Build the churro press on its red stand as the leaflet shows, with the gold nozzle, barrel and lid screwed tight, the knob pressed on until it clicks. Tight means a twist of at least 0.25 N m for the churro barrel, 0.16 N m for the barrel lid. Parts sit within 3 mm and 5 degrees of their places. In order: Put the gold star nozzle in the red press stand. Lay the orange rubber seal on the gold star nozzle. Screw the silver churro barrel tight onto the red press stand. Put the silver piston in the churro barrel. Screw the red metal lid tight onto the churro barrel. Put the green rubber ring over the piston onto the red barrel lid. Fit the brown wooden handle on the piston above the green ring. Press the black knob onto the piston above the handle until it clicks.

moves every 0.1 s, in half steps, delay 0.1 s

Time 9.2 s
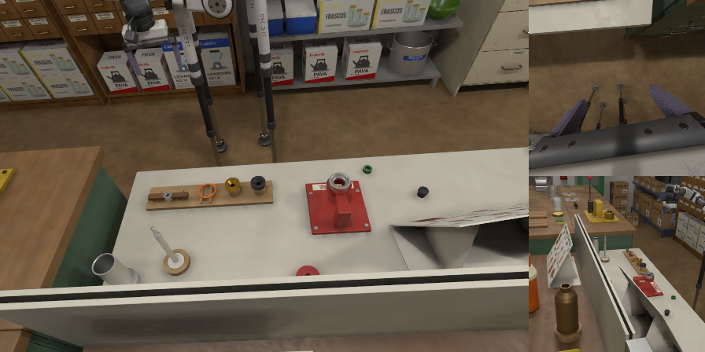C552 R415623450499600499402499481110e366589522

hold
B504500500
B514499500
B528497500
B541496501
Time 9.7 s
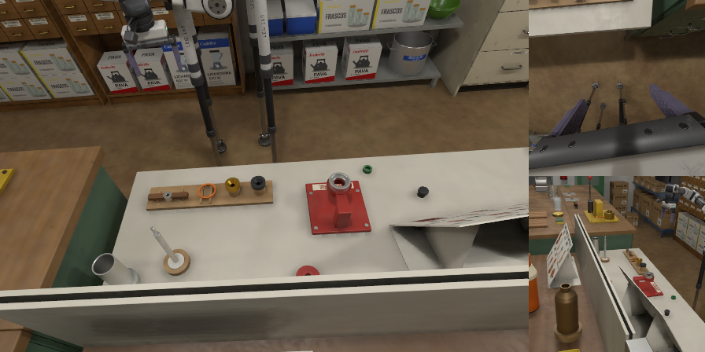C552 R415622447499600499402499481110e366589520

B551495501
B558495501
B561495501
B560495501
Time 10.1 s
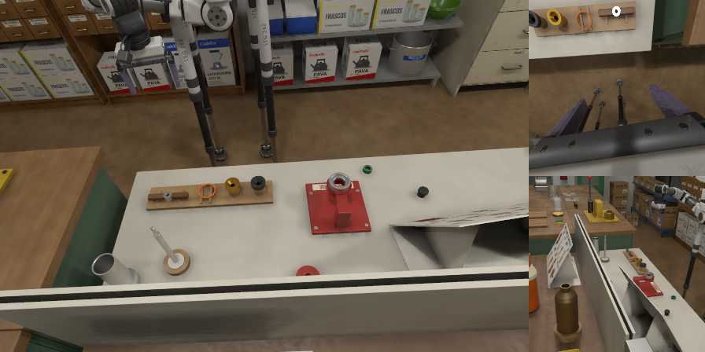C552 R418623423500600499402499481110e368589499

B555495500
B547495500
B537496500
B525498501
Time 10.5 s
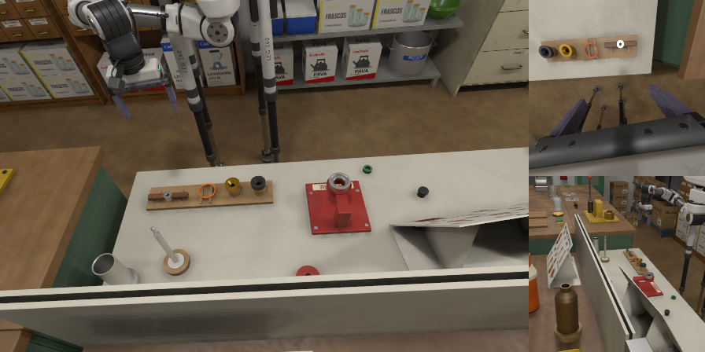C552 R420623400500600499402499481110e371589475

B512499501
hold
hold
hold
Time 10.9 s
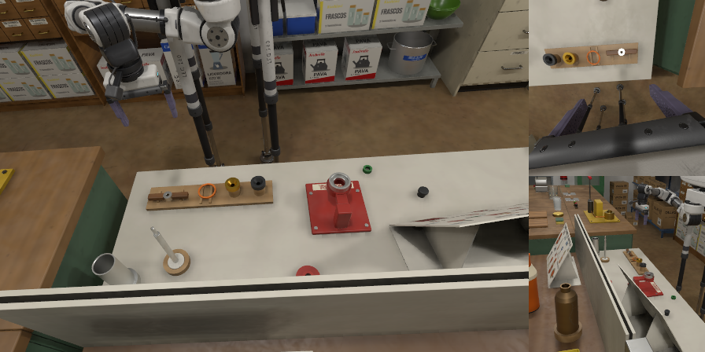C552 R421623395499600499402499481110e372589467

hold
hold
hold
R504490499500500500460e504482501
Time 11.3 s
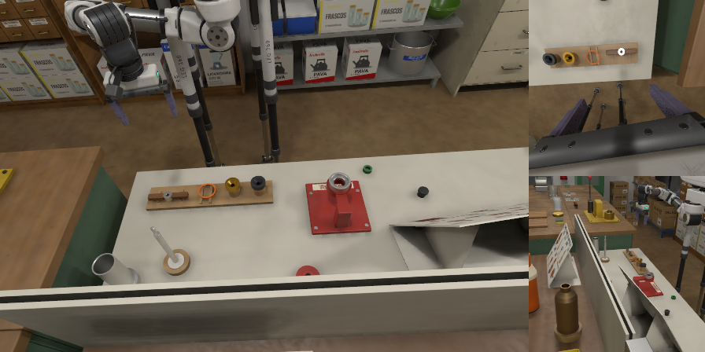C552 R421623395500600499402499481110e372589468

R515486497500502500460e508464500
R536502493500506500460e513456486
R558524487500510500500e511470465
R573548482500510500500e511488443
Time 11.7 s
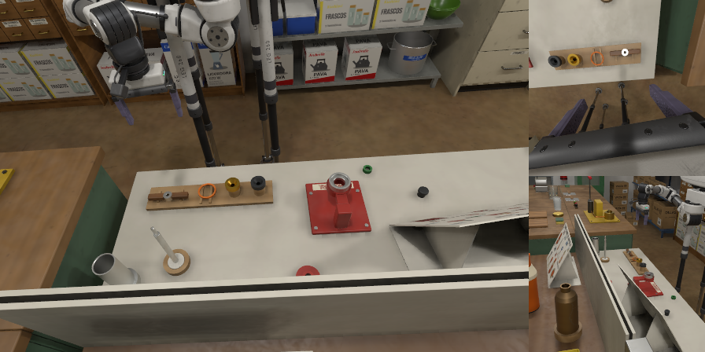C552 R426622394499600499401499484105e373582467

R583566480500508498468e514500427
R585574480500508498500
R583576482500508500500
R581578481500508500500
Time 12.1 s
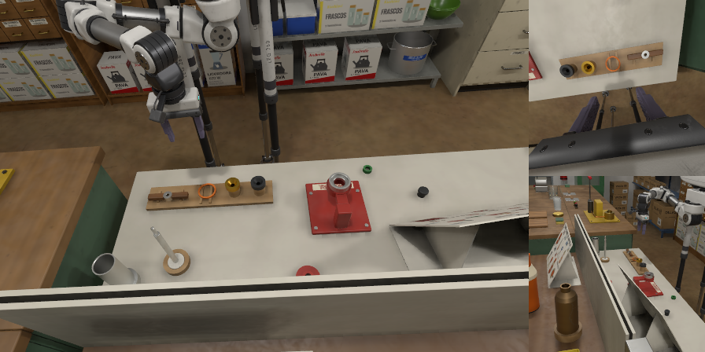C552 R444637389500600500400499490066e376581452

R579580483500510498500
R568580485500510498500
R553576488500508500500
R532560492
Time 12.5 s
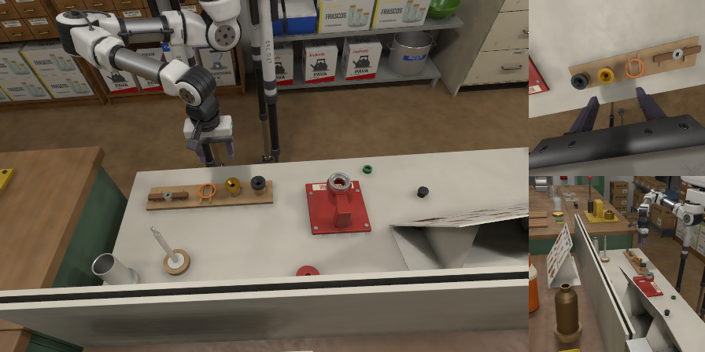C552 R458652386500600501400500497066e382585433

R515540497498502498500
R504518499
R502504500
hold
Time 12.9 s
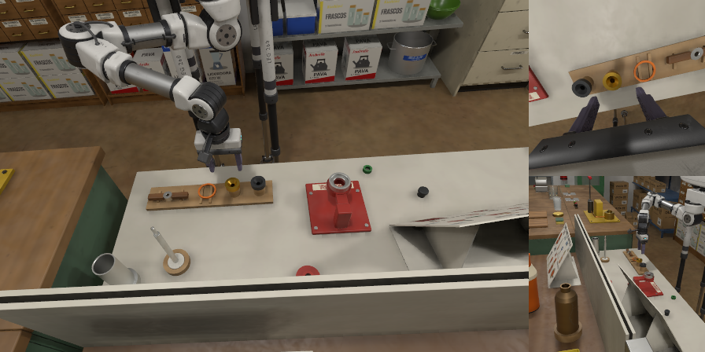C552 R463662384501600500400501499066e384590427

hold
R503510496500500500491
R505524493
R508544489500500502500
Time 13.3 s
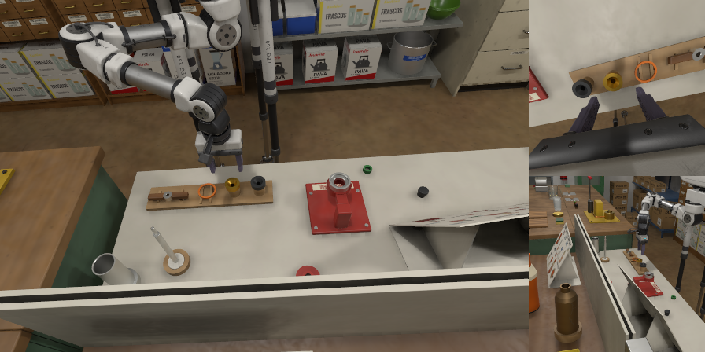C552 R464663384501600500400501499066e384590427

R508554489
R505548493
R503536496
R500526498
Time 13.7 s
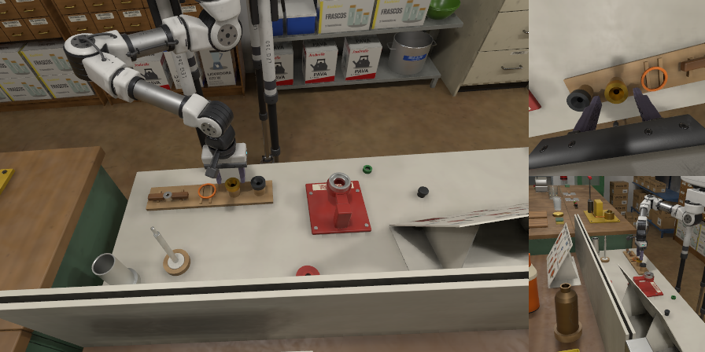C552 R465673382500600500400500499057e386595422

R500518500
R500510502
hold
R500500500
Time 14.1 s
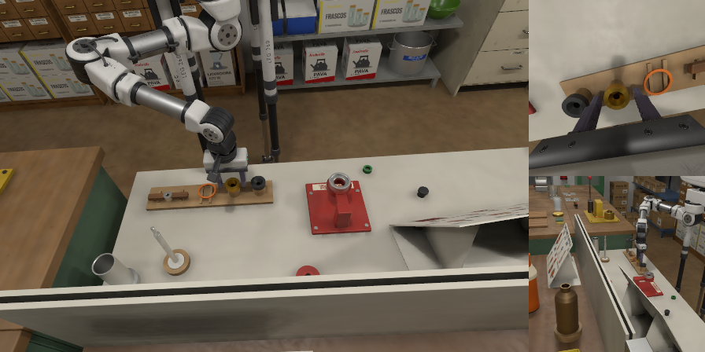C552 R465677382500600500400500499057e386597422

R500500500500500500460
R500500500500500500460
R500500500500500500460
R500500500500500500460
R500500500500500500490
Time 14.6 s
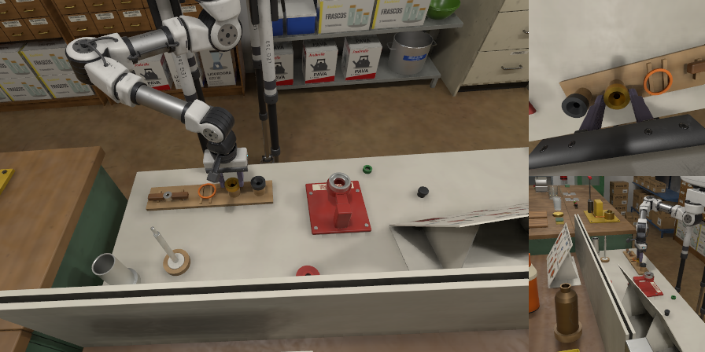C552 R465677382500600500400500499043e386597422

R500500500500500500490
R500498500500500500490
R500486500
R500470500
R500452500
R500440498
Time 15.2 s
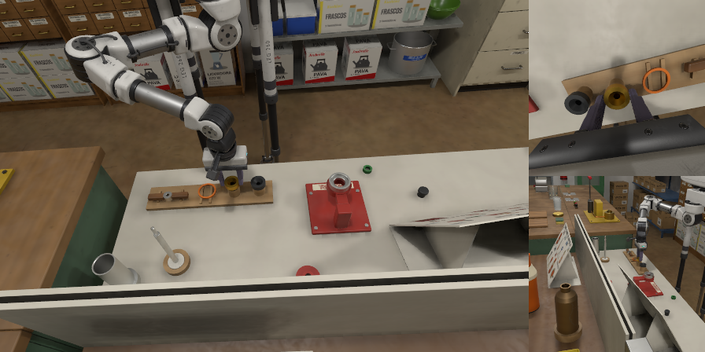C552 R465674382500600500400500499043e386595422

R500446498
R500460500
R500478500
hold
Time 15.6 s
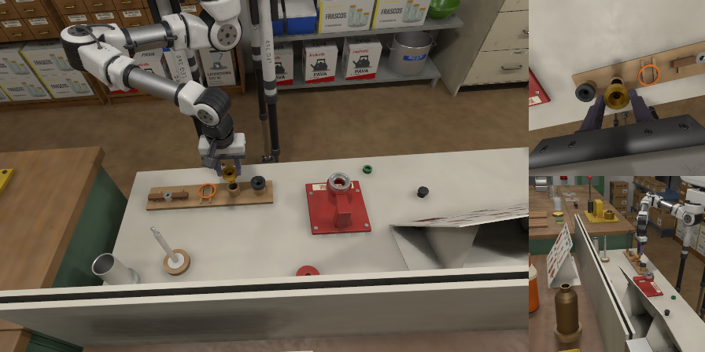C552 R465663382500600500400500499043e386589424

hold
hold
R511486498
R527474495
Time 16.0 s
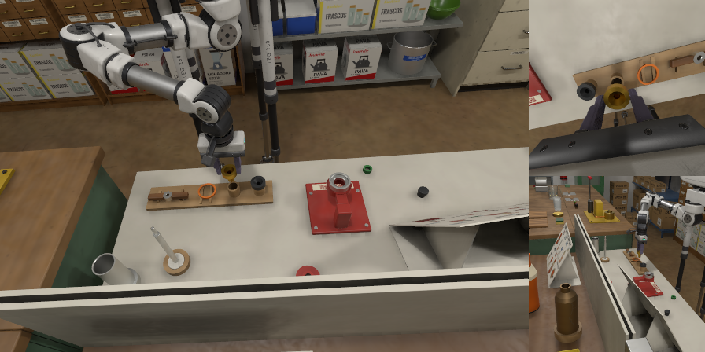C552 R465661382500600500400500499043e386589424

R561466490
R595464484
R616468480
R623472477
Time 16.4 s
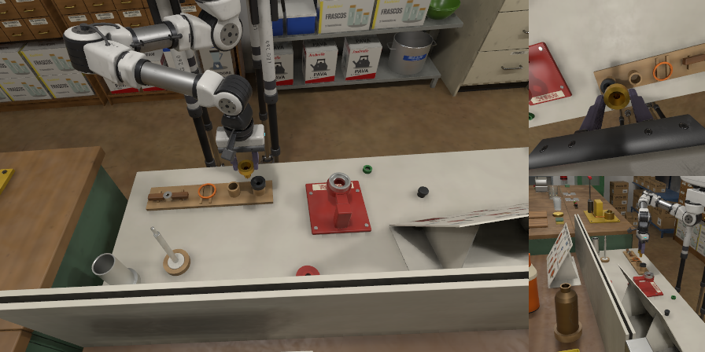C552 R481654379500600500400500499043e395586414

R625474477
R626476480
R627478478
R627480478
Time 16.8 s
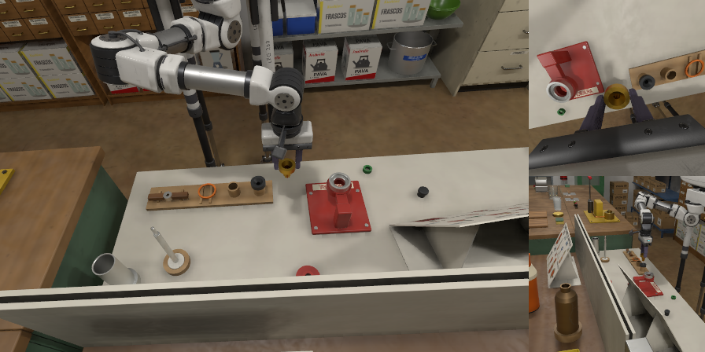C552 R505649375500600501400500499043e418583397

R622486479
R612492481
R580506485
R545516490498500500500
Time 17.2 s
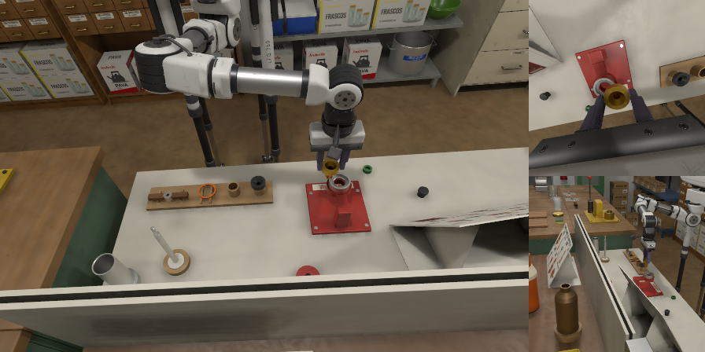C552 R534646370500600501400500499043e443583387

R515512495
R504504499
hold
hold
R501514504
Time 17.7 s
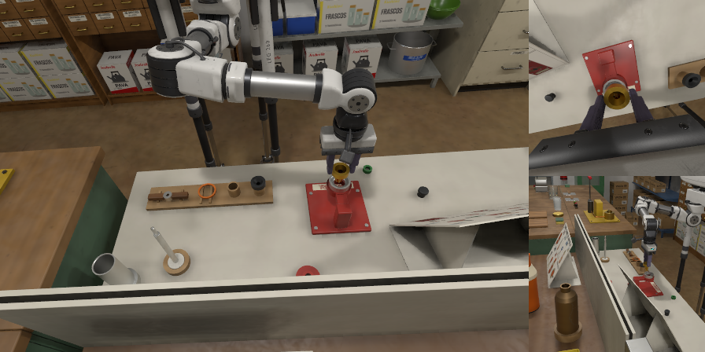C552 R538648369500600500400500499043e449585386

R506530511
R509544516
R509548516
R506542511
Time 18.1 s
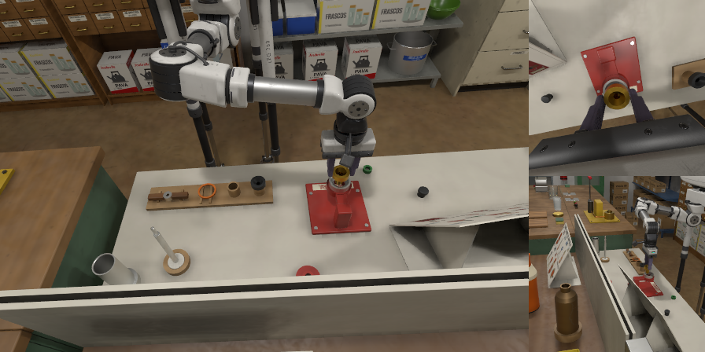C552 R539654371500600500400500499043e450587385

R501532504
R500522500
R500514500
hold
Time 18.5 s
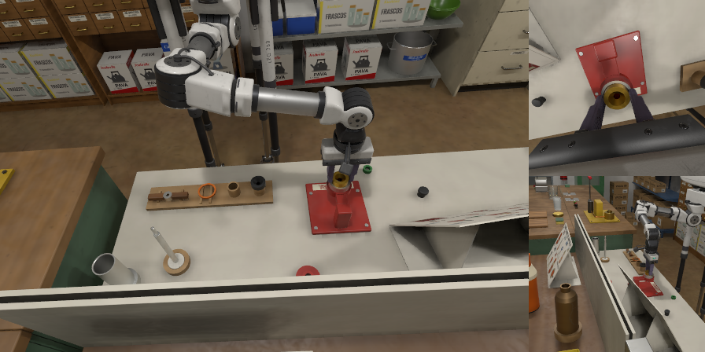C552 R540662372500600500400500499043e451591384

R500502500
hold
hold
R500502500500500500522
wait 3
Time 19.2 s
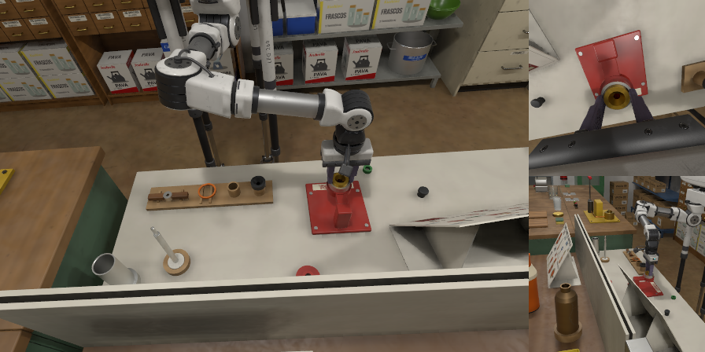C552 R540662372500600500400500499043e451591384

hold
hold
hold
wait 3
R500484500
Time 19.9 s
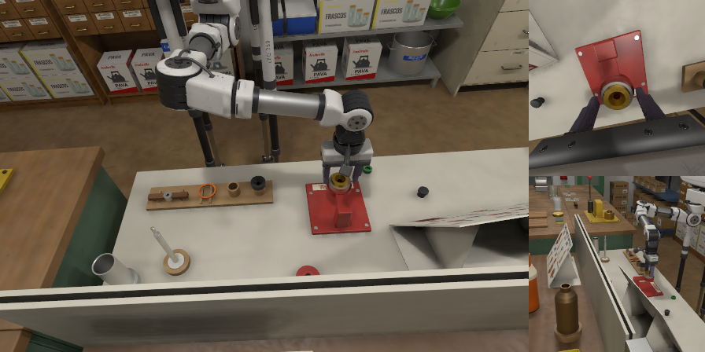C552 R540663372500600500400500499065e451591384

R496468499500500500507
R475460501500502500500
R452462505500504500500
R419476509500506500500
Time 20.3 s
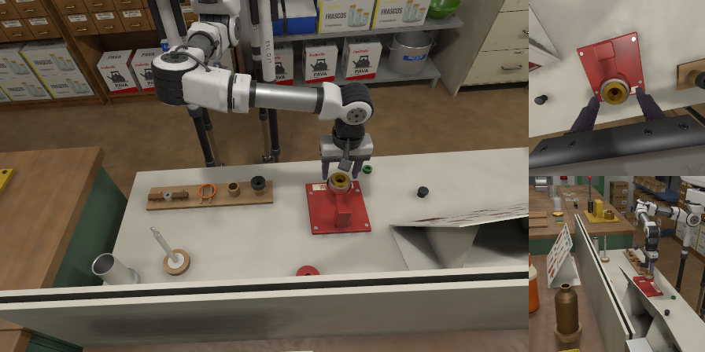C552 R538657372500600500400500500065e448588385

R394494510500506500500
R382508512500508500500
R382514512500508500500
R382516512502510500500
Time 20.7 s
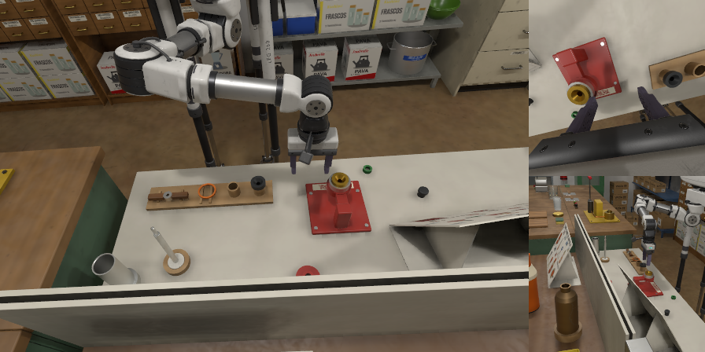C552 R520654374500600500400500503072e428585391

R382518512502510500500
R382518512502508500500
R384518512500508500500
R384518512500510502500
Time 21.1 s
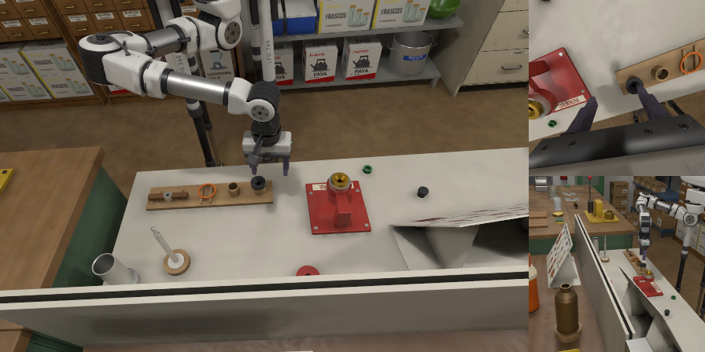C552 R491659377501600500401501511072e405586405

R383518514502510502500
R384520512502508500500
R386524510500508500500
R394532510500508500500
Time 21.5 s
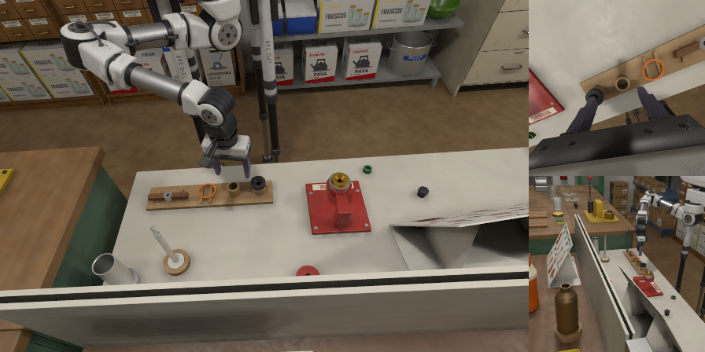C552 R468662380500600500401500517072e387587424

R409540509500506500500
R440538507
R471532502500502502500
R492520500
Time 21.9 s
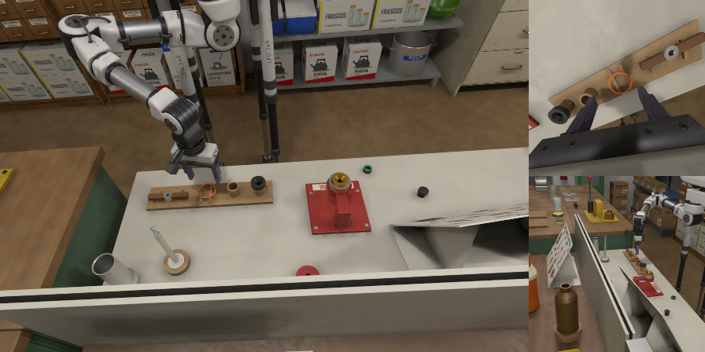C552 R446670383501600500402501522072e378591440

hold
hold
hold
R500516500500500500497
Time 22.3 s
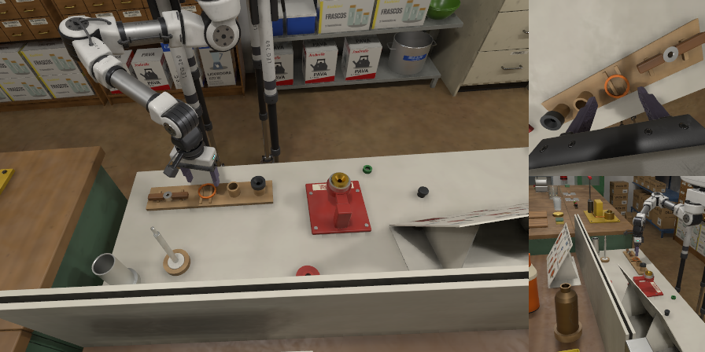C552 R445673383500600500403500523072e377592440

R500534500
R500546500
R500548502
R500538502
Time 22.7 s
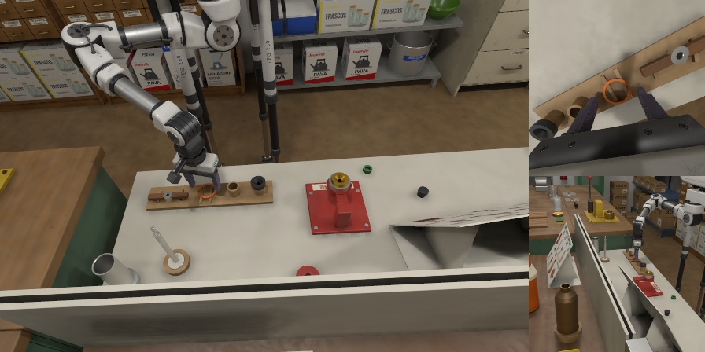C552 R445679383500600500403500523069e378595438

R500526500
R500514500
hold
hold
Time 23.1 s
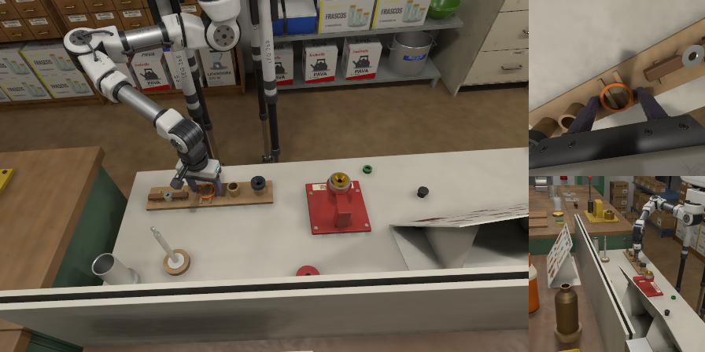C552 R445685383500600500403500523069e378599437

R500500500500500500491
hold
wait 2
R500500500500500500491
R500500500500500500491
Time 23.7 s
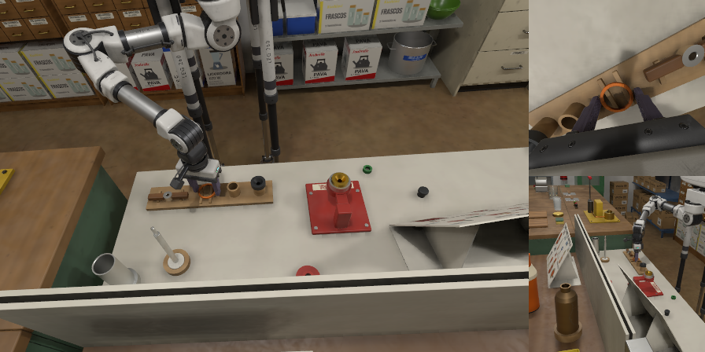C552 R445685383500600500403500523055e378599437

R500500500500500500491
hold
R500496500500500500491
R500486500
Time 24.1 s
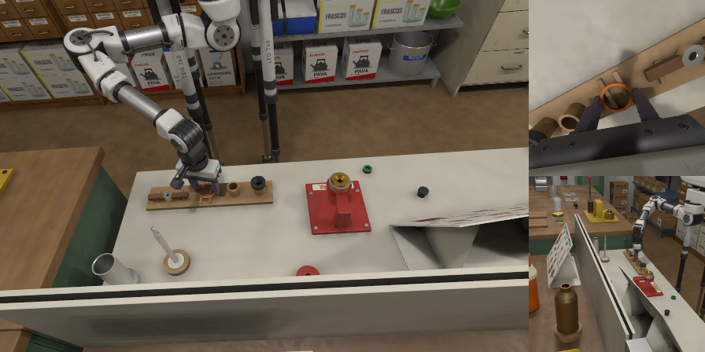C552 R445686383500600500403500523054e378599437

R500476500
R500462500
R500452500
R500454500
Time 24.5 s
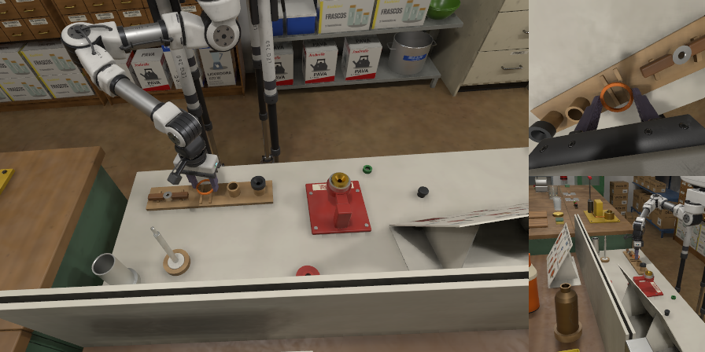C552 R445679383500600499403500523053e377596438

R500466500
R500484498
R500496498
R500500500
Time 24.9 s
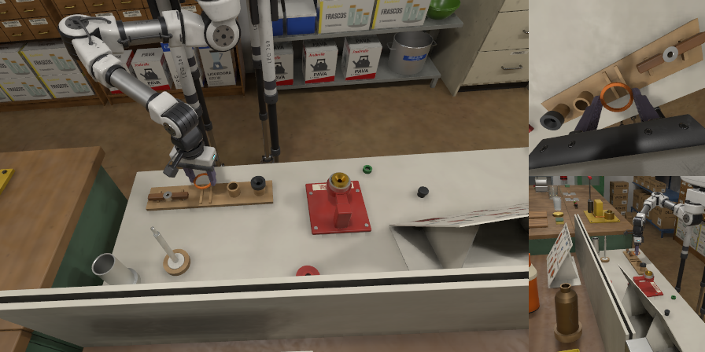C552 R444673383500600500403500523053e378591440

hold
R502498500
R510488500
R525476497
R556470495
R587468491
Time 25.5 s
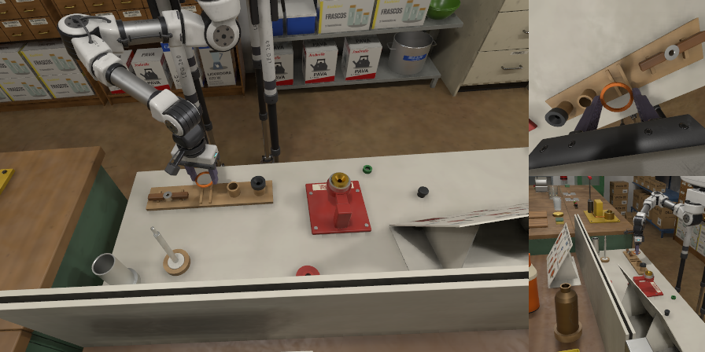C552 R447670382500600500403501523053e378590438

R608472489
R616476488502500500500
R620478489
R623480487
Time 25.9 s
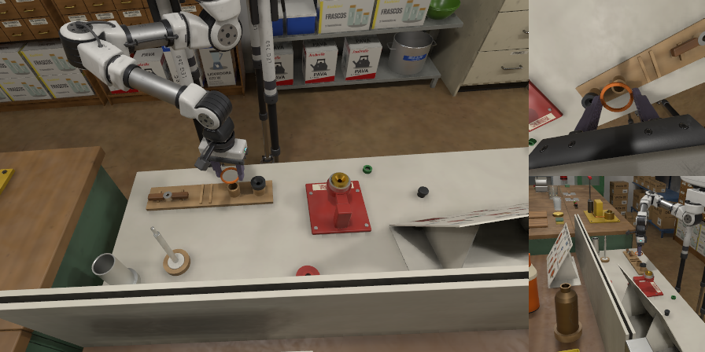C552 R469664380500600500403500523053e390587420

R623482487
R620482489
R620480489
R621480487
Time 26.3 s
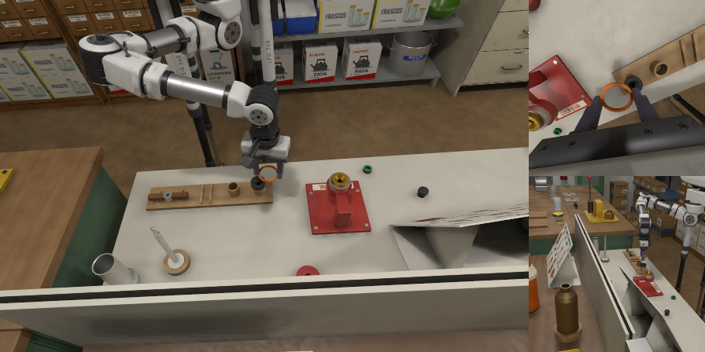C552 R493660377500600501403500523053e410586401

R621482487
R621484487
R616490488
R606498490
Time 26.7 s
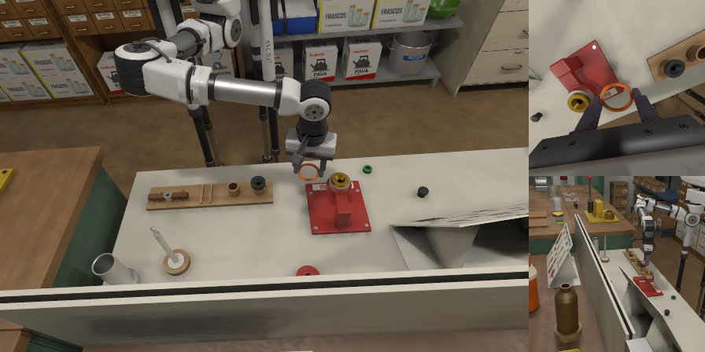C552 R519656374500600501403500523053e434586389

R575510492
R540518496498500500500
R515514497
hold
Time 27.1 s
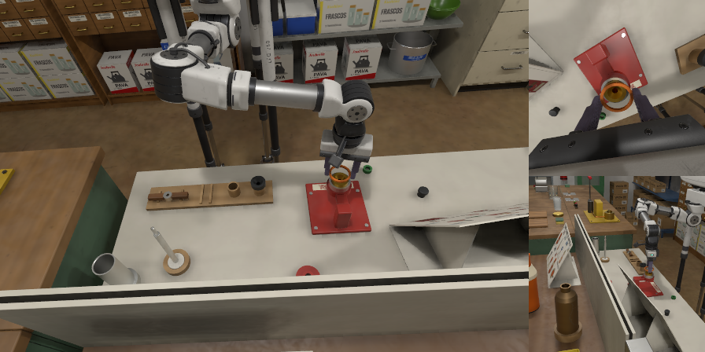C552 R539656372500600501403500523053e450588385

hold
hold
R498510500
R498520502
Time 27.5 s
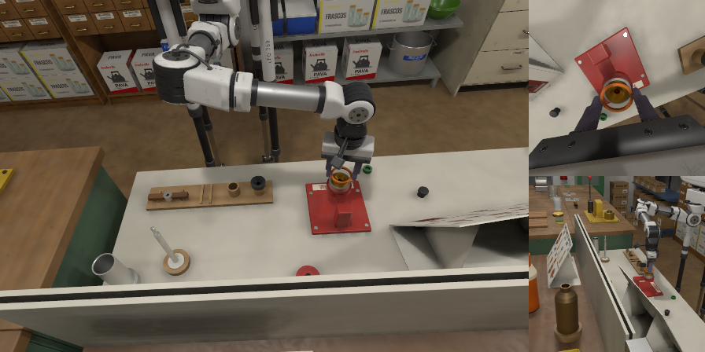C552 R540658372501600500403500523053e451588385

R498520502
R500516500
R500514500
R500512500
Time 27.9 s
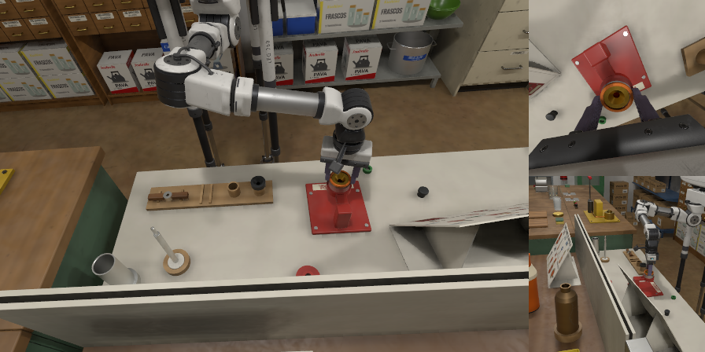C552 R540662372500600501403500523053e451590385

hold
R500504500
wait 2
R500504500502500500518
hold
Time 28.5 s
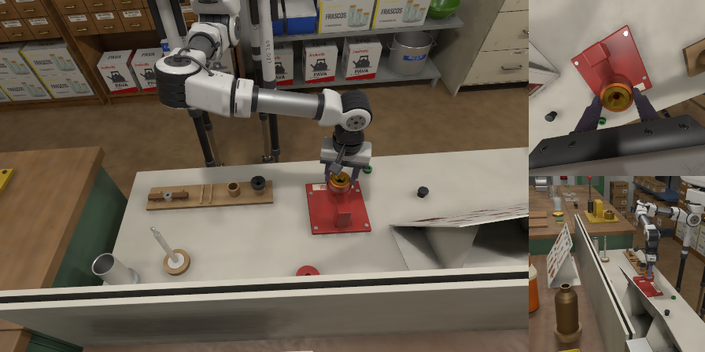C552 R540663372501600500403501523053e450591384

hold
hold
hold
hold
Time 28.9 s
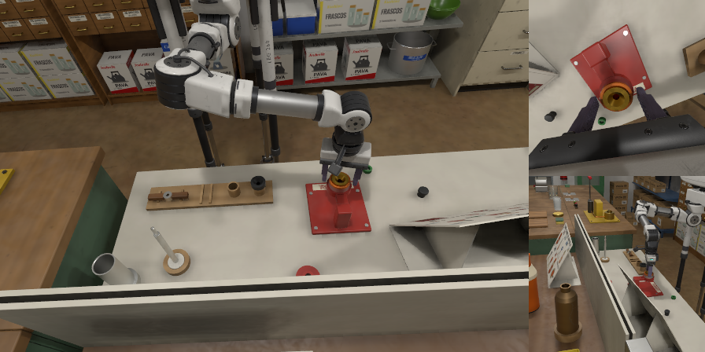C552 R539663372501600501403501523072e450591384

hold
hold
hold
R500482500
R496464499498500500508
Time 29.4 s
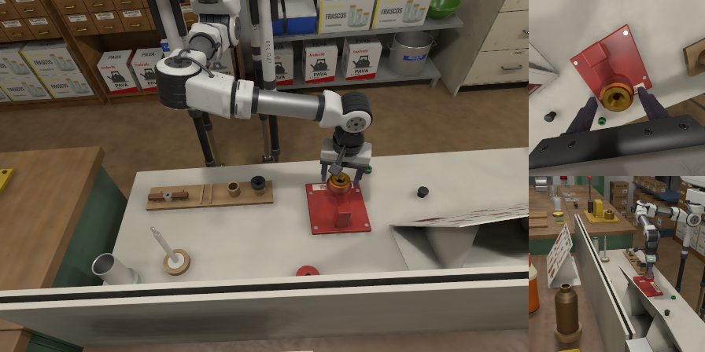C552 R540663372501600501403500523071e451591384

R475450491498502500500
R451446480500506500500
R421454466502510500500
R399466456502512500500
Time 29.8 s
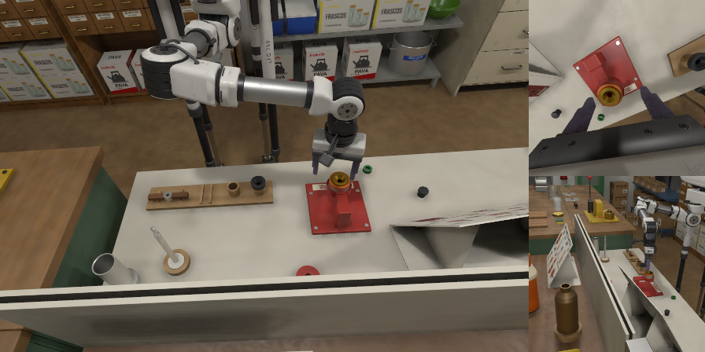C552 R532652369501600500403501526079e445586386

R387478451500514500500
R385484451500516502500
R385486451500518502500
R385488451500520500500
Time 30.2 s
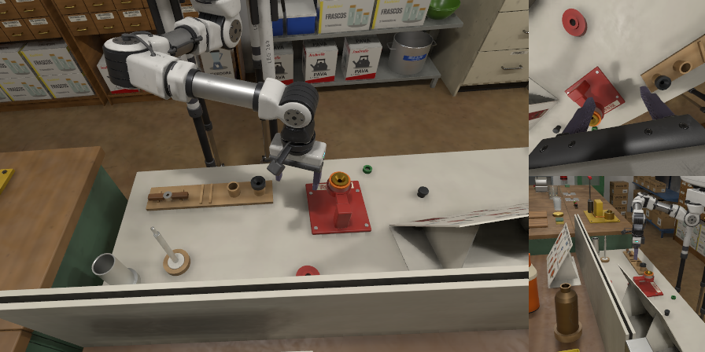C552 R511648360501600500406501535079e426583393

R385488451500520500500
R385486451500520502500
R385486451500520502500
R385488451500520500500
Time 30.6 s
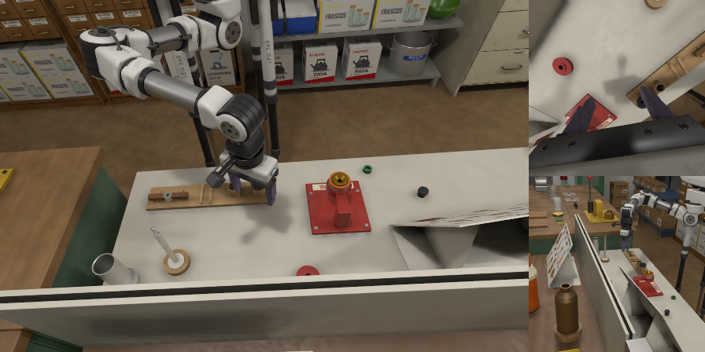C552 R485645350501600500412501548079e410582401

R383488451500520500500
R383486451500520502500
R385486451500520502500
R386486449500520500500
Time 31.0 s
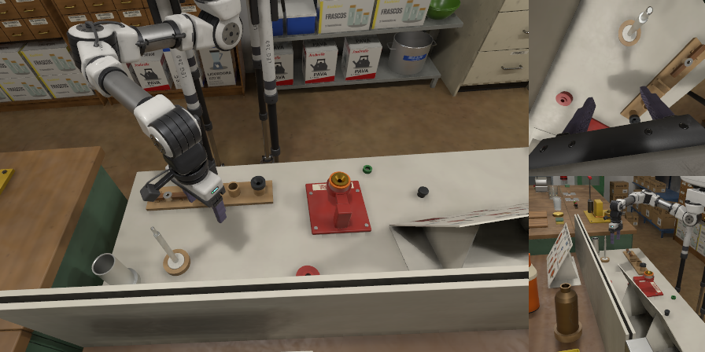C552 R459642340501600500421500561079e401583409

R386488449500520500500
R385488451500520502500
R385488451500520502500
R385488451498520502500
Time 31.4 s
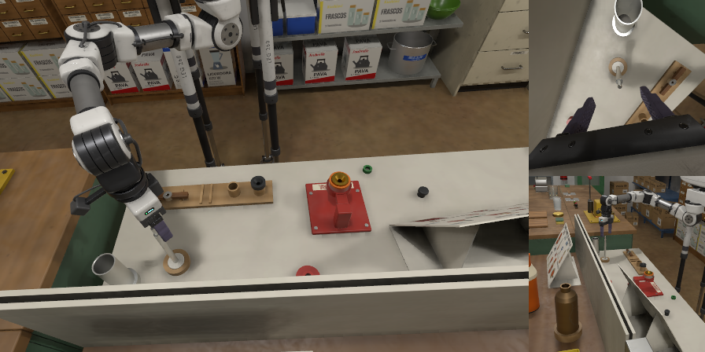C552 R434639330501600501431500573079e397584412

R385496451498520502500
R387508451500518502500
R404534457500514502500
R425554465498512502500
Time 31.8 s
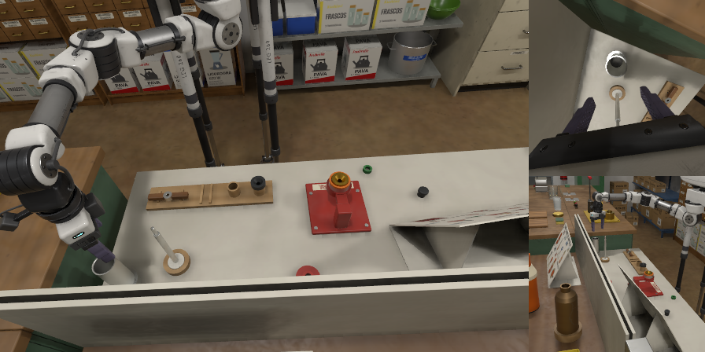C552 R406639318501600500444500583079e399587409

R457556479
R483544491
R499524496500500502500
hold
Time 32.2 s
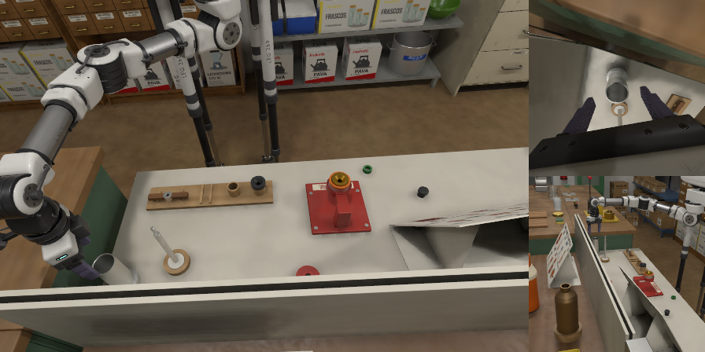C552 R398649315501600500447501585079e401593406

hold
hold
R507512505500500500486
R515526509
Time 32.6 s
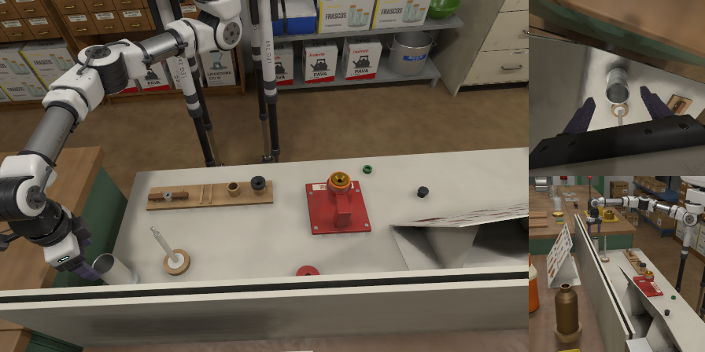C552 R398650315500600500447500585079e402594405

R513544509
R507554505
R504554503
R502544500
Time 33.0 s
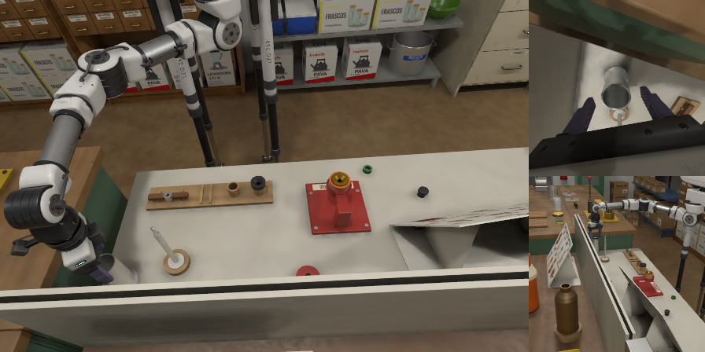C552 R400660316500600500447500585079e399597407

R502532500
R502522500
R500510500
hold
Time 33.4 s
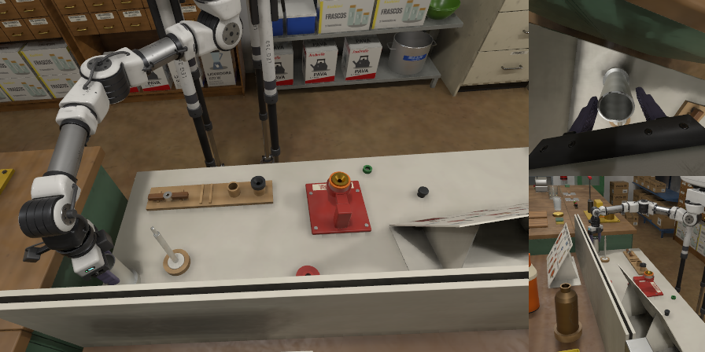C552 R401666316500600500447500585065e399601407

R500500500500500500460
R500500500500500500460
R500500500500500500460
R500500500500500500490
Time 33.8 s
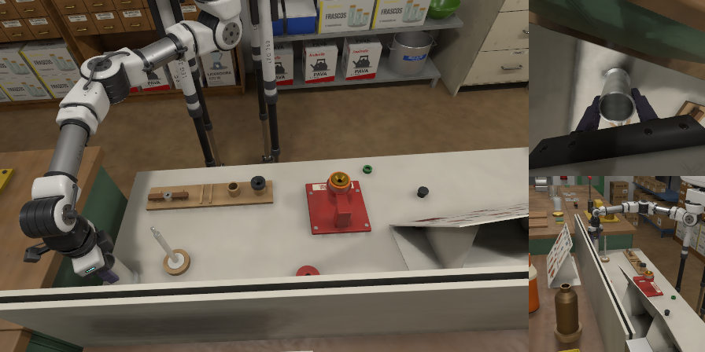C552 R401666316500600500447500585051e399601407

R500498500500500500490
R500488500500500500490
R500474500
R500458500
R500446500
R500452500
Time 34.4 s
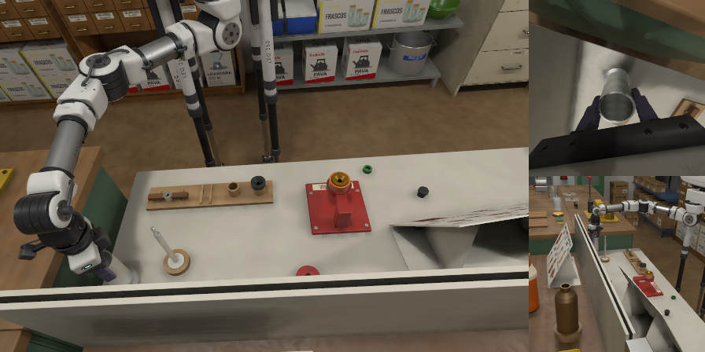C552 R401661316500600500447500585051e399599407

R500464500
R500482500
hold
hold
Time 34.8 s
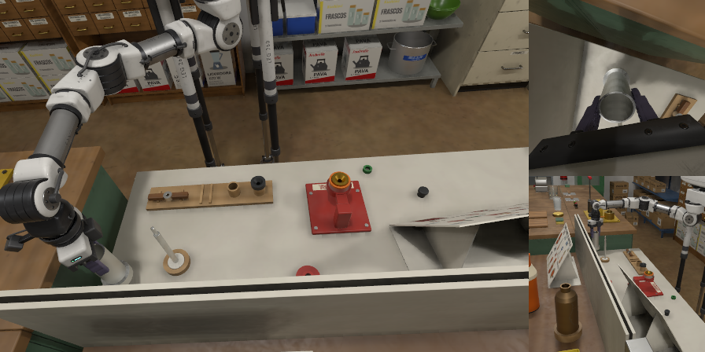C552 R401654316500600500447500585051e399595407

R500480500
R500458500
R500424500
R500396500
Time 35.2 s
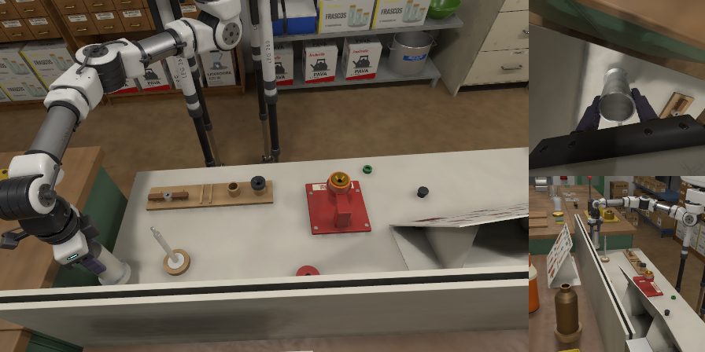C552 R400650316500600500447500585051e400593407

R498378500
R500372500
R508372502
R521376508
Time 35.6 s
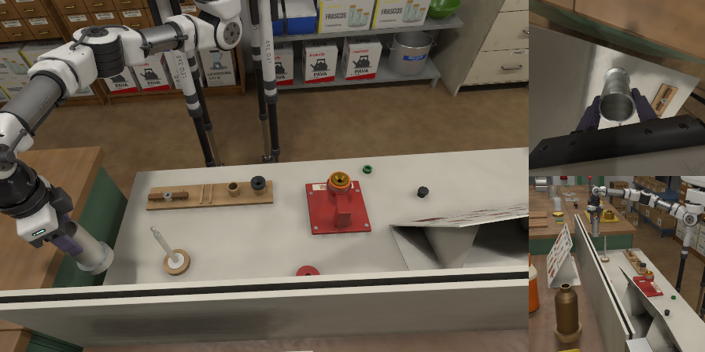C552 R400625316501600500447500585051e405582406

R549396520500496500500
R577422531500490500500
R598462542500476500500
R611496548500460500500
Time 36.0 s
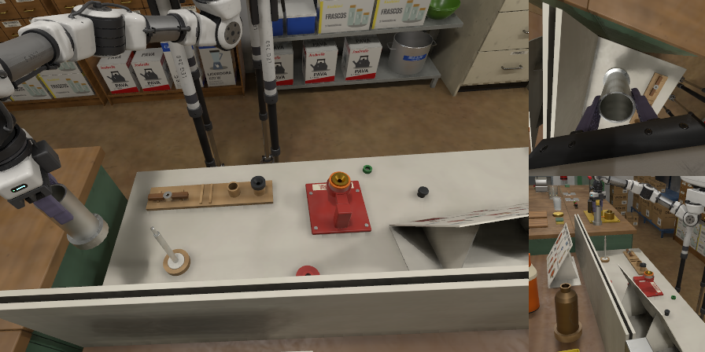C552 R408604319500600500445500584051e410571407

R616518551500446498500e475490526
R617524549502438498500
R617528549502434498500
R619528550500432498500
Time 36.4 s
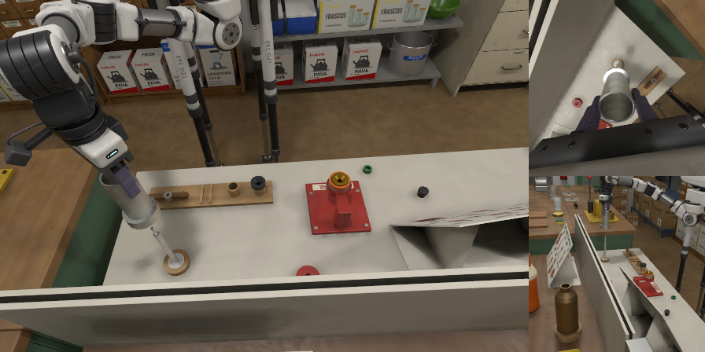C552 R432604329500600499421500562051e405568413

R617528549500432498500
R617528549500434500500
R619528550500434500500
R619528550502432498500e530512469
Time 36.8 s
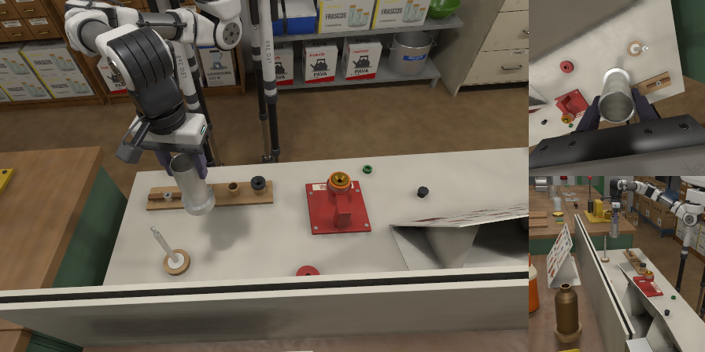C552 R461610340500600499401500510051e406571410

R617528549502432498500
R615526549500434500500
R615524549500434500500
R615526549500434500500
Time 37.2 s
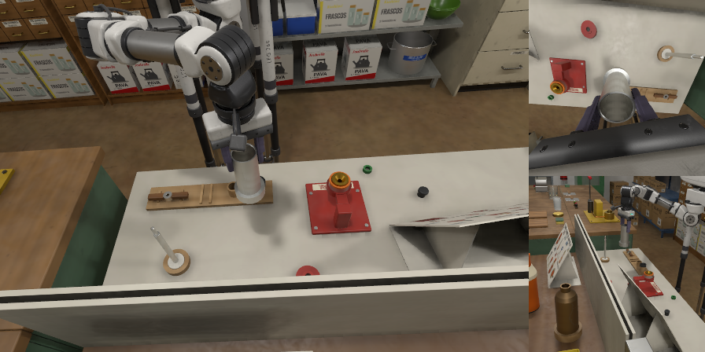C552 R486616351500600500408500460051e414574402

R615526547500436498500
R615526549500438498500
R615526549500448500500
R611528546500458500500e585508472
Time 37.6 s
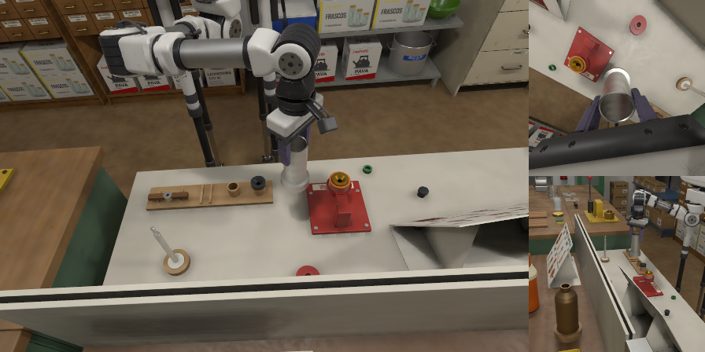C552 R512622361500600500438500422051e428578393

R606532543500468500500
R594536539500476500500
R566534529500486500500
R535528517
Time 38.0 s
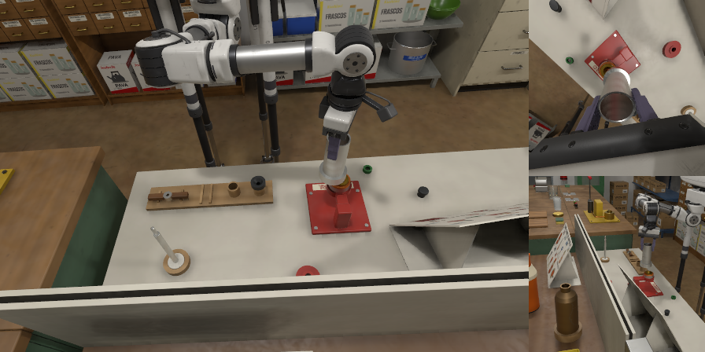C552 R535630370499600500460499408051e447581387

R513514505500500498500
R502504500
hold
hold
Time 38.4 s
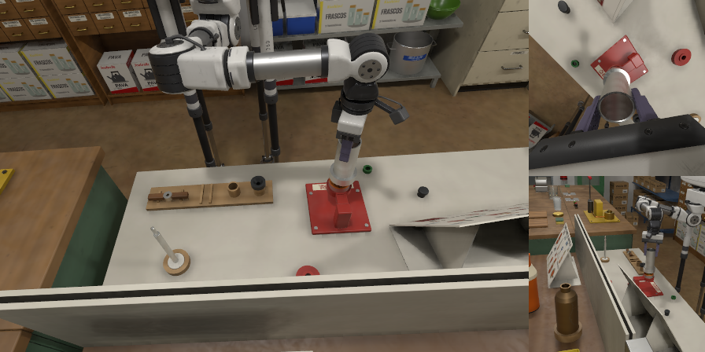C552 R540634372500600500462500407051e451583386

hold
hold
R500512502
R498522502
R498524502
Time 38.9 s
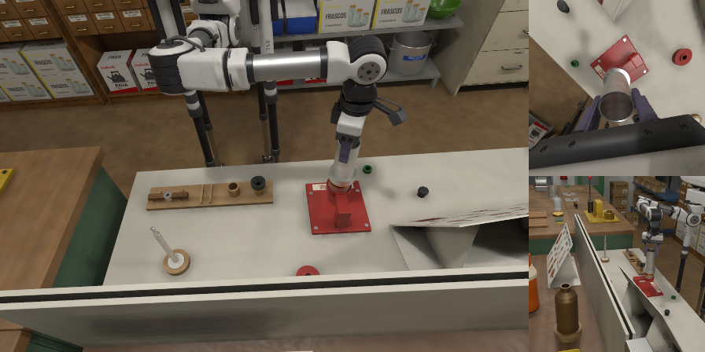C552 R540636372500600500462500407051e451584386

R500518500
R500514500
R500512500
hold
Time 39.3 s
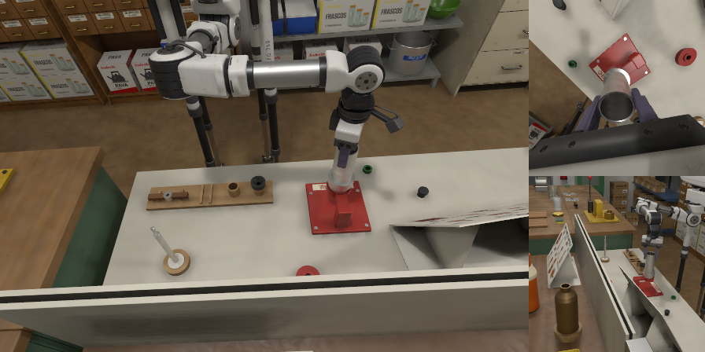C552 R540640372500600500462500407051e450586385

hold
R500502500500534500500
R500502500500572500500
R500502500500594500500
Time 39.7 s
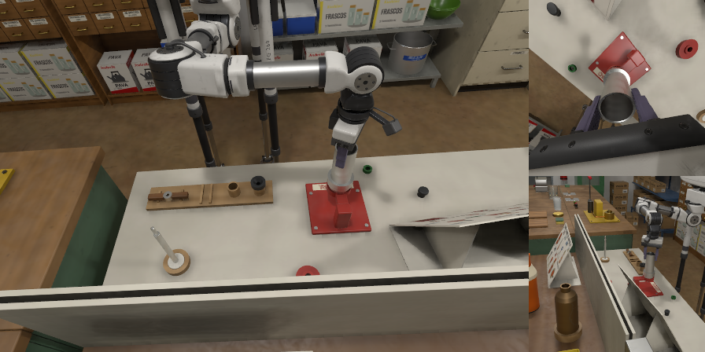C552 R539640372500600500446500416051e450586386

R500502500500604500500
R500502500500610500500
R500502500500612500500
R500502500500610500500
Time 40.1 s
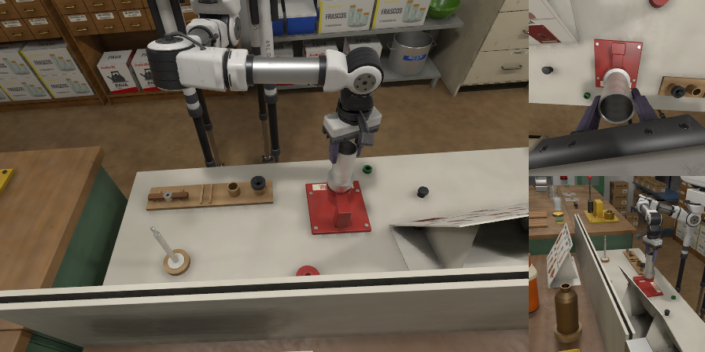C552 R540640373500600500402500478051e450582387

R500502500500610500500e502468511
R500502500500612500500e501486504
R500502500500612502500e500504498
R500502500500610502500
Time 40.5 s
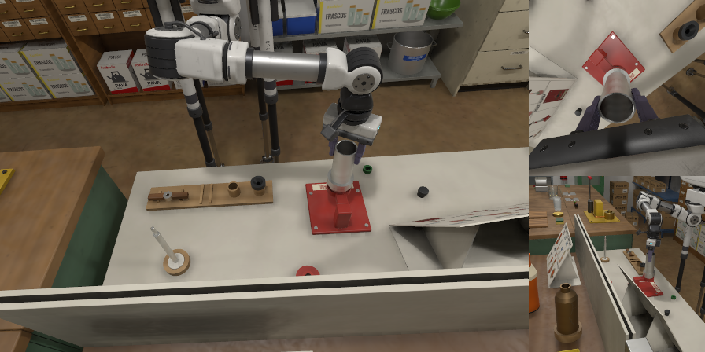C552 R540640373501600500413501549051e450577388

R498502500500610500500e500500500
R498502500500610500500e500506498
R498502500500610500500
R500502500500612500500e500506498
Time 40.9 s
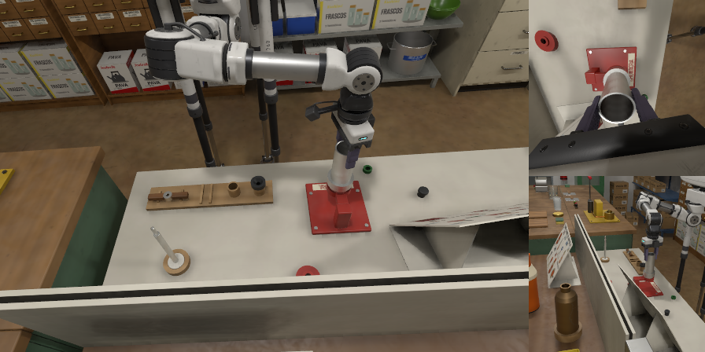C552 R540640372501600500478501597051e450577388

R498502500500612500500
R498502500500610500500
R498502500500610500500e500506498
R498502500502612500500
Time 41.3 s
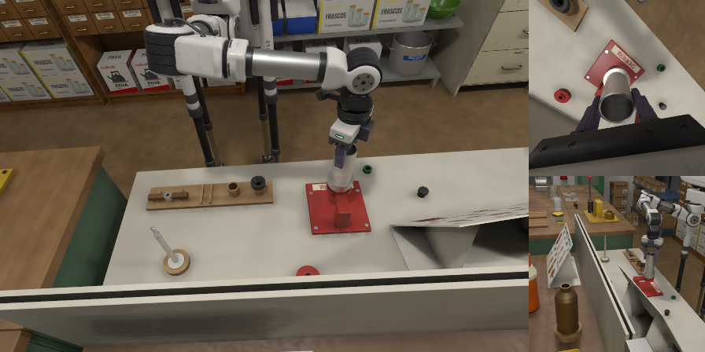C552 R540640372501600499557500582051e450575388

R498500500502612500500e502500500
R498500500500610500500e501510496
R498500500500610500500
R498500500500612500500e502492502
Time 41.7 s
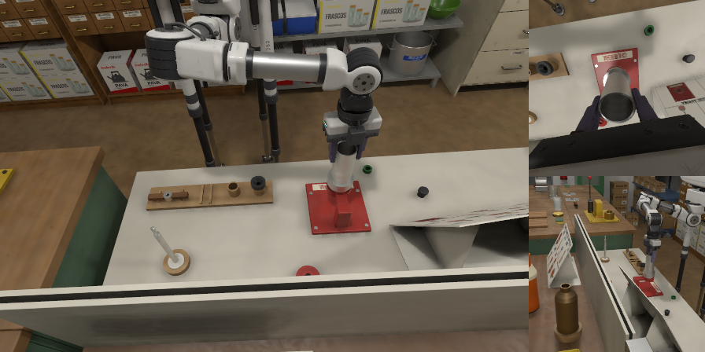C552 R540640372501600499600499502051e450577388

R498500500500612500500e500508498
R498500500500610500500
R498500500500608500500
R498500500500600500500
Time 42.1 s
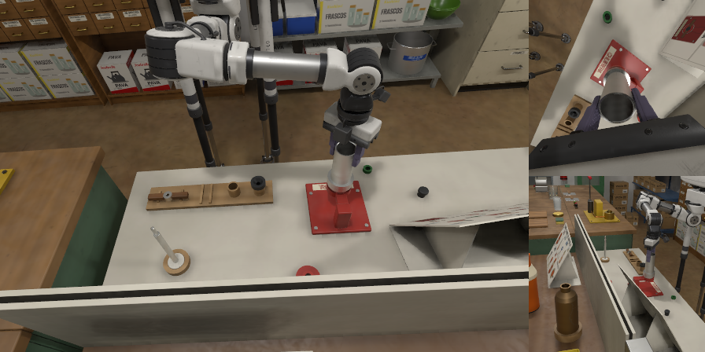C552 R540641372500600499569499427051e450577388

R498500500500584500500e503484505
R498500500500550500500
hold
hold
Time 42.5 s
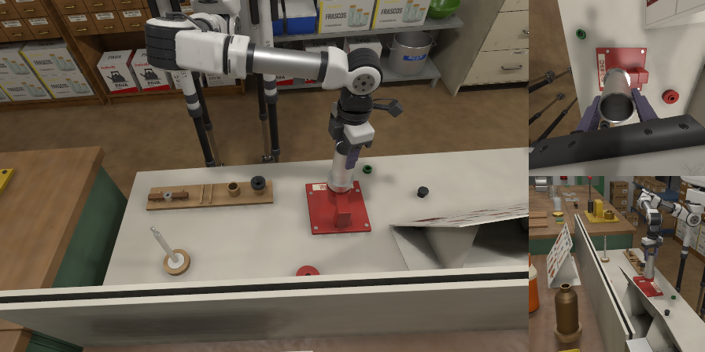C552 R540641372500600499525499403051e451573389

hold
R500502500500500500515
R500502500500500500510
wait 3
R500500500
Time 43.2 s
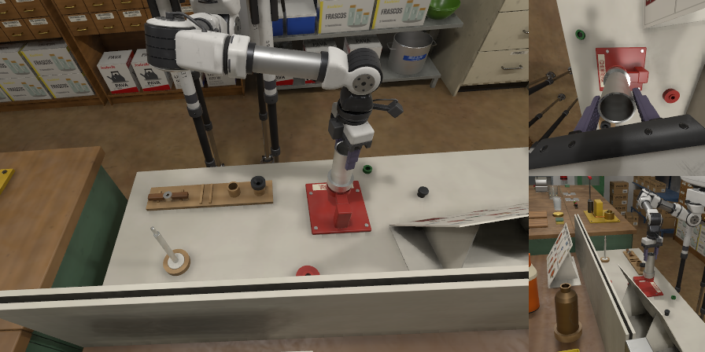C552 R539641372500600499525499403062e451573389

R500498500500480500500
R500498500500446500500
R500500500500416500500
R500502500500398500500
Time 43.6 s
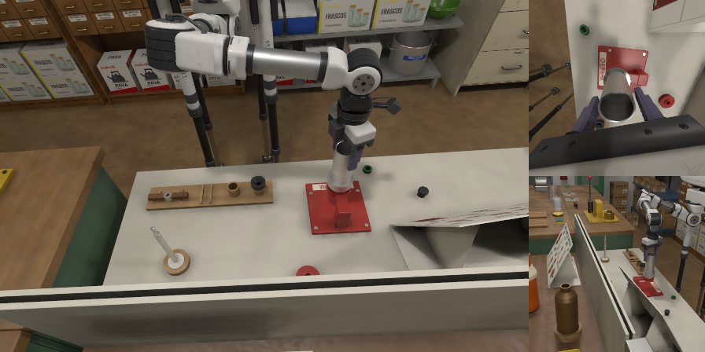C552 R539641372500600499542499409061e450574389

R502500500500390500500
R502500500502388500500
R500500500502388500500
R500500500500388500500
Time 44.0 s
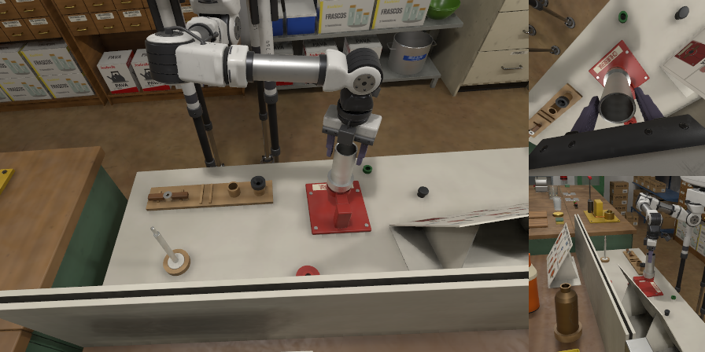C552 R540641372500600500595500467061e450580387

R500500502500386500500
R502500500500386500500
R502500500500388500500
R500502500500388500500
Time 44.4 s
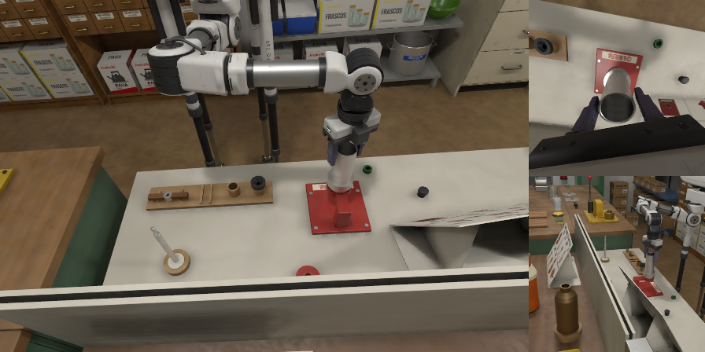C552 R540641372500600500587500550061e450584386

R500500500500386498500
R500500500502386500500
R500500500500388500500
R502500502500388500500e501524496
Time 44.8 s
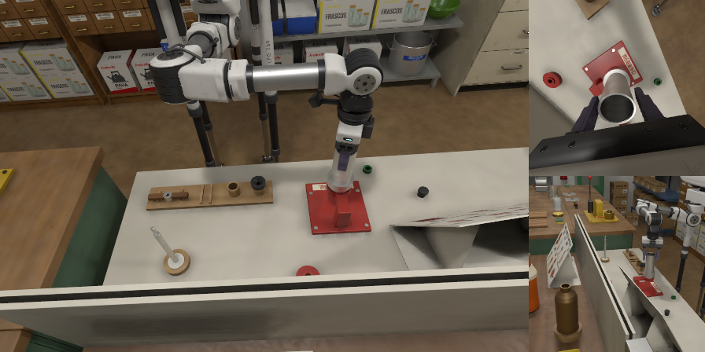C552 R539641372500600500520500598061e450588385

R500500502500388500500
R500500500500388500500
R500500500500386500500
R500500500502386500500
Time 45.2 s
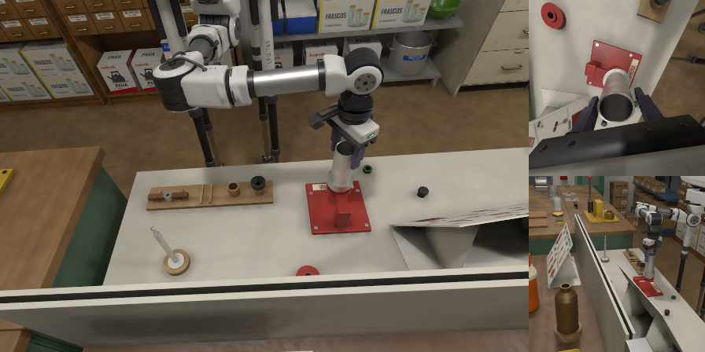C552 R540641372500600499440501580061e450593384

R502500500502394500500
R502500500500406500500
R500500500500432500460
R498500500500468500460
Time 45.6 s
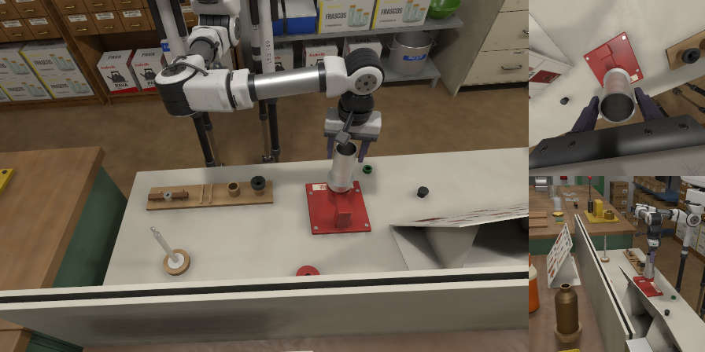C552 R540641373500600500402500521061e451595384

R500500500500492500460
R500500500500500500460
R502500500500502500490
R502500500500500500490
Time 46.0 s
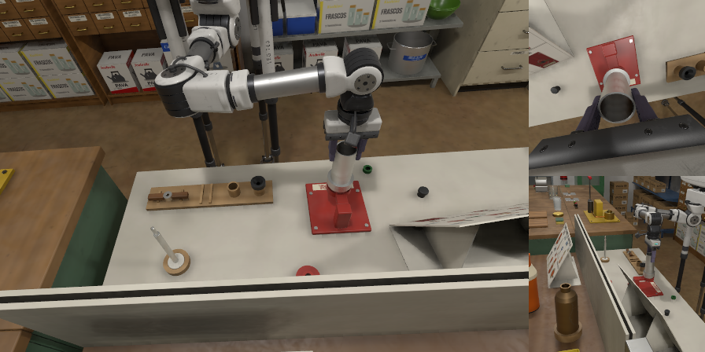C552 R539641372500600500400500499050e450596384

R502500500500520500490
R502502500500554500500
R502502500500584500500
R500502500500604500500
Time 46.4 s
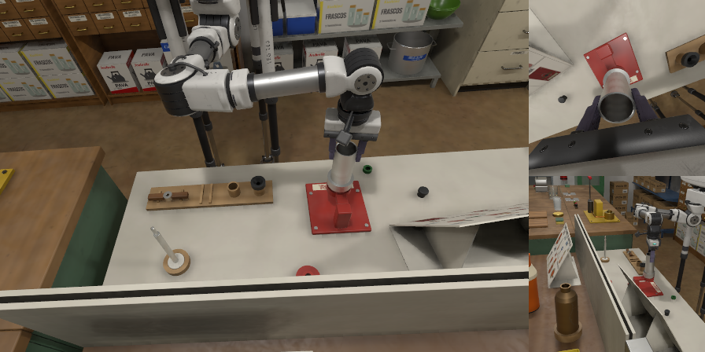C552 R540641372500600500403500525050e450595384

R500502500500612500500e496492501
R500502500500614500500
R500502500500614500500
R500502500500614500500
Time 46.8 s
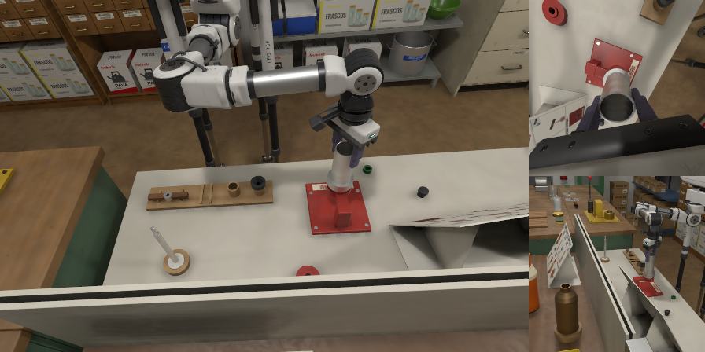C552 R540641372501600500454500589050e450592384

R500502502500614502500
R500502502500614502500
R498502502500614500500e502488502
R498502502500614500500
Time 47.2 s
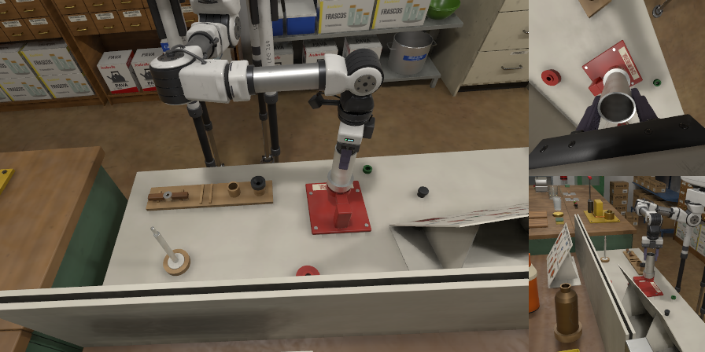C552 R540641372501600500537500593050e450588385

R500502502500614500500
R499502504500614500500
R499502504500614500500
R499502504500612500500
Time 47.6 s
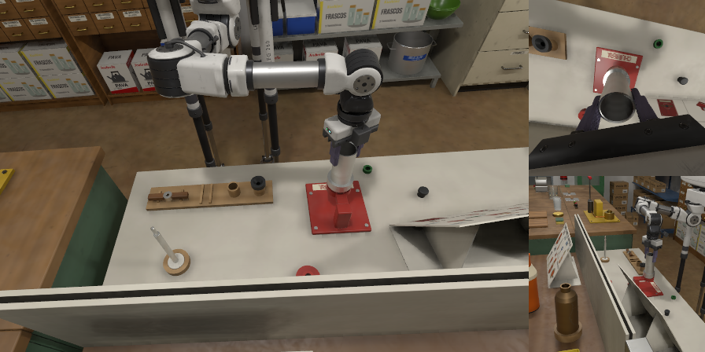C552 R540641372501600499595499532050e450585386

R499502504500614500500
R499502504500614500500
R499502504502614500500e503482505
R502502502502614500500
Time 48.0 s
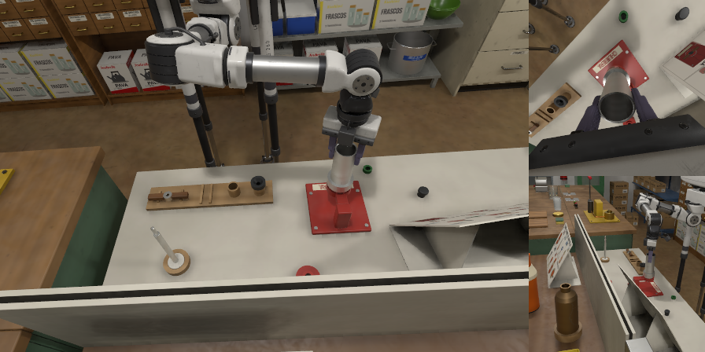C552 R539641372501600499586499450050e450579387

R502502502500606500500
R502502502500596500500
R502502502500570500500
R502500502500532500500
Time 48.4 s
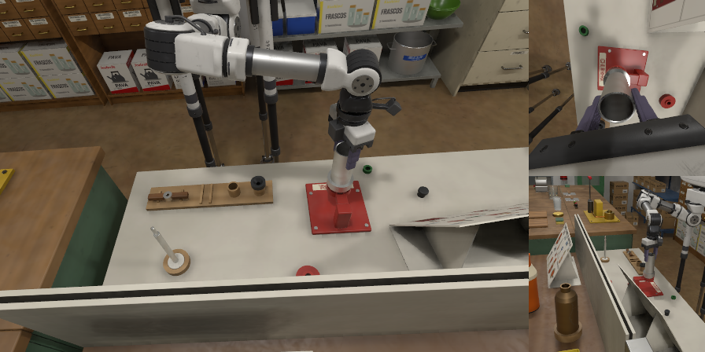C552 R539641372501600499528499404050e450574389

hold
hold
R502500500500498500514
R502500500500498500511
hold
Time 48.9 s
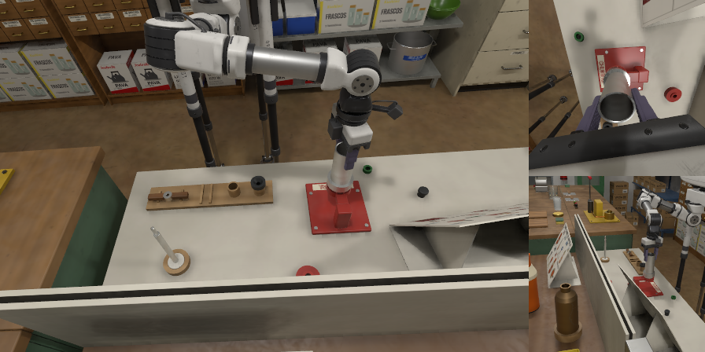C552 R539641372501600499521499402050e450573389

hold
R500500500500494500500
R500500500500464500500
R500500500500430500500
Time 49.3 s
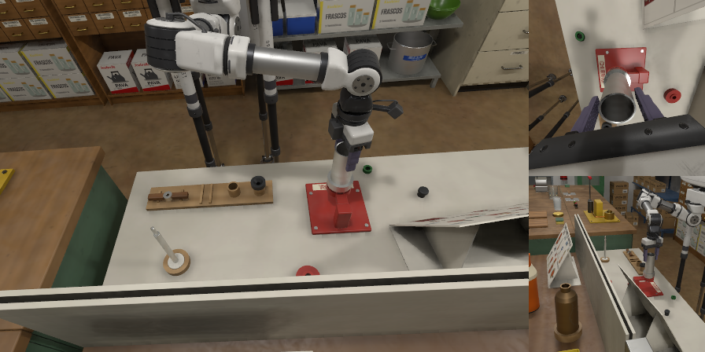C552 R540641373501600499526499403061e451573389

R500500500500406500500
R500500500500392500500
R500502500500386500500
R500500500500386500500e498532491
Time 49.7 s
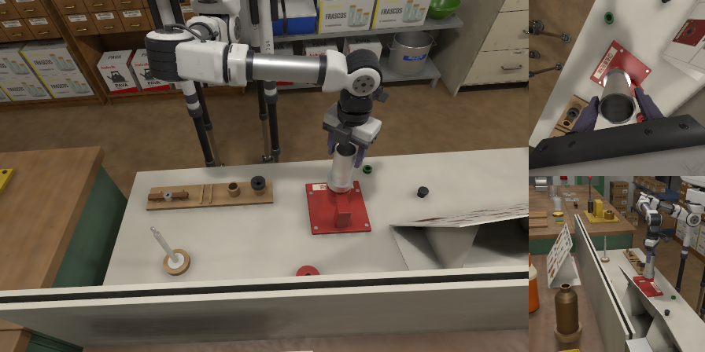C552 R540641372501600500584499445061e450578388

R500500500500386500500
R500500500500386500500
R500500500500386500500
R500500502500386500500
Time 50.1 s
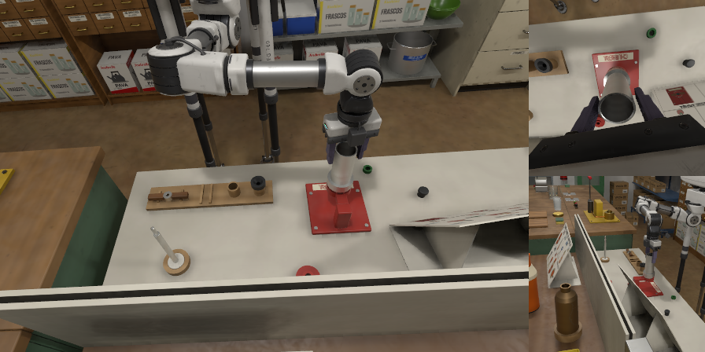C552 R540641372501600500596500528061e450584386

R500500500500386500500
R500500500500386500500
R500502500500386500500
R502500500500386500500
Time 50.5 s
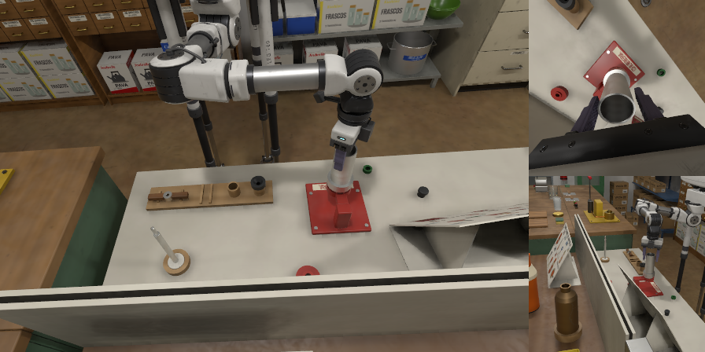C552 R539641372500600500542500591061e450588385

R502500500500386498500
R500500500500386500500
R498500500500386500500
R500500500500386500500
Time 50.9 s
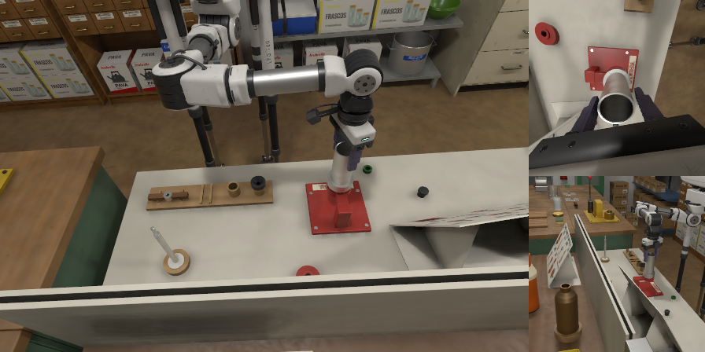C552 R539641372500600499469501595061e450591384

R500500500500386500500
R500500500500388500500
R500500500500398500500
R500500500500414500460
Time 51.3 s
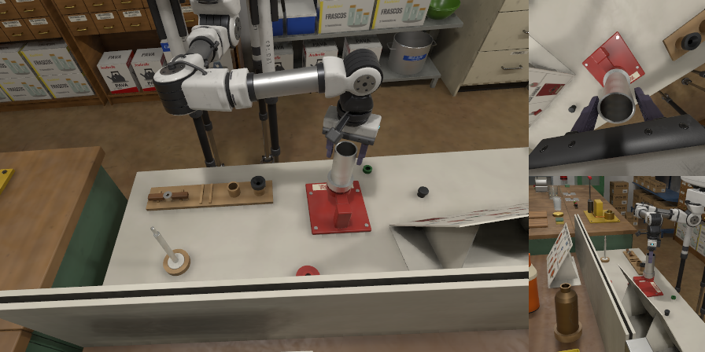C552 R539641372501600499404501530061e450594384

R500500500500450500460
R500500500500484500460
R500500500500498500460
R500500500500506500490
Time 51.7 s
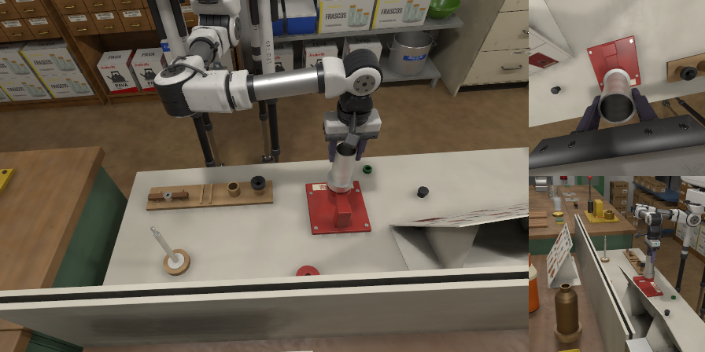C552 R539641372501600499400501499051e450595384

R500500500500536500490
R500500500500570500490e500498500
R500502500500596500500
R500502500500608500500
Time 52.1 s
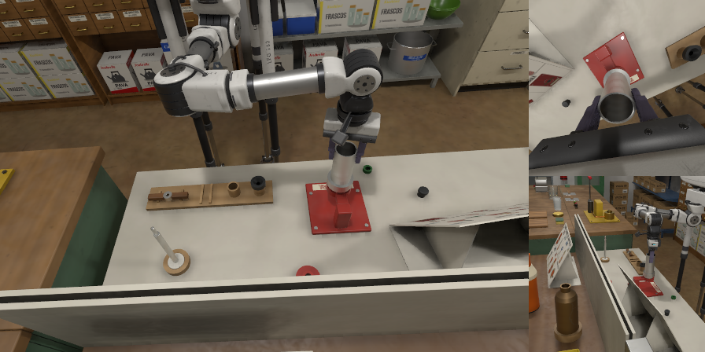C552 R540641372501600499406501534051e450595384

R500502500500612500500
R500502500500614500500
R500502502500614500500
R500502502500614500500
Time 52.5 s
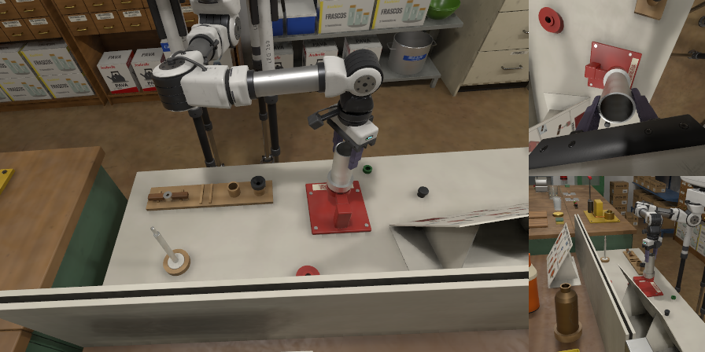C552 R540641372501600499464501593051e450592384

R498502502500614500500e498492502
R498502502500614500500
R498502502500614500500
R500502502500614500500
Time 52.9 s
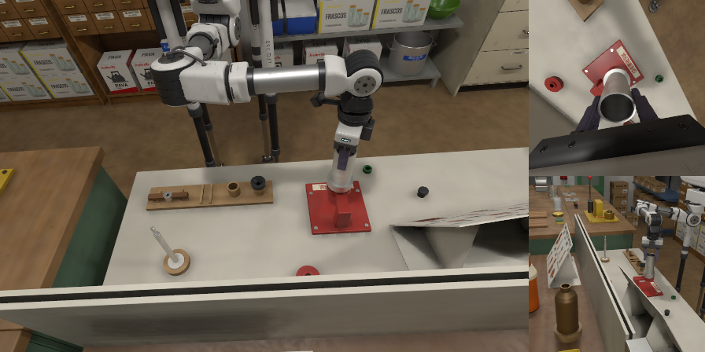C552 R540641372500600499537500593051e450589385

R500502502500614500500
R500502502500614500500
R500502502500614500500
R500502502500614500500
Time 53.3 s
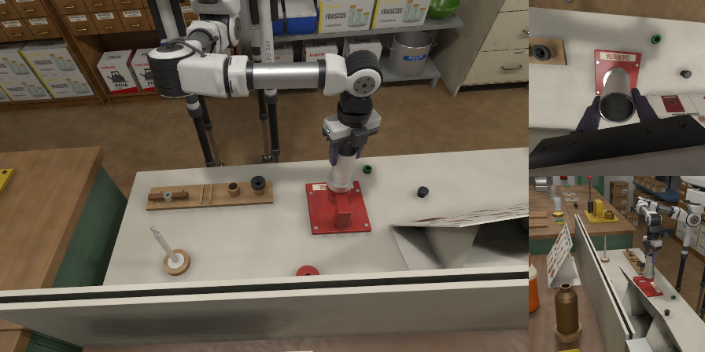C552 R540642372501600500598500522051e450585386

R500502502500614500500
R500502502500612500500e503482505
R500502502500614500500
R500502502500612500500
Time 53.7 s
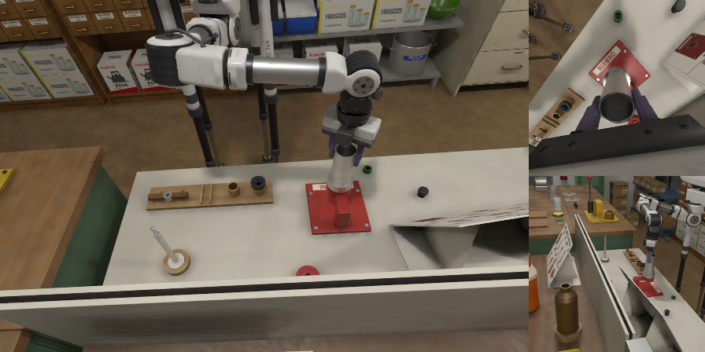C552 R540642372501600500587499450051e450580387

R500502502500602500500
R500500502500586500500
R500500502500550500500
hold
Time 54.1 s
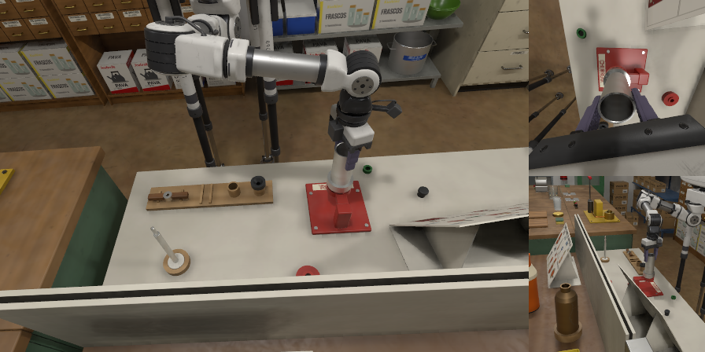C552 R540642372501600499528499404051e450575389

R500500500500502500500
hold
R500500500500500500515
R500500500500500500510
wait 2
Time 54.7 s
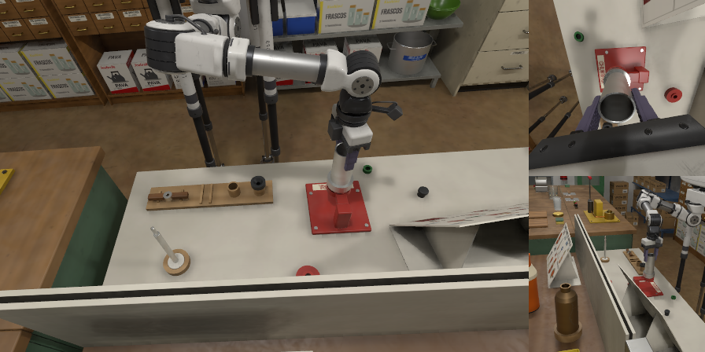C552 R540642372501600499521499402051e450574389

hold
hold
R500500500500494500500
R500500500500466500500
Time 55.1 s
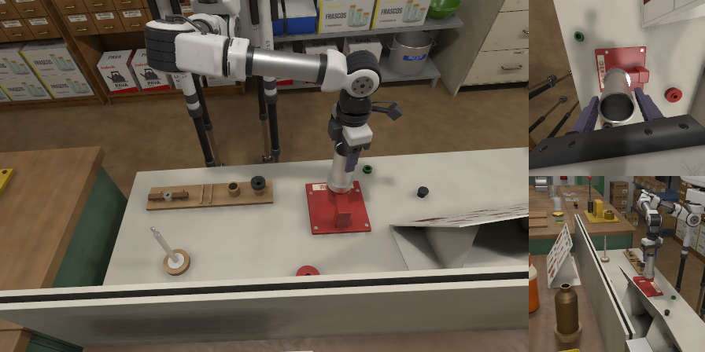C552 R539642372501600499521499402061e450574389

R500500500500432500500
R500500500500410500500
R500500500500398500500
R500500500500392500500e500532490
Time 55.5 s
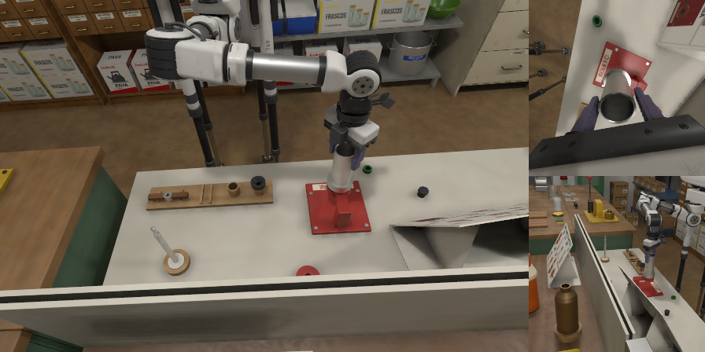C552 R539642372501600500568499427061e450577388

R500500500500390500500
R500502500500390500500
R500502500500390500500
R502500502500392500500
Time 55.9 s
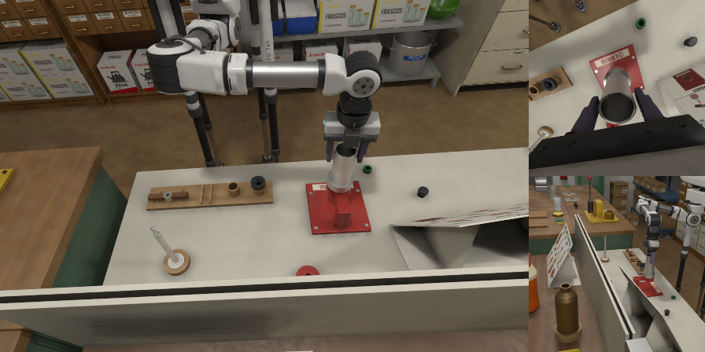C552 R539642372500600500600500501061e450583386

R502500502500392500500
R500500500500390500500
R500500500500390500500
R500500500500392500500
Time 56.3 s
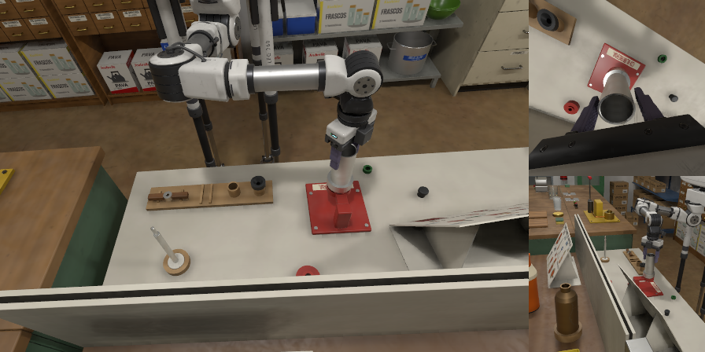C552 R540642372500600500568500574061e450587385

R500500500500392500500
R500500500500390498500
R500500500500390498500
R500500500500392500500
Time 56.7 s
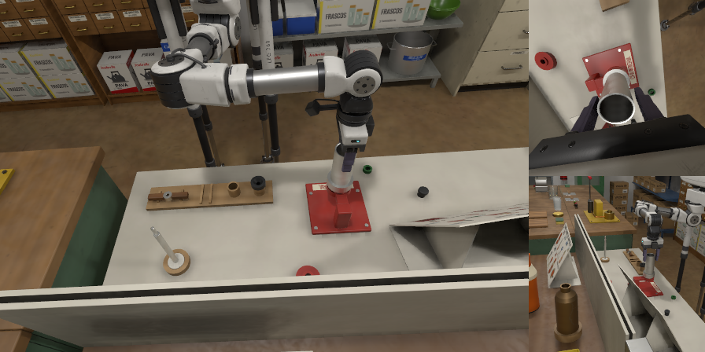C552 R539642372501600500492500600061e450591385

R500500500500392500500
R502500500500390500500
R500500500500390500500
R500500500500392500500
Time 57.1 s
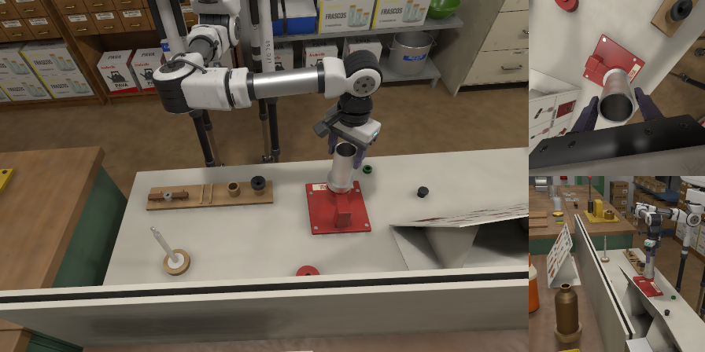C552 R540642373501600500421501562061e450593384

R500502500500394500500
R500500500500402500500e502514498
R500500500500418500460
R500500500500452500460
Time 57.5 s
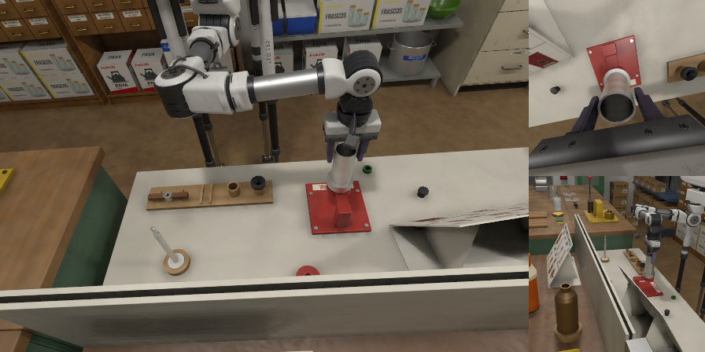C552 R539642372501600500400501491061e450596384

R500500500500484500460
hold
R500500500500500500460
R502500500500500500490
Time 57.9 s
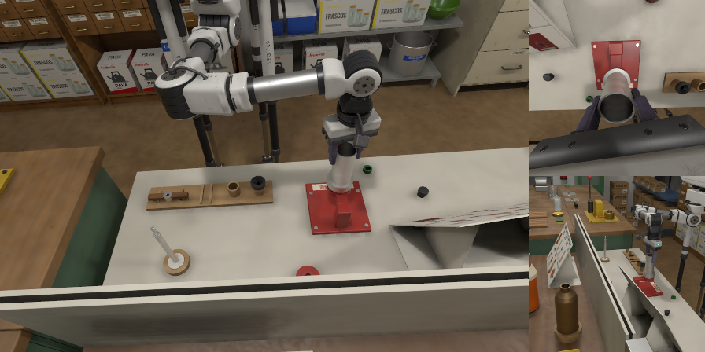C552 R539642372501600500403501477051e450597384

R500500500500506500490
R500500500500536500490
R500500500500570500500
R500502500500594500500
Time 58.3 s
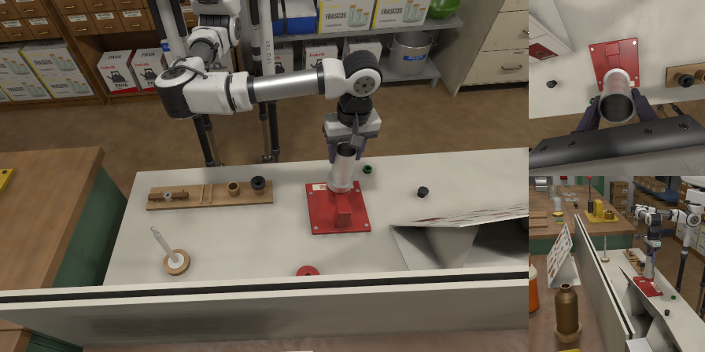C552 R539642372501600500400501496051e450596384

R500502500500608500500e502492500
R500502500500614500500
R500502500500614500500
R500502500500614500500
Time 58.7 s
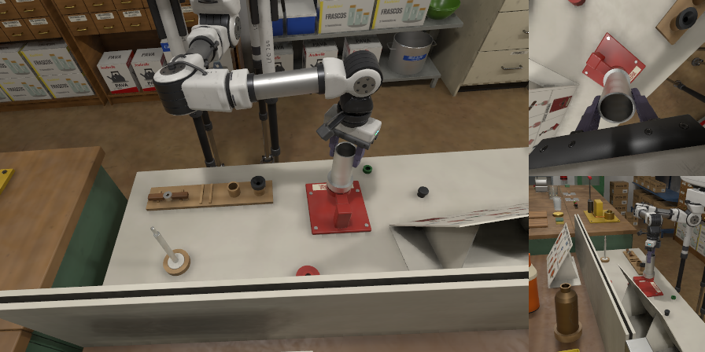C552 R540642372501600499428501569051e450594384

R498502500500614500500
R498502502500614500500e498492502
R498502502500614500500
R498502502500614500500
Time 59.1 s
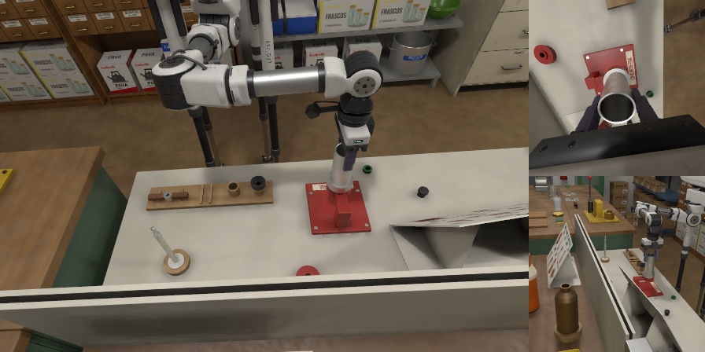C552 R540642372501600499505501600051e450591384

R498502502500614500500
R498502502500614500500
R498502502500614500500
R497502504500614500500
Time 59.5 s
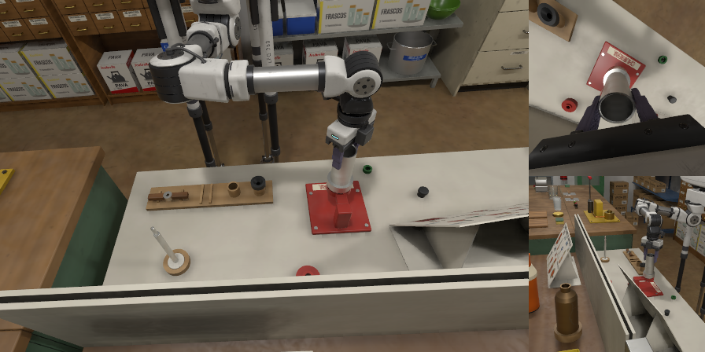C552 R540642372501600499579500561051e450588385

R497502504500614500500
R499502504500614500500
R499502504500614500500e501484504
R500502502500612500500
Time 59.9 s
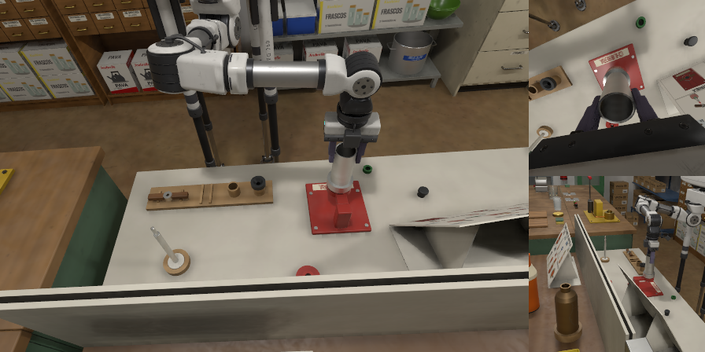C552 R540642372501600499598499480051e450583386

R500502502500610500500
R500502502500602500500
R500500502500586500500
R500500502500552500500
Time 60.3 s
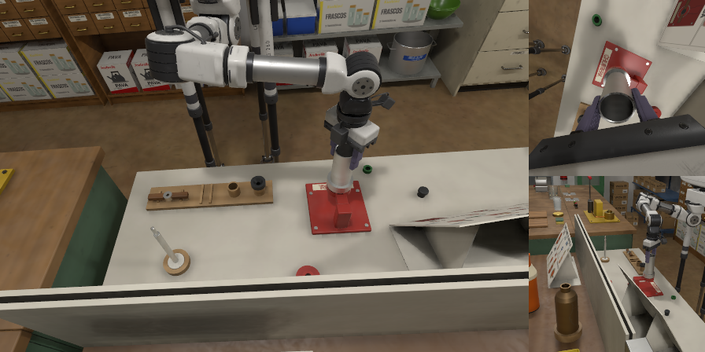C552 R539642372500600499561499421051e450578388

hold
hold
R498500500500502500500
R498500500500504500500
R500500500500514500500
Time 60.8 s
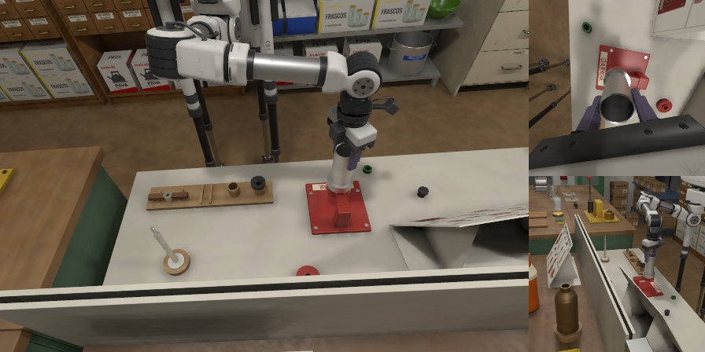C552 R540642372501600499542499409050e450577388

R500500500500526500500
R500500500500534500500
R500500500500534500500
R498500500500522500500
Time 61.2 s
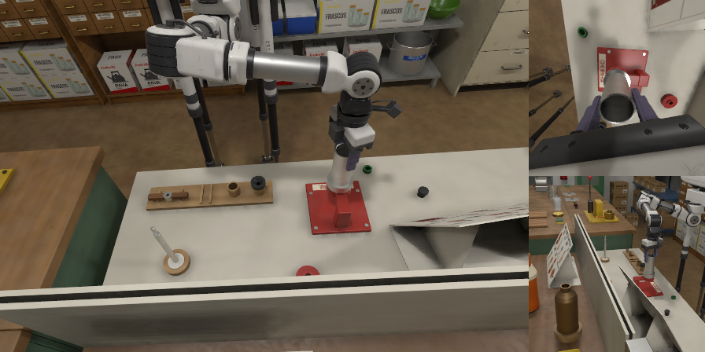C552 R540642372501600500529499404051e450576388

R498500500500510500500
hold
hold
R500500500500502500523
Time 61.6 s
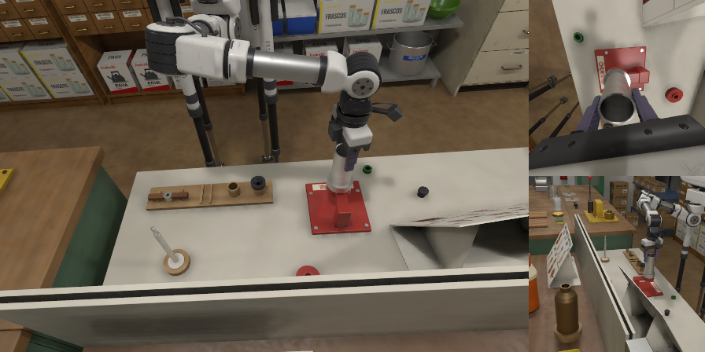C552 R540642372501600499520499402051e450575389

hold
hold
hold
hold
hold
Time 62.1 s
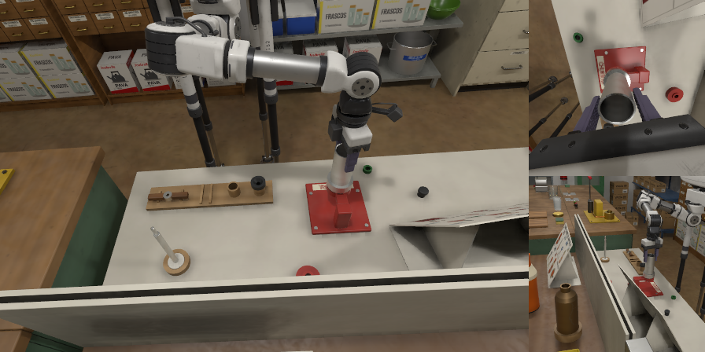C552 R540643372501600499519499402063e450575389

hold
hold
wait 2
R500482500
R500462500
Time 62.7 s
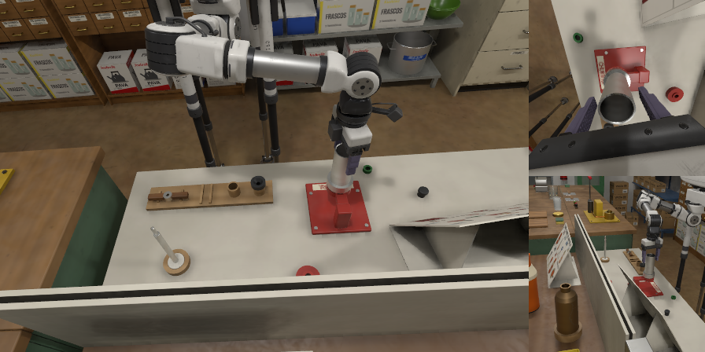C552 R540642372501600500519499402074e450575389

R498442500
R491434496500498500471e492480509
R462440484e466496506
R430456470e440516503
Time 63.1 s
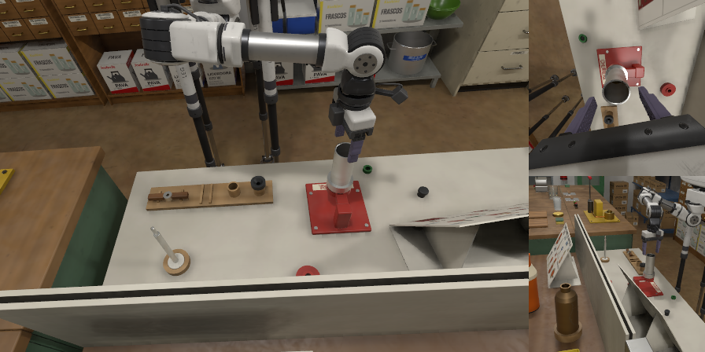C552 R538629372501600499520499402074e450571391

R404476459e421518509
R389492452e415510518
R385500453e412512524
R385502453
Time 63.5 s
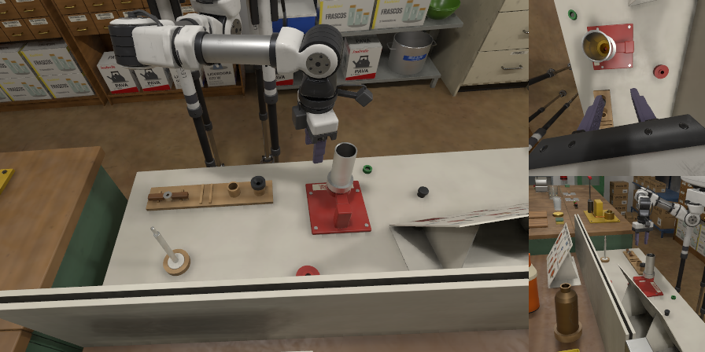C552 R516625363501600499520499402045e433573393

R385504451
R386506449
R385506451
R383504451
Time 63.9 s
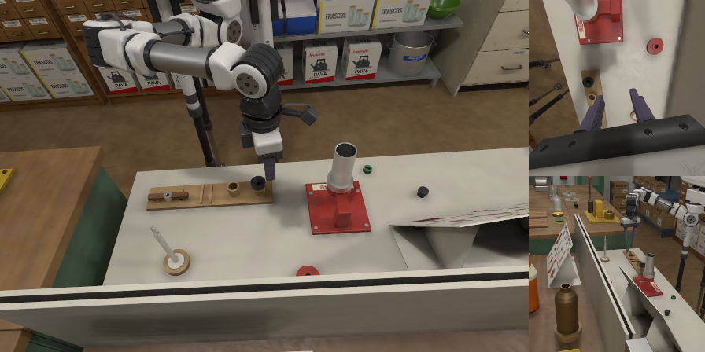C552 R494626354501600499520499402045e416576400

R383504451
R385506451
R385506451
R386504449500498500500
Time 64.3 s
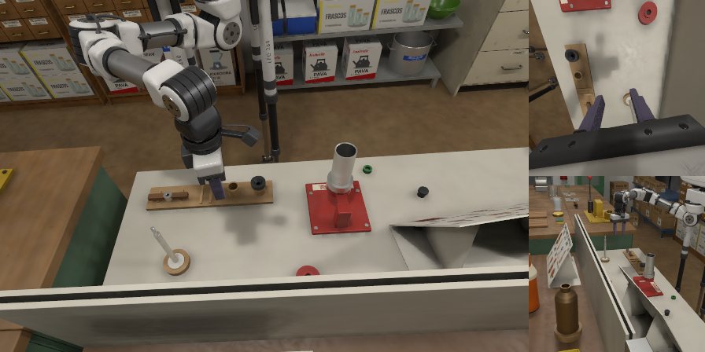C552 R465627342501600500520499402045e404579407

R386506449
R387510451500500502500
R393520455
R406528459
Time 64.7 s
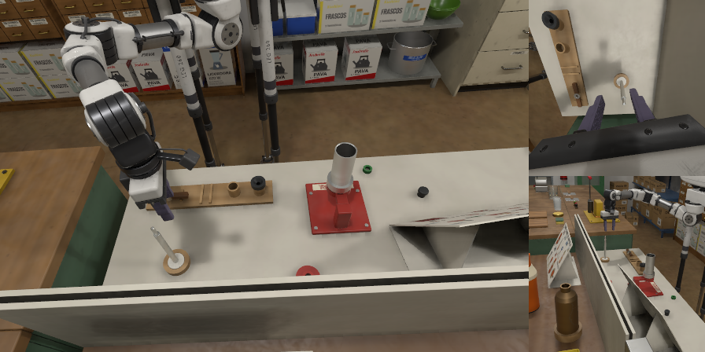C552 R440629332501600500520500402045e399582411

R438534474
R470532486
R491518494
hold
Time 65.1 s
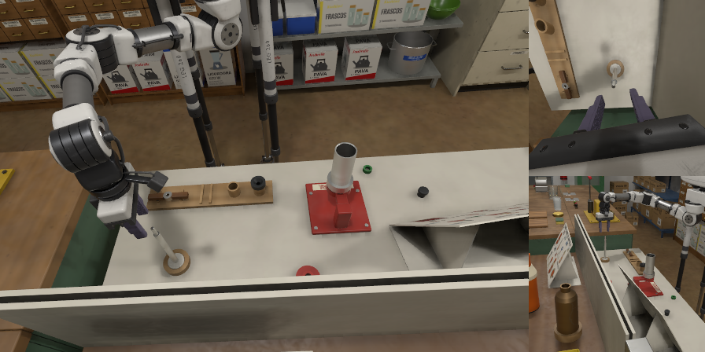C552 R428635327501600500520500402045e397586412

hold
hold
R507512507500500500483
R512524512
R510542510
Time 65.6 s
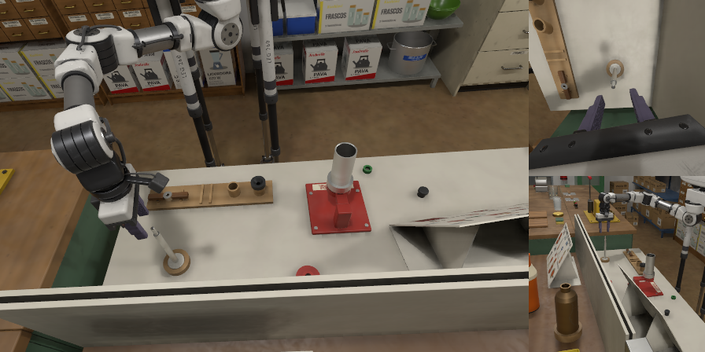C552 R429636328500600500520500402045e396586412

R505556505
R502564502
R500564502
R500552500
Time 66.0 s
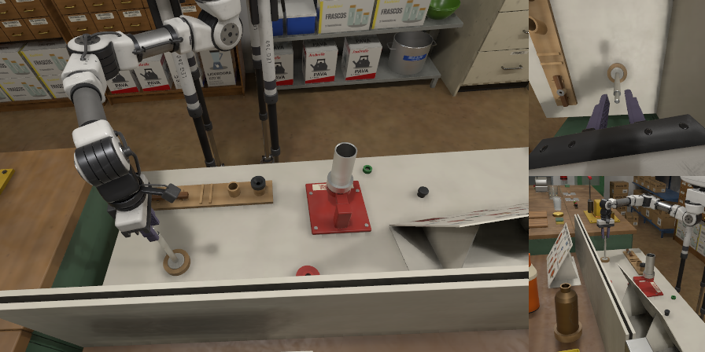C552 R430648329500600500520500402028e395591413

R500542500
R500530500
R500522500
hold
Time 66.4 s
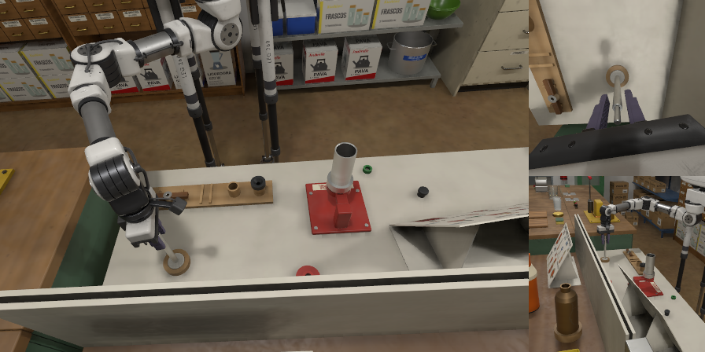C552 R430657329500600500520500402028e394596412

hold
R500500500500500500472
hold
hold
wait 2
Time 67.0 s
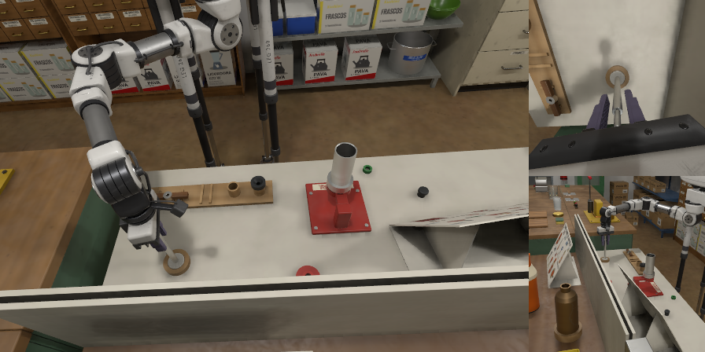C552 R430659329500600500520500402028e394597412

hold
hold
hold
R500498500
R500486500
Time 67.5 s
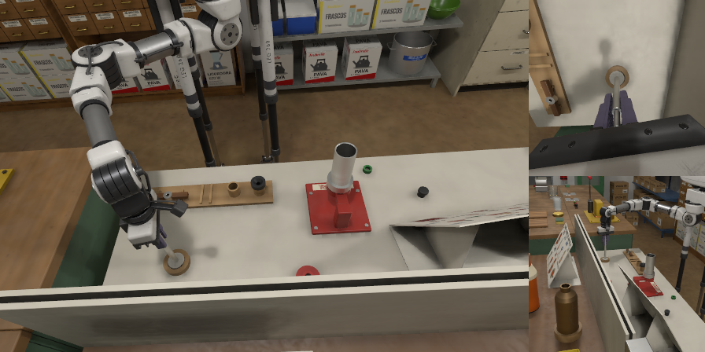C552 R430659329500600500520500402013e394597412

R500470500
R500450500
R500438500
R500444500
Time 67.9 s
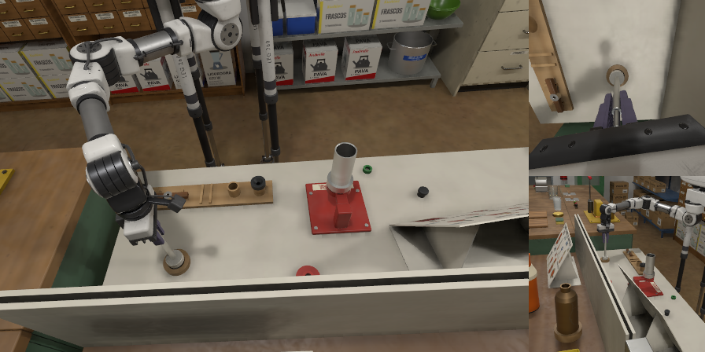C552 R430653329500600500520500402013e394594412

R500460500
R500478498
hold
hold
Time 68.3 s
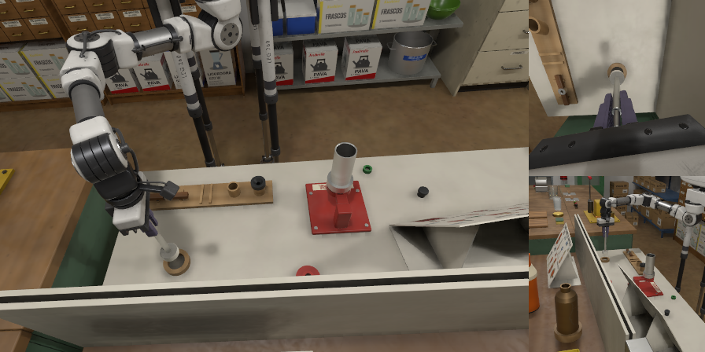C552 R430644329500600500520500402013e395589413

hold
hold
R500500502
hold
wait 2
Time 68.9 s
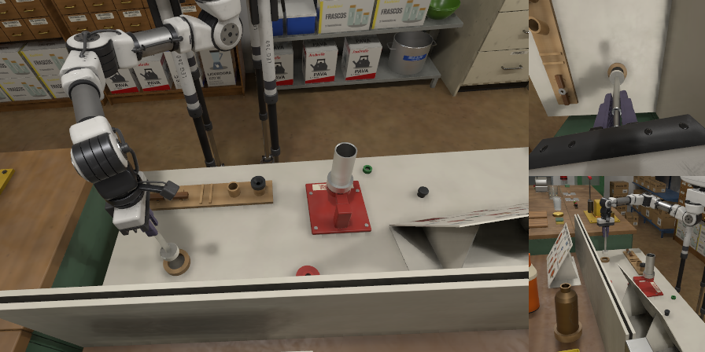C552 R430644329500600500520500402013e395589413

R507486503500498500500
R520470510
R549454522500494500500
R577446531500490500500
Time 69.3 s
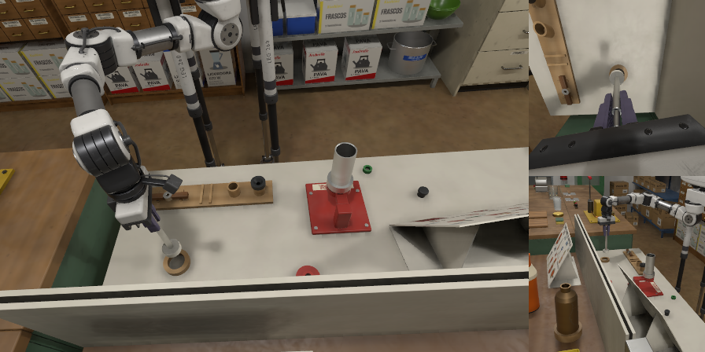C552 R434640331500600500521500402013e395588413

R596446539500486500500
R604448543500484500500
R607450545500482500500
R607450545500480498500
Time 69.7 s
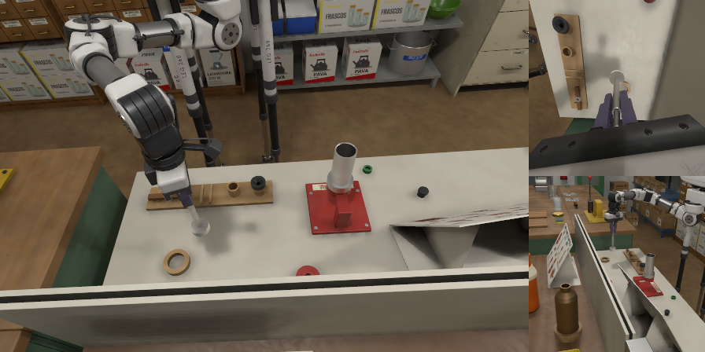C552 R452629338500600499530499405013e399580411

R608452543500478498500
R610452544502478500500e548478473
R609452546502480500500e555478470
R607452545500478500500
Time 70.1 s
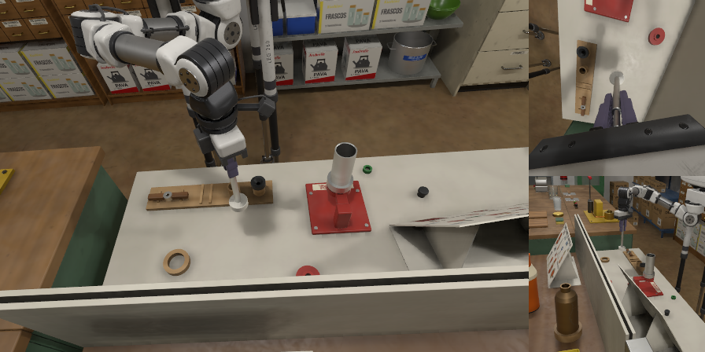C552 R479617349500600500547500412013e408574406

R607450545500478500500
R608452543500478500500
R608452543500478498500
R608452543500480498500
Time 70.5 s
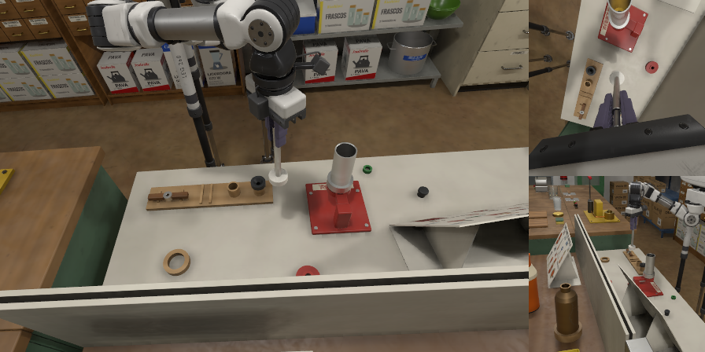C552 R503607358500600500561500421013e422568400

R608452543500482500500
R608454543500484500500
R604462543498488500500e588488487
R596472541498490500500e585512480
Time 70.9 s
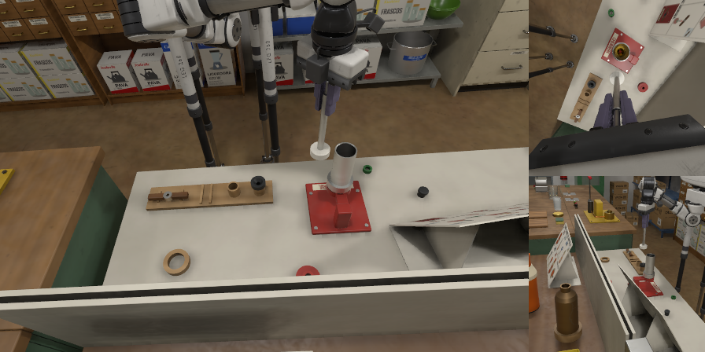C552 R526597367500600500571500429013e441562397

R570492530e563520482
R540506516500498498500
R515508505
hold
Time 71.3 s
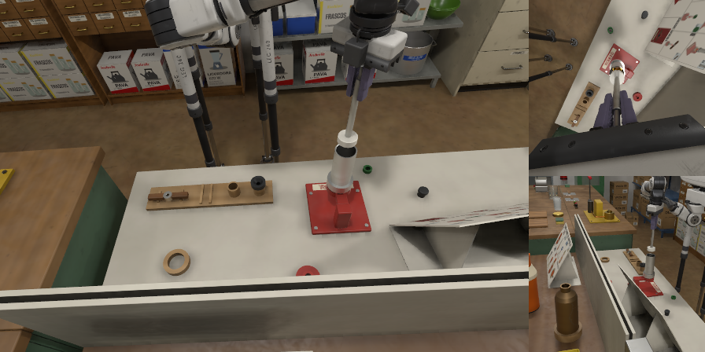C552 R539595373501600500573499432013e455564393

hold
hold
R500514502
R502526502
R502530500
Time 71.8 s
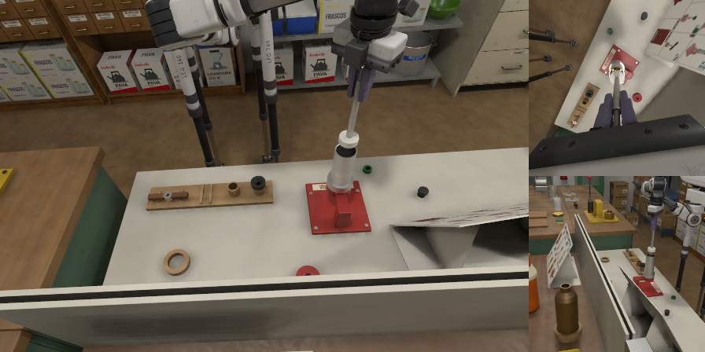C552 R539597373501600500573499432013e455565393

R502526502
R500520502
R500514500
R500508500
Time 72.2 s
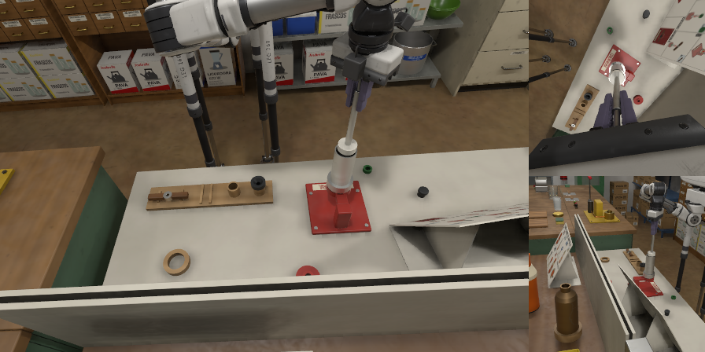C552 R540603373501600500573499432013e454567392

hold
hold
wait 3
R502498500
hold
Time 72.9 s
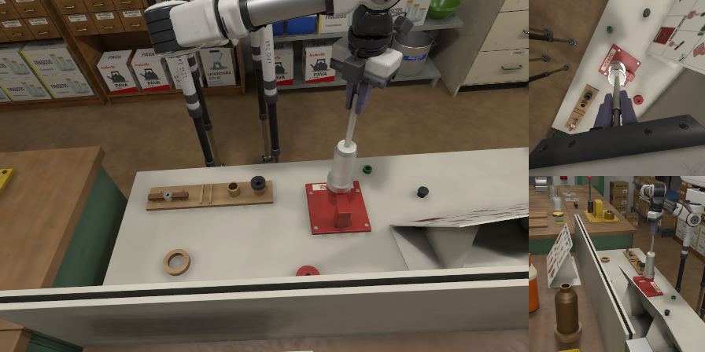C552 R540604373501600499573499432013e453567392

hold
hold
R500512500
R500528500
R500544500
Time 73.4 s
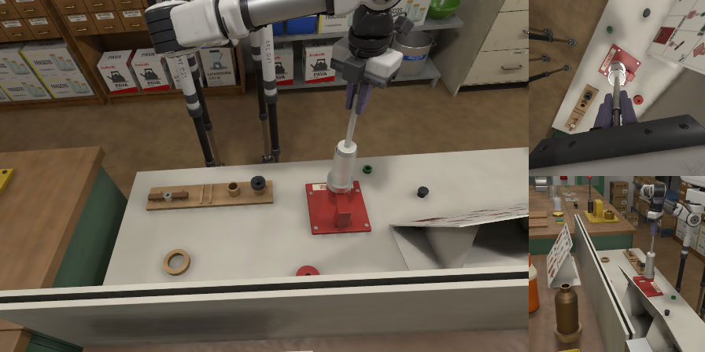C552 R540604373500600499573499432013e453568391

R500554500
R500558500
R500558500
R500556502
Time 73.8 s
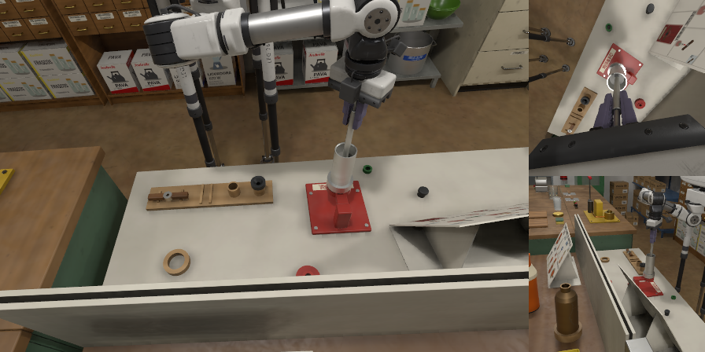C552 R540616373501600499573499432013e452572390

R500550502
R500536500
R500524500
R500516500
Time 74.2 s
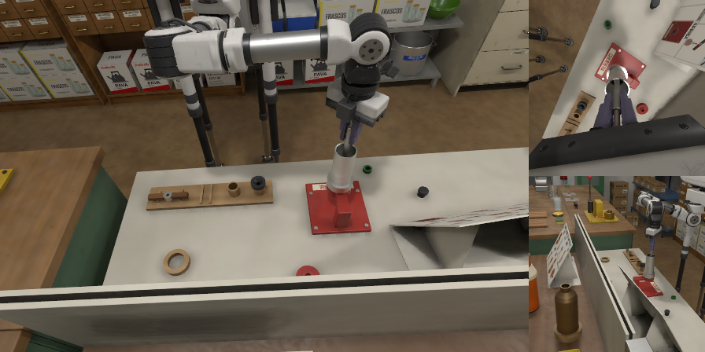C552 R540626373501600499573499432013e450577388

R500512500
R500508500
hold
hold
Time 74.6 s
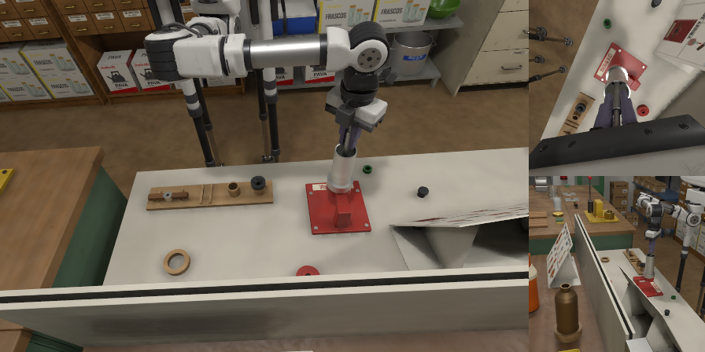C552 R540629373501600500573499432013e450578388

hold
R500498500500498500523
hold
R500500500
hold
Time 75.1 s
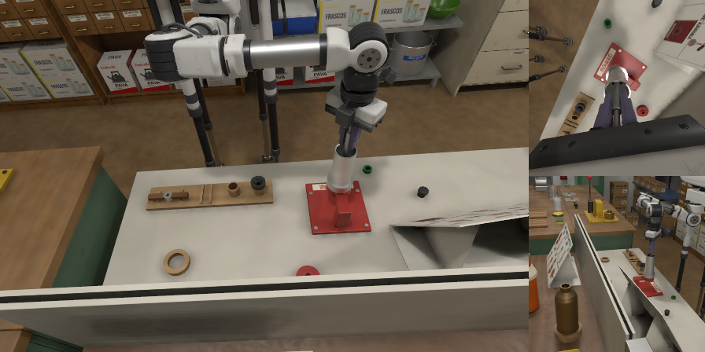C552 R540629373501600500574499433013e450578388

hold
hold
hold
hold
hold
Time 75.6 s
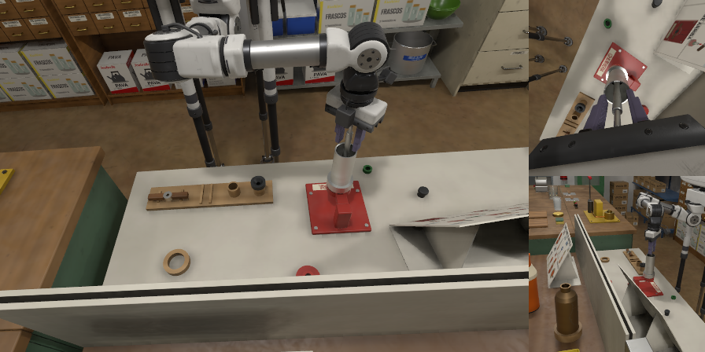C552 R540629373501600500574499433036e450578388

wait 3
R500484500
R500462500
R500438500e507478507
R500422500e510472510
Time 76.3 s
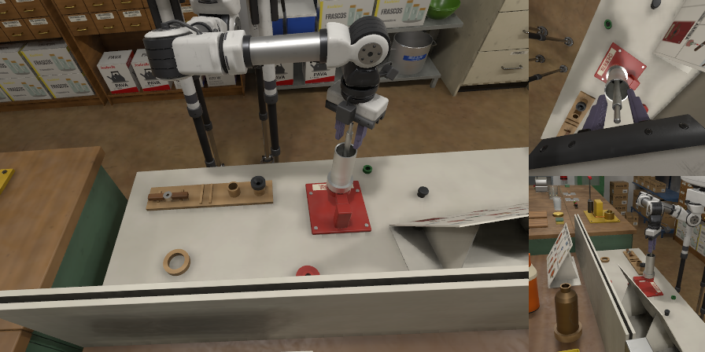C552 R540625373501600500574499433036e450576388

R498424498502496500500e510472510
R498438491500484500540
R492468480500460500540
R486500469500438500540
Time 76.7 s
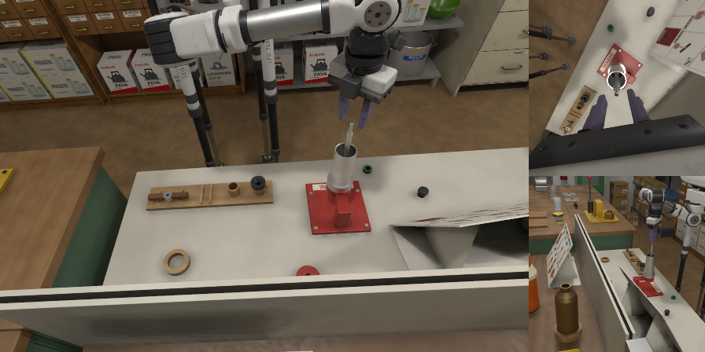C552 R539610372501600500577499437036e452571390

R483522460500426500540
R482532458500422500533
R479542453500422500500
R477548451498424500500
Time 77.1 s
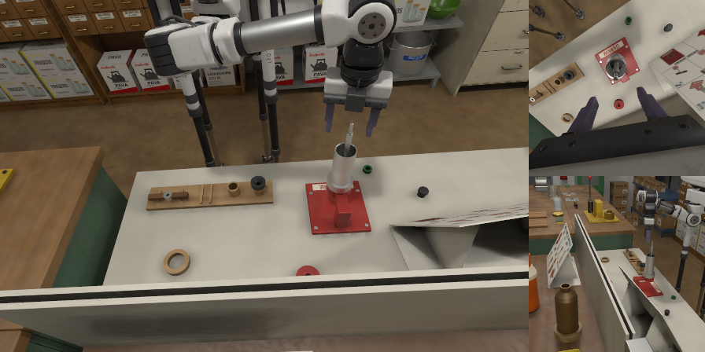C552 R536613364501600501599499484076e451577388

R479548453498428500500
R482546458498430500500e491522494
R481544460500426500500e490510498
R481542460500424500500
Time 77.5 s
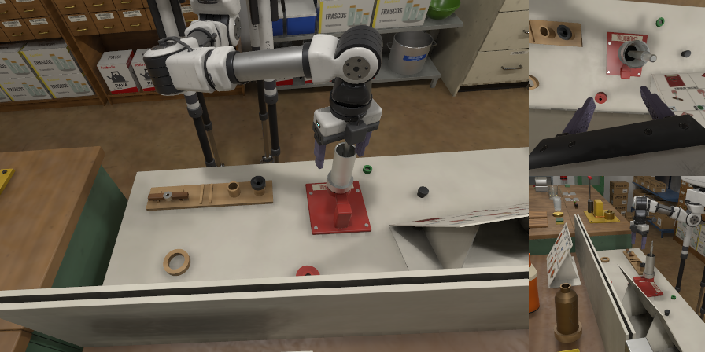C552 R532622355501600500595499532080e448584386

R481542460498422500500
R482544458498422500500
R481544460500422500500
R483544460500422500500
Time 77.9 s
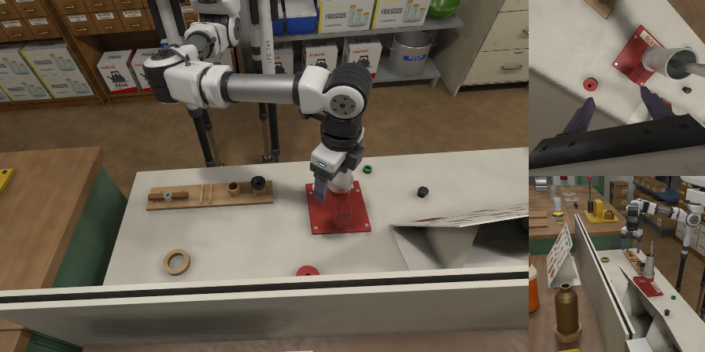C552 R527632345500600500556500583080e447589385

R483542460500422500500
R481542460500422498500
R481542460498422498500
R482544458498424500500
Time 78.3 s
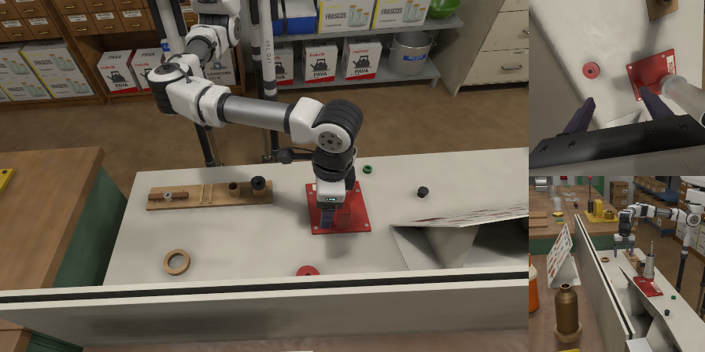C552 R523642336501600500501500600080e447595384

R482546456500426500500
R481550453500428500500
R477558451498428500500
R476566446498426500500
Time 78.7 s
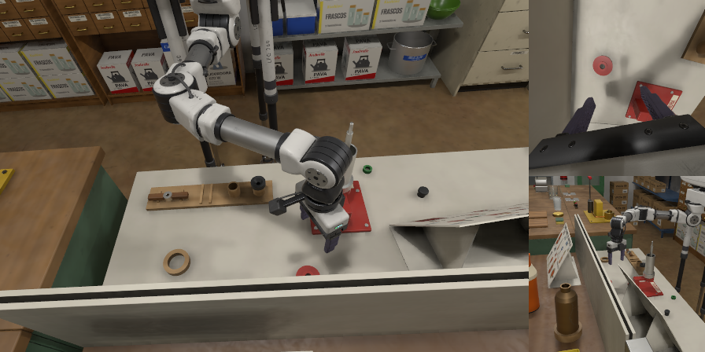C552 R519651328501600500453500589080e448601384

R476574446498434500500
R477578451498448500500
R484564466500470500500
R493544482
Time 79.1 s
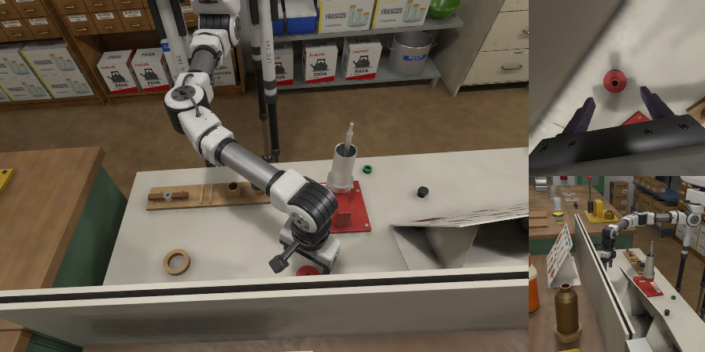C552 R513668316501600500414501551080e452608383

R499522494
hold
R500498500498500500500
hold
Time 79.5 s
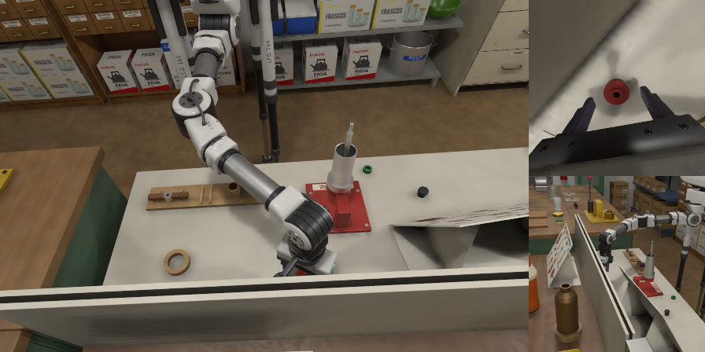C552 R512674313501600500412500547080e454611383

R500500500
R502502502500500500493
R508516510
R513530517
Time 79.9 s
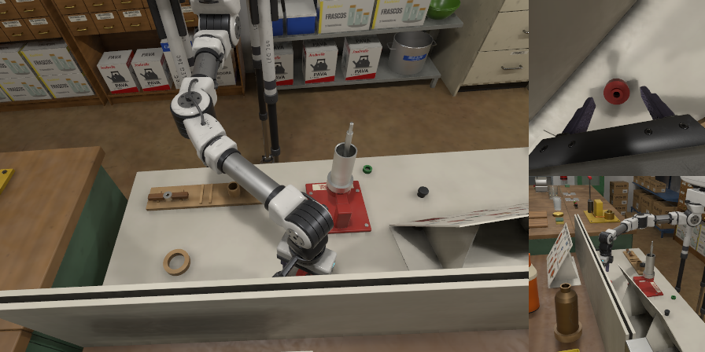C552 R512674314501600500412501547080e453611383

R513544515
R508550510
R503542505
R500528502
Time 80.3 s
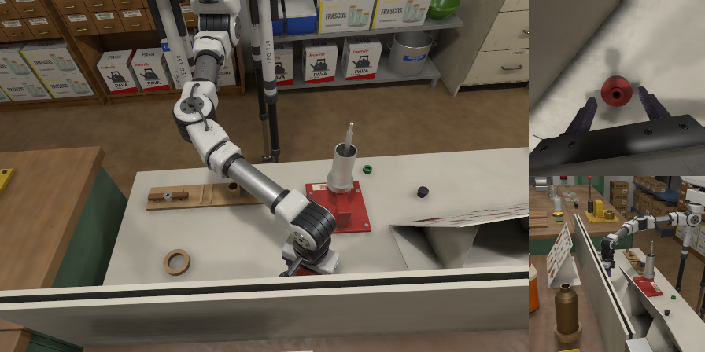C552 R515681316501600500412501547073e454615383

R500514500
hold
hold
R500498500500500500460
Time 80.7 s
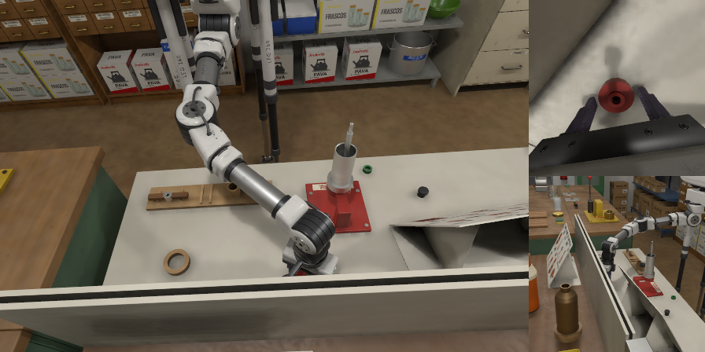C552 R515687316501600500412501547073e454617384

R500498500500500500460
R500500500500500500460
hold
R500500500500500500460
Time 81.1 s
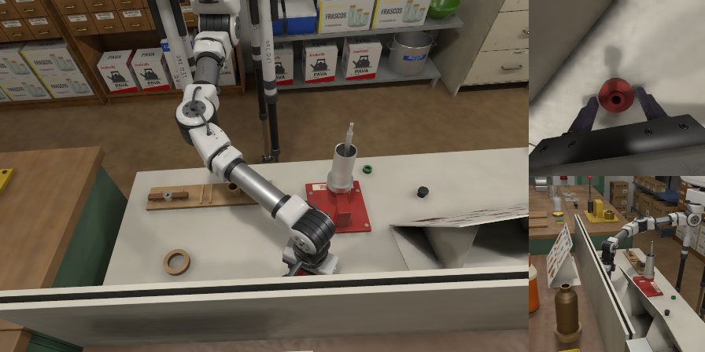C552 R515686316501600500412501547061e454617383

R500500500500500500490
R500498500500500500490
R500488500500500500490
R500474500
R500458500
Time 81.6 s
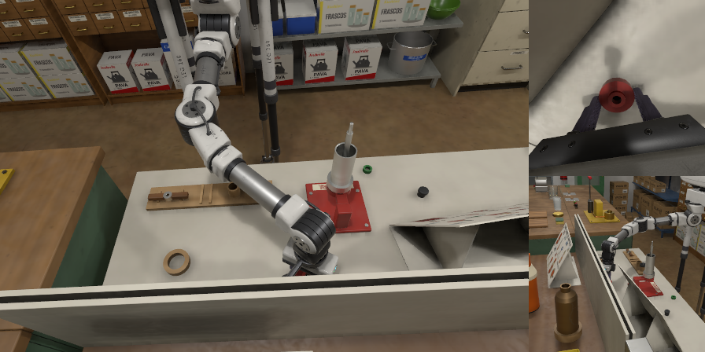C552 R515686317501600500412501547058e454617383

R500450500
R500454500
R500466498
R500484500
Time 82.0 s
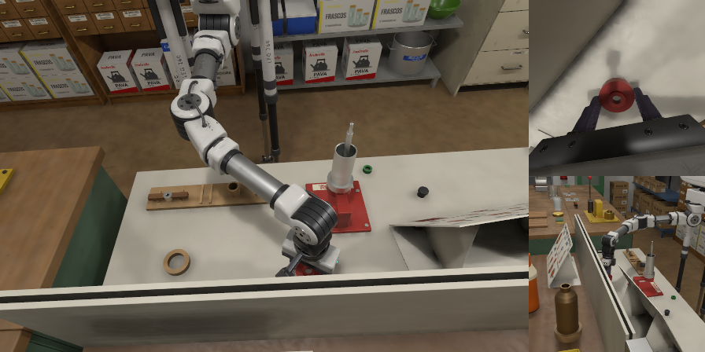C552 R515676316501600499412501547058e453612383

hold
hold
hold
R500484500
R500464500
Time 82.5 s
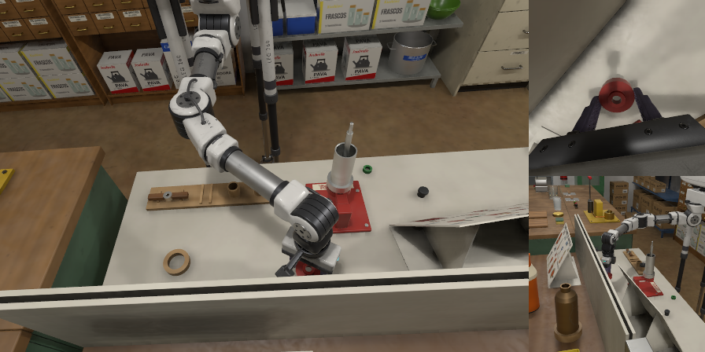C552 R515674316501600500412501547058e453611383

R502432500
R502408502
R506392511
R510388524
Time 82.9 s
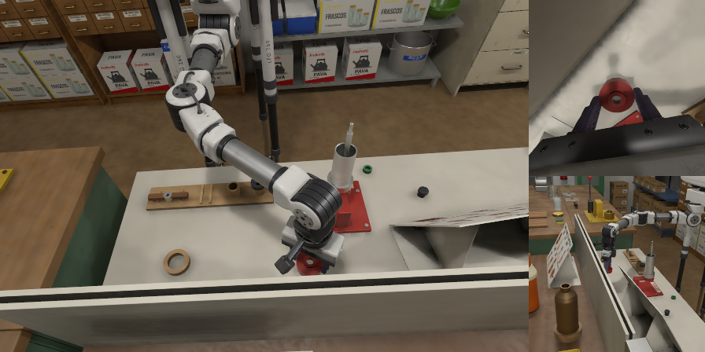C552 R515661317501600499412501547058e452604383

R517390540502490500500
R523400551502476500500e497456506
R525418558502456502500e495468507
R525434560500438502500
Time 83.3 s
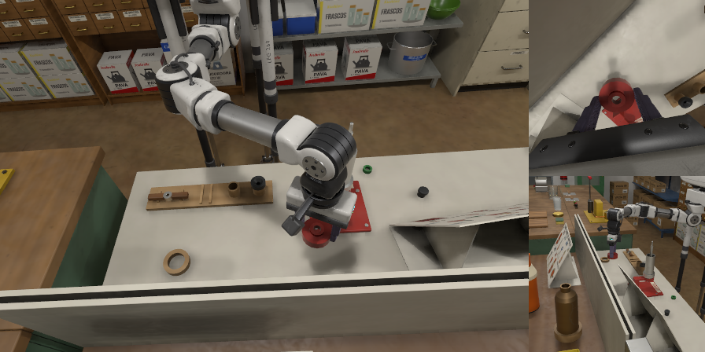C552 R519637325501600500408501539058e451593384

R527446562500428500500
R528452567502426500500e494462509
R529454569502426500500e498456510
R529454569502428500500
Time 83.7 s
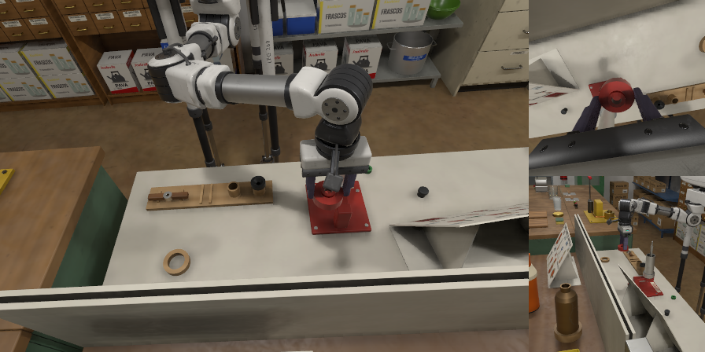C552 R525624338500600499401500489058e449586385

R528456565502434500500
R527458562502438500500
R529456569502440500500
R532454576500440500500
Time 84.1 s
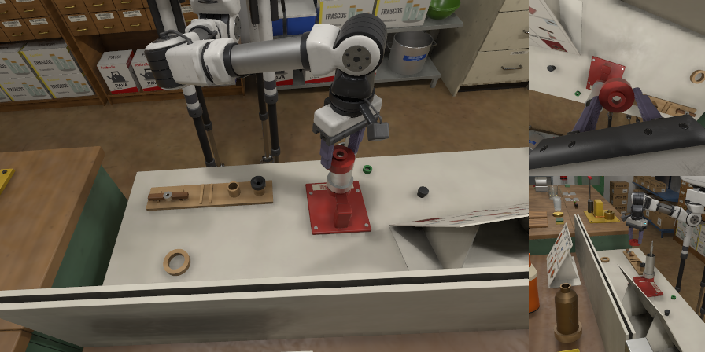C552 R530616351500600500415500447058e450580387

R532460576500440500500
R530470567502444500500
R521488547502462500500
R511504529500482500500
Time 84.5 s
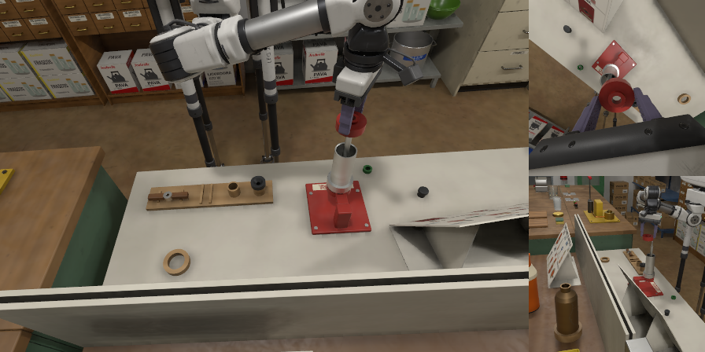C552 R538606368500600500452500412058e454577387

R504506513
R502502502
hold
hold
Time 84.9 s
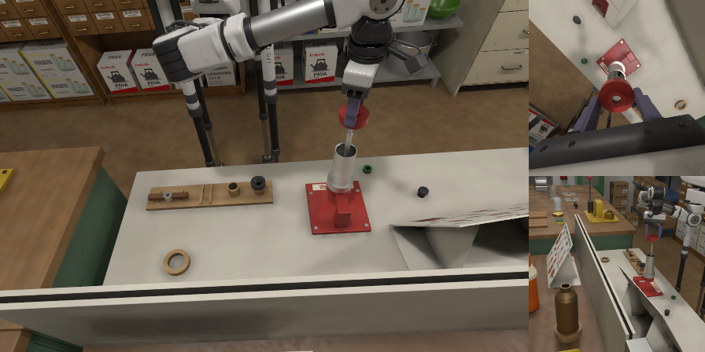C552 R539607372500600500459500409058e455578387

R500500500
hold
R500508500
R500524502
R498538502
R497544504
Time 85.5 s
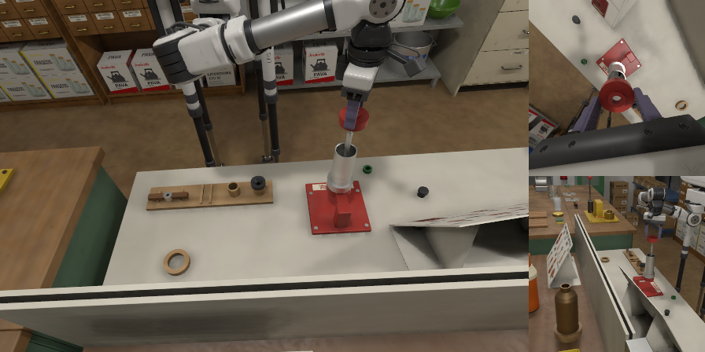C552 R540608372500600500459500409058e455579387

R497540504
R500532502
R500524500
R500516500
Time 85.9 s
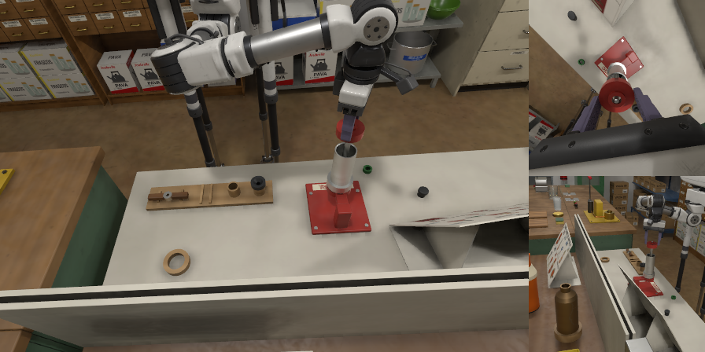C552 R539618373500600500459500409058e453583386

R500510500
hold
hold
hold
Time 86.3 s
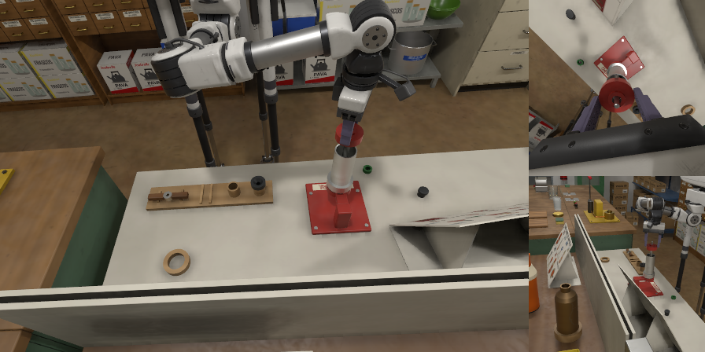C552 R539620373500600500459500409058e452585385

R500512500
R500526500
R498536498
R498538500
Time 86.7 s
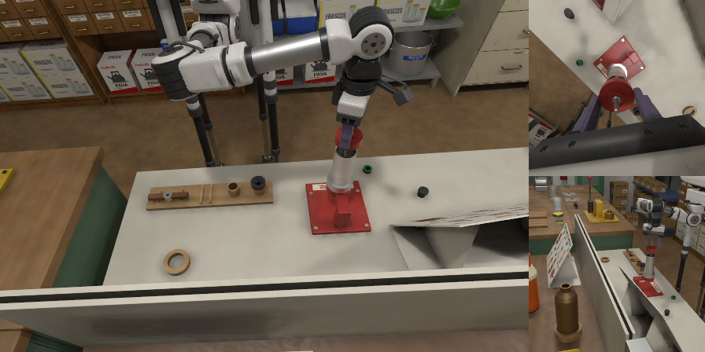C552 R539623373500600500459500409058e452586385

R500530500
R500520500
R500514500
R500512500
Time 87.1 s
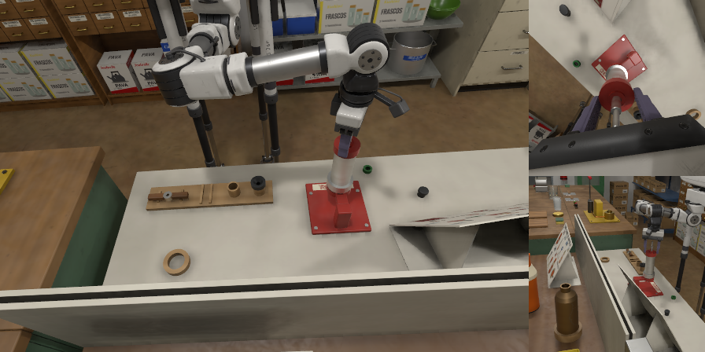C552 R539630372500600499459500409058e451589385

R500508500
hold
hold
R500504500500534500500
R500504500500570500500
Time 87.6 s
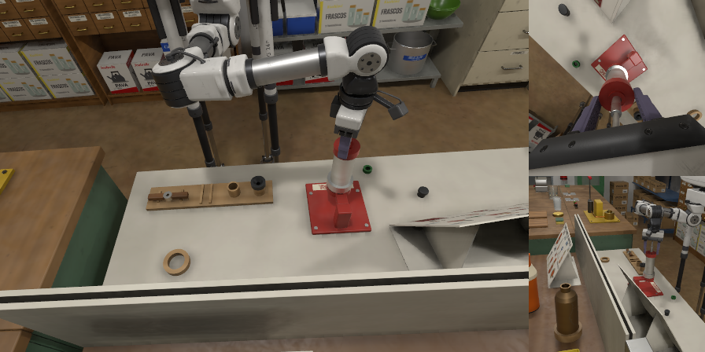C552 R539631372500600499456500410058e451590384

R500504500500594500500
R500504500500606500500
R500504500500610500500
R500504500500610500500
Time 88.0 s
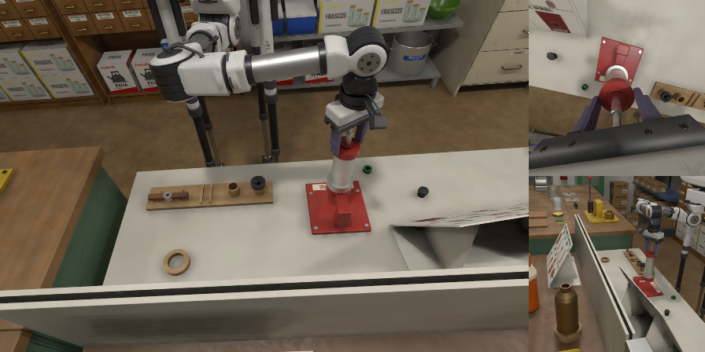C552 R539631373500600500408500461058e451587385

R498504500500612500500
R498504500500612500500
R498504498502612500500
R498504500502612500500
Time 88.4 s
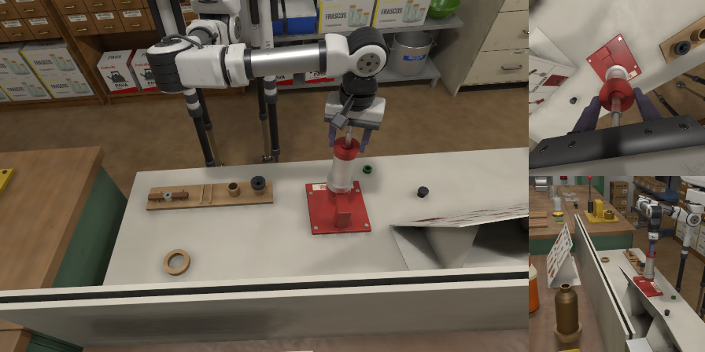C552 R540631373501600500409501541058e450583386

R498504500500612502500
R496504499500612502500
R496504499500612502500
R496504499500610502500e499490504
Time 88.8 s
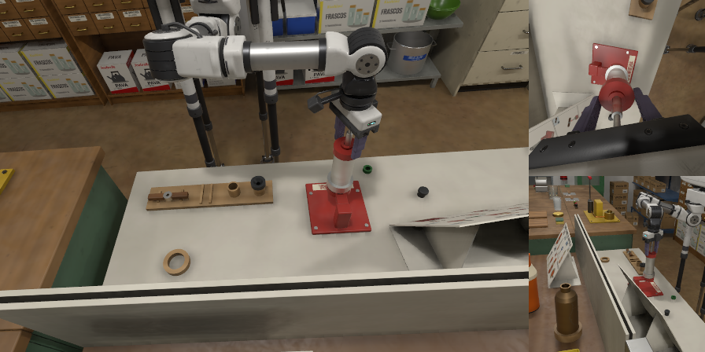C552 R540631372502600500469501595058e450578388

R496502499502610502500e500500500
R496502499502612502500
R498502500500612502500e500502500
R498502500500612502500
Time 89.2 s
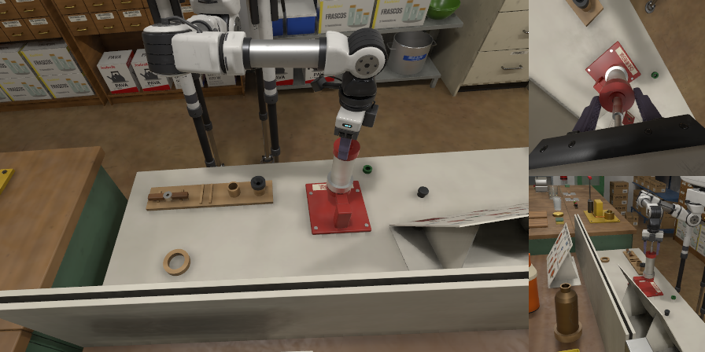C552 R539631372501600500549500587057e450575389

R498502498500610500500e502498500
R498502498500610500500e501508496
R498502498500612500500
R498502498500612502500e502492502
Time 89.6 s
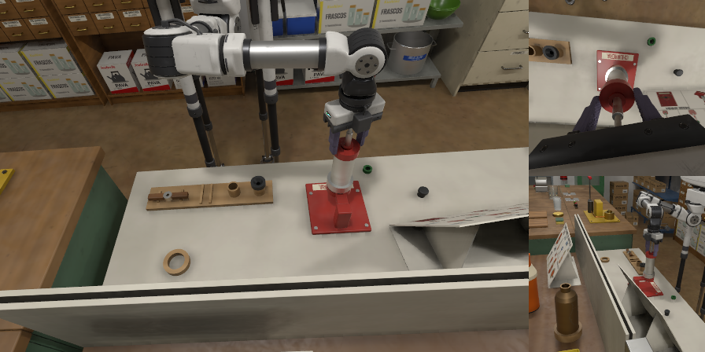C552 R539632373501600500597499523057e450576388

R498502498500610502500e500508498
R498502498500610502500
R496502497500612502500e500500500
R496502497500610502500e498506498
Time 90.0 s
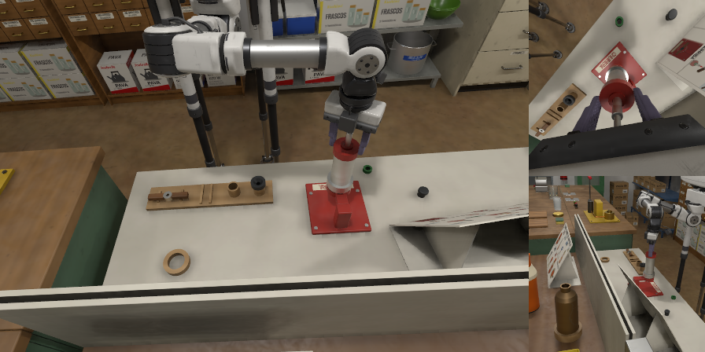C552 R540632373501600500583499444057e450576389

R496502497500600502500
R496502499502582502500
R496502499502550502500
hold
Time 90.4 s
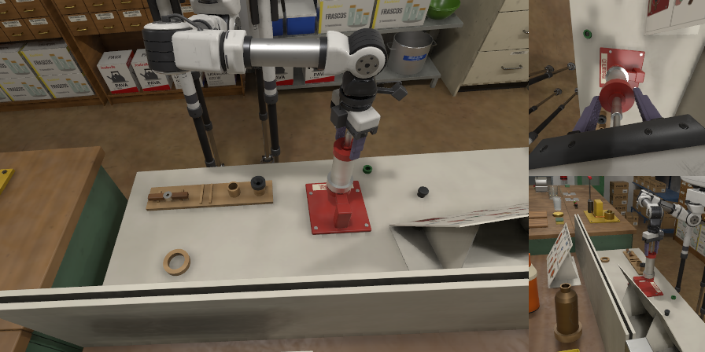C552 R540632372501600499530499405057e450574389

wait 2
R496502499500500502514
R496502499502500502511
R496502499502500502500
hold
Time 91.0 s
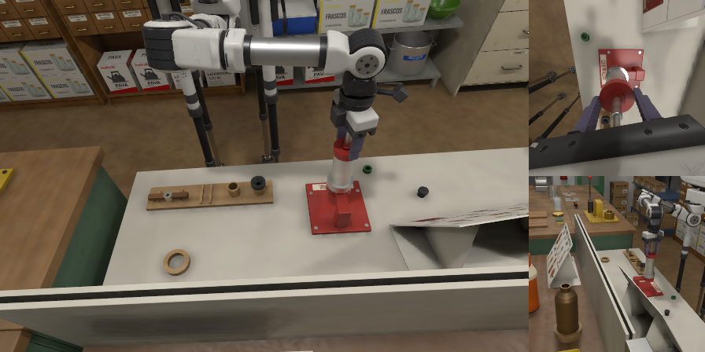C552 R540632372501600500526499403059e450574389

hold
R500498500
R500498500500480500500
R500500500500446500500
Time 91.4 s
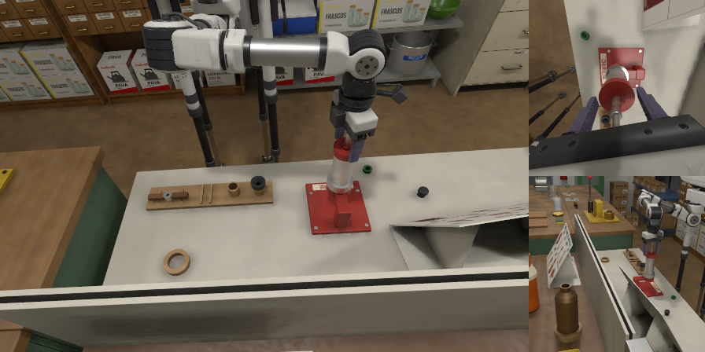C552 R539632372500600500526500403068e450574389

R500500500500416500500
R502500500500398500500e498532489
R502502500500388500500
R500502500500386500500
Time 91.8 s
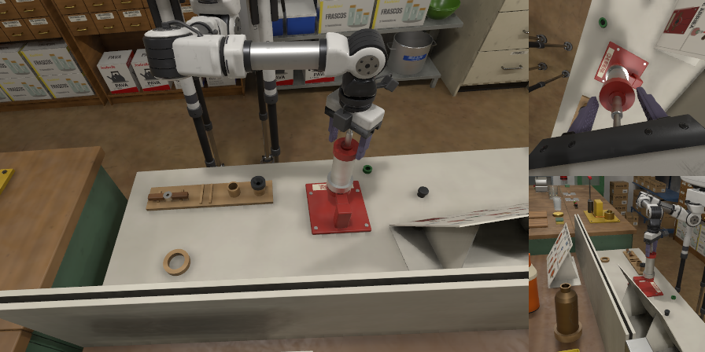C552 R539632372500600500574500433068e450578388

R500500500500386500500
R500500502500386500500
R502500500500384498500
R502500500500384500500
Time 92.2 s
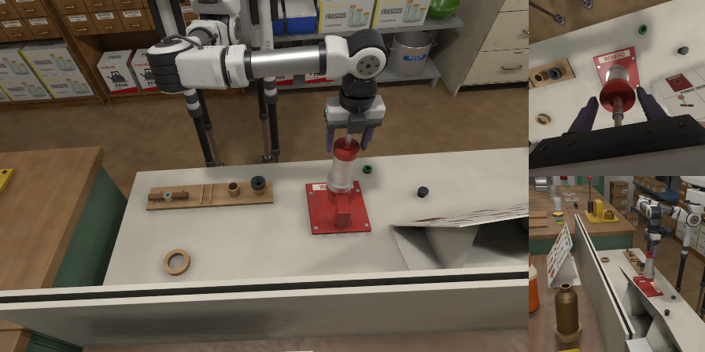C552 R539632372500600500600500501068e450583386

R500500500500386500500
R500500500500386500500
R500500500500386500500
R502500500500386500500
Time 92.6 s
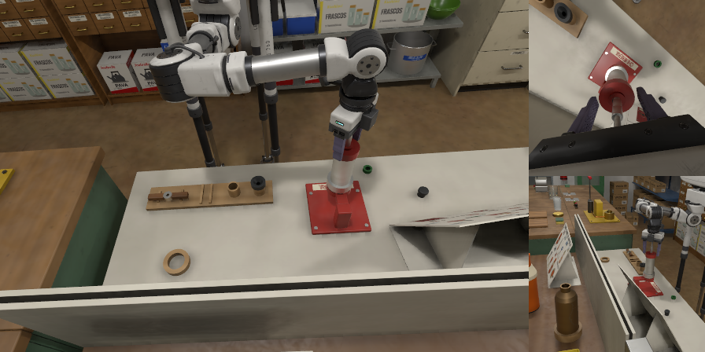C552 R539632372501600500564500577068e451588385

R500500500500386500500e500510498
R500500500500386500500e498494502
R500500500500392500500
R500500500500404500500
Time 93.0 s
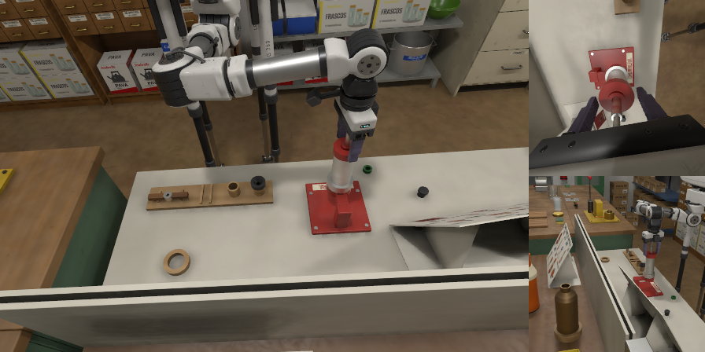C552 R540632372501600499473501596068e451589385

R500500500502430500460
R500500500502468500460
R500500500500492500460
hold
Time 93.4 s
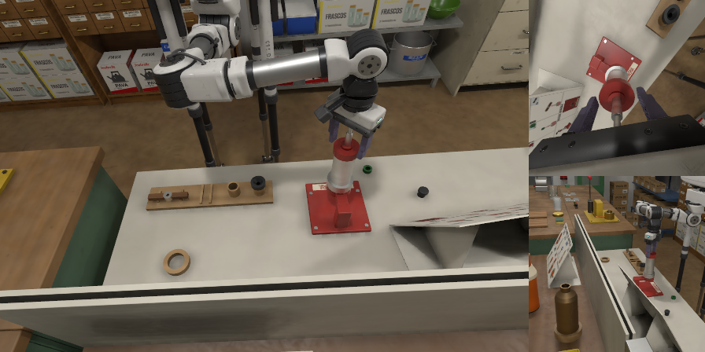C552 R539632372500600500429500570068e451591384

R500500500500500500460
R500500500500502500490
R500502500500520500490
R500502500500552500490
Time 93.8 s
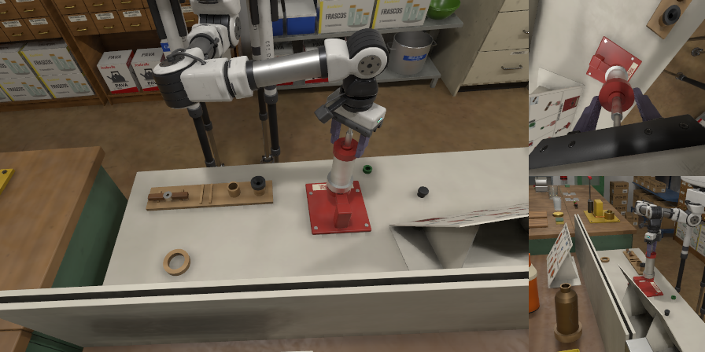C552 R540632372500600500429500570057e451590384

R500502500500582500500
R500502500500602500500
R500502500500610500500
R500502500500612500500
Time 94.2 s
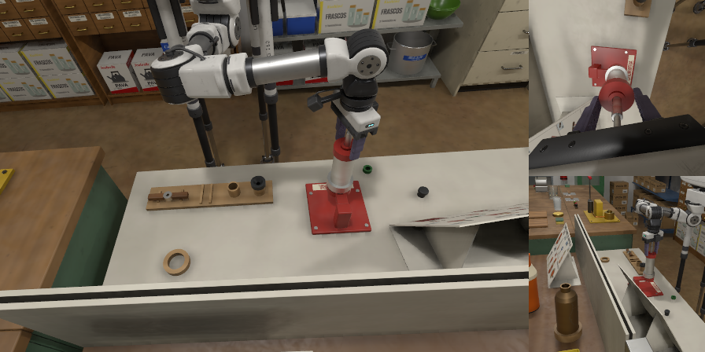C552 R540632372501600500467500594057e451588385

R500502500500612500500
R500502502500612500500
R498502502500612502500
R498502502500612502500
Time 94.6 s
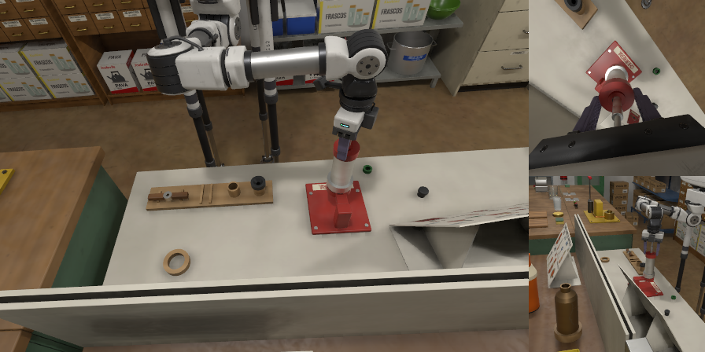C552 R540632372501600500557500582057e450583386

R500502502502612502500e503482505
R500502502502612500500
R500502502500612500500
R500502502500614502500
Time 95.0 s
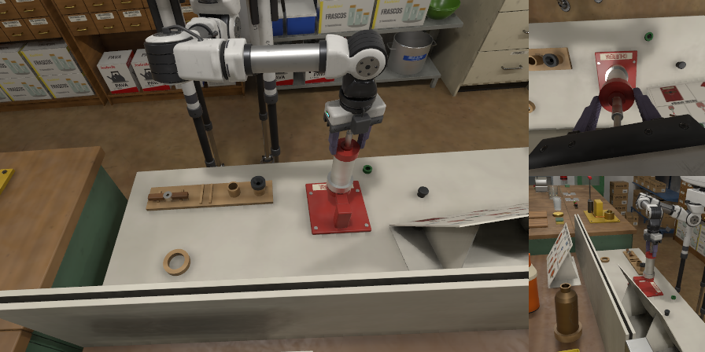C552 R540632372501600500599499512057e450578388

R500502502500614502500e500502500
R500502502502612500500
R500502502502606500500
R500502502502594500500e503480507
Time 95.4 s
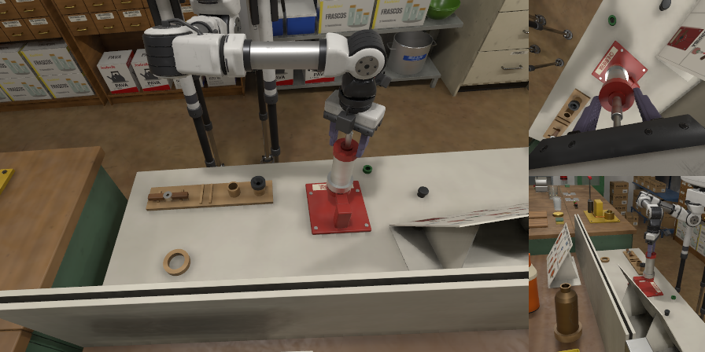C552 R539632372501600499574499433057e450576389

R500502500502568502500
R500502500502532502500
hold
hold
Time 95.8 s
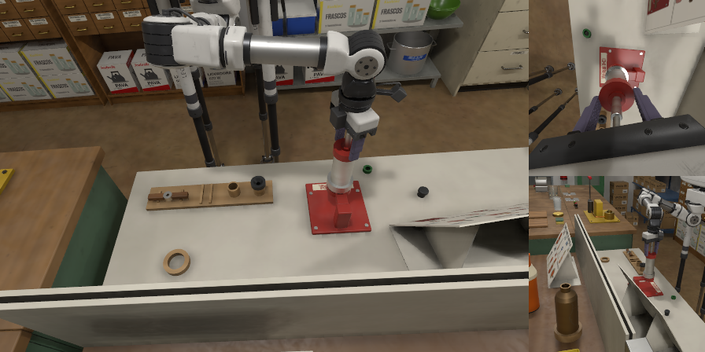C552 R539632372501600499533499405057e450572390

R500502500502500500514
R500502500502500500511
hold
hold
hold
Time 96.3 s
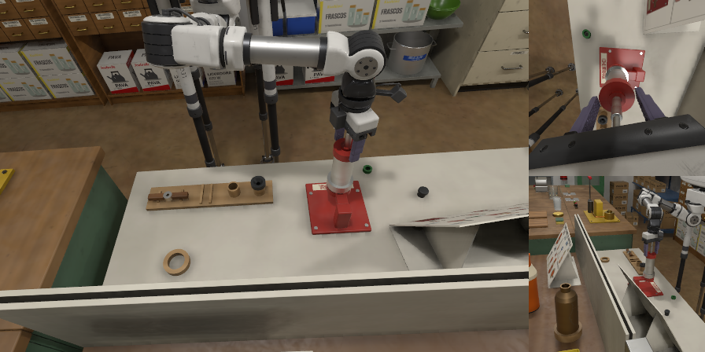C552 R539633372501600500532499405063e450572390

R500498500500498500500
R500498500500494500500
R500500500500466500500
R500500500500434500500
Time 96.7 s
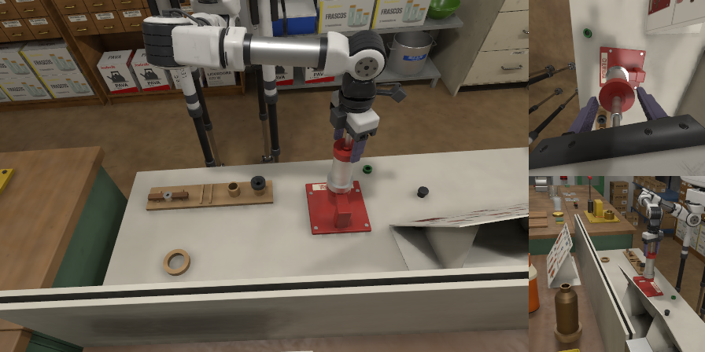C552 R539633372501600500537500407068e450572390

R500500500500412500500
R502500500500400500500
R502500500500396500500
R500502500500394500500
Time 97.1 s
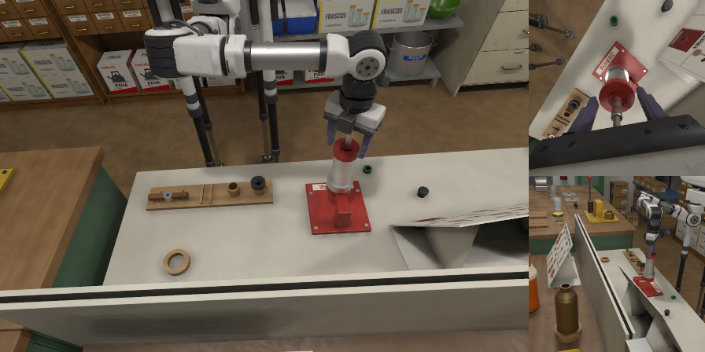C552 R540633372500600500587500451068e450577388

R500500500500394498500e498530491
R500500502500394498500
R500500500498394500500
R500500500498394500500
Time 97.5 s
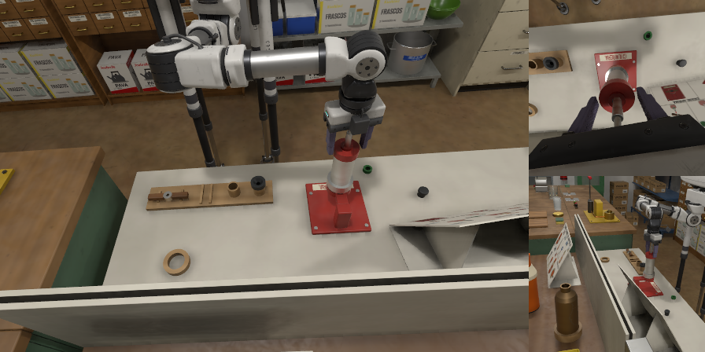C552 R539633372501600500598499518068e450583386

R502500500500394500500
R500500500500394500500
R500500500500394500500
R500500500500396500500
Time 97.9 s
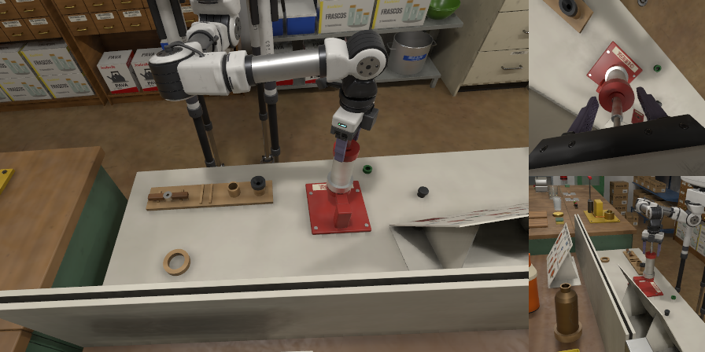C552 R540633372501600500555500583068e450586385

R500500500500396500500
R500502500500394500500
R500500500500394500500
R500500500500394500500e502496500
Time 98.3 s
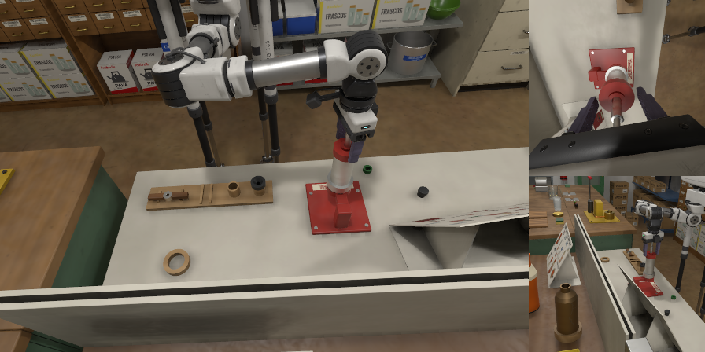C552 R540633372501600500470501595068e451590385

R500500500500394500500
R500500500500396500500
R500500500500406500500
R500502500500422500460
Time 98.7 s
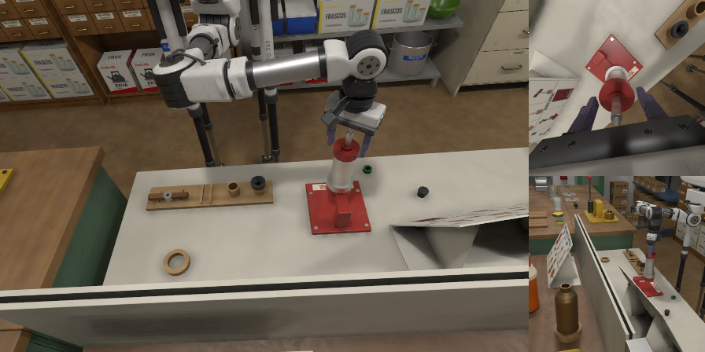C552 R540633372501600499416501554068e451591384

R500500500500454500460
R500500500500484500460
R500500500500498500460
R500500500500506500490
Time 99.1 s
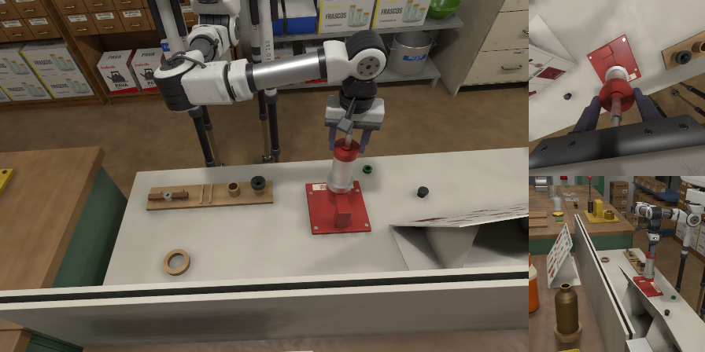C552 R539633372501600499402501519057e451592384

R500500500500536500490
R500500500500568500490
R500500500500592500500
R500500500500606500500
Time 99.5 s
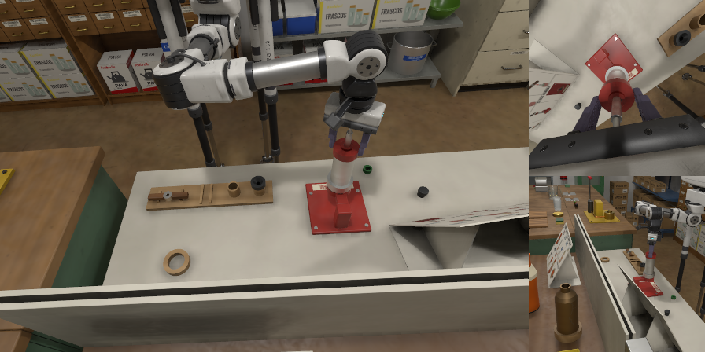C552 R539633372501600499414501552057e451591384

R500500500500612500500
R500500500500614500500
R500500500500612500500
R500500500500612500500
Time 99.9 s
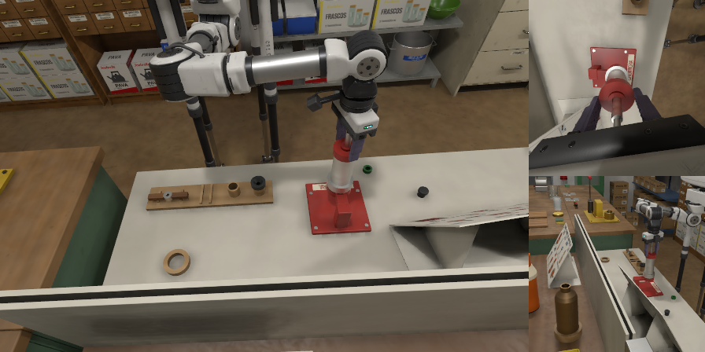C552 R540633372501600499481501598057e450587385

R498500500500612500500
R498500502500612500500
R498500502500612500500
R500500502502614500500
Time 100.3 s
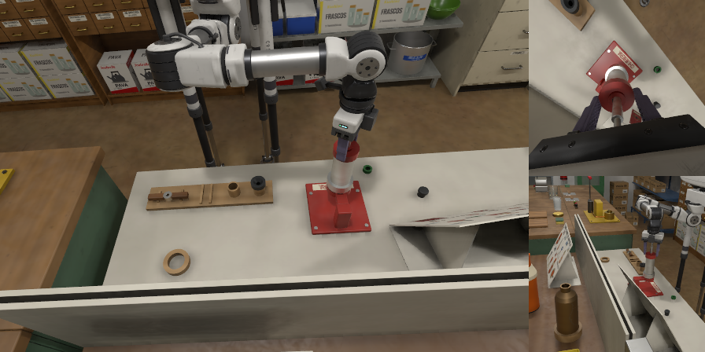C552 R540633372501600499561500579057e450582386

R500500502502614500500
R500500502502612500500
R500500502502612500500e499490504
R500500502502610500500e500506498
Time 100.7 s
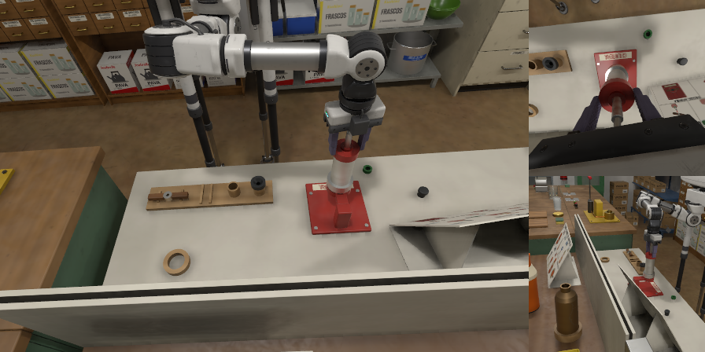C552 R540633372501600499600499507057e450576388

R500500502500600500500
R500500502500584500500
R500500502500552500500
hold
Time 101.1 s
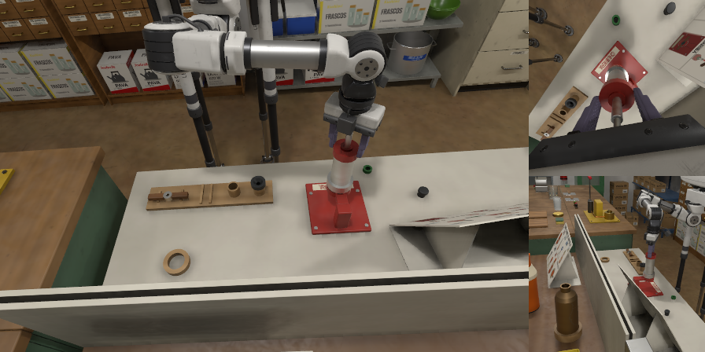C552 R540633372501600499585499447057e450574389

hold
hold
R498500498500504500522
hold
hold
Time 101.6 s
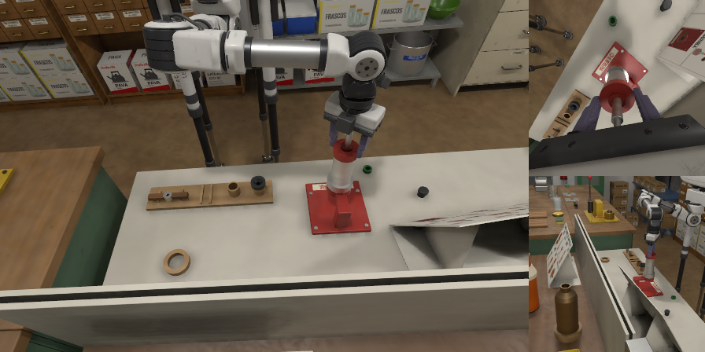C552 R540633373501600500581499441057e450574389

hold
R500500500
hold
hold
hold
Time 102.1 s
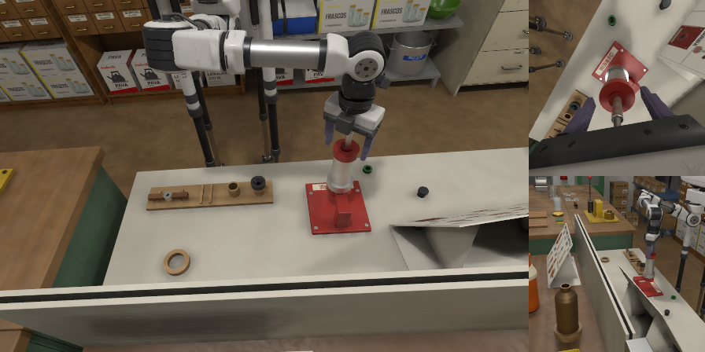C552 R539633372501600499580499440079e450574389

R500488500e501510496
R500474500e501514494
R500452500e503506496
R502434500e507488503
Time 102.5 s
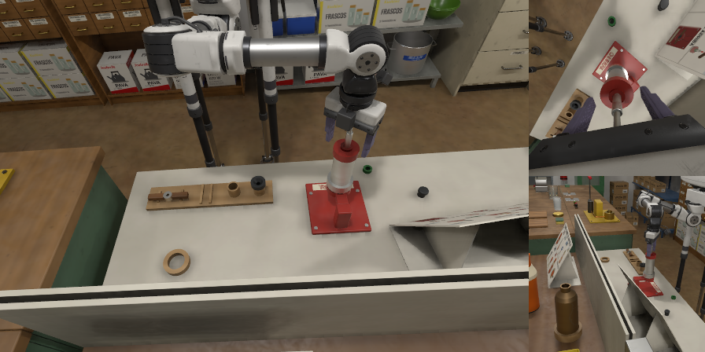C552 R539629372501600499580499440079e450575389

R502424500
R500426500
R500444500
R500466500
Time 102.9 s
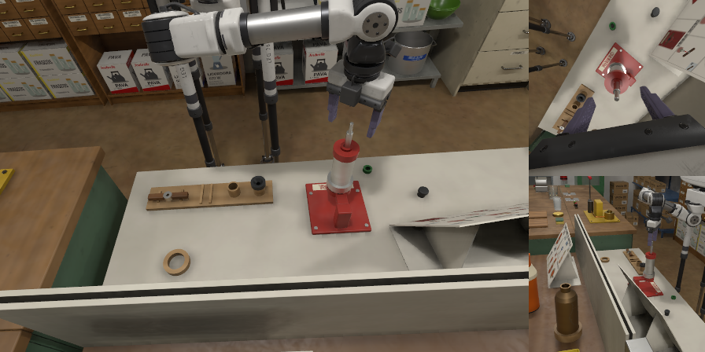C552 R539614372501600499580499440079e451571390

R500486500
hold
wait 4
R498500498
hold
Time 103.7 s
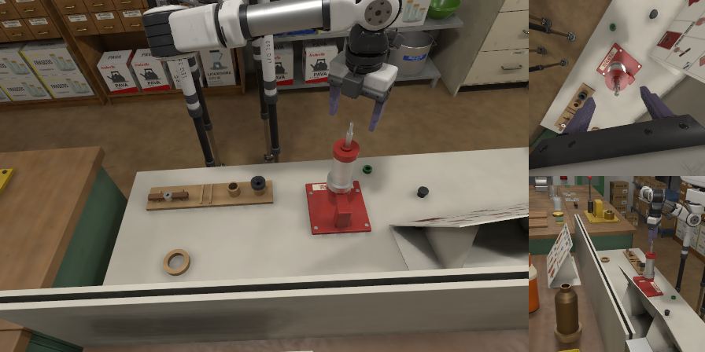C552 R540611372501600500580499440079e452569391

hold
hold
B499502500
B496507500
B492514500
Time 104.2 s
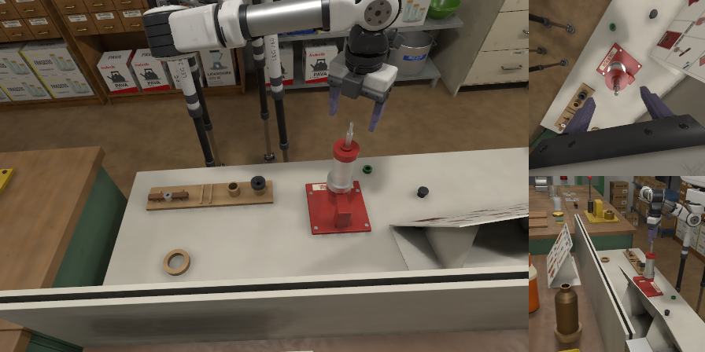C552 R539611372501600500580499440079e452569391

R504500503 B488521500
B484528500
B482533500
B480537500
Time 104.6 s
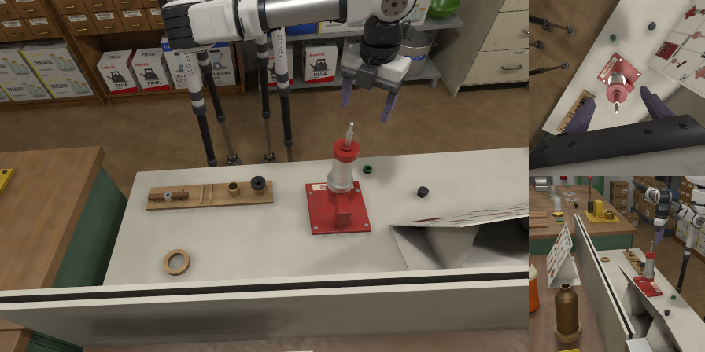C552 R549611380501600500580499440079e460569398

B479538500
B479539500
B479538500
B480536500
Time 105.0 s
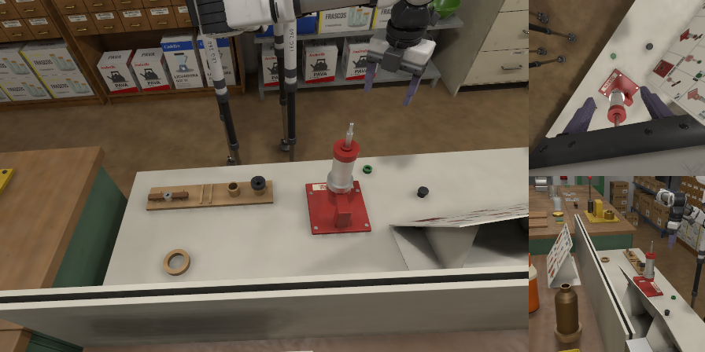C552 R563611392501600499580499440079e474569410

B483532500
B486526500
B489520500
B492513500
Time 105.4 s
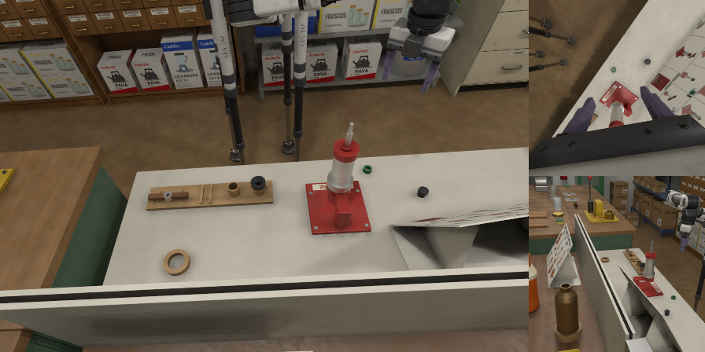C552 R575611402501600499580499440079e486569420

B496506500
hold
hold
hold
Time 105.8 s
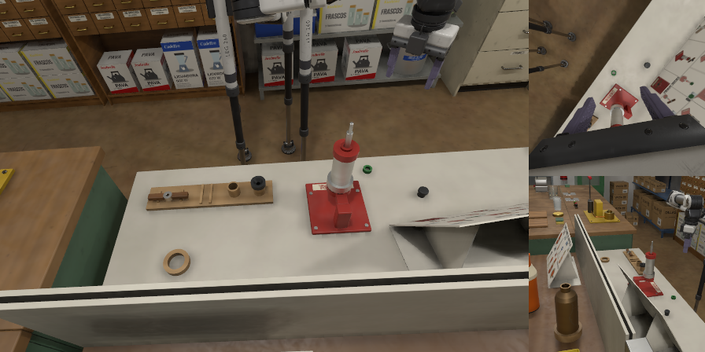C552 R577611404501600499580499440079e490569423

hold
R498504500500494500472
R494512497500488500500
R491540494500478500500
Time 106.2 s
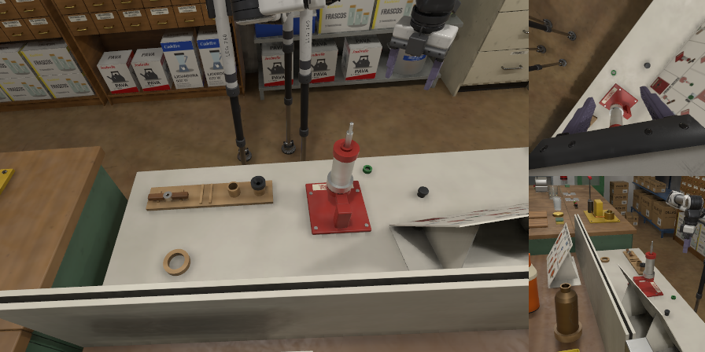C552 R577611404501600499582499442079e489569423

R485572493500470500500
R482598490500468500500
R480612490500468500500
R482618490500464500500
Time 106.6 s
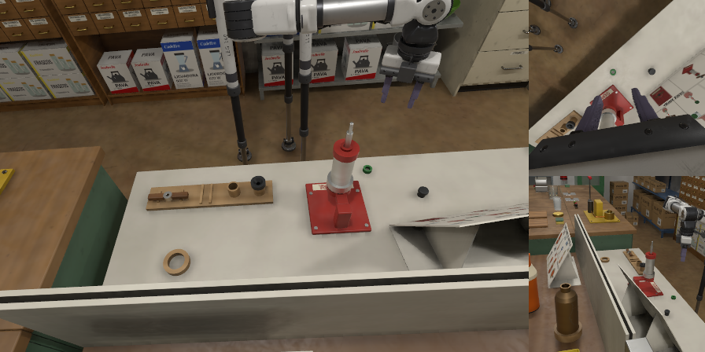C552 R573628402501600500592499461051e485577420

R480620490500460500500
R480622490500464500500
R482620490500468500500
R483614491500472500500e483566495
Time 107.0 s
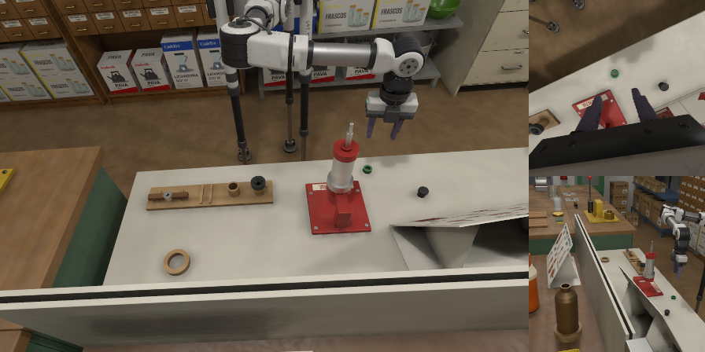C552 R569655400500600500599500487051e481590417

R483604491500474498500
R489578494500484500500
R494548497500494500500
R498522500
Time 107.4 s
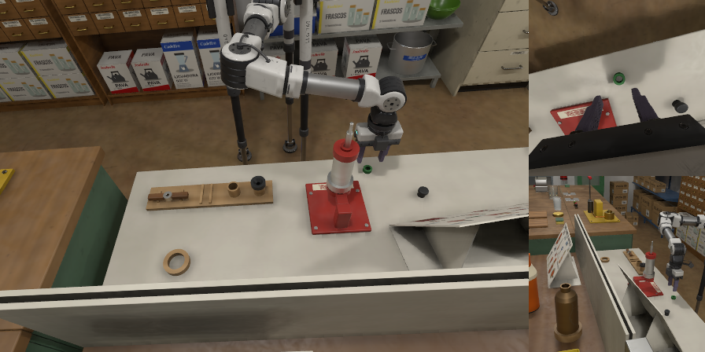C552 R566675398500600500600500503051e478603416

hold
R500500500
hold
R502502502498500500489
R504514509
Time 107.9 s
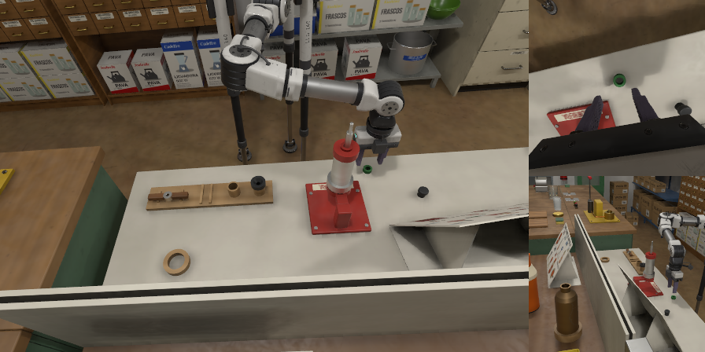C552 R566676398501600500600499503051e478604416

R509530514
R511544516
R508550512
R503540507
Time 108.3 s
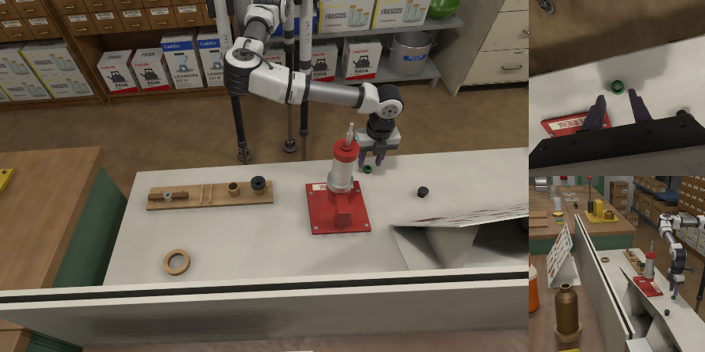C552 R568681400501600499600499503040e480607416

R502528502
R500514500
hold
hold
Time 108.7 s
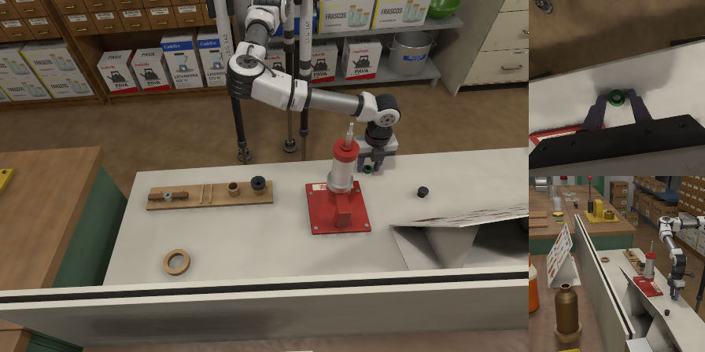C552 R568689401501600499600499503040e481610416

R500500500500500500460
hold
hold
hold
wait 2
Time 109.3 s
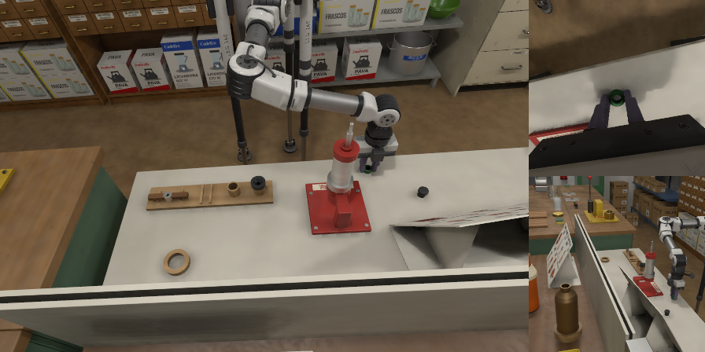C552 R568689401501600499600499503026e481610416

R500492500
R500482500
R500468500
R500454500
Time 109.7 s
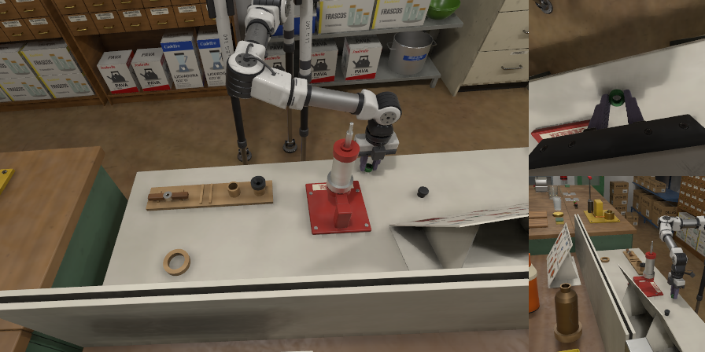C552 R568686401501600499600499503025e481609416

R500450500
R500460500
R500476500
R500490500
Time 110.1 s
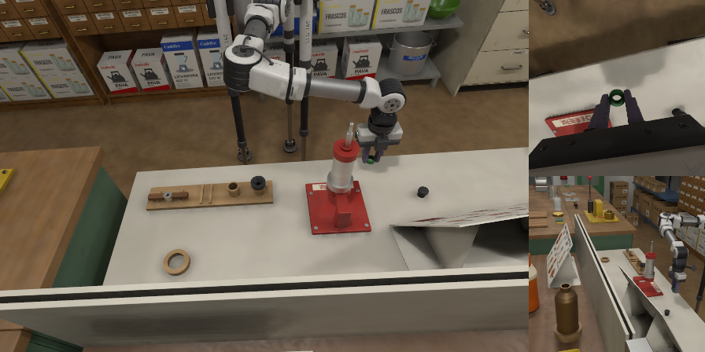C552 R568677401501600499600499503025e480604416

hold
hold
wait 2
R500484500
R500462500
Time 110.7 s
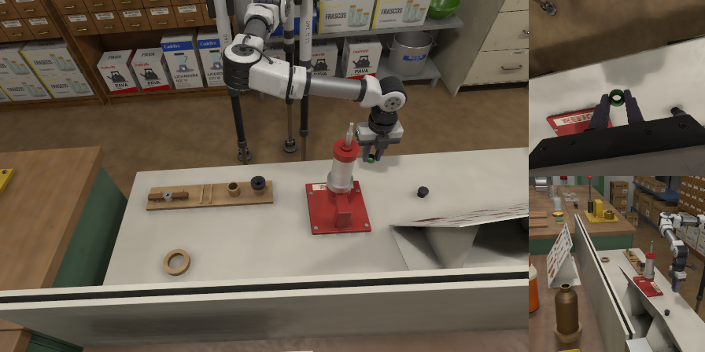C552 R568676401501600500600499503025e480604416

R498428498
R499400496
R492382490
R483378482e490446510
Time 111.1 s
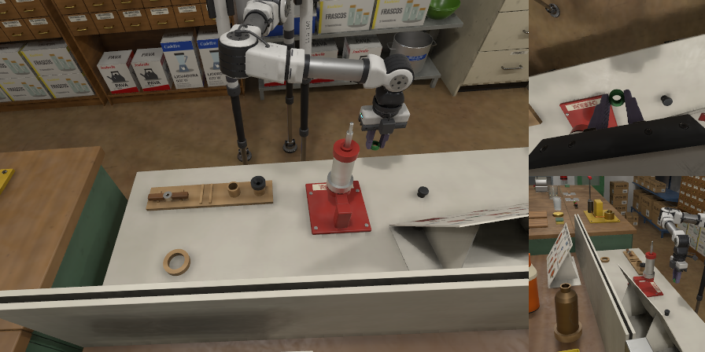C552 R568659400501600499600499503025e479596417

R473382470e483452513
R463388460e481454515
R453396450
R444404442
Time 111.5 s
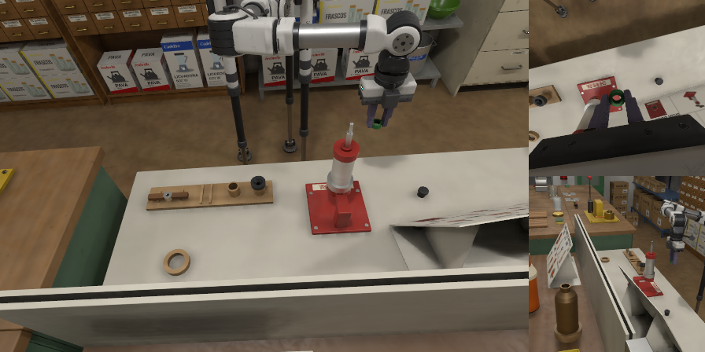C552 R561633394501600499600499503025e475585420

R439410437
R437414435
R441424437
R446438443
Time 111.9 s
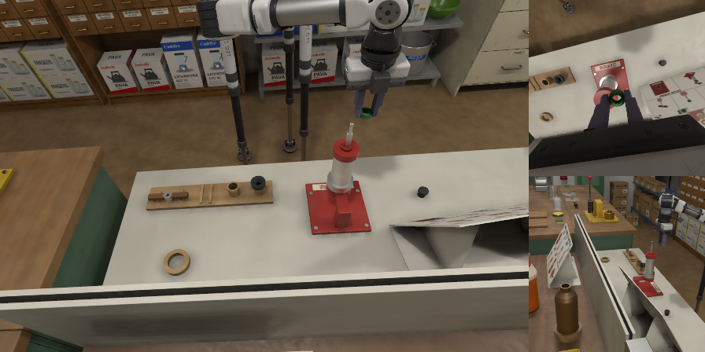C552 R547613380501600500600499503025e470577424

R461468458
R476494477
R490504490
hold
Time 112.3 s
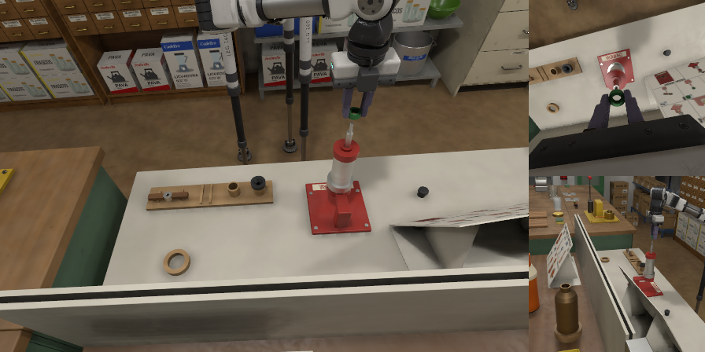C552 R540608373501600500600499503025e469574425

hold
hold
R500516500
R500530498
R498540498
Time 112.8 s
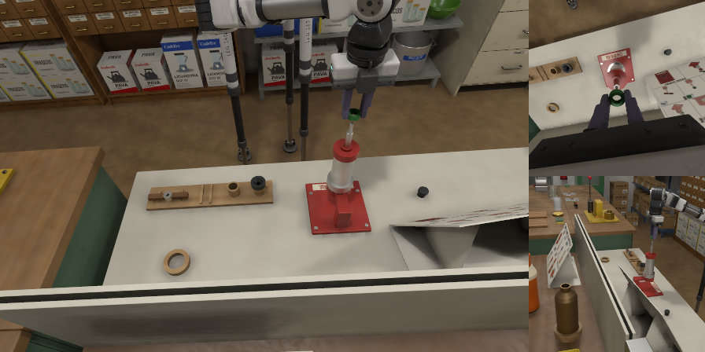C552 R540608373501600499600499503025e469575425

R498540498
R500534500
R500524500
R500516500
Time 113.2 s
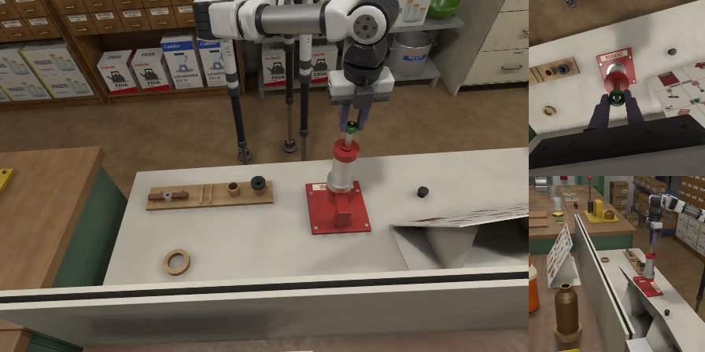C552 R540617372501600500600499503025e467578424

R500512500
R500508500
hold
hold
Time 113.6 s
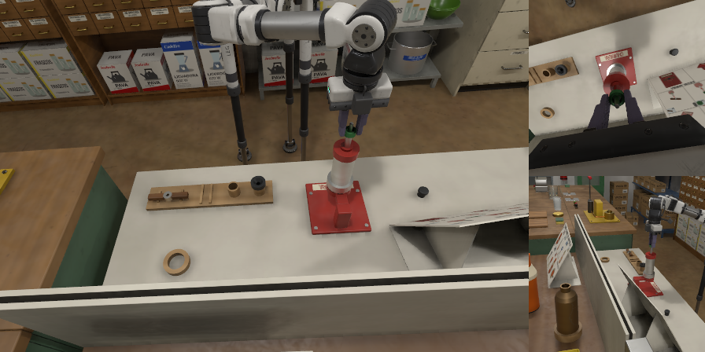C552 R540620372501600500600499503025e467580424

hold
R500510500
R500522500
R500530500
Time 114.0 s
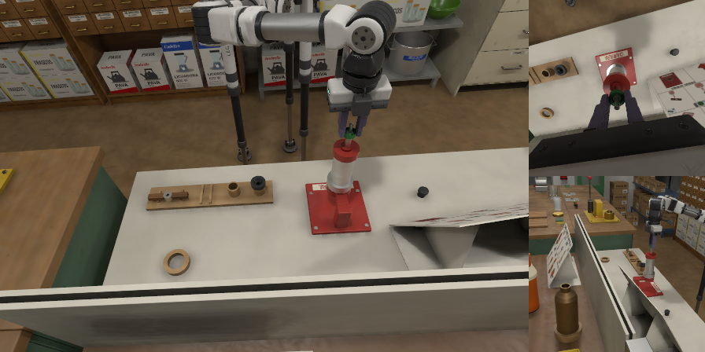C552 R540622372501600500600499503025e467580424

R500530500
R500526500
R500518500
R500514500
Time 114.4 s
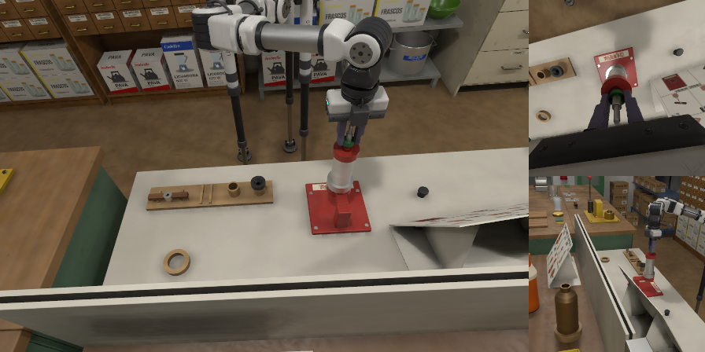C552 R540627372501600500600499503025e466583423

R500512500
hold
R500502500
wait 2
R500502500500500500523
hold
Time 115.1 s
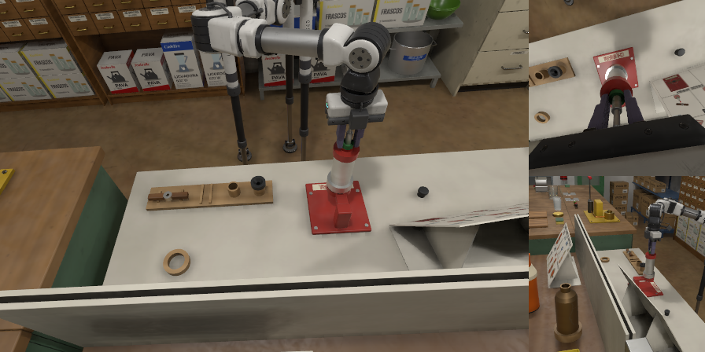C552 R540629372501600499600499503025e465584423

hold
hold
hold
hold
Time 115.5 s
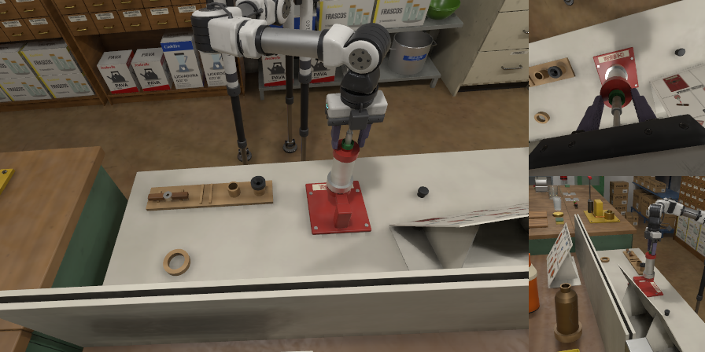C552 R540630372501600499600499503048e465584423

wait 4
R498498500
hold
hold
hold
R500484500
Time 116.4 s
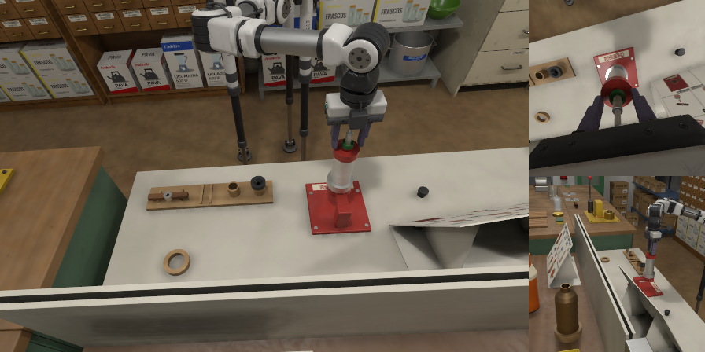C552 R539629372501600499600499503048e465584423

R500464500
R500440500
R500424500
R498412500
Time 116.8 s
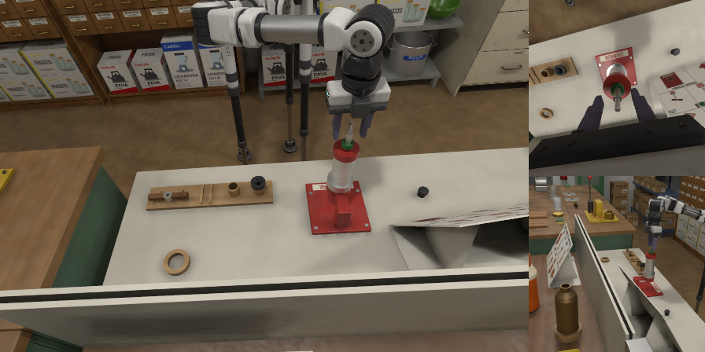C552 R539622372501600499600499503048e466580424

R492414500500504500503
R467434500500514500500e491474515
R436464502500522500500e464488517
R410500503500530500500
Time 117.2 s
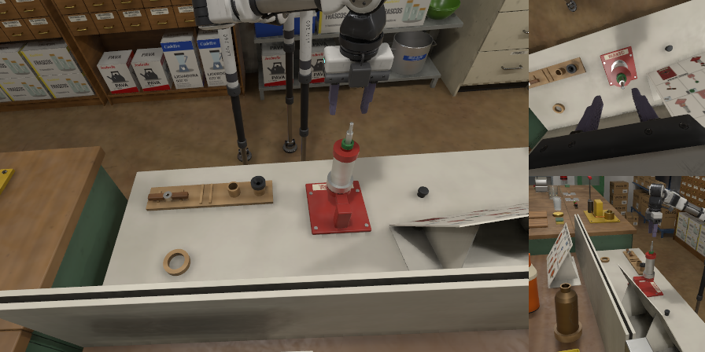C552 R536605373501600499600499499052e468572426

R394530502500536500500
R389550503502538500500
R391558503502540500500
R393562504500540500500
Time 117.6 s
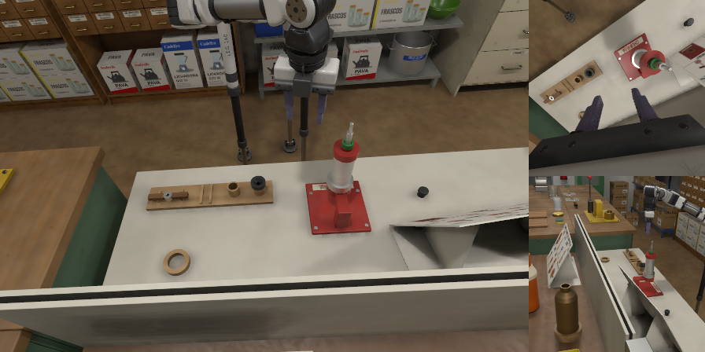C552 R512611374501600499595499470051e451575434

R393560504500540500500
R393560504502540500500
R391560503502540500500
R391560503500540500500e444534548
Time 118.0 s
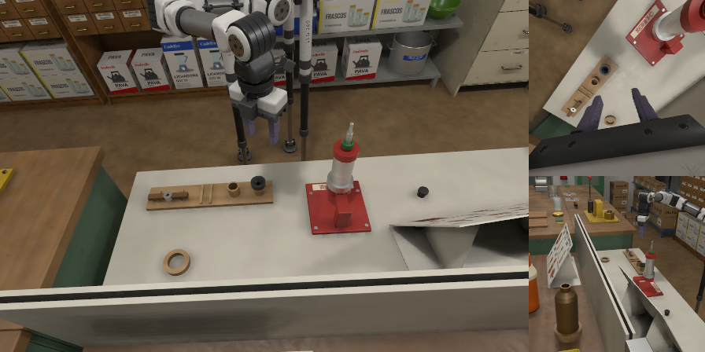C552 R488624375501600500582499442051e435580444

R393558504500540500500e450534547
R393558504500538500500e456530546
R393560504500538502500e463528542
R393560504500540502500
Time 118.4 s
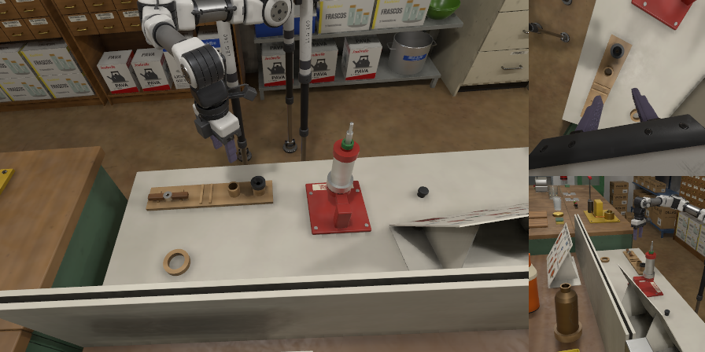C552 R465637376501600499561499421051e424587455

R393560504500540500500
R391558503500540500500
R394560502500538500500
R394562502500532500500
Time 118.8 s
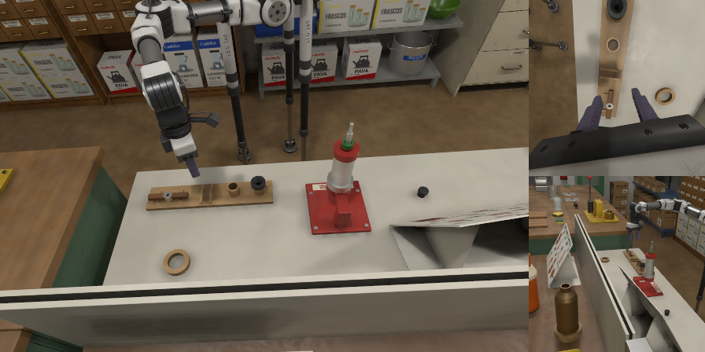C552 R441650377501600499534499406051e418594464

R398564502500526502500
R408568502500522502500
R422570503500518500500
R451558501500512500500
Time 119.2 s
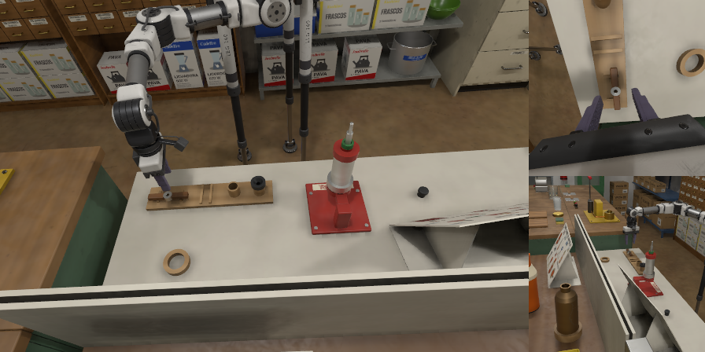C552 R420665378501600500516499401051e415601468

R478540500500506502500
R494520499
hold
hold
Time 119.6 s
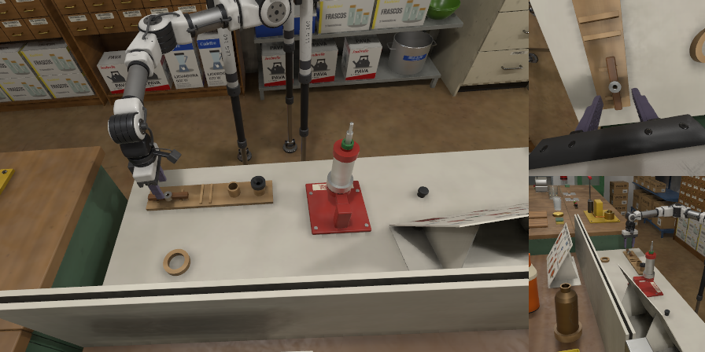C552 R415672378501600500511499401051e415606468

hold
R504516503500506500488
R506534503500512500500
R504546503500512500500
R504548503500508500500
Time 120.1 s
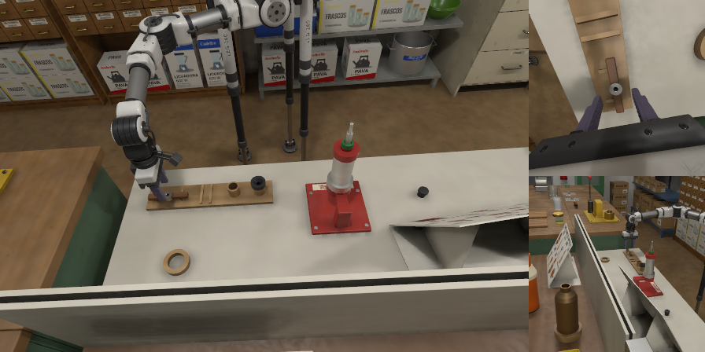C552 R415676378500600500507499400051e415607468

R502540502
R502526500
R500514500
hold
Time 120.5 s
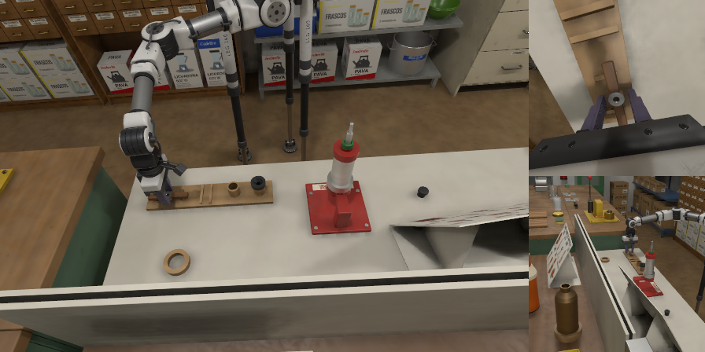C552 R416684378500600500503500400039e415611468

R500500500
R500500500500500500460
hold
hold
hold
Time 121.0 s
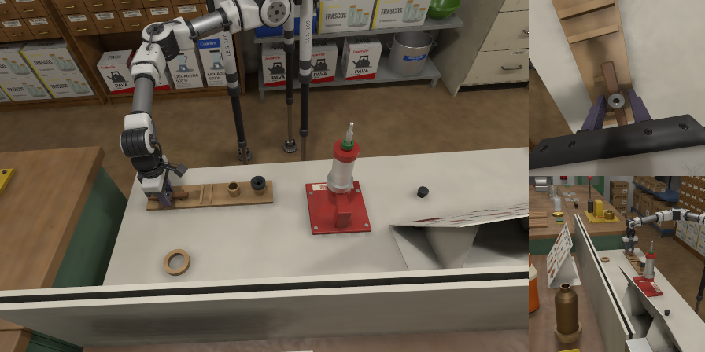C552 R416685378500600500503500400033e415612468

hold
hold
R500498500
R500488500
R500474500
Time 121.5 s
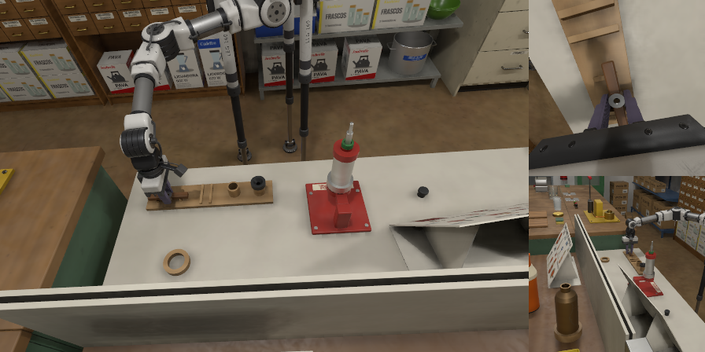C552 R416685378500600500503500400025e415612468

R500458500
R502450500
R500456500e495484503
R500468500
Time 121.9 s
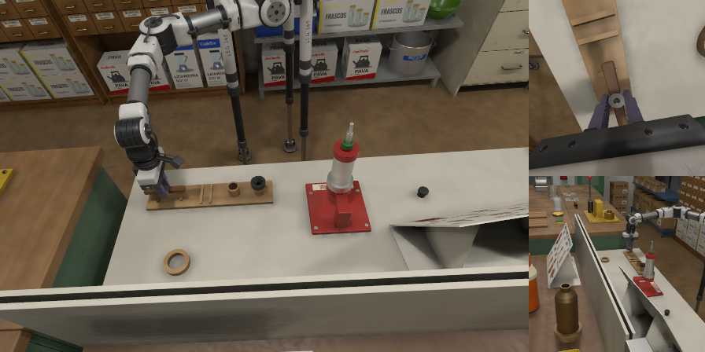C552 R416675378500600499504499400025e415607469

R500482500
hold
hold
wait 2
R506486499
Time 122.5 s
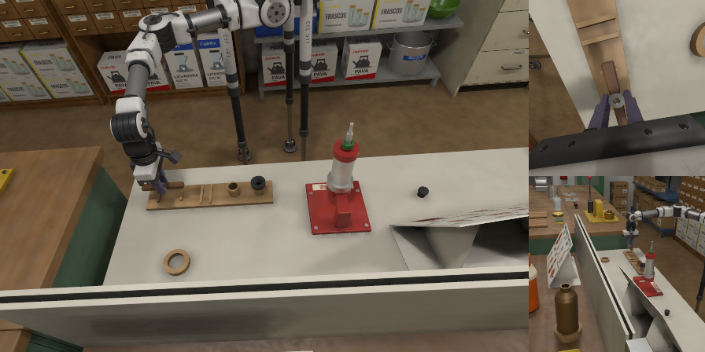C552 R416672378500600500503500400025e415606469

R519470498
R545452499
R572442498
R590436497
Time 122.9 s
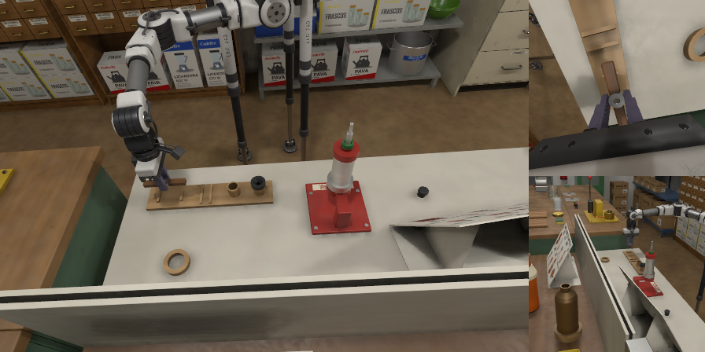C552 R421666378500600499503499400025e415603469

R601438495
R605438496
R605440496
R605440496
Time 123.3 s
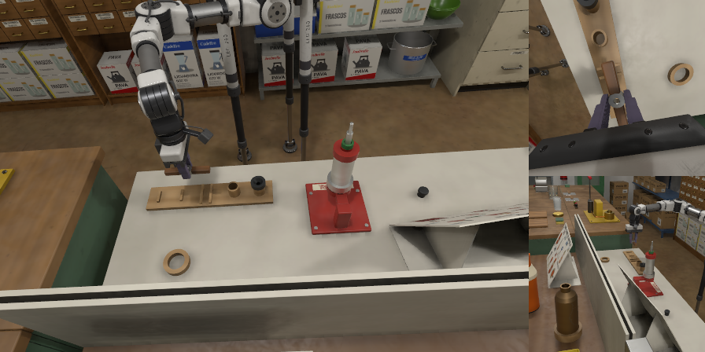C552 R442653377500600499503499400025e418595465

R605440496e528472461
R605440496e533470457
R605440496e537468456
R605440496e544468454
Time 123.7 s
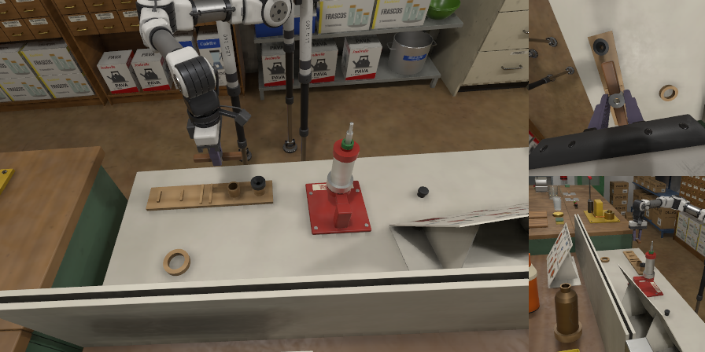C552 R465639376500600499504499400025e423587457

R605440496
R605440496500500500500
R605440496
R605440496
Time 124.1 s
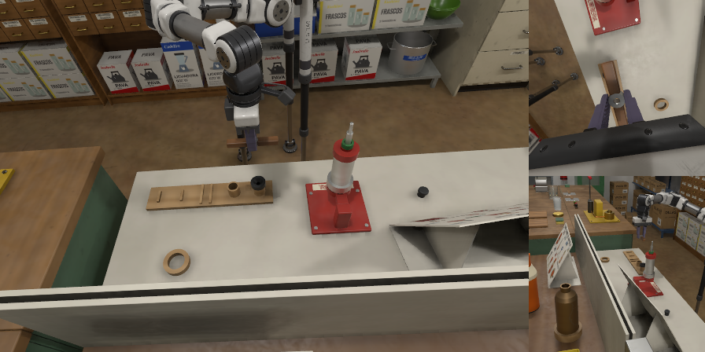C552 R488626375500600499504499400025e434580447

R605440496
R605440496
R605442494
R607446494
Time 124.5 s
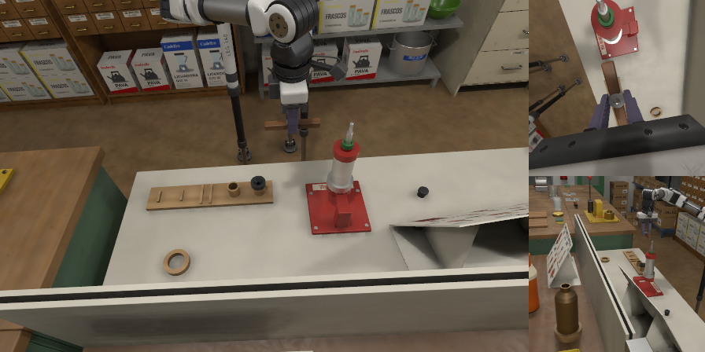C552 R511613374500600500504500400025e448572437

R607454496
R594480498
R574506496
R544526496e528516481
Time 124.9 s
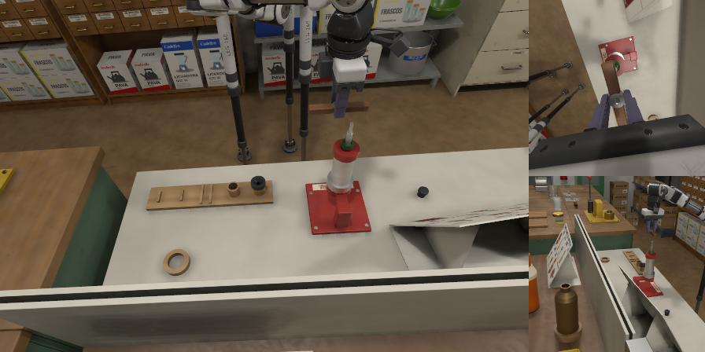C552 R531604373500600500504500400025e466567430

R518532500e506518489
R506520501e499510496
R500506500e498504498
hold
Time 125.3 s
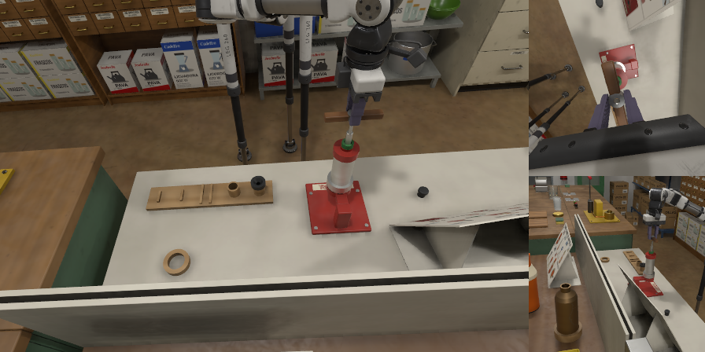C552 R539609372500600500504500400025e470569427

hold
R500508502
R499516504
R500518502500500502500
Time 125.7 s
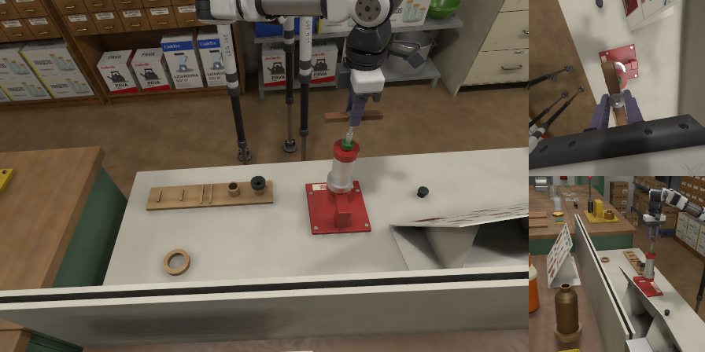C552 R539610372501600500504500400025e469570427

R500514500
R500514500
R500516500
R500520500
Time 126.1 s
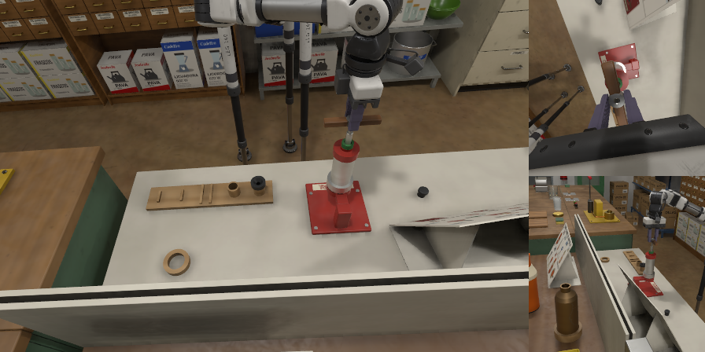C552 R539614372500600499504499400025e469571427

R500522500
R500522500
R500518500
R500510500
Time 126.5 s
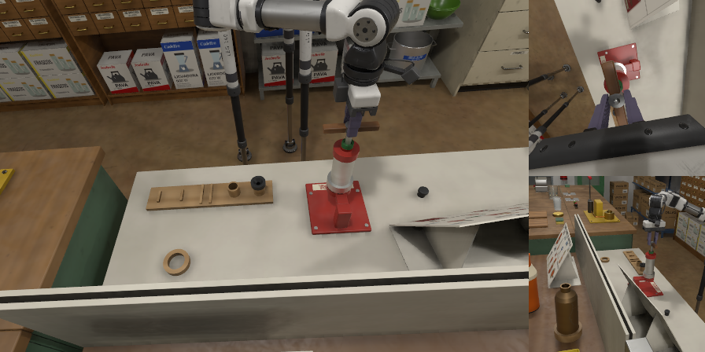C552 R539618372500600499504499400025e468573426

hold
hold
R500502500500500500523
hold
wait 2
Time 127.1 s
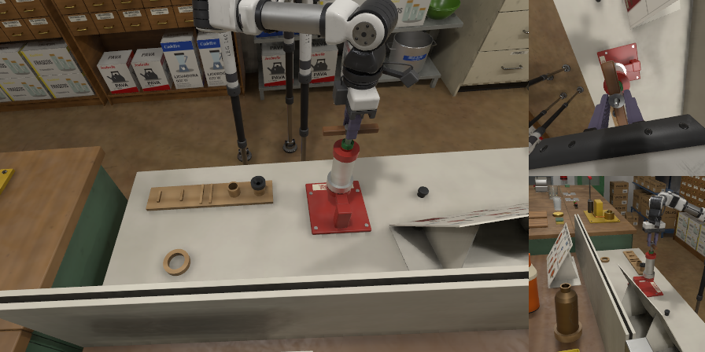C552 R539619372500600499504499400025e467574426

hold
hold
hold
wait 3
R500484500
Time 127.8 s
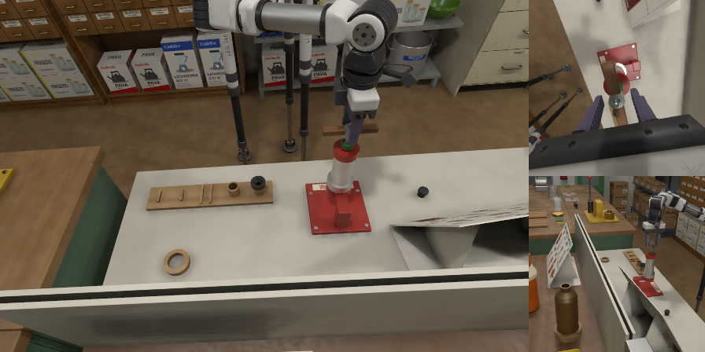C552 R539620372500600499504499400048e467574426

R500466500
R504448501500498500500
R514442501500496500504
R547460501500488500500
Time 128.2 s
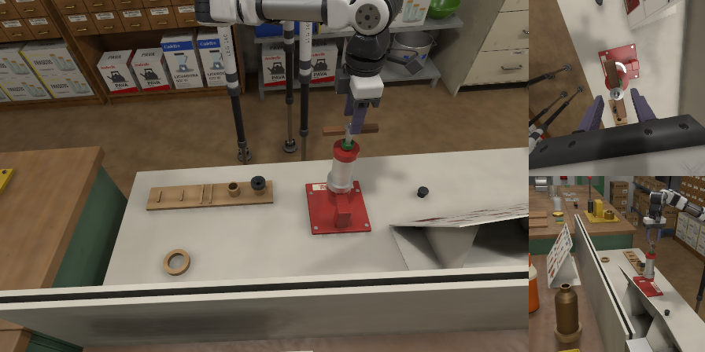C552 R540611372500600499505499400048e469571427

R579486501500478500500
R604512502500474500500
R613528504500472500500
R617536505500466500500
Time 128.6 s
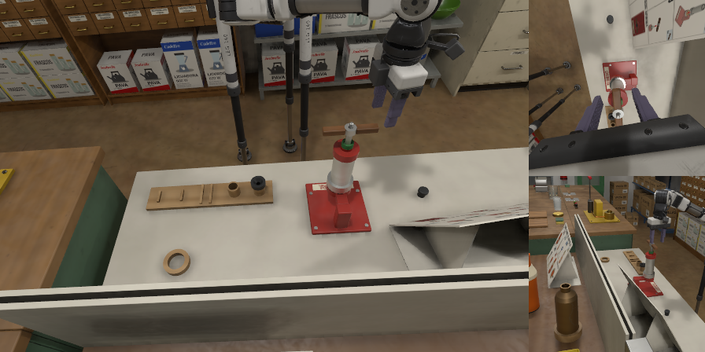C552 R558610373500600500521500402052e482570423

R616542502498464500500
R614550502498462500500
R606560502498458500500
R593576502498456498500
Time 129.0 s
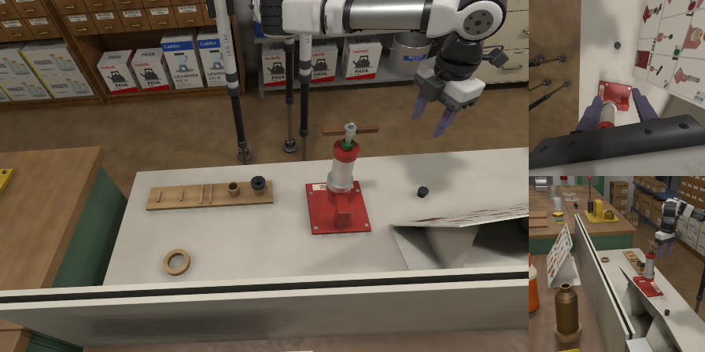C552 R580618373500600500543500410052e505576420

R575594500500454498500
R551608500500456500500
R533618500498458500500
R515622499498460498500
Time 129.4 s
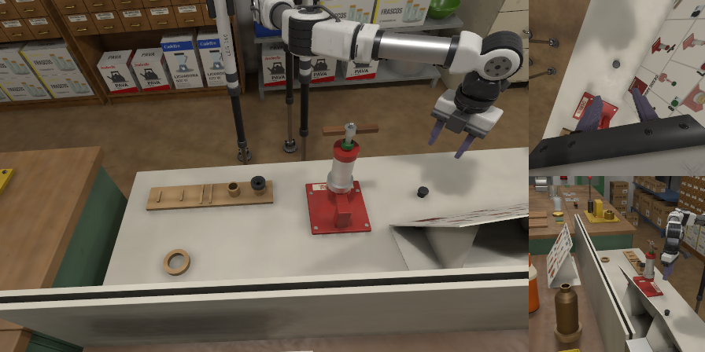C552 R597637373500600500571500429052e519587419

R504622499500466498500
R498618500500476500500
R500606502498484500500
R500578500498490498500
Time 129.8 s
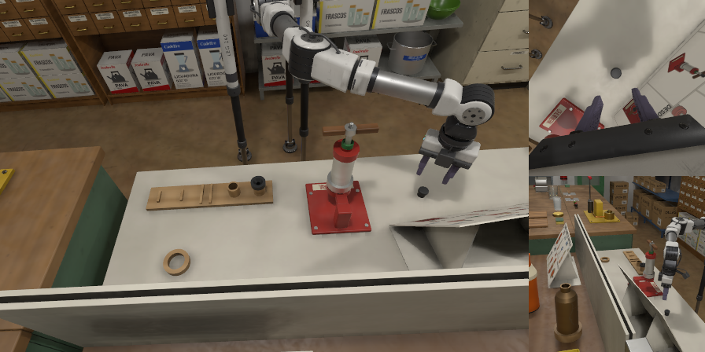C552 R599664373500600500586500449052e520600417

R498548500
R498522500500500500500
R500506500
hold
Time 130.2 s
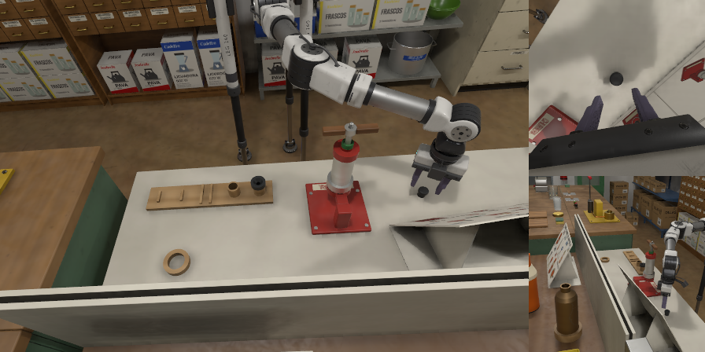C552 R599676373501600500588499453052e520606417

hold
R505506507500500500489
R511516514
R513532517
R511544514
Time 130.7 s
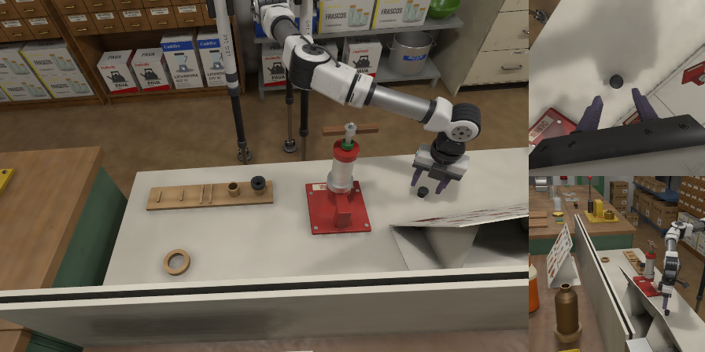C552 R599677374500600500588499453052e520607417

R506544509
R504534503
R500524500
R500518500
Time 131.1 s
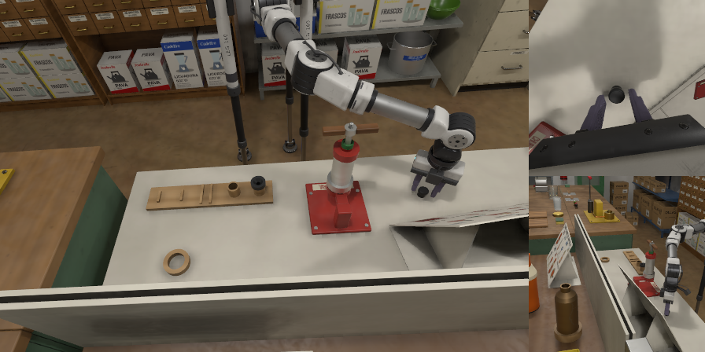C552 R602685376500600500588499453041e522611418

R500510500
hold
hold
R500498500500500500460
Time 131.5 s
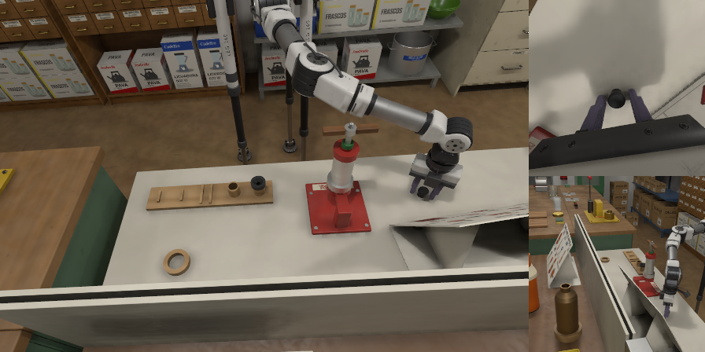C552 R602688376500600500588499453041e523613418

hold
R500500500
hold
hold
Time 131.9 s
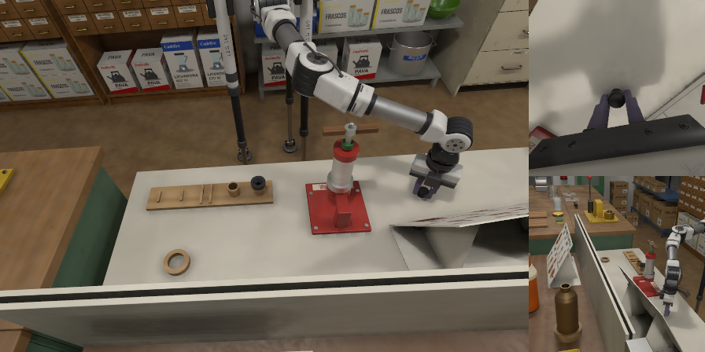C552 R602688376500600500588499453026e522613418

hold
R500498500
R500488500
R500476500
R500460500
R500450500
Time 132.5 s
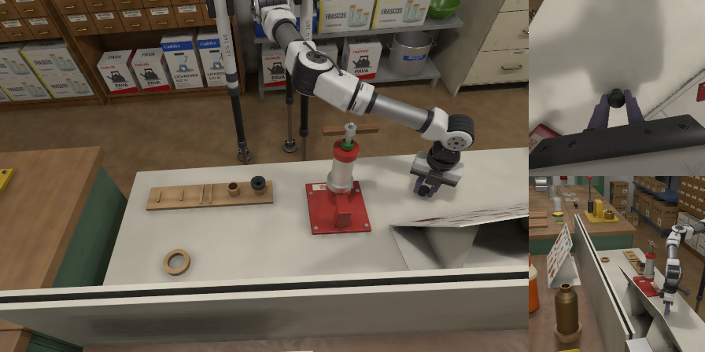C552 R602686376501600500588499453026e522611418

R498454500
R500466500
R500484500
hold
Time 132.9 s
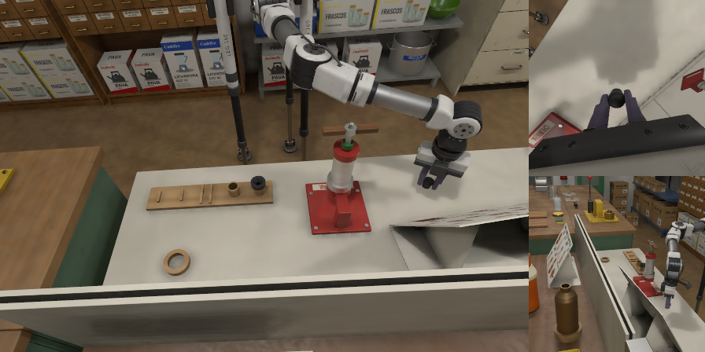C552 R601676376500600499588499453026e521606417

hold
R502484500
R502462500
R500428500
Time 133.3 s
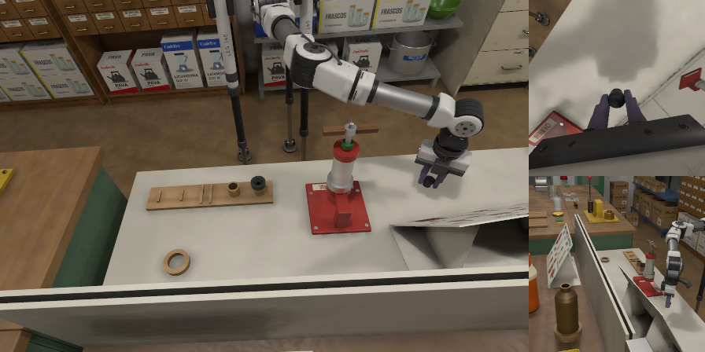C552 R602675376500600500588499453026e521606417

R498402500
R498384500
R496378499
R486378497
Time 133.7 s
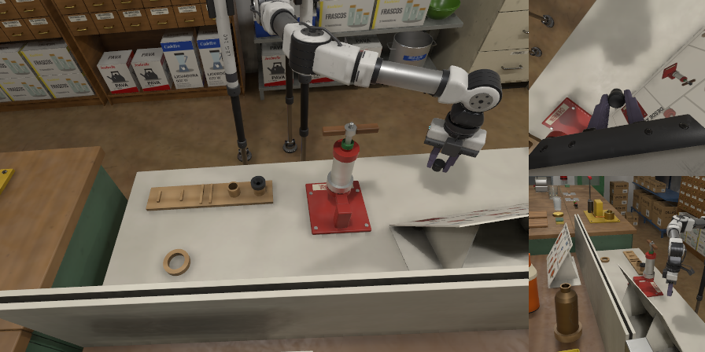C552 R601655376501600499588499453026e520596418

R472382497
R450390496e461452503
R432400495
R414416491
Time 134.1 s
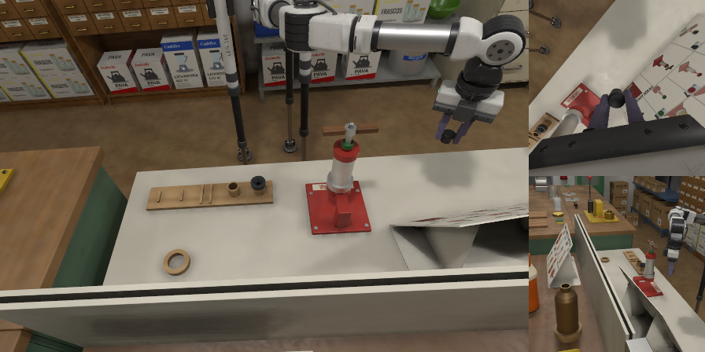C552 R595629376501600499588499453026e516583419

R400428491
R392440491
R388446490
R388448490
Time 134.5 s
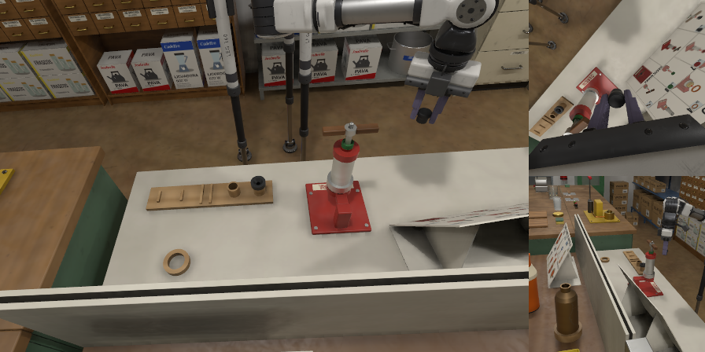C552 R577614375501600499588499453026e498575420

R388450490
R392458491
R402468491
R430488494
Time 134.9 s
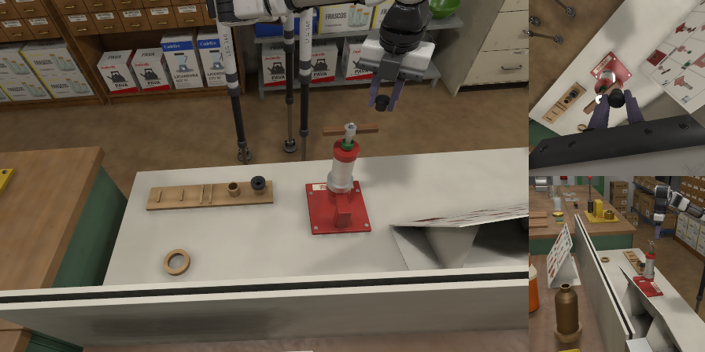C552 R550602373501600499588499453026e479569424

R460504496
R484510499
R494504499
hold
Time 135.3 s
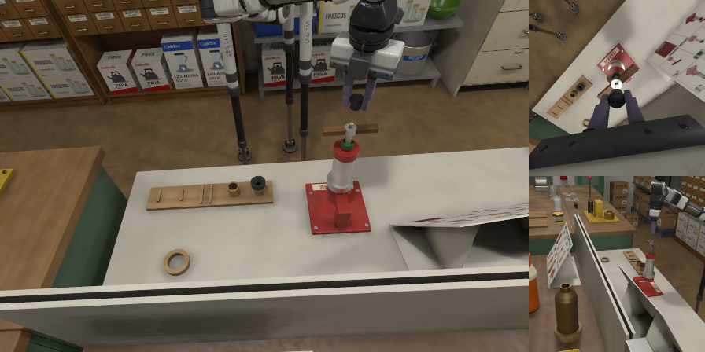C552 R540601372500600499588499453026e471569426

hold
R502514500
R502528500
R500538498
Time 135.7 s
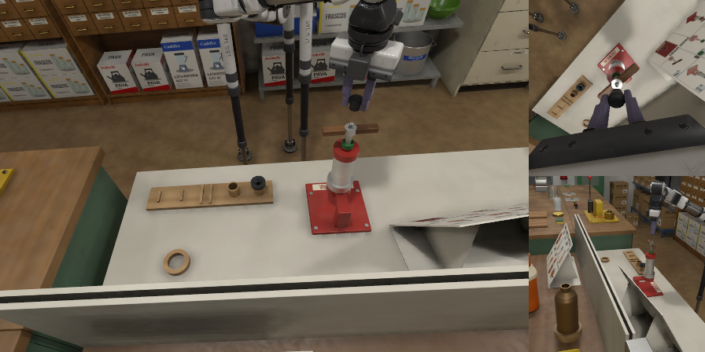C552 R539602372500600499588499453026e471570426

R500538500e489526492
R500532500e491522494
R500522500
R500516500
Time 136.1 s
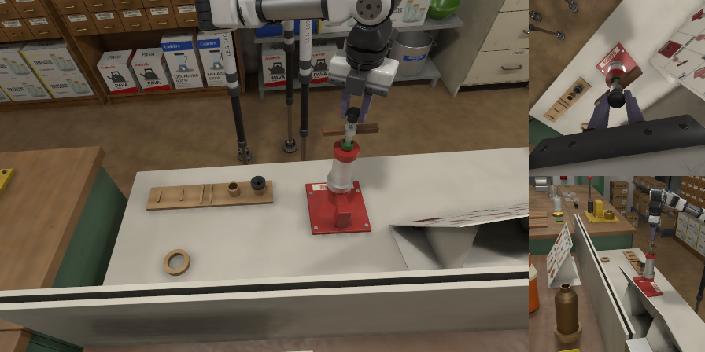C552 R539610372500600499588499453026e469574425

R500514500
R500516500
R500516500
R500512500
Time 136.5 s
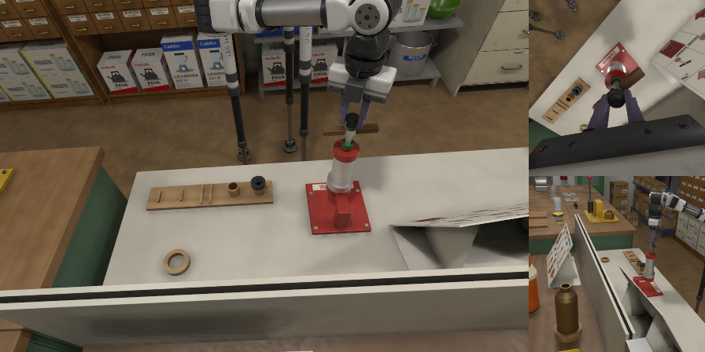C552 R539613372500600499588499453026e468576425

R500514500
hold
hold
R500506500
R500498500
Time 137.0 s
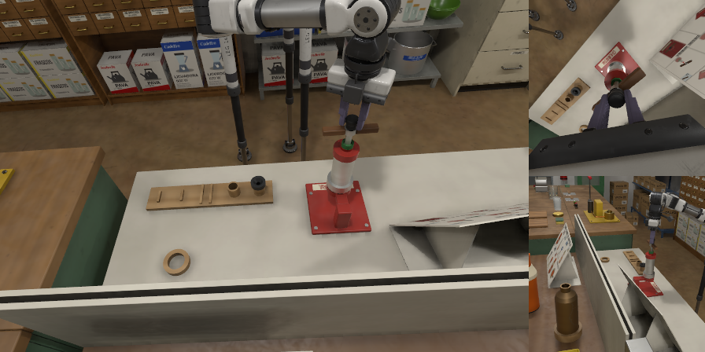C552 R539614372500600499588499453026e468576425

R502490500
R502484500
R500486500
hold
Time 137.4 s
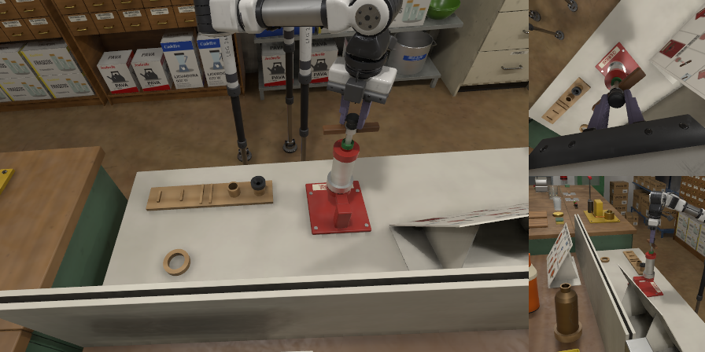C552 R539612372500600499588500453026e469575425

hold
hold
R500504500
R500508500
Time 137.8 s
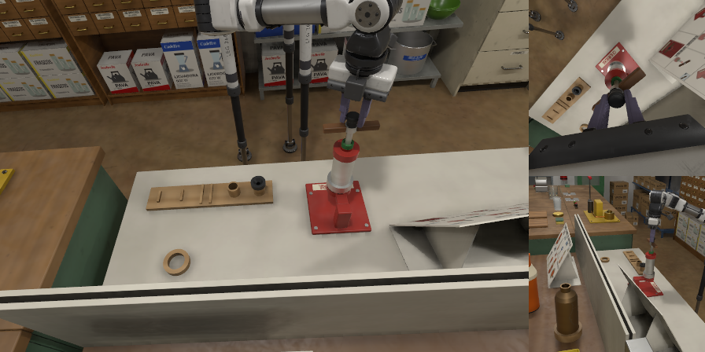C552 R539612372500600499588499453026e469575425

R500510500
R500510500
hold
hold
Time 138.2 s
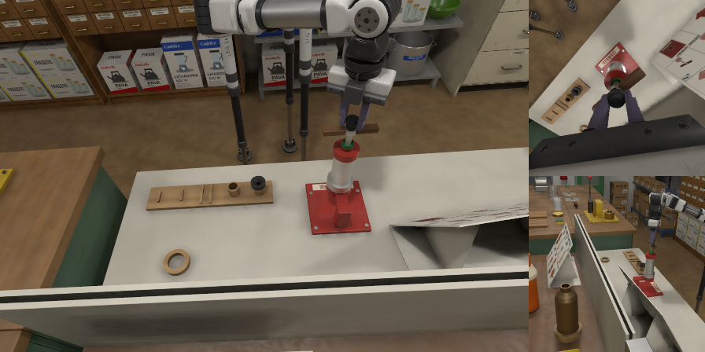C552 R539614372500600499588499453026e468576425

R500502500500500500523
hold
hold
hold
hold
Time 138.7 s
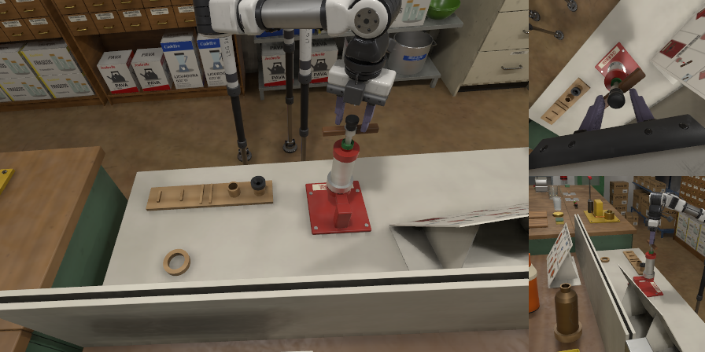C552 R539614372500600499588499453049e468576425

hold
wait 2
R500484500
R500464500
R495438503
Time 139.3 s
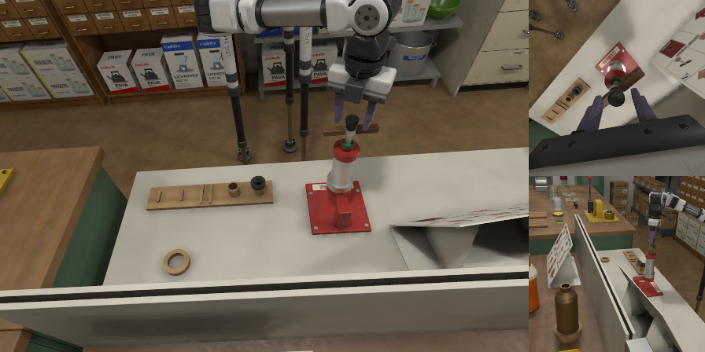C552 R539612372500600499588499453049e468575425

R482420507
R454422517
R423438528
R408462533
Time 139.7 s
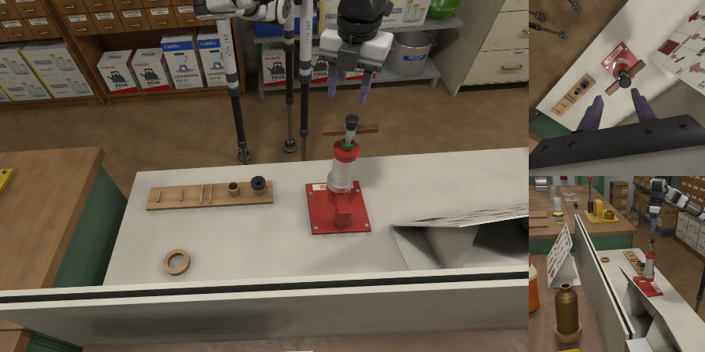C552 R532596375500600499588499453049e468568428

R408482533502500500500
R430494525
R456498516
R480500508
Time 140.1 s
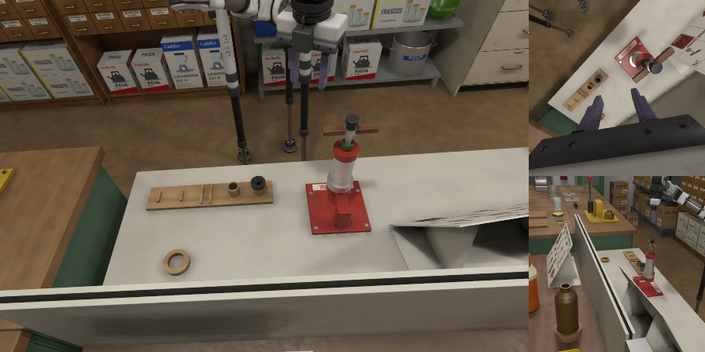C552 R515592381500600499588499453049e453566437

hold
R500500500
hold
hold
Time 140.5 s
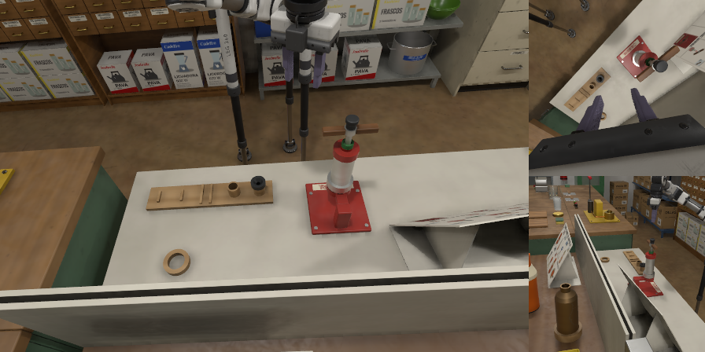C552 R514592382500600500588500453049e451566439

hold
hold
hold
hold
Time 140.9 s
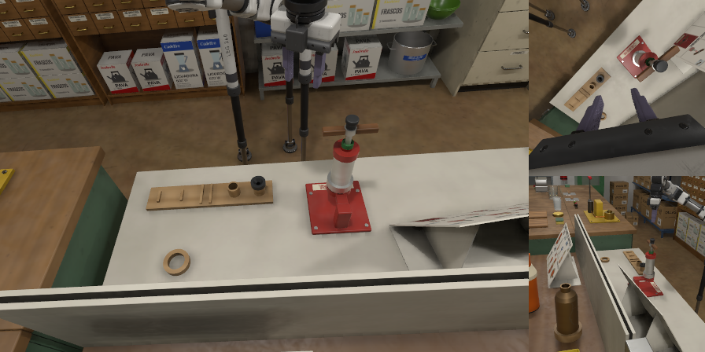C552 R514592382500600500588500453049e451566439

done
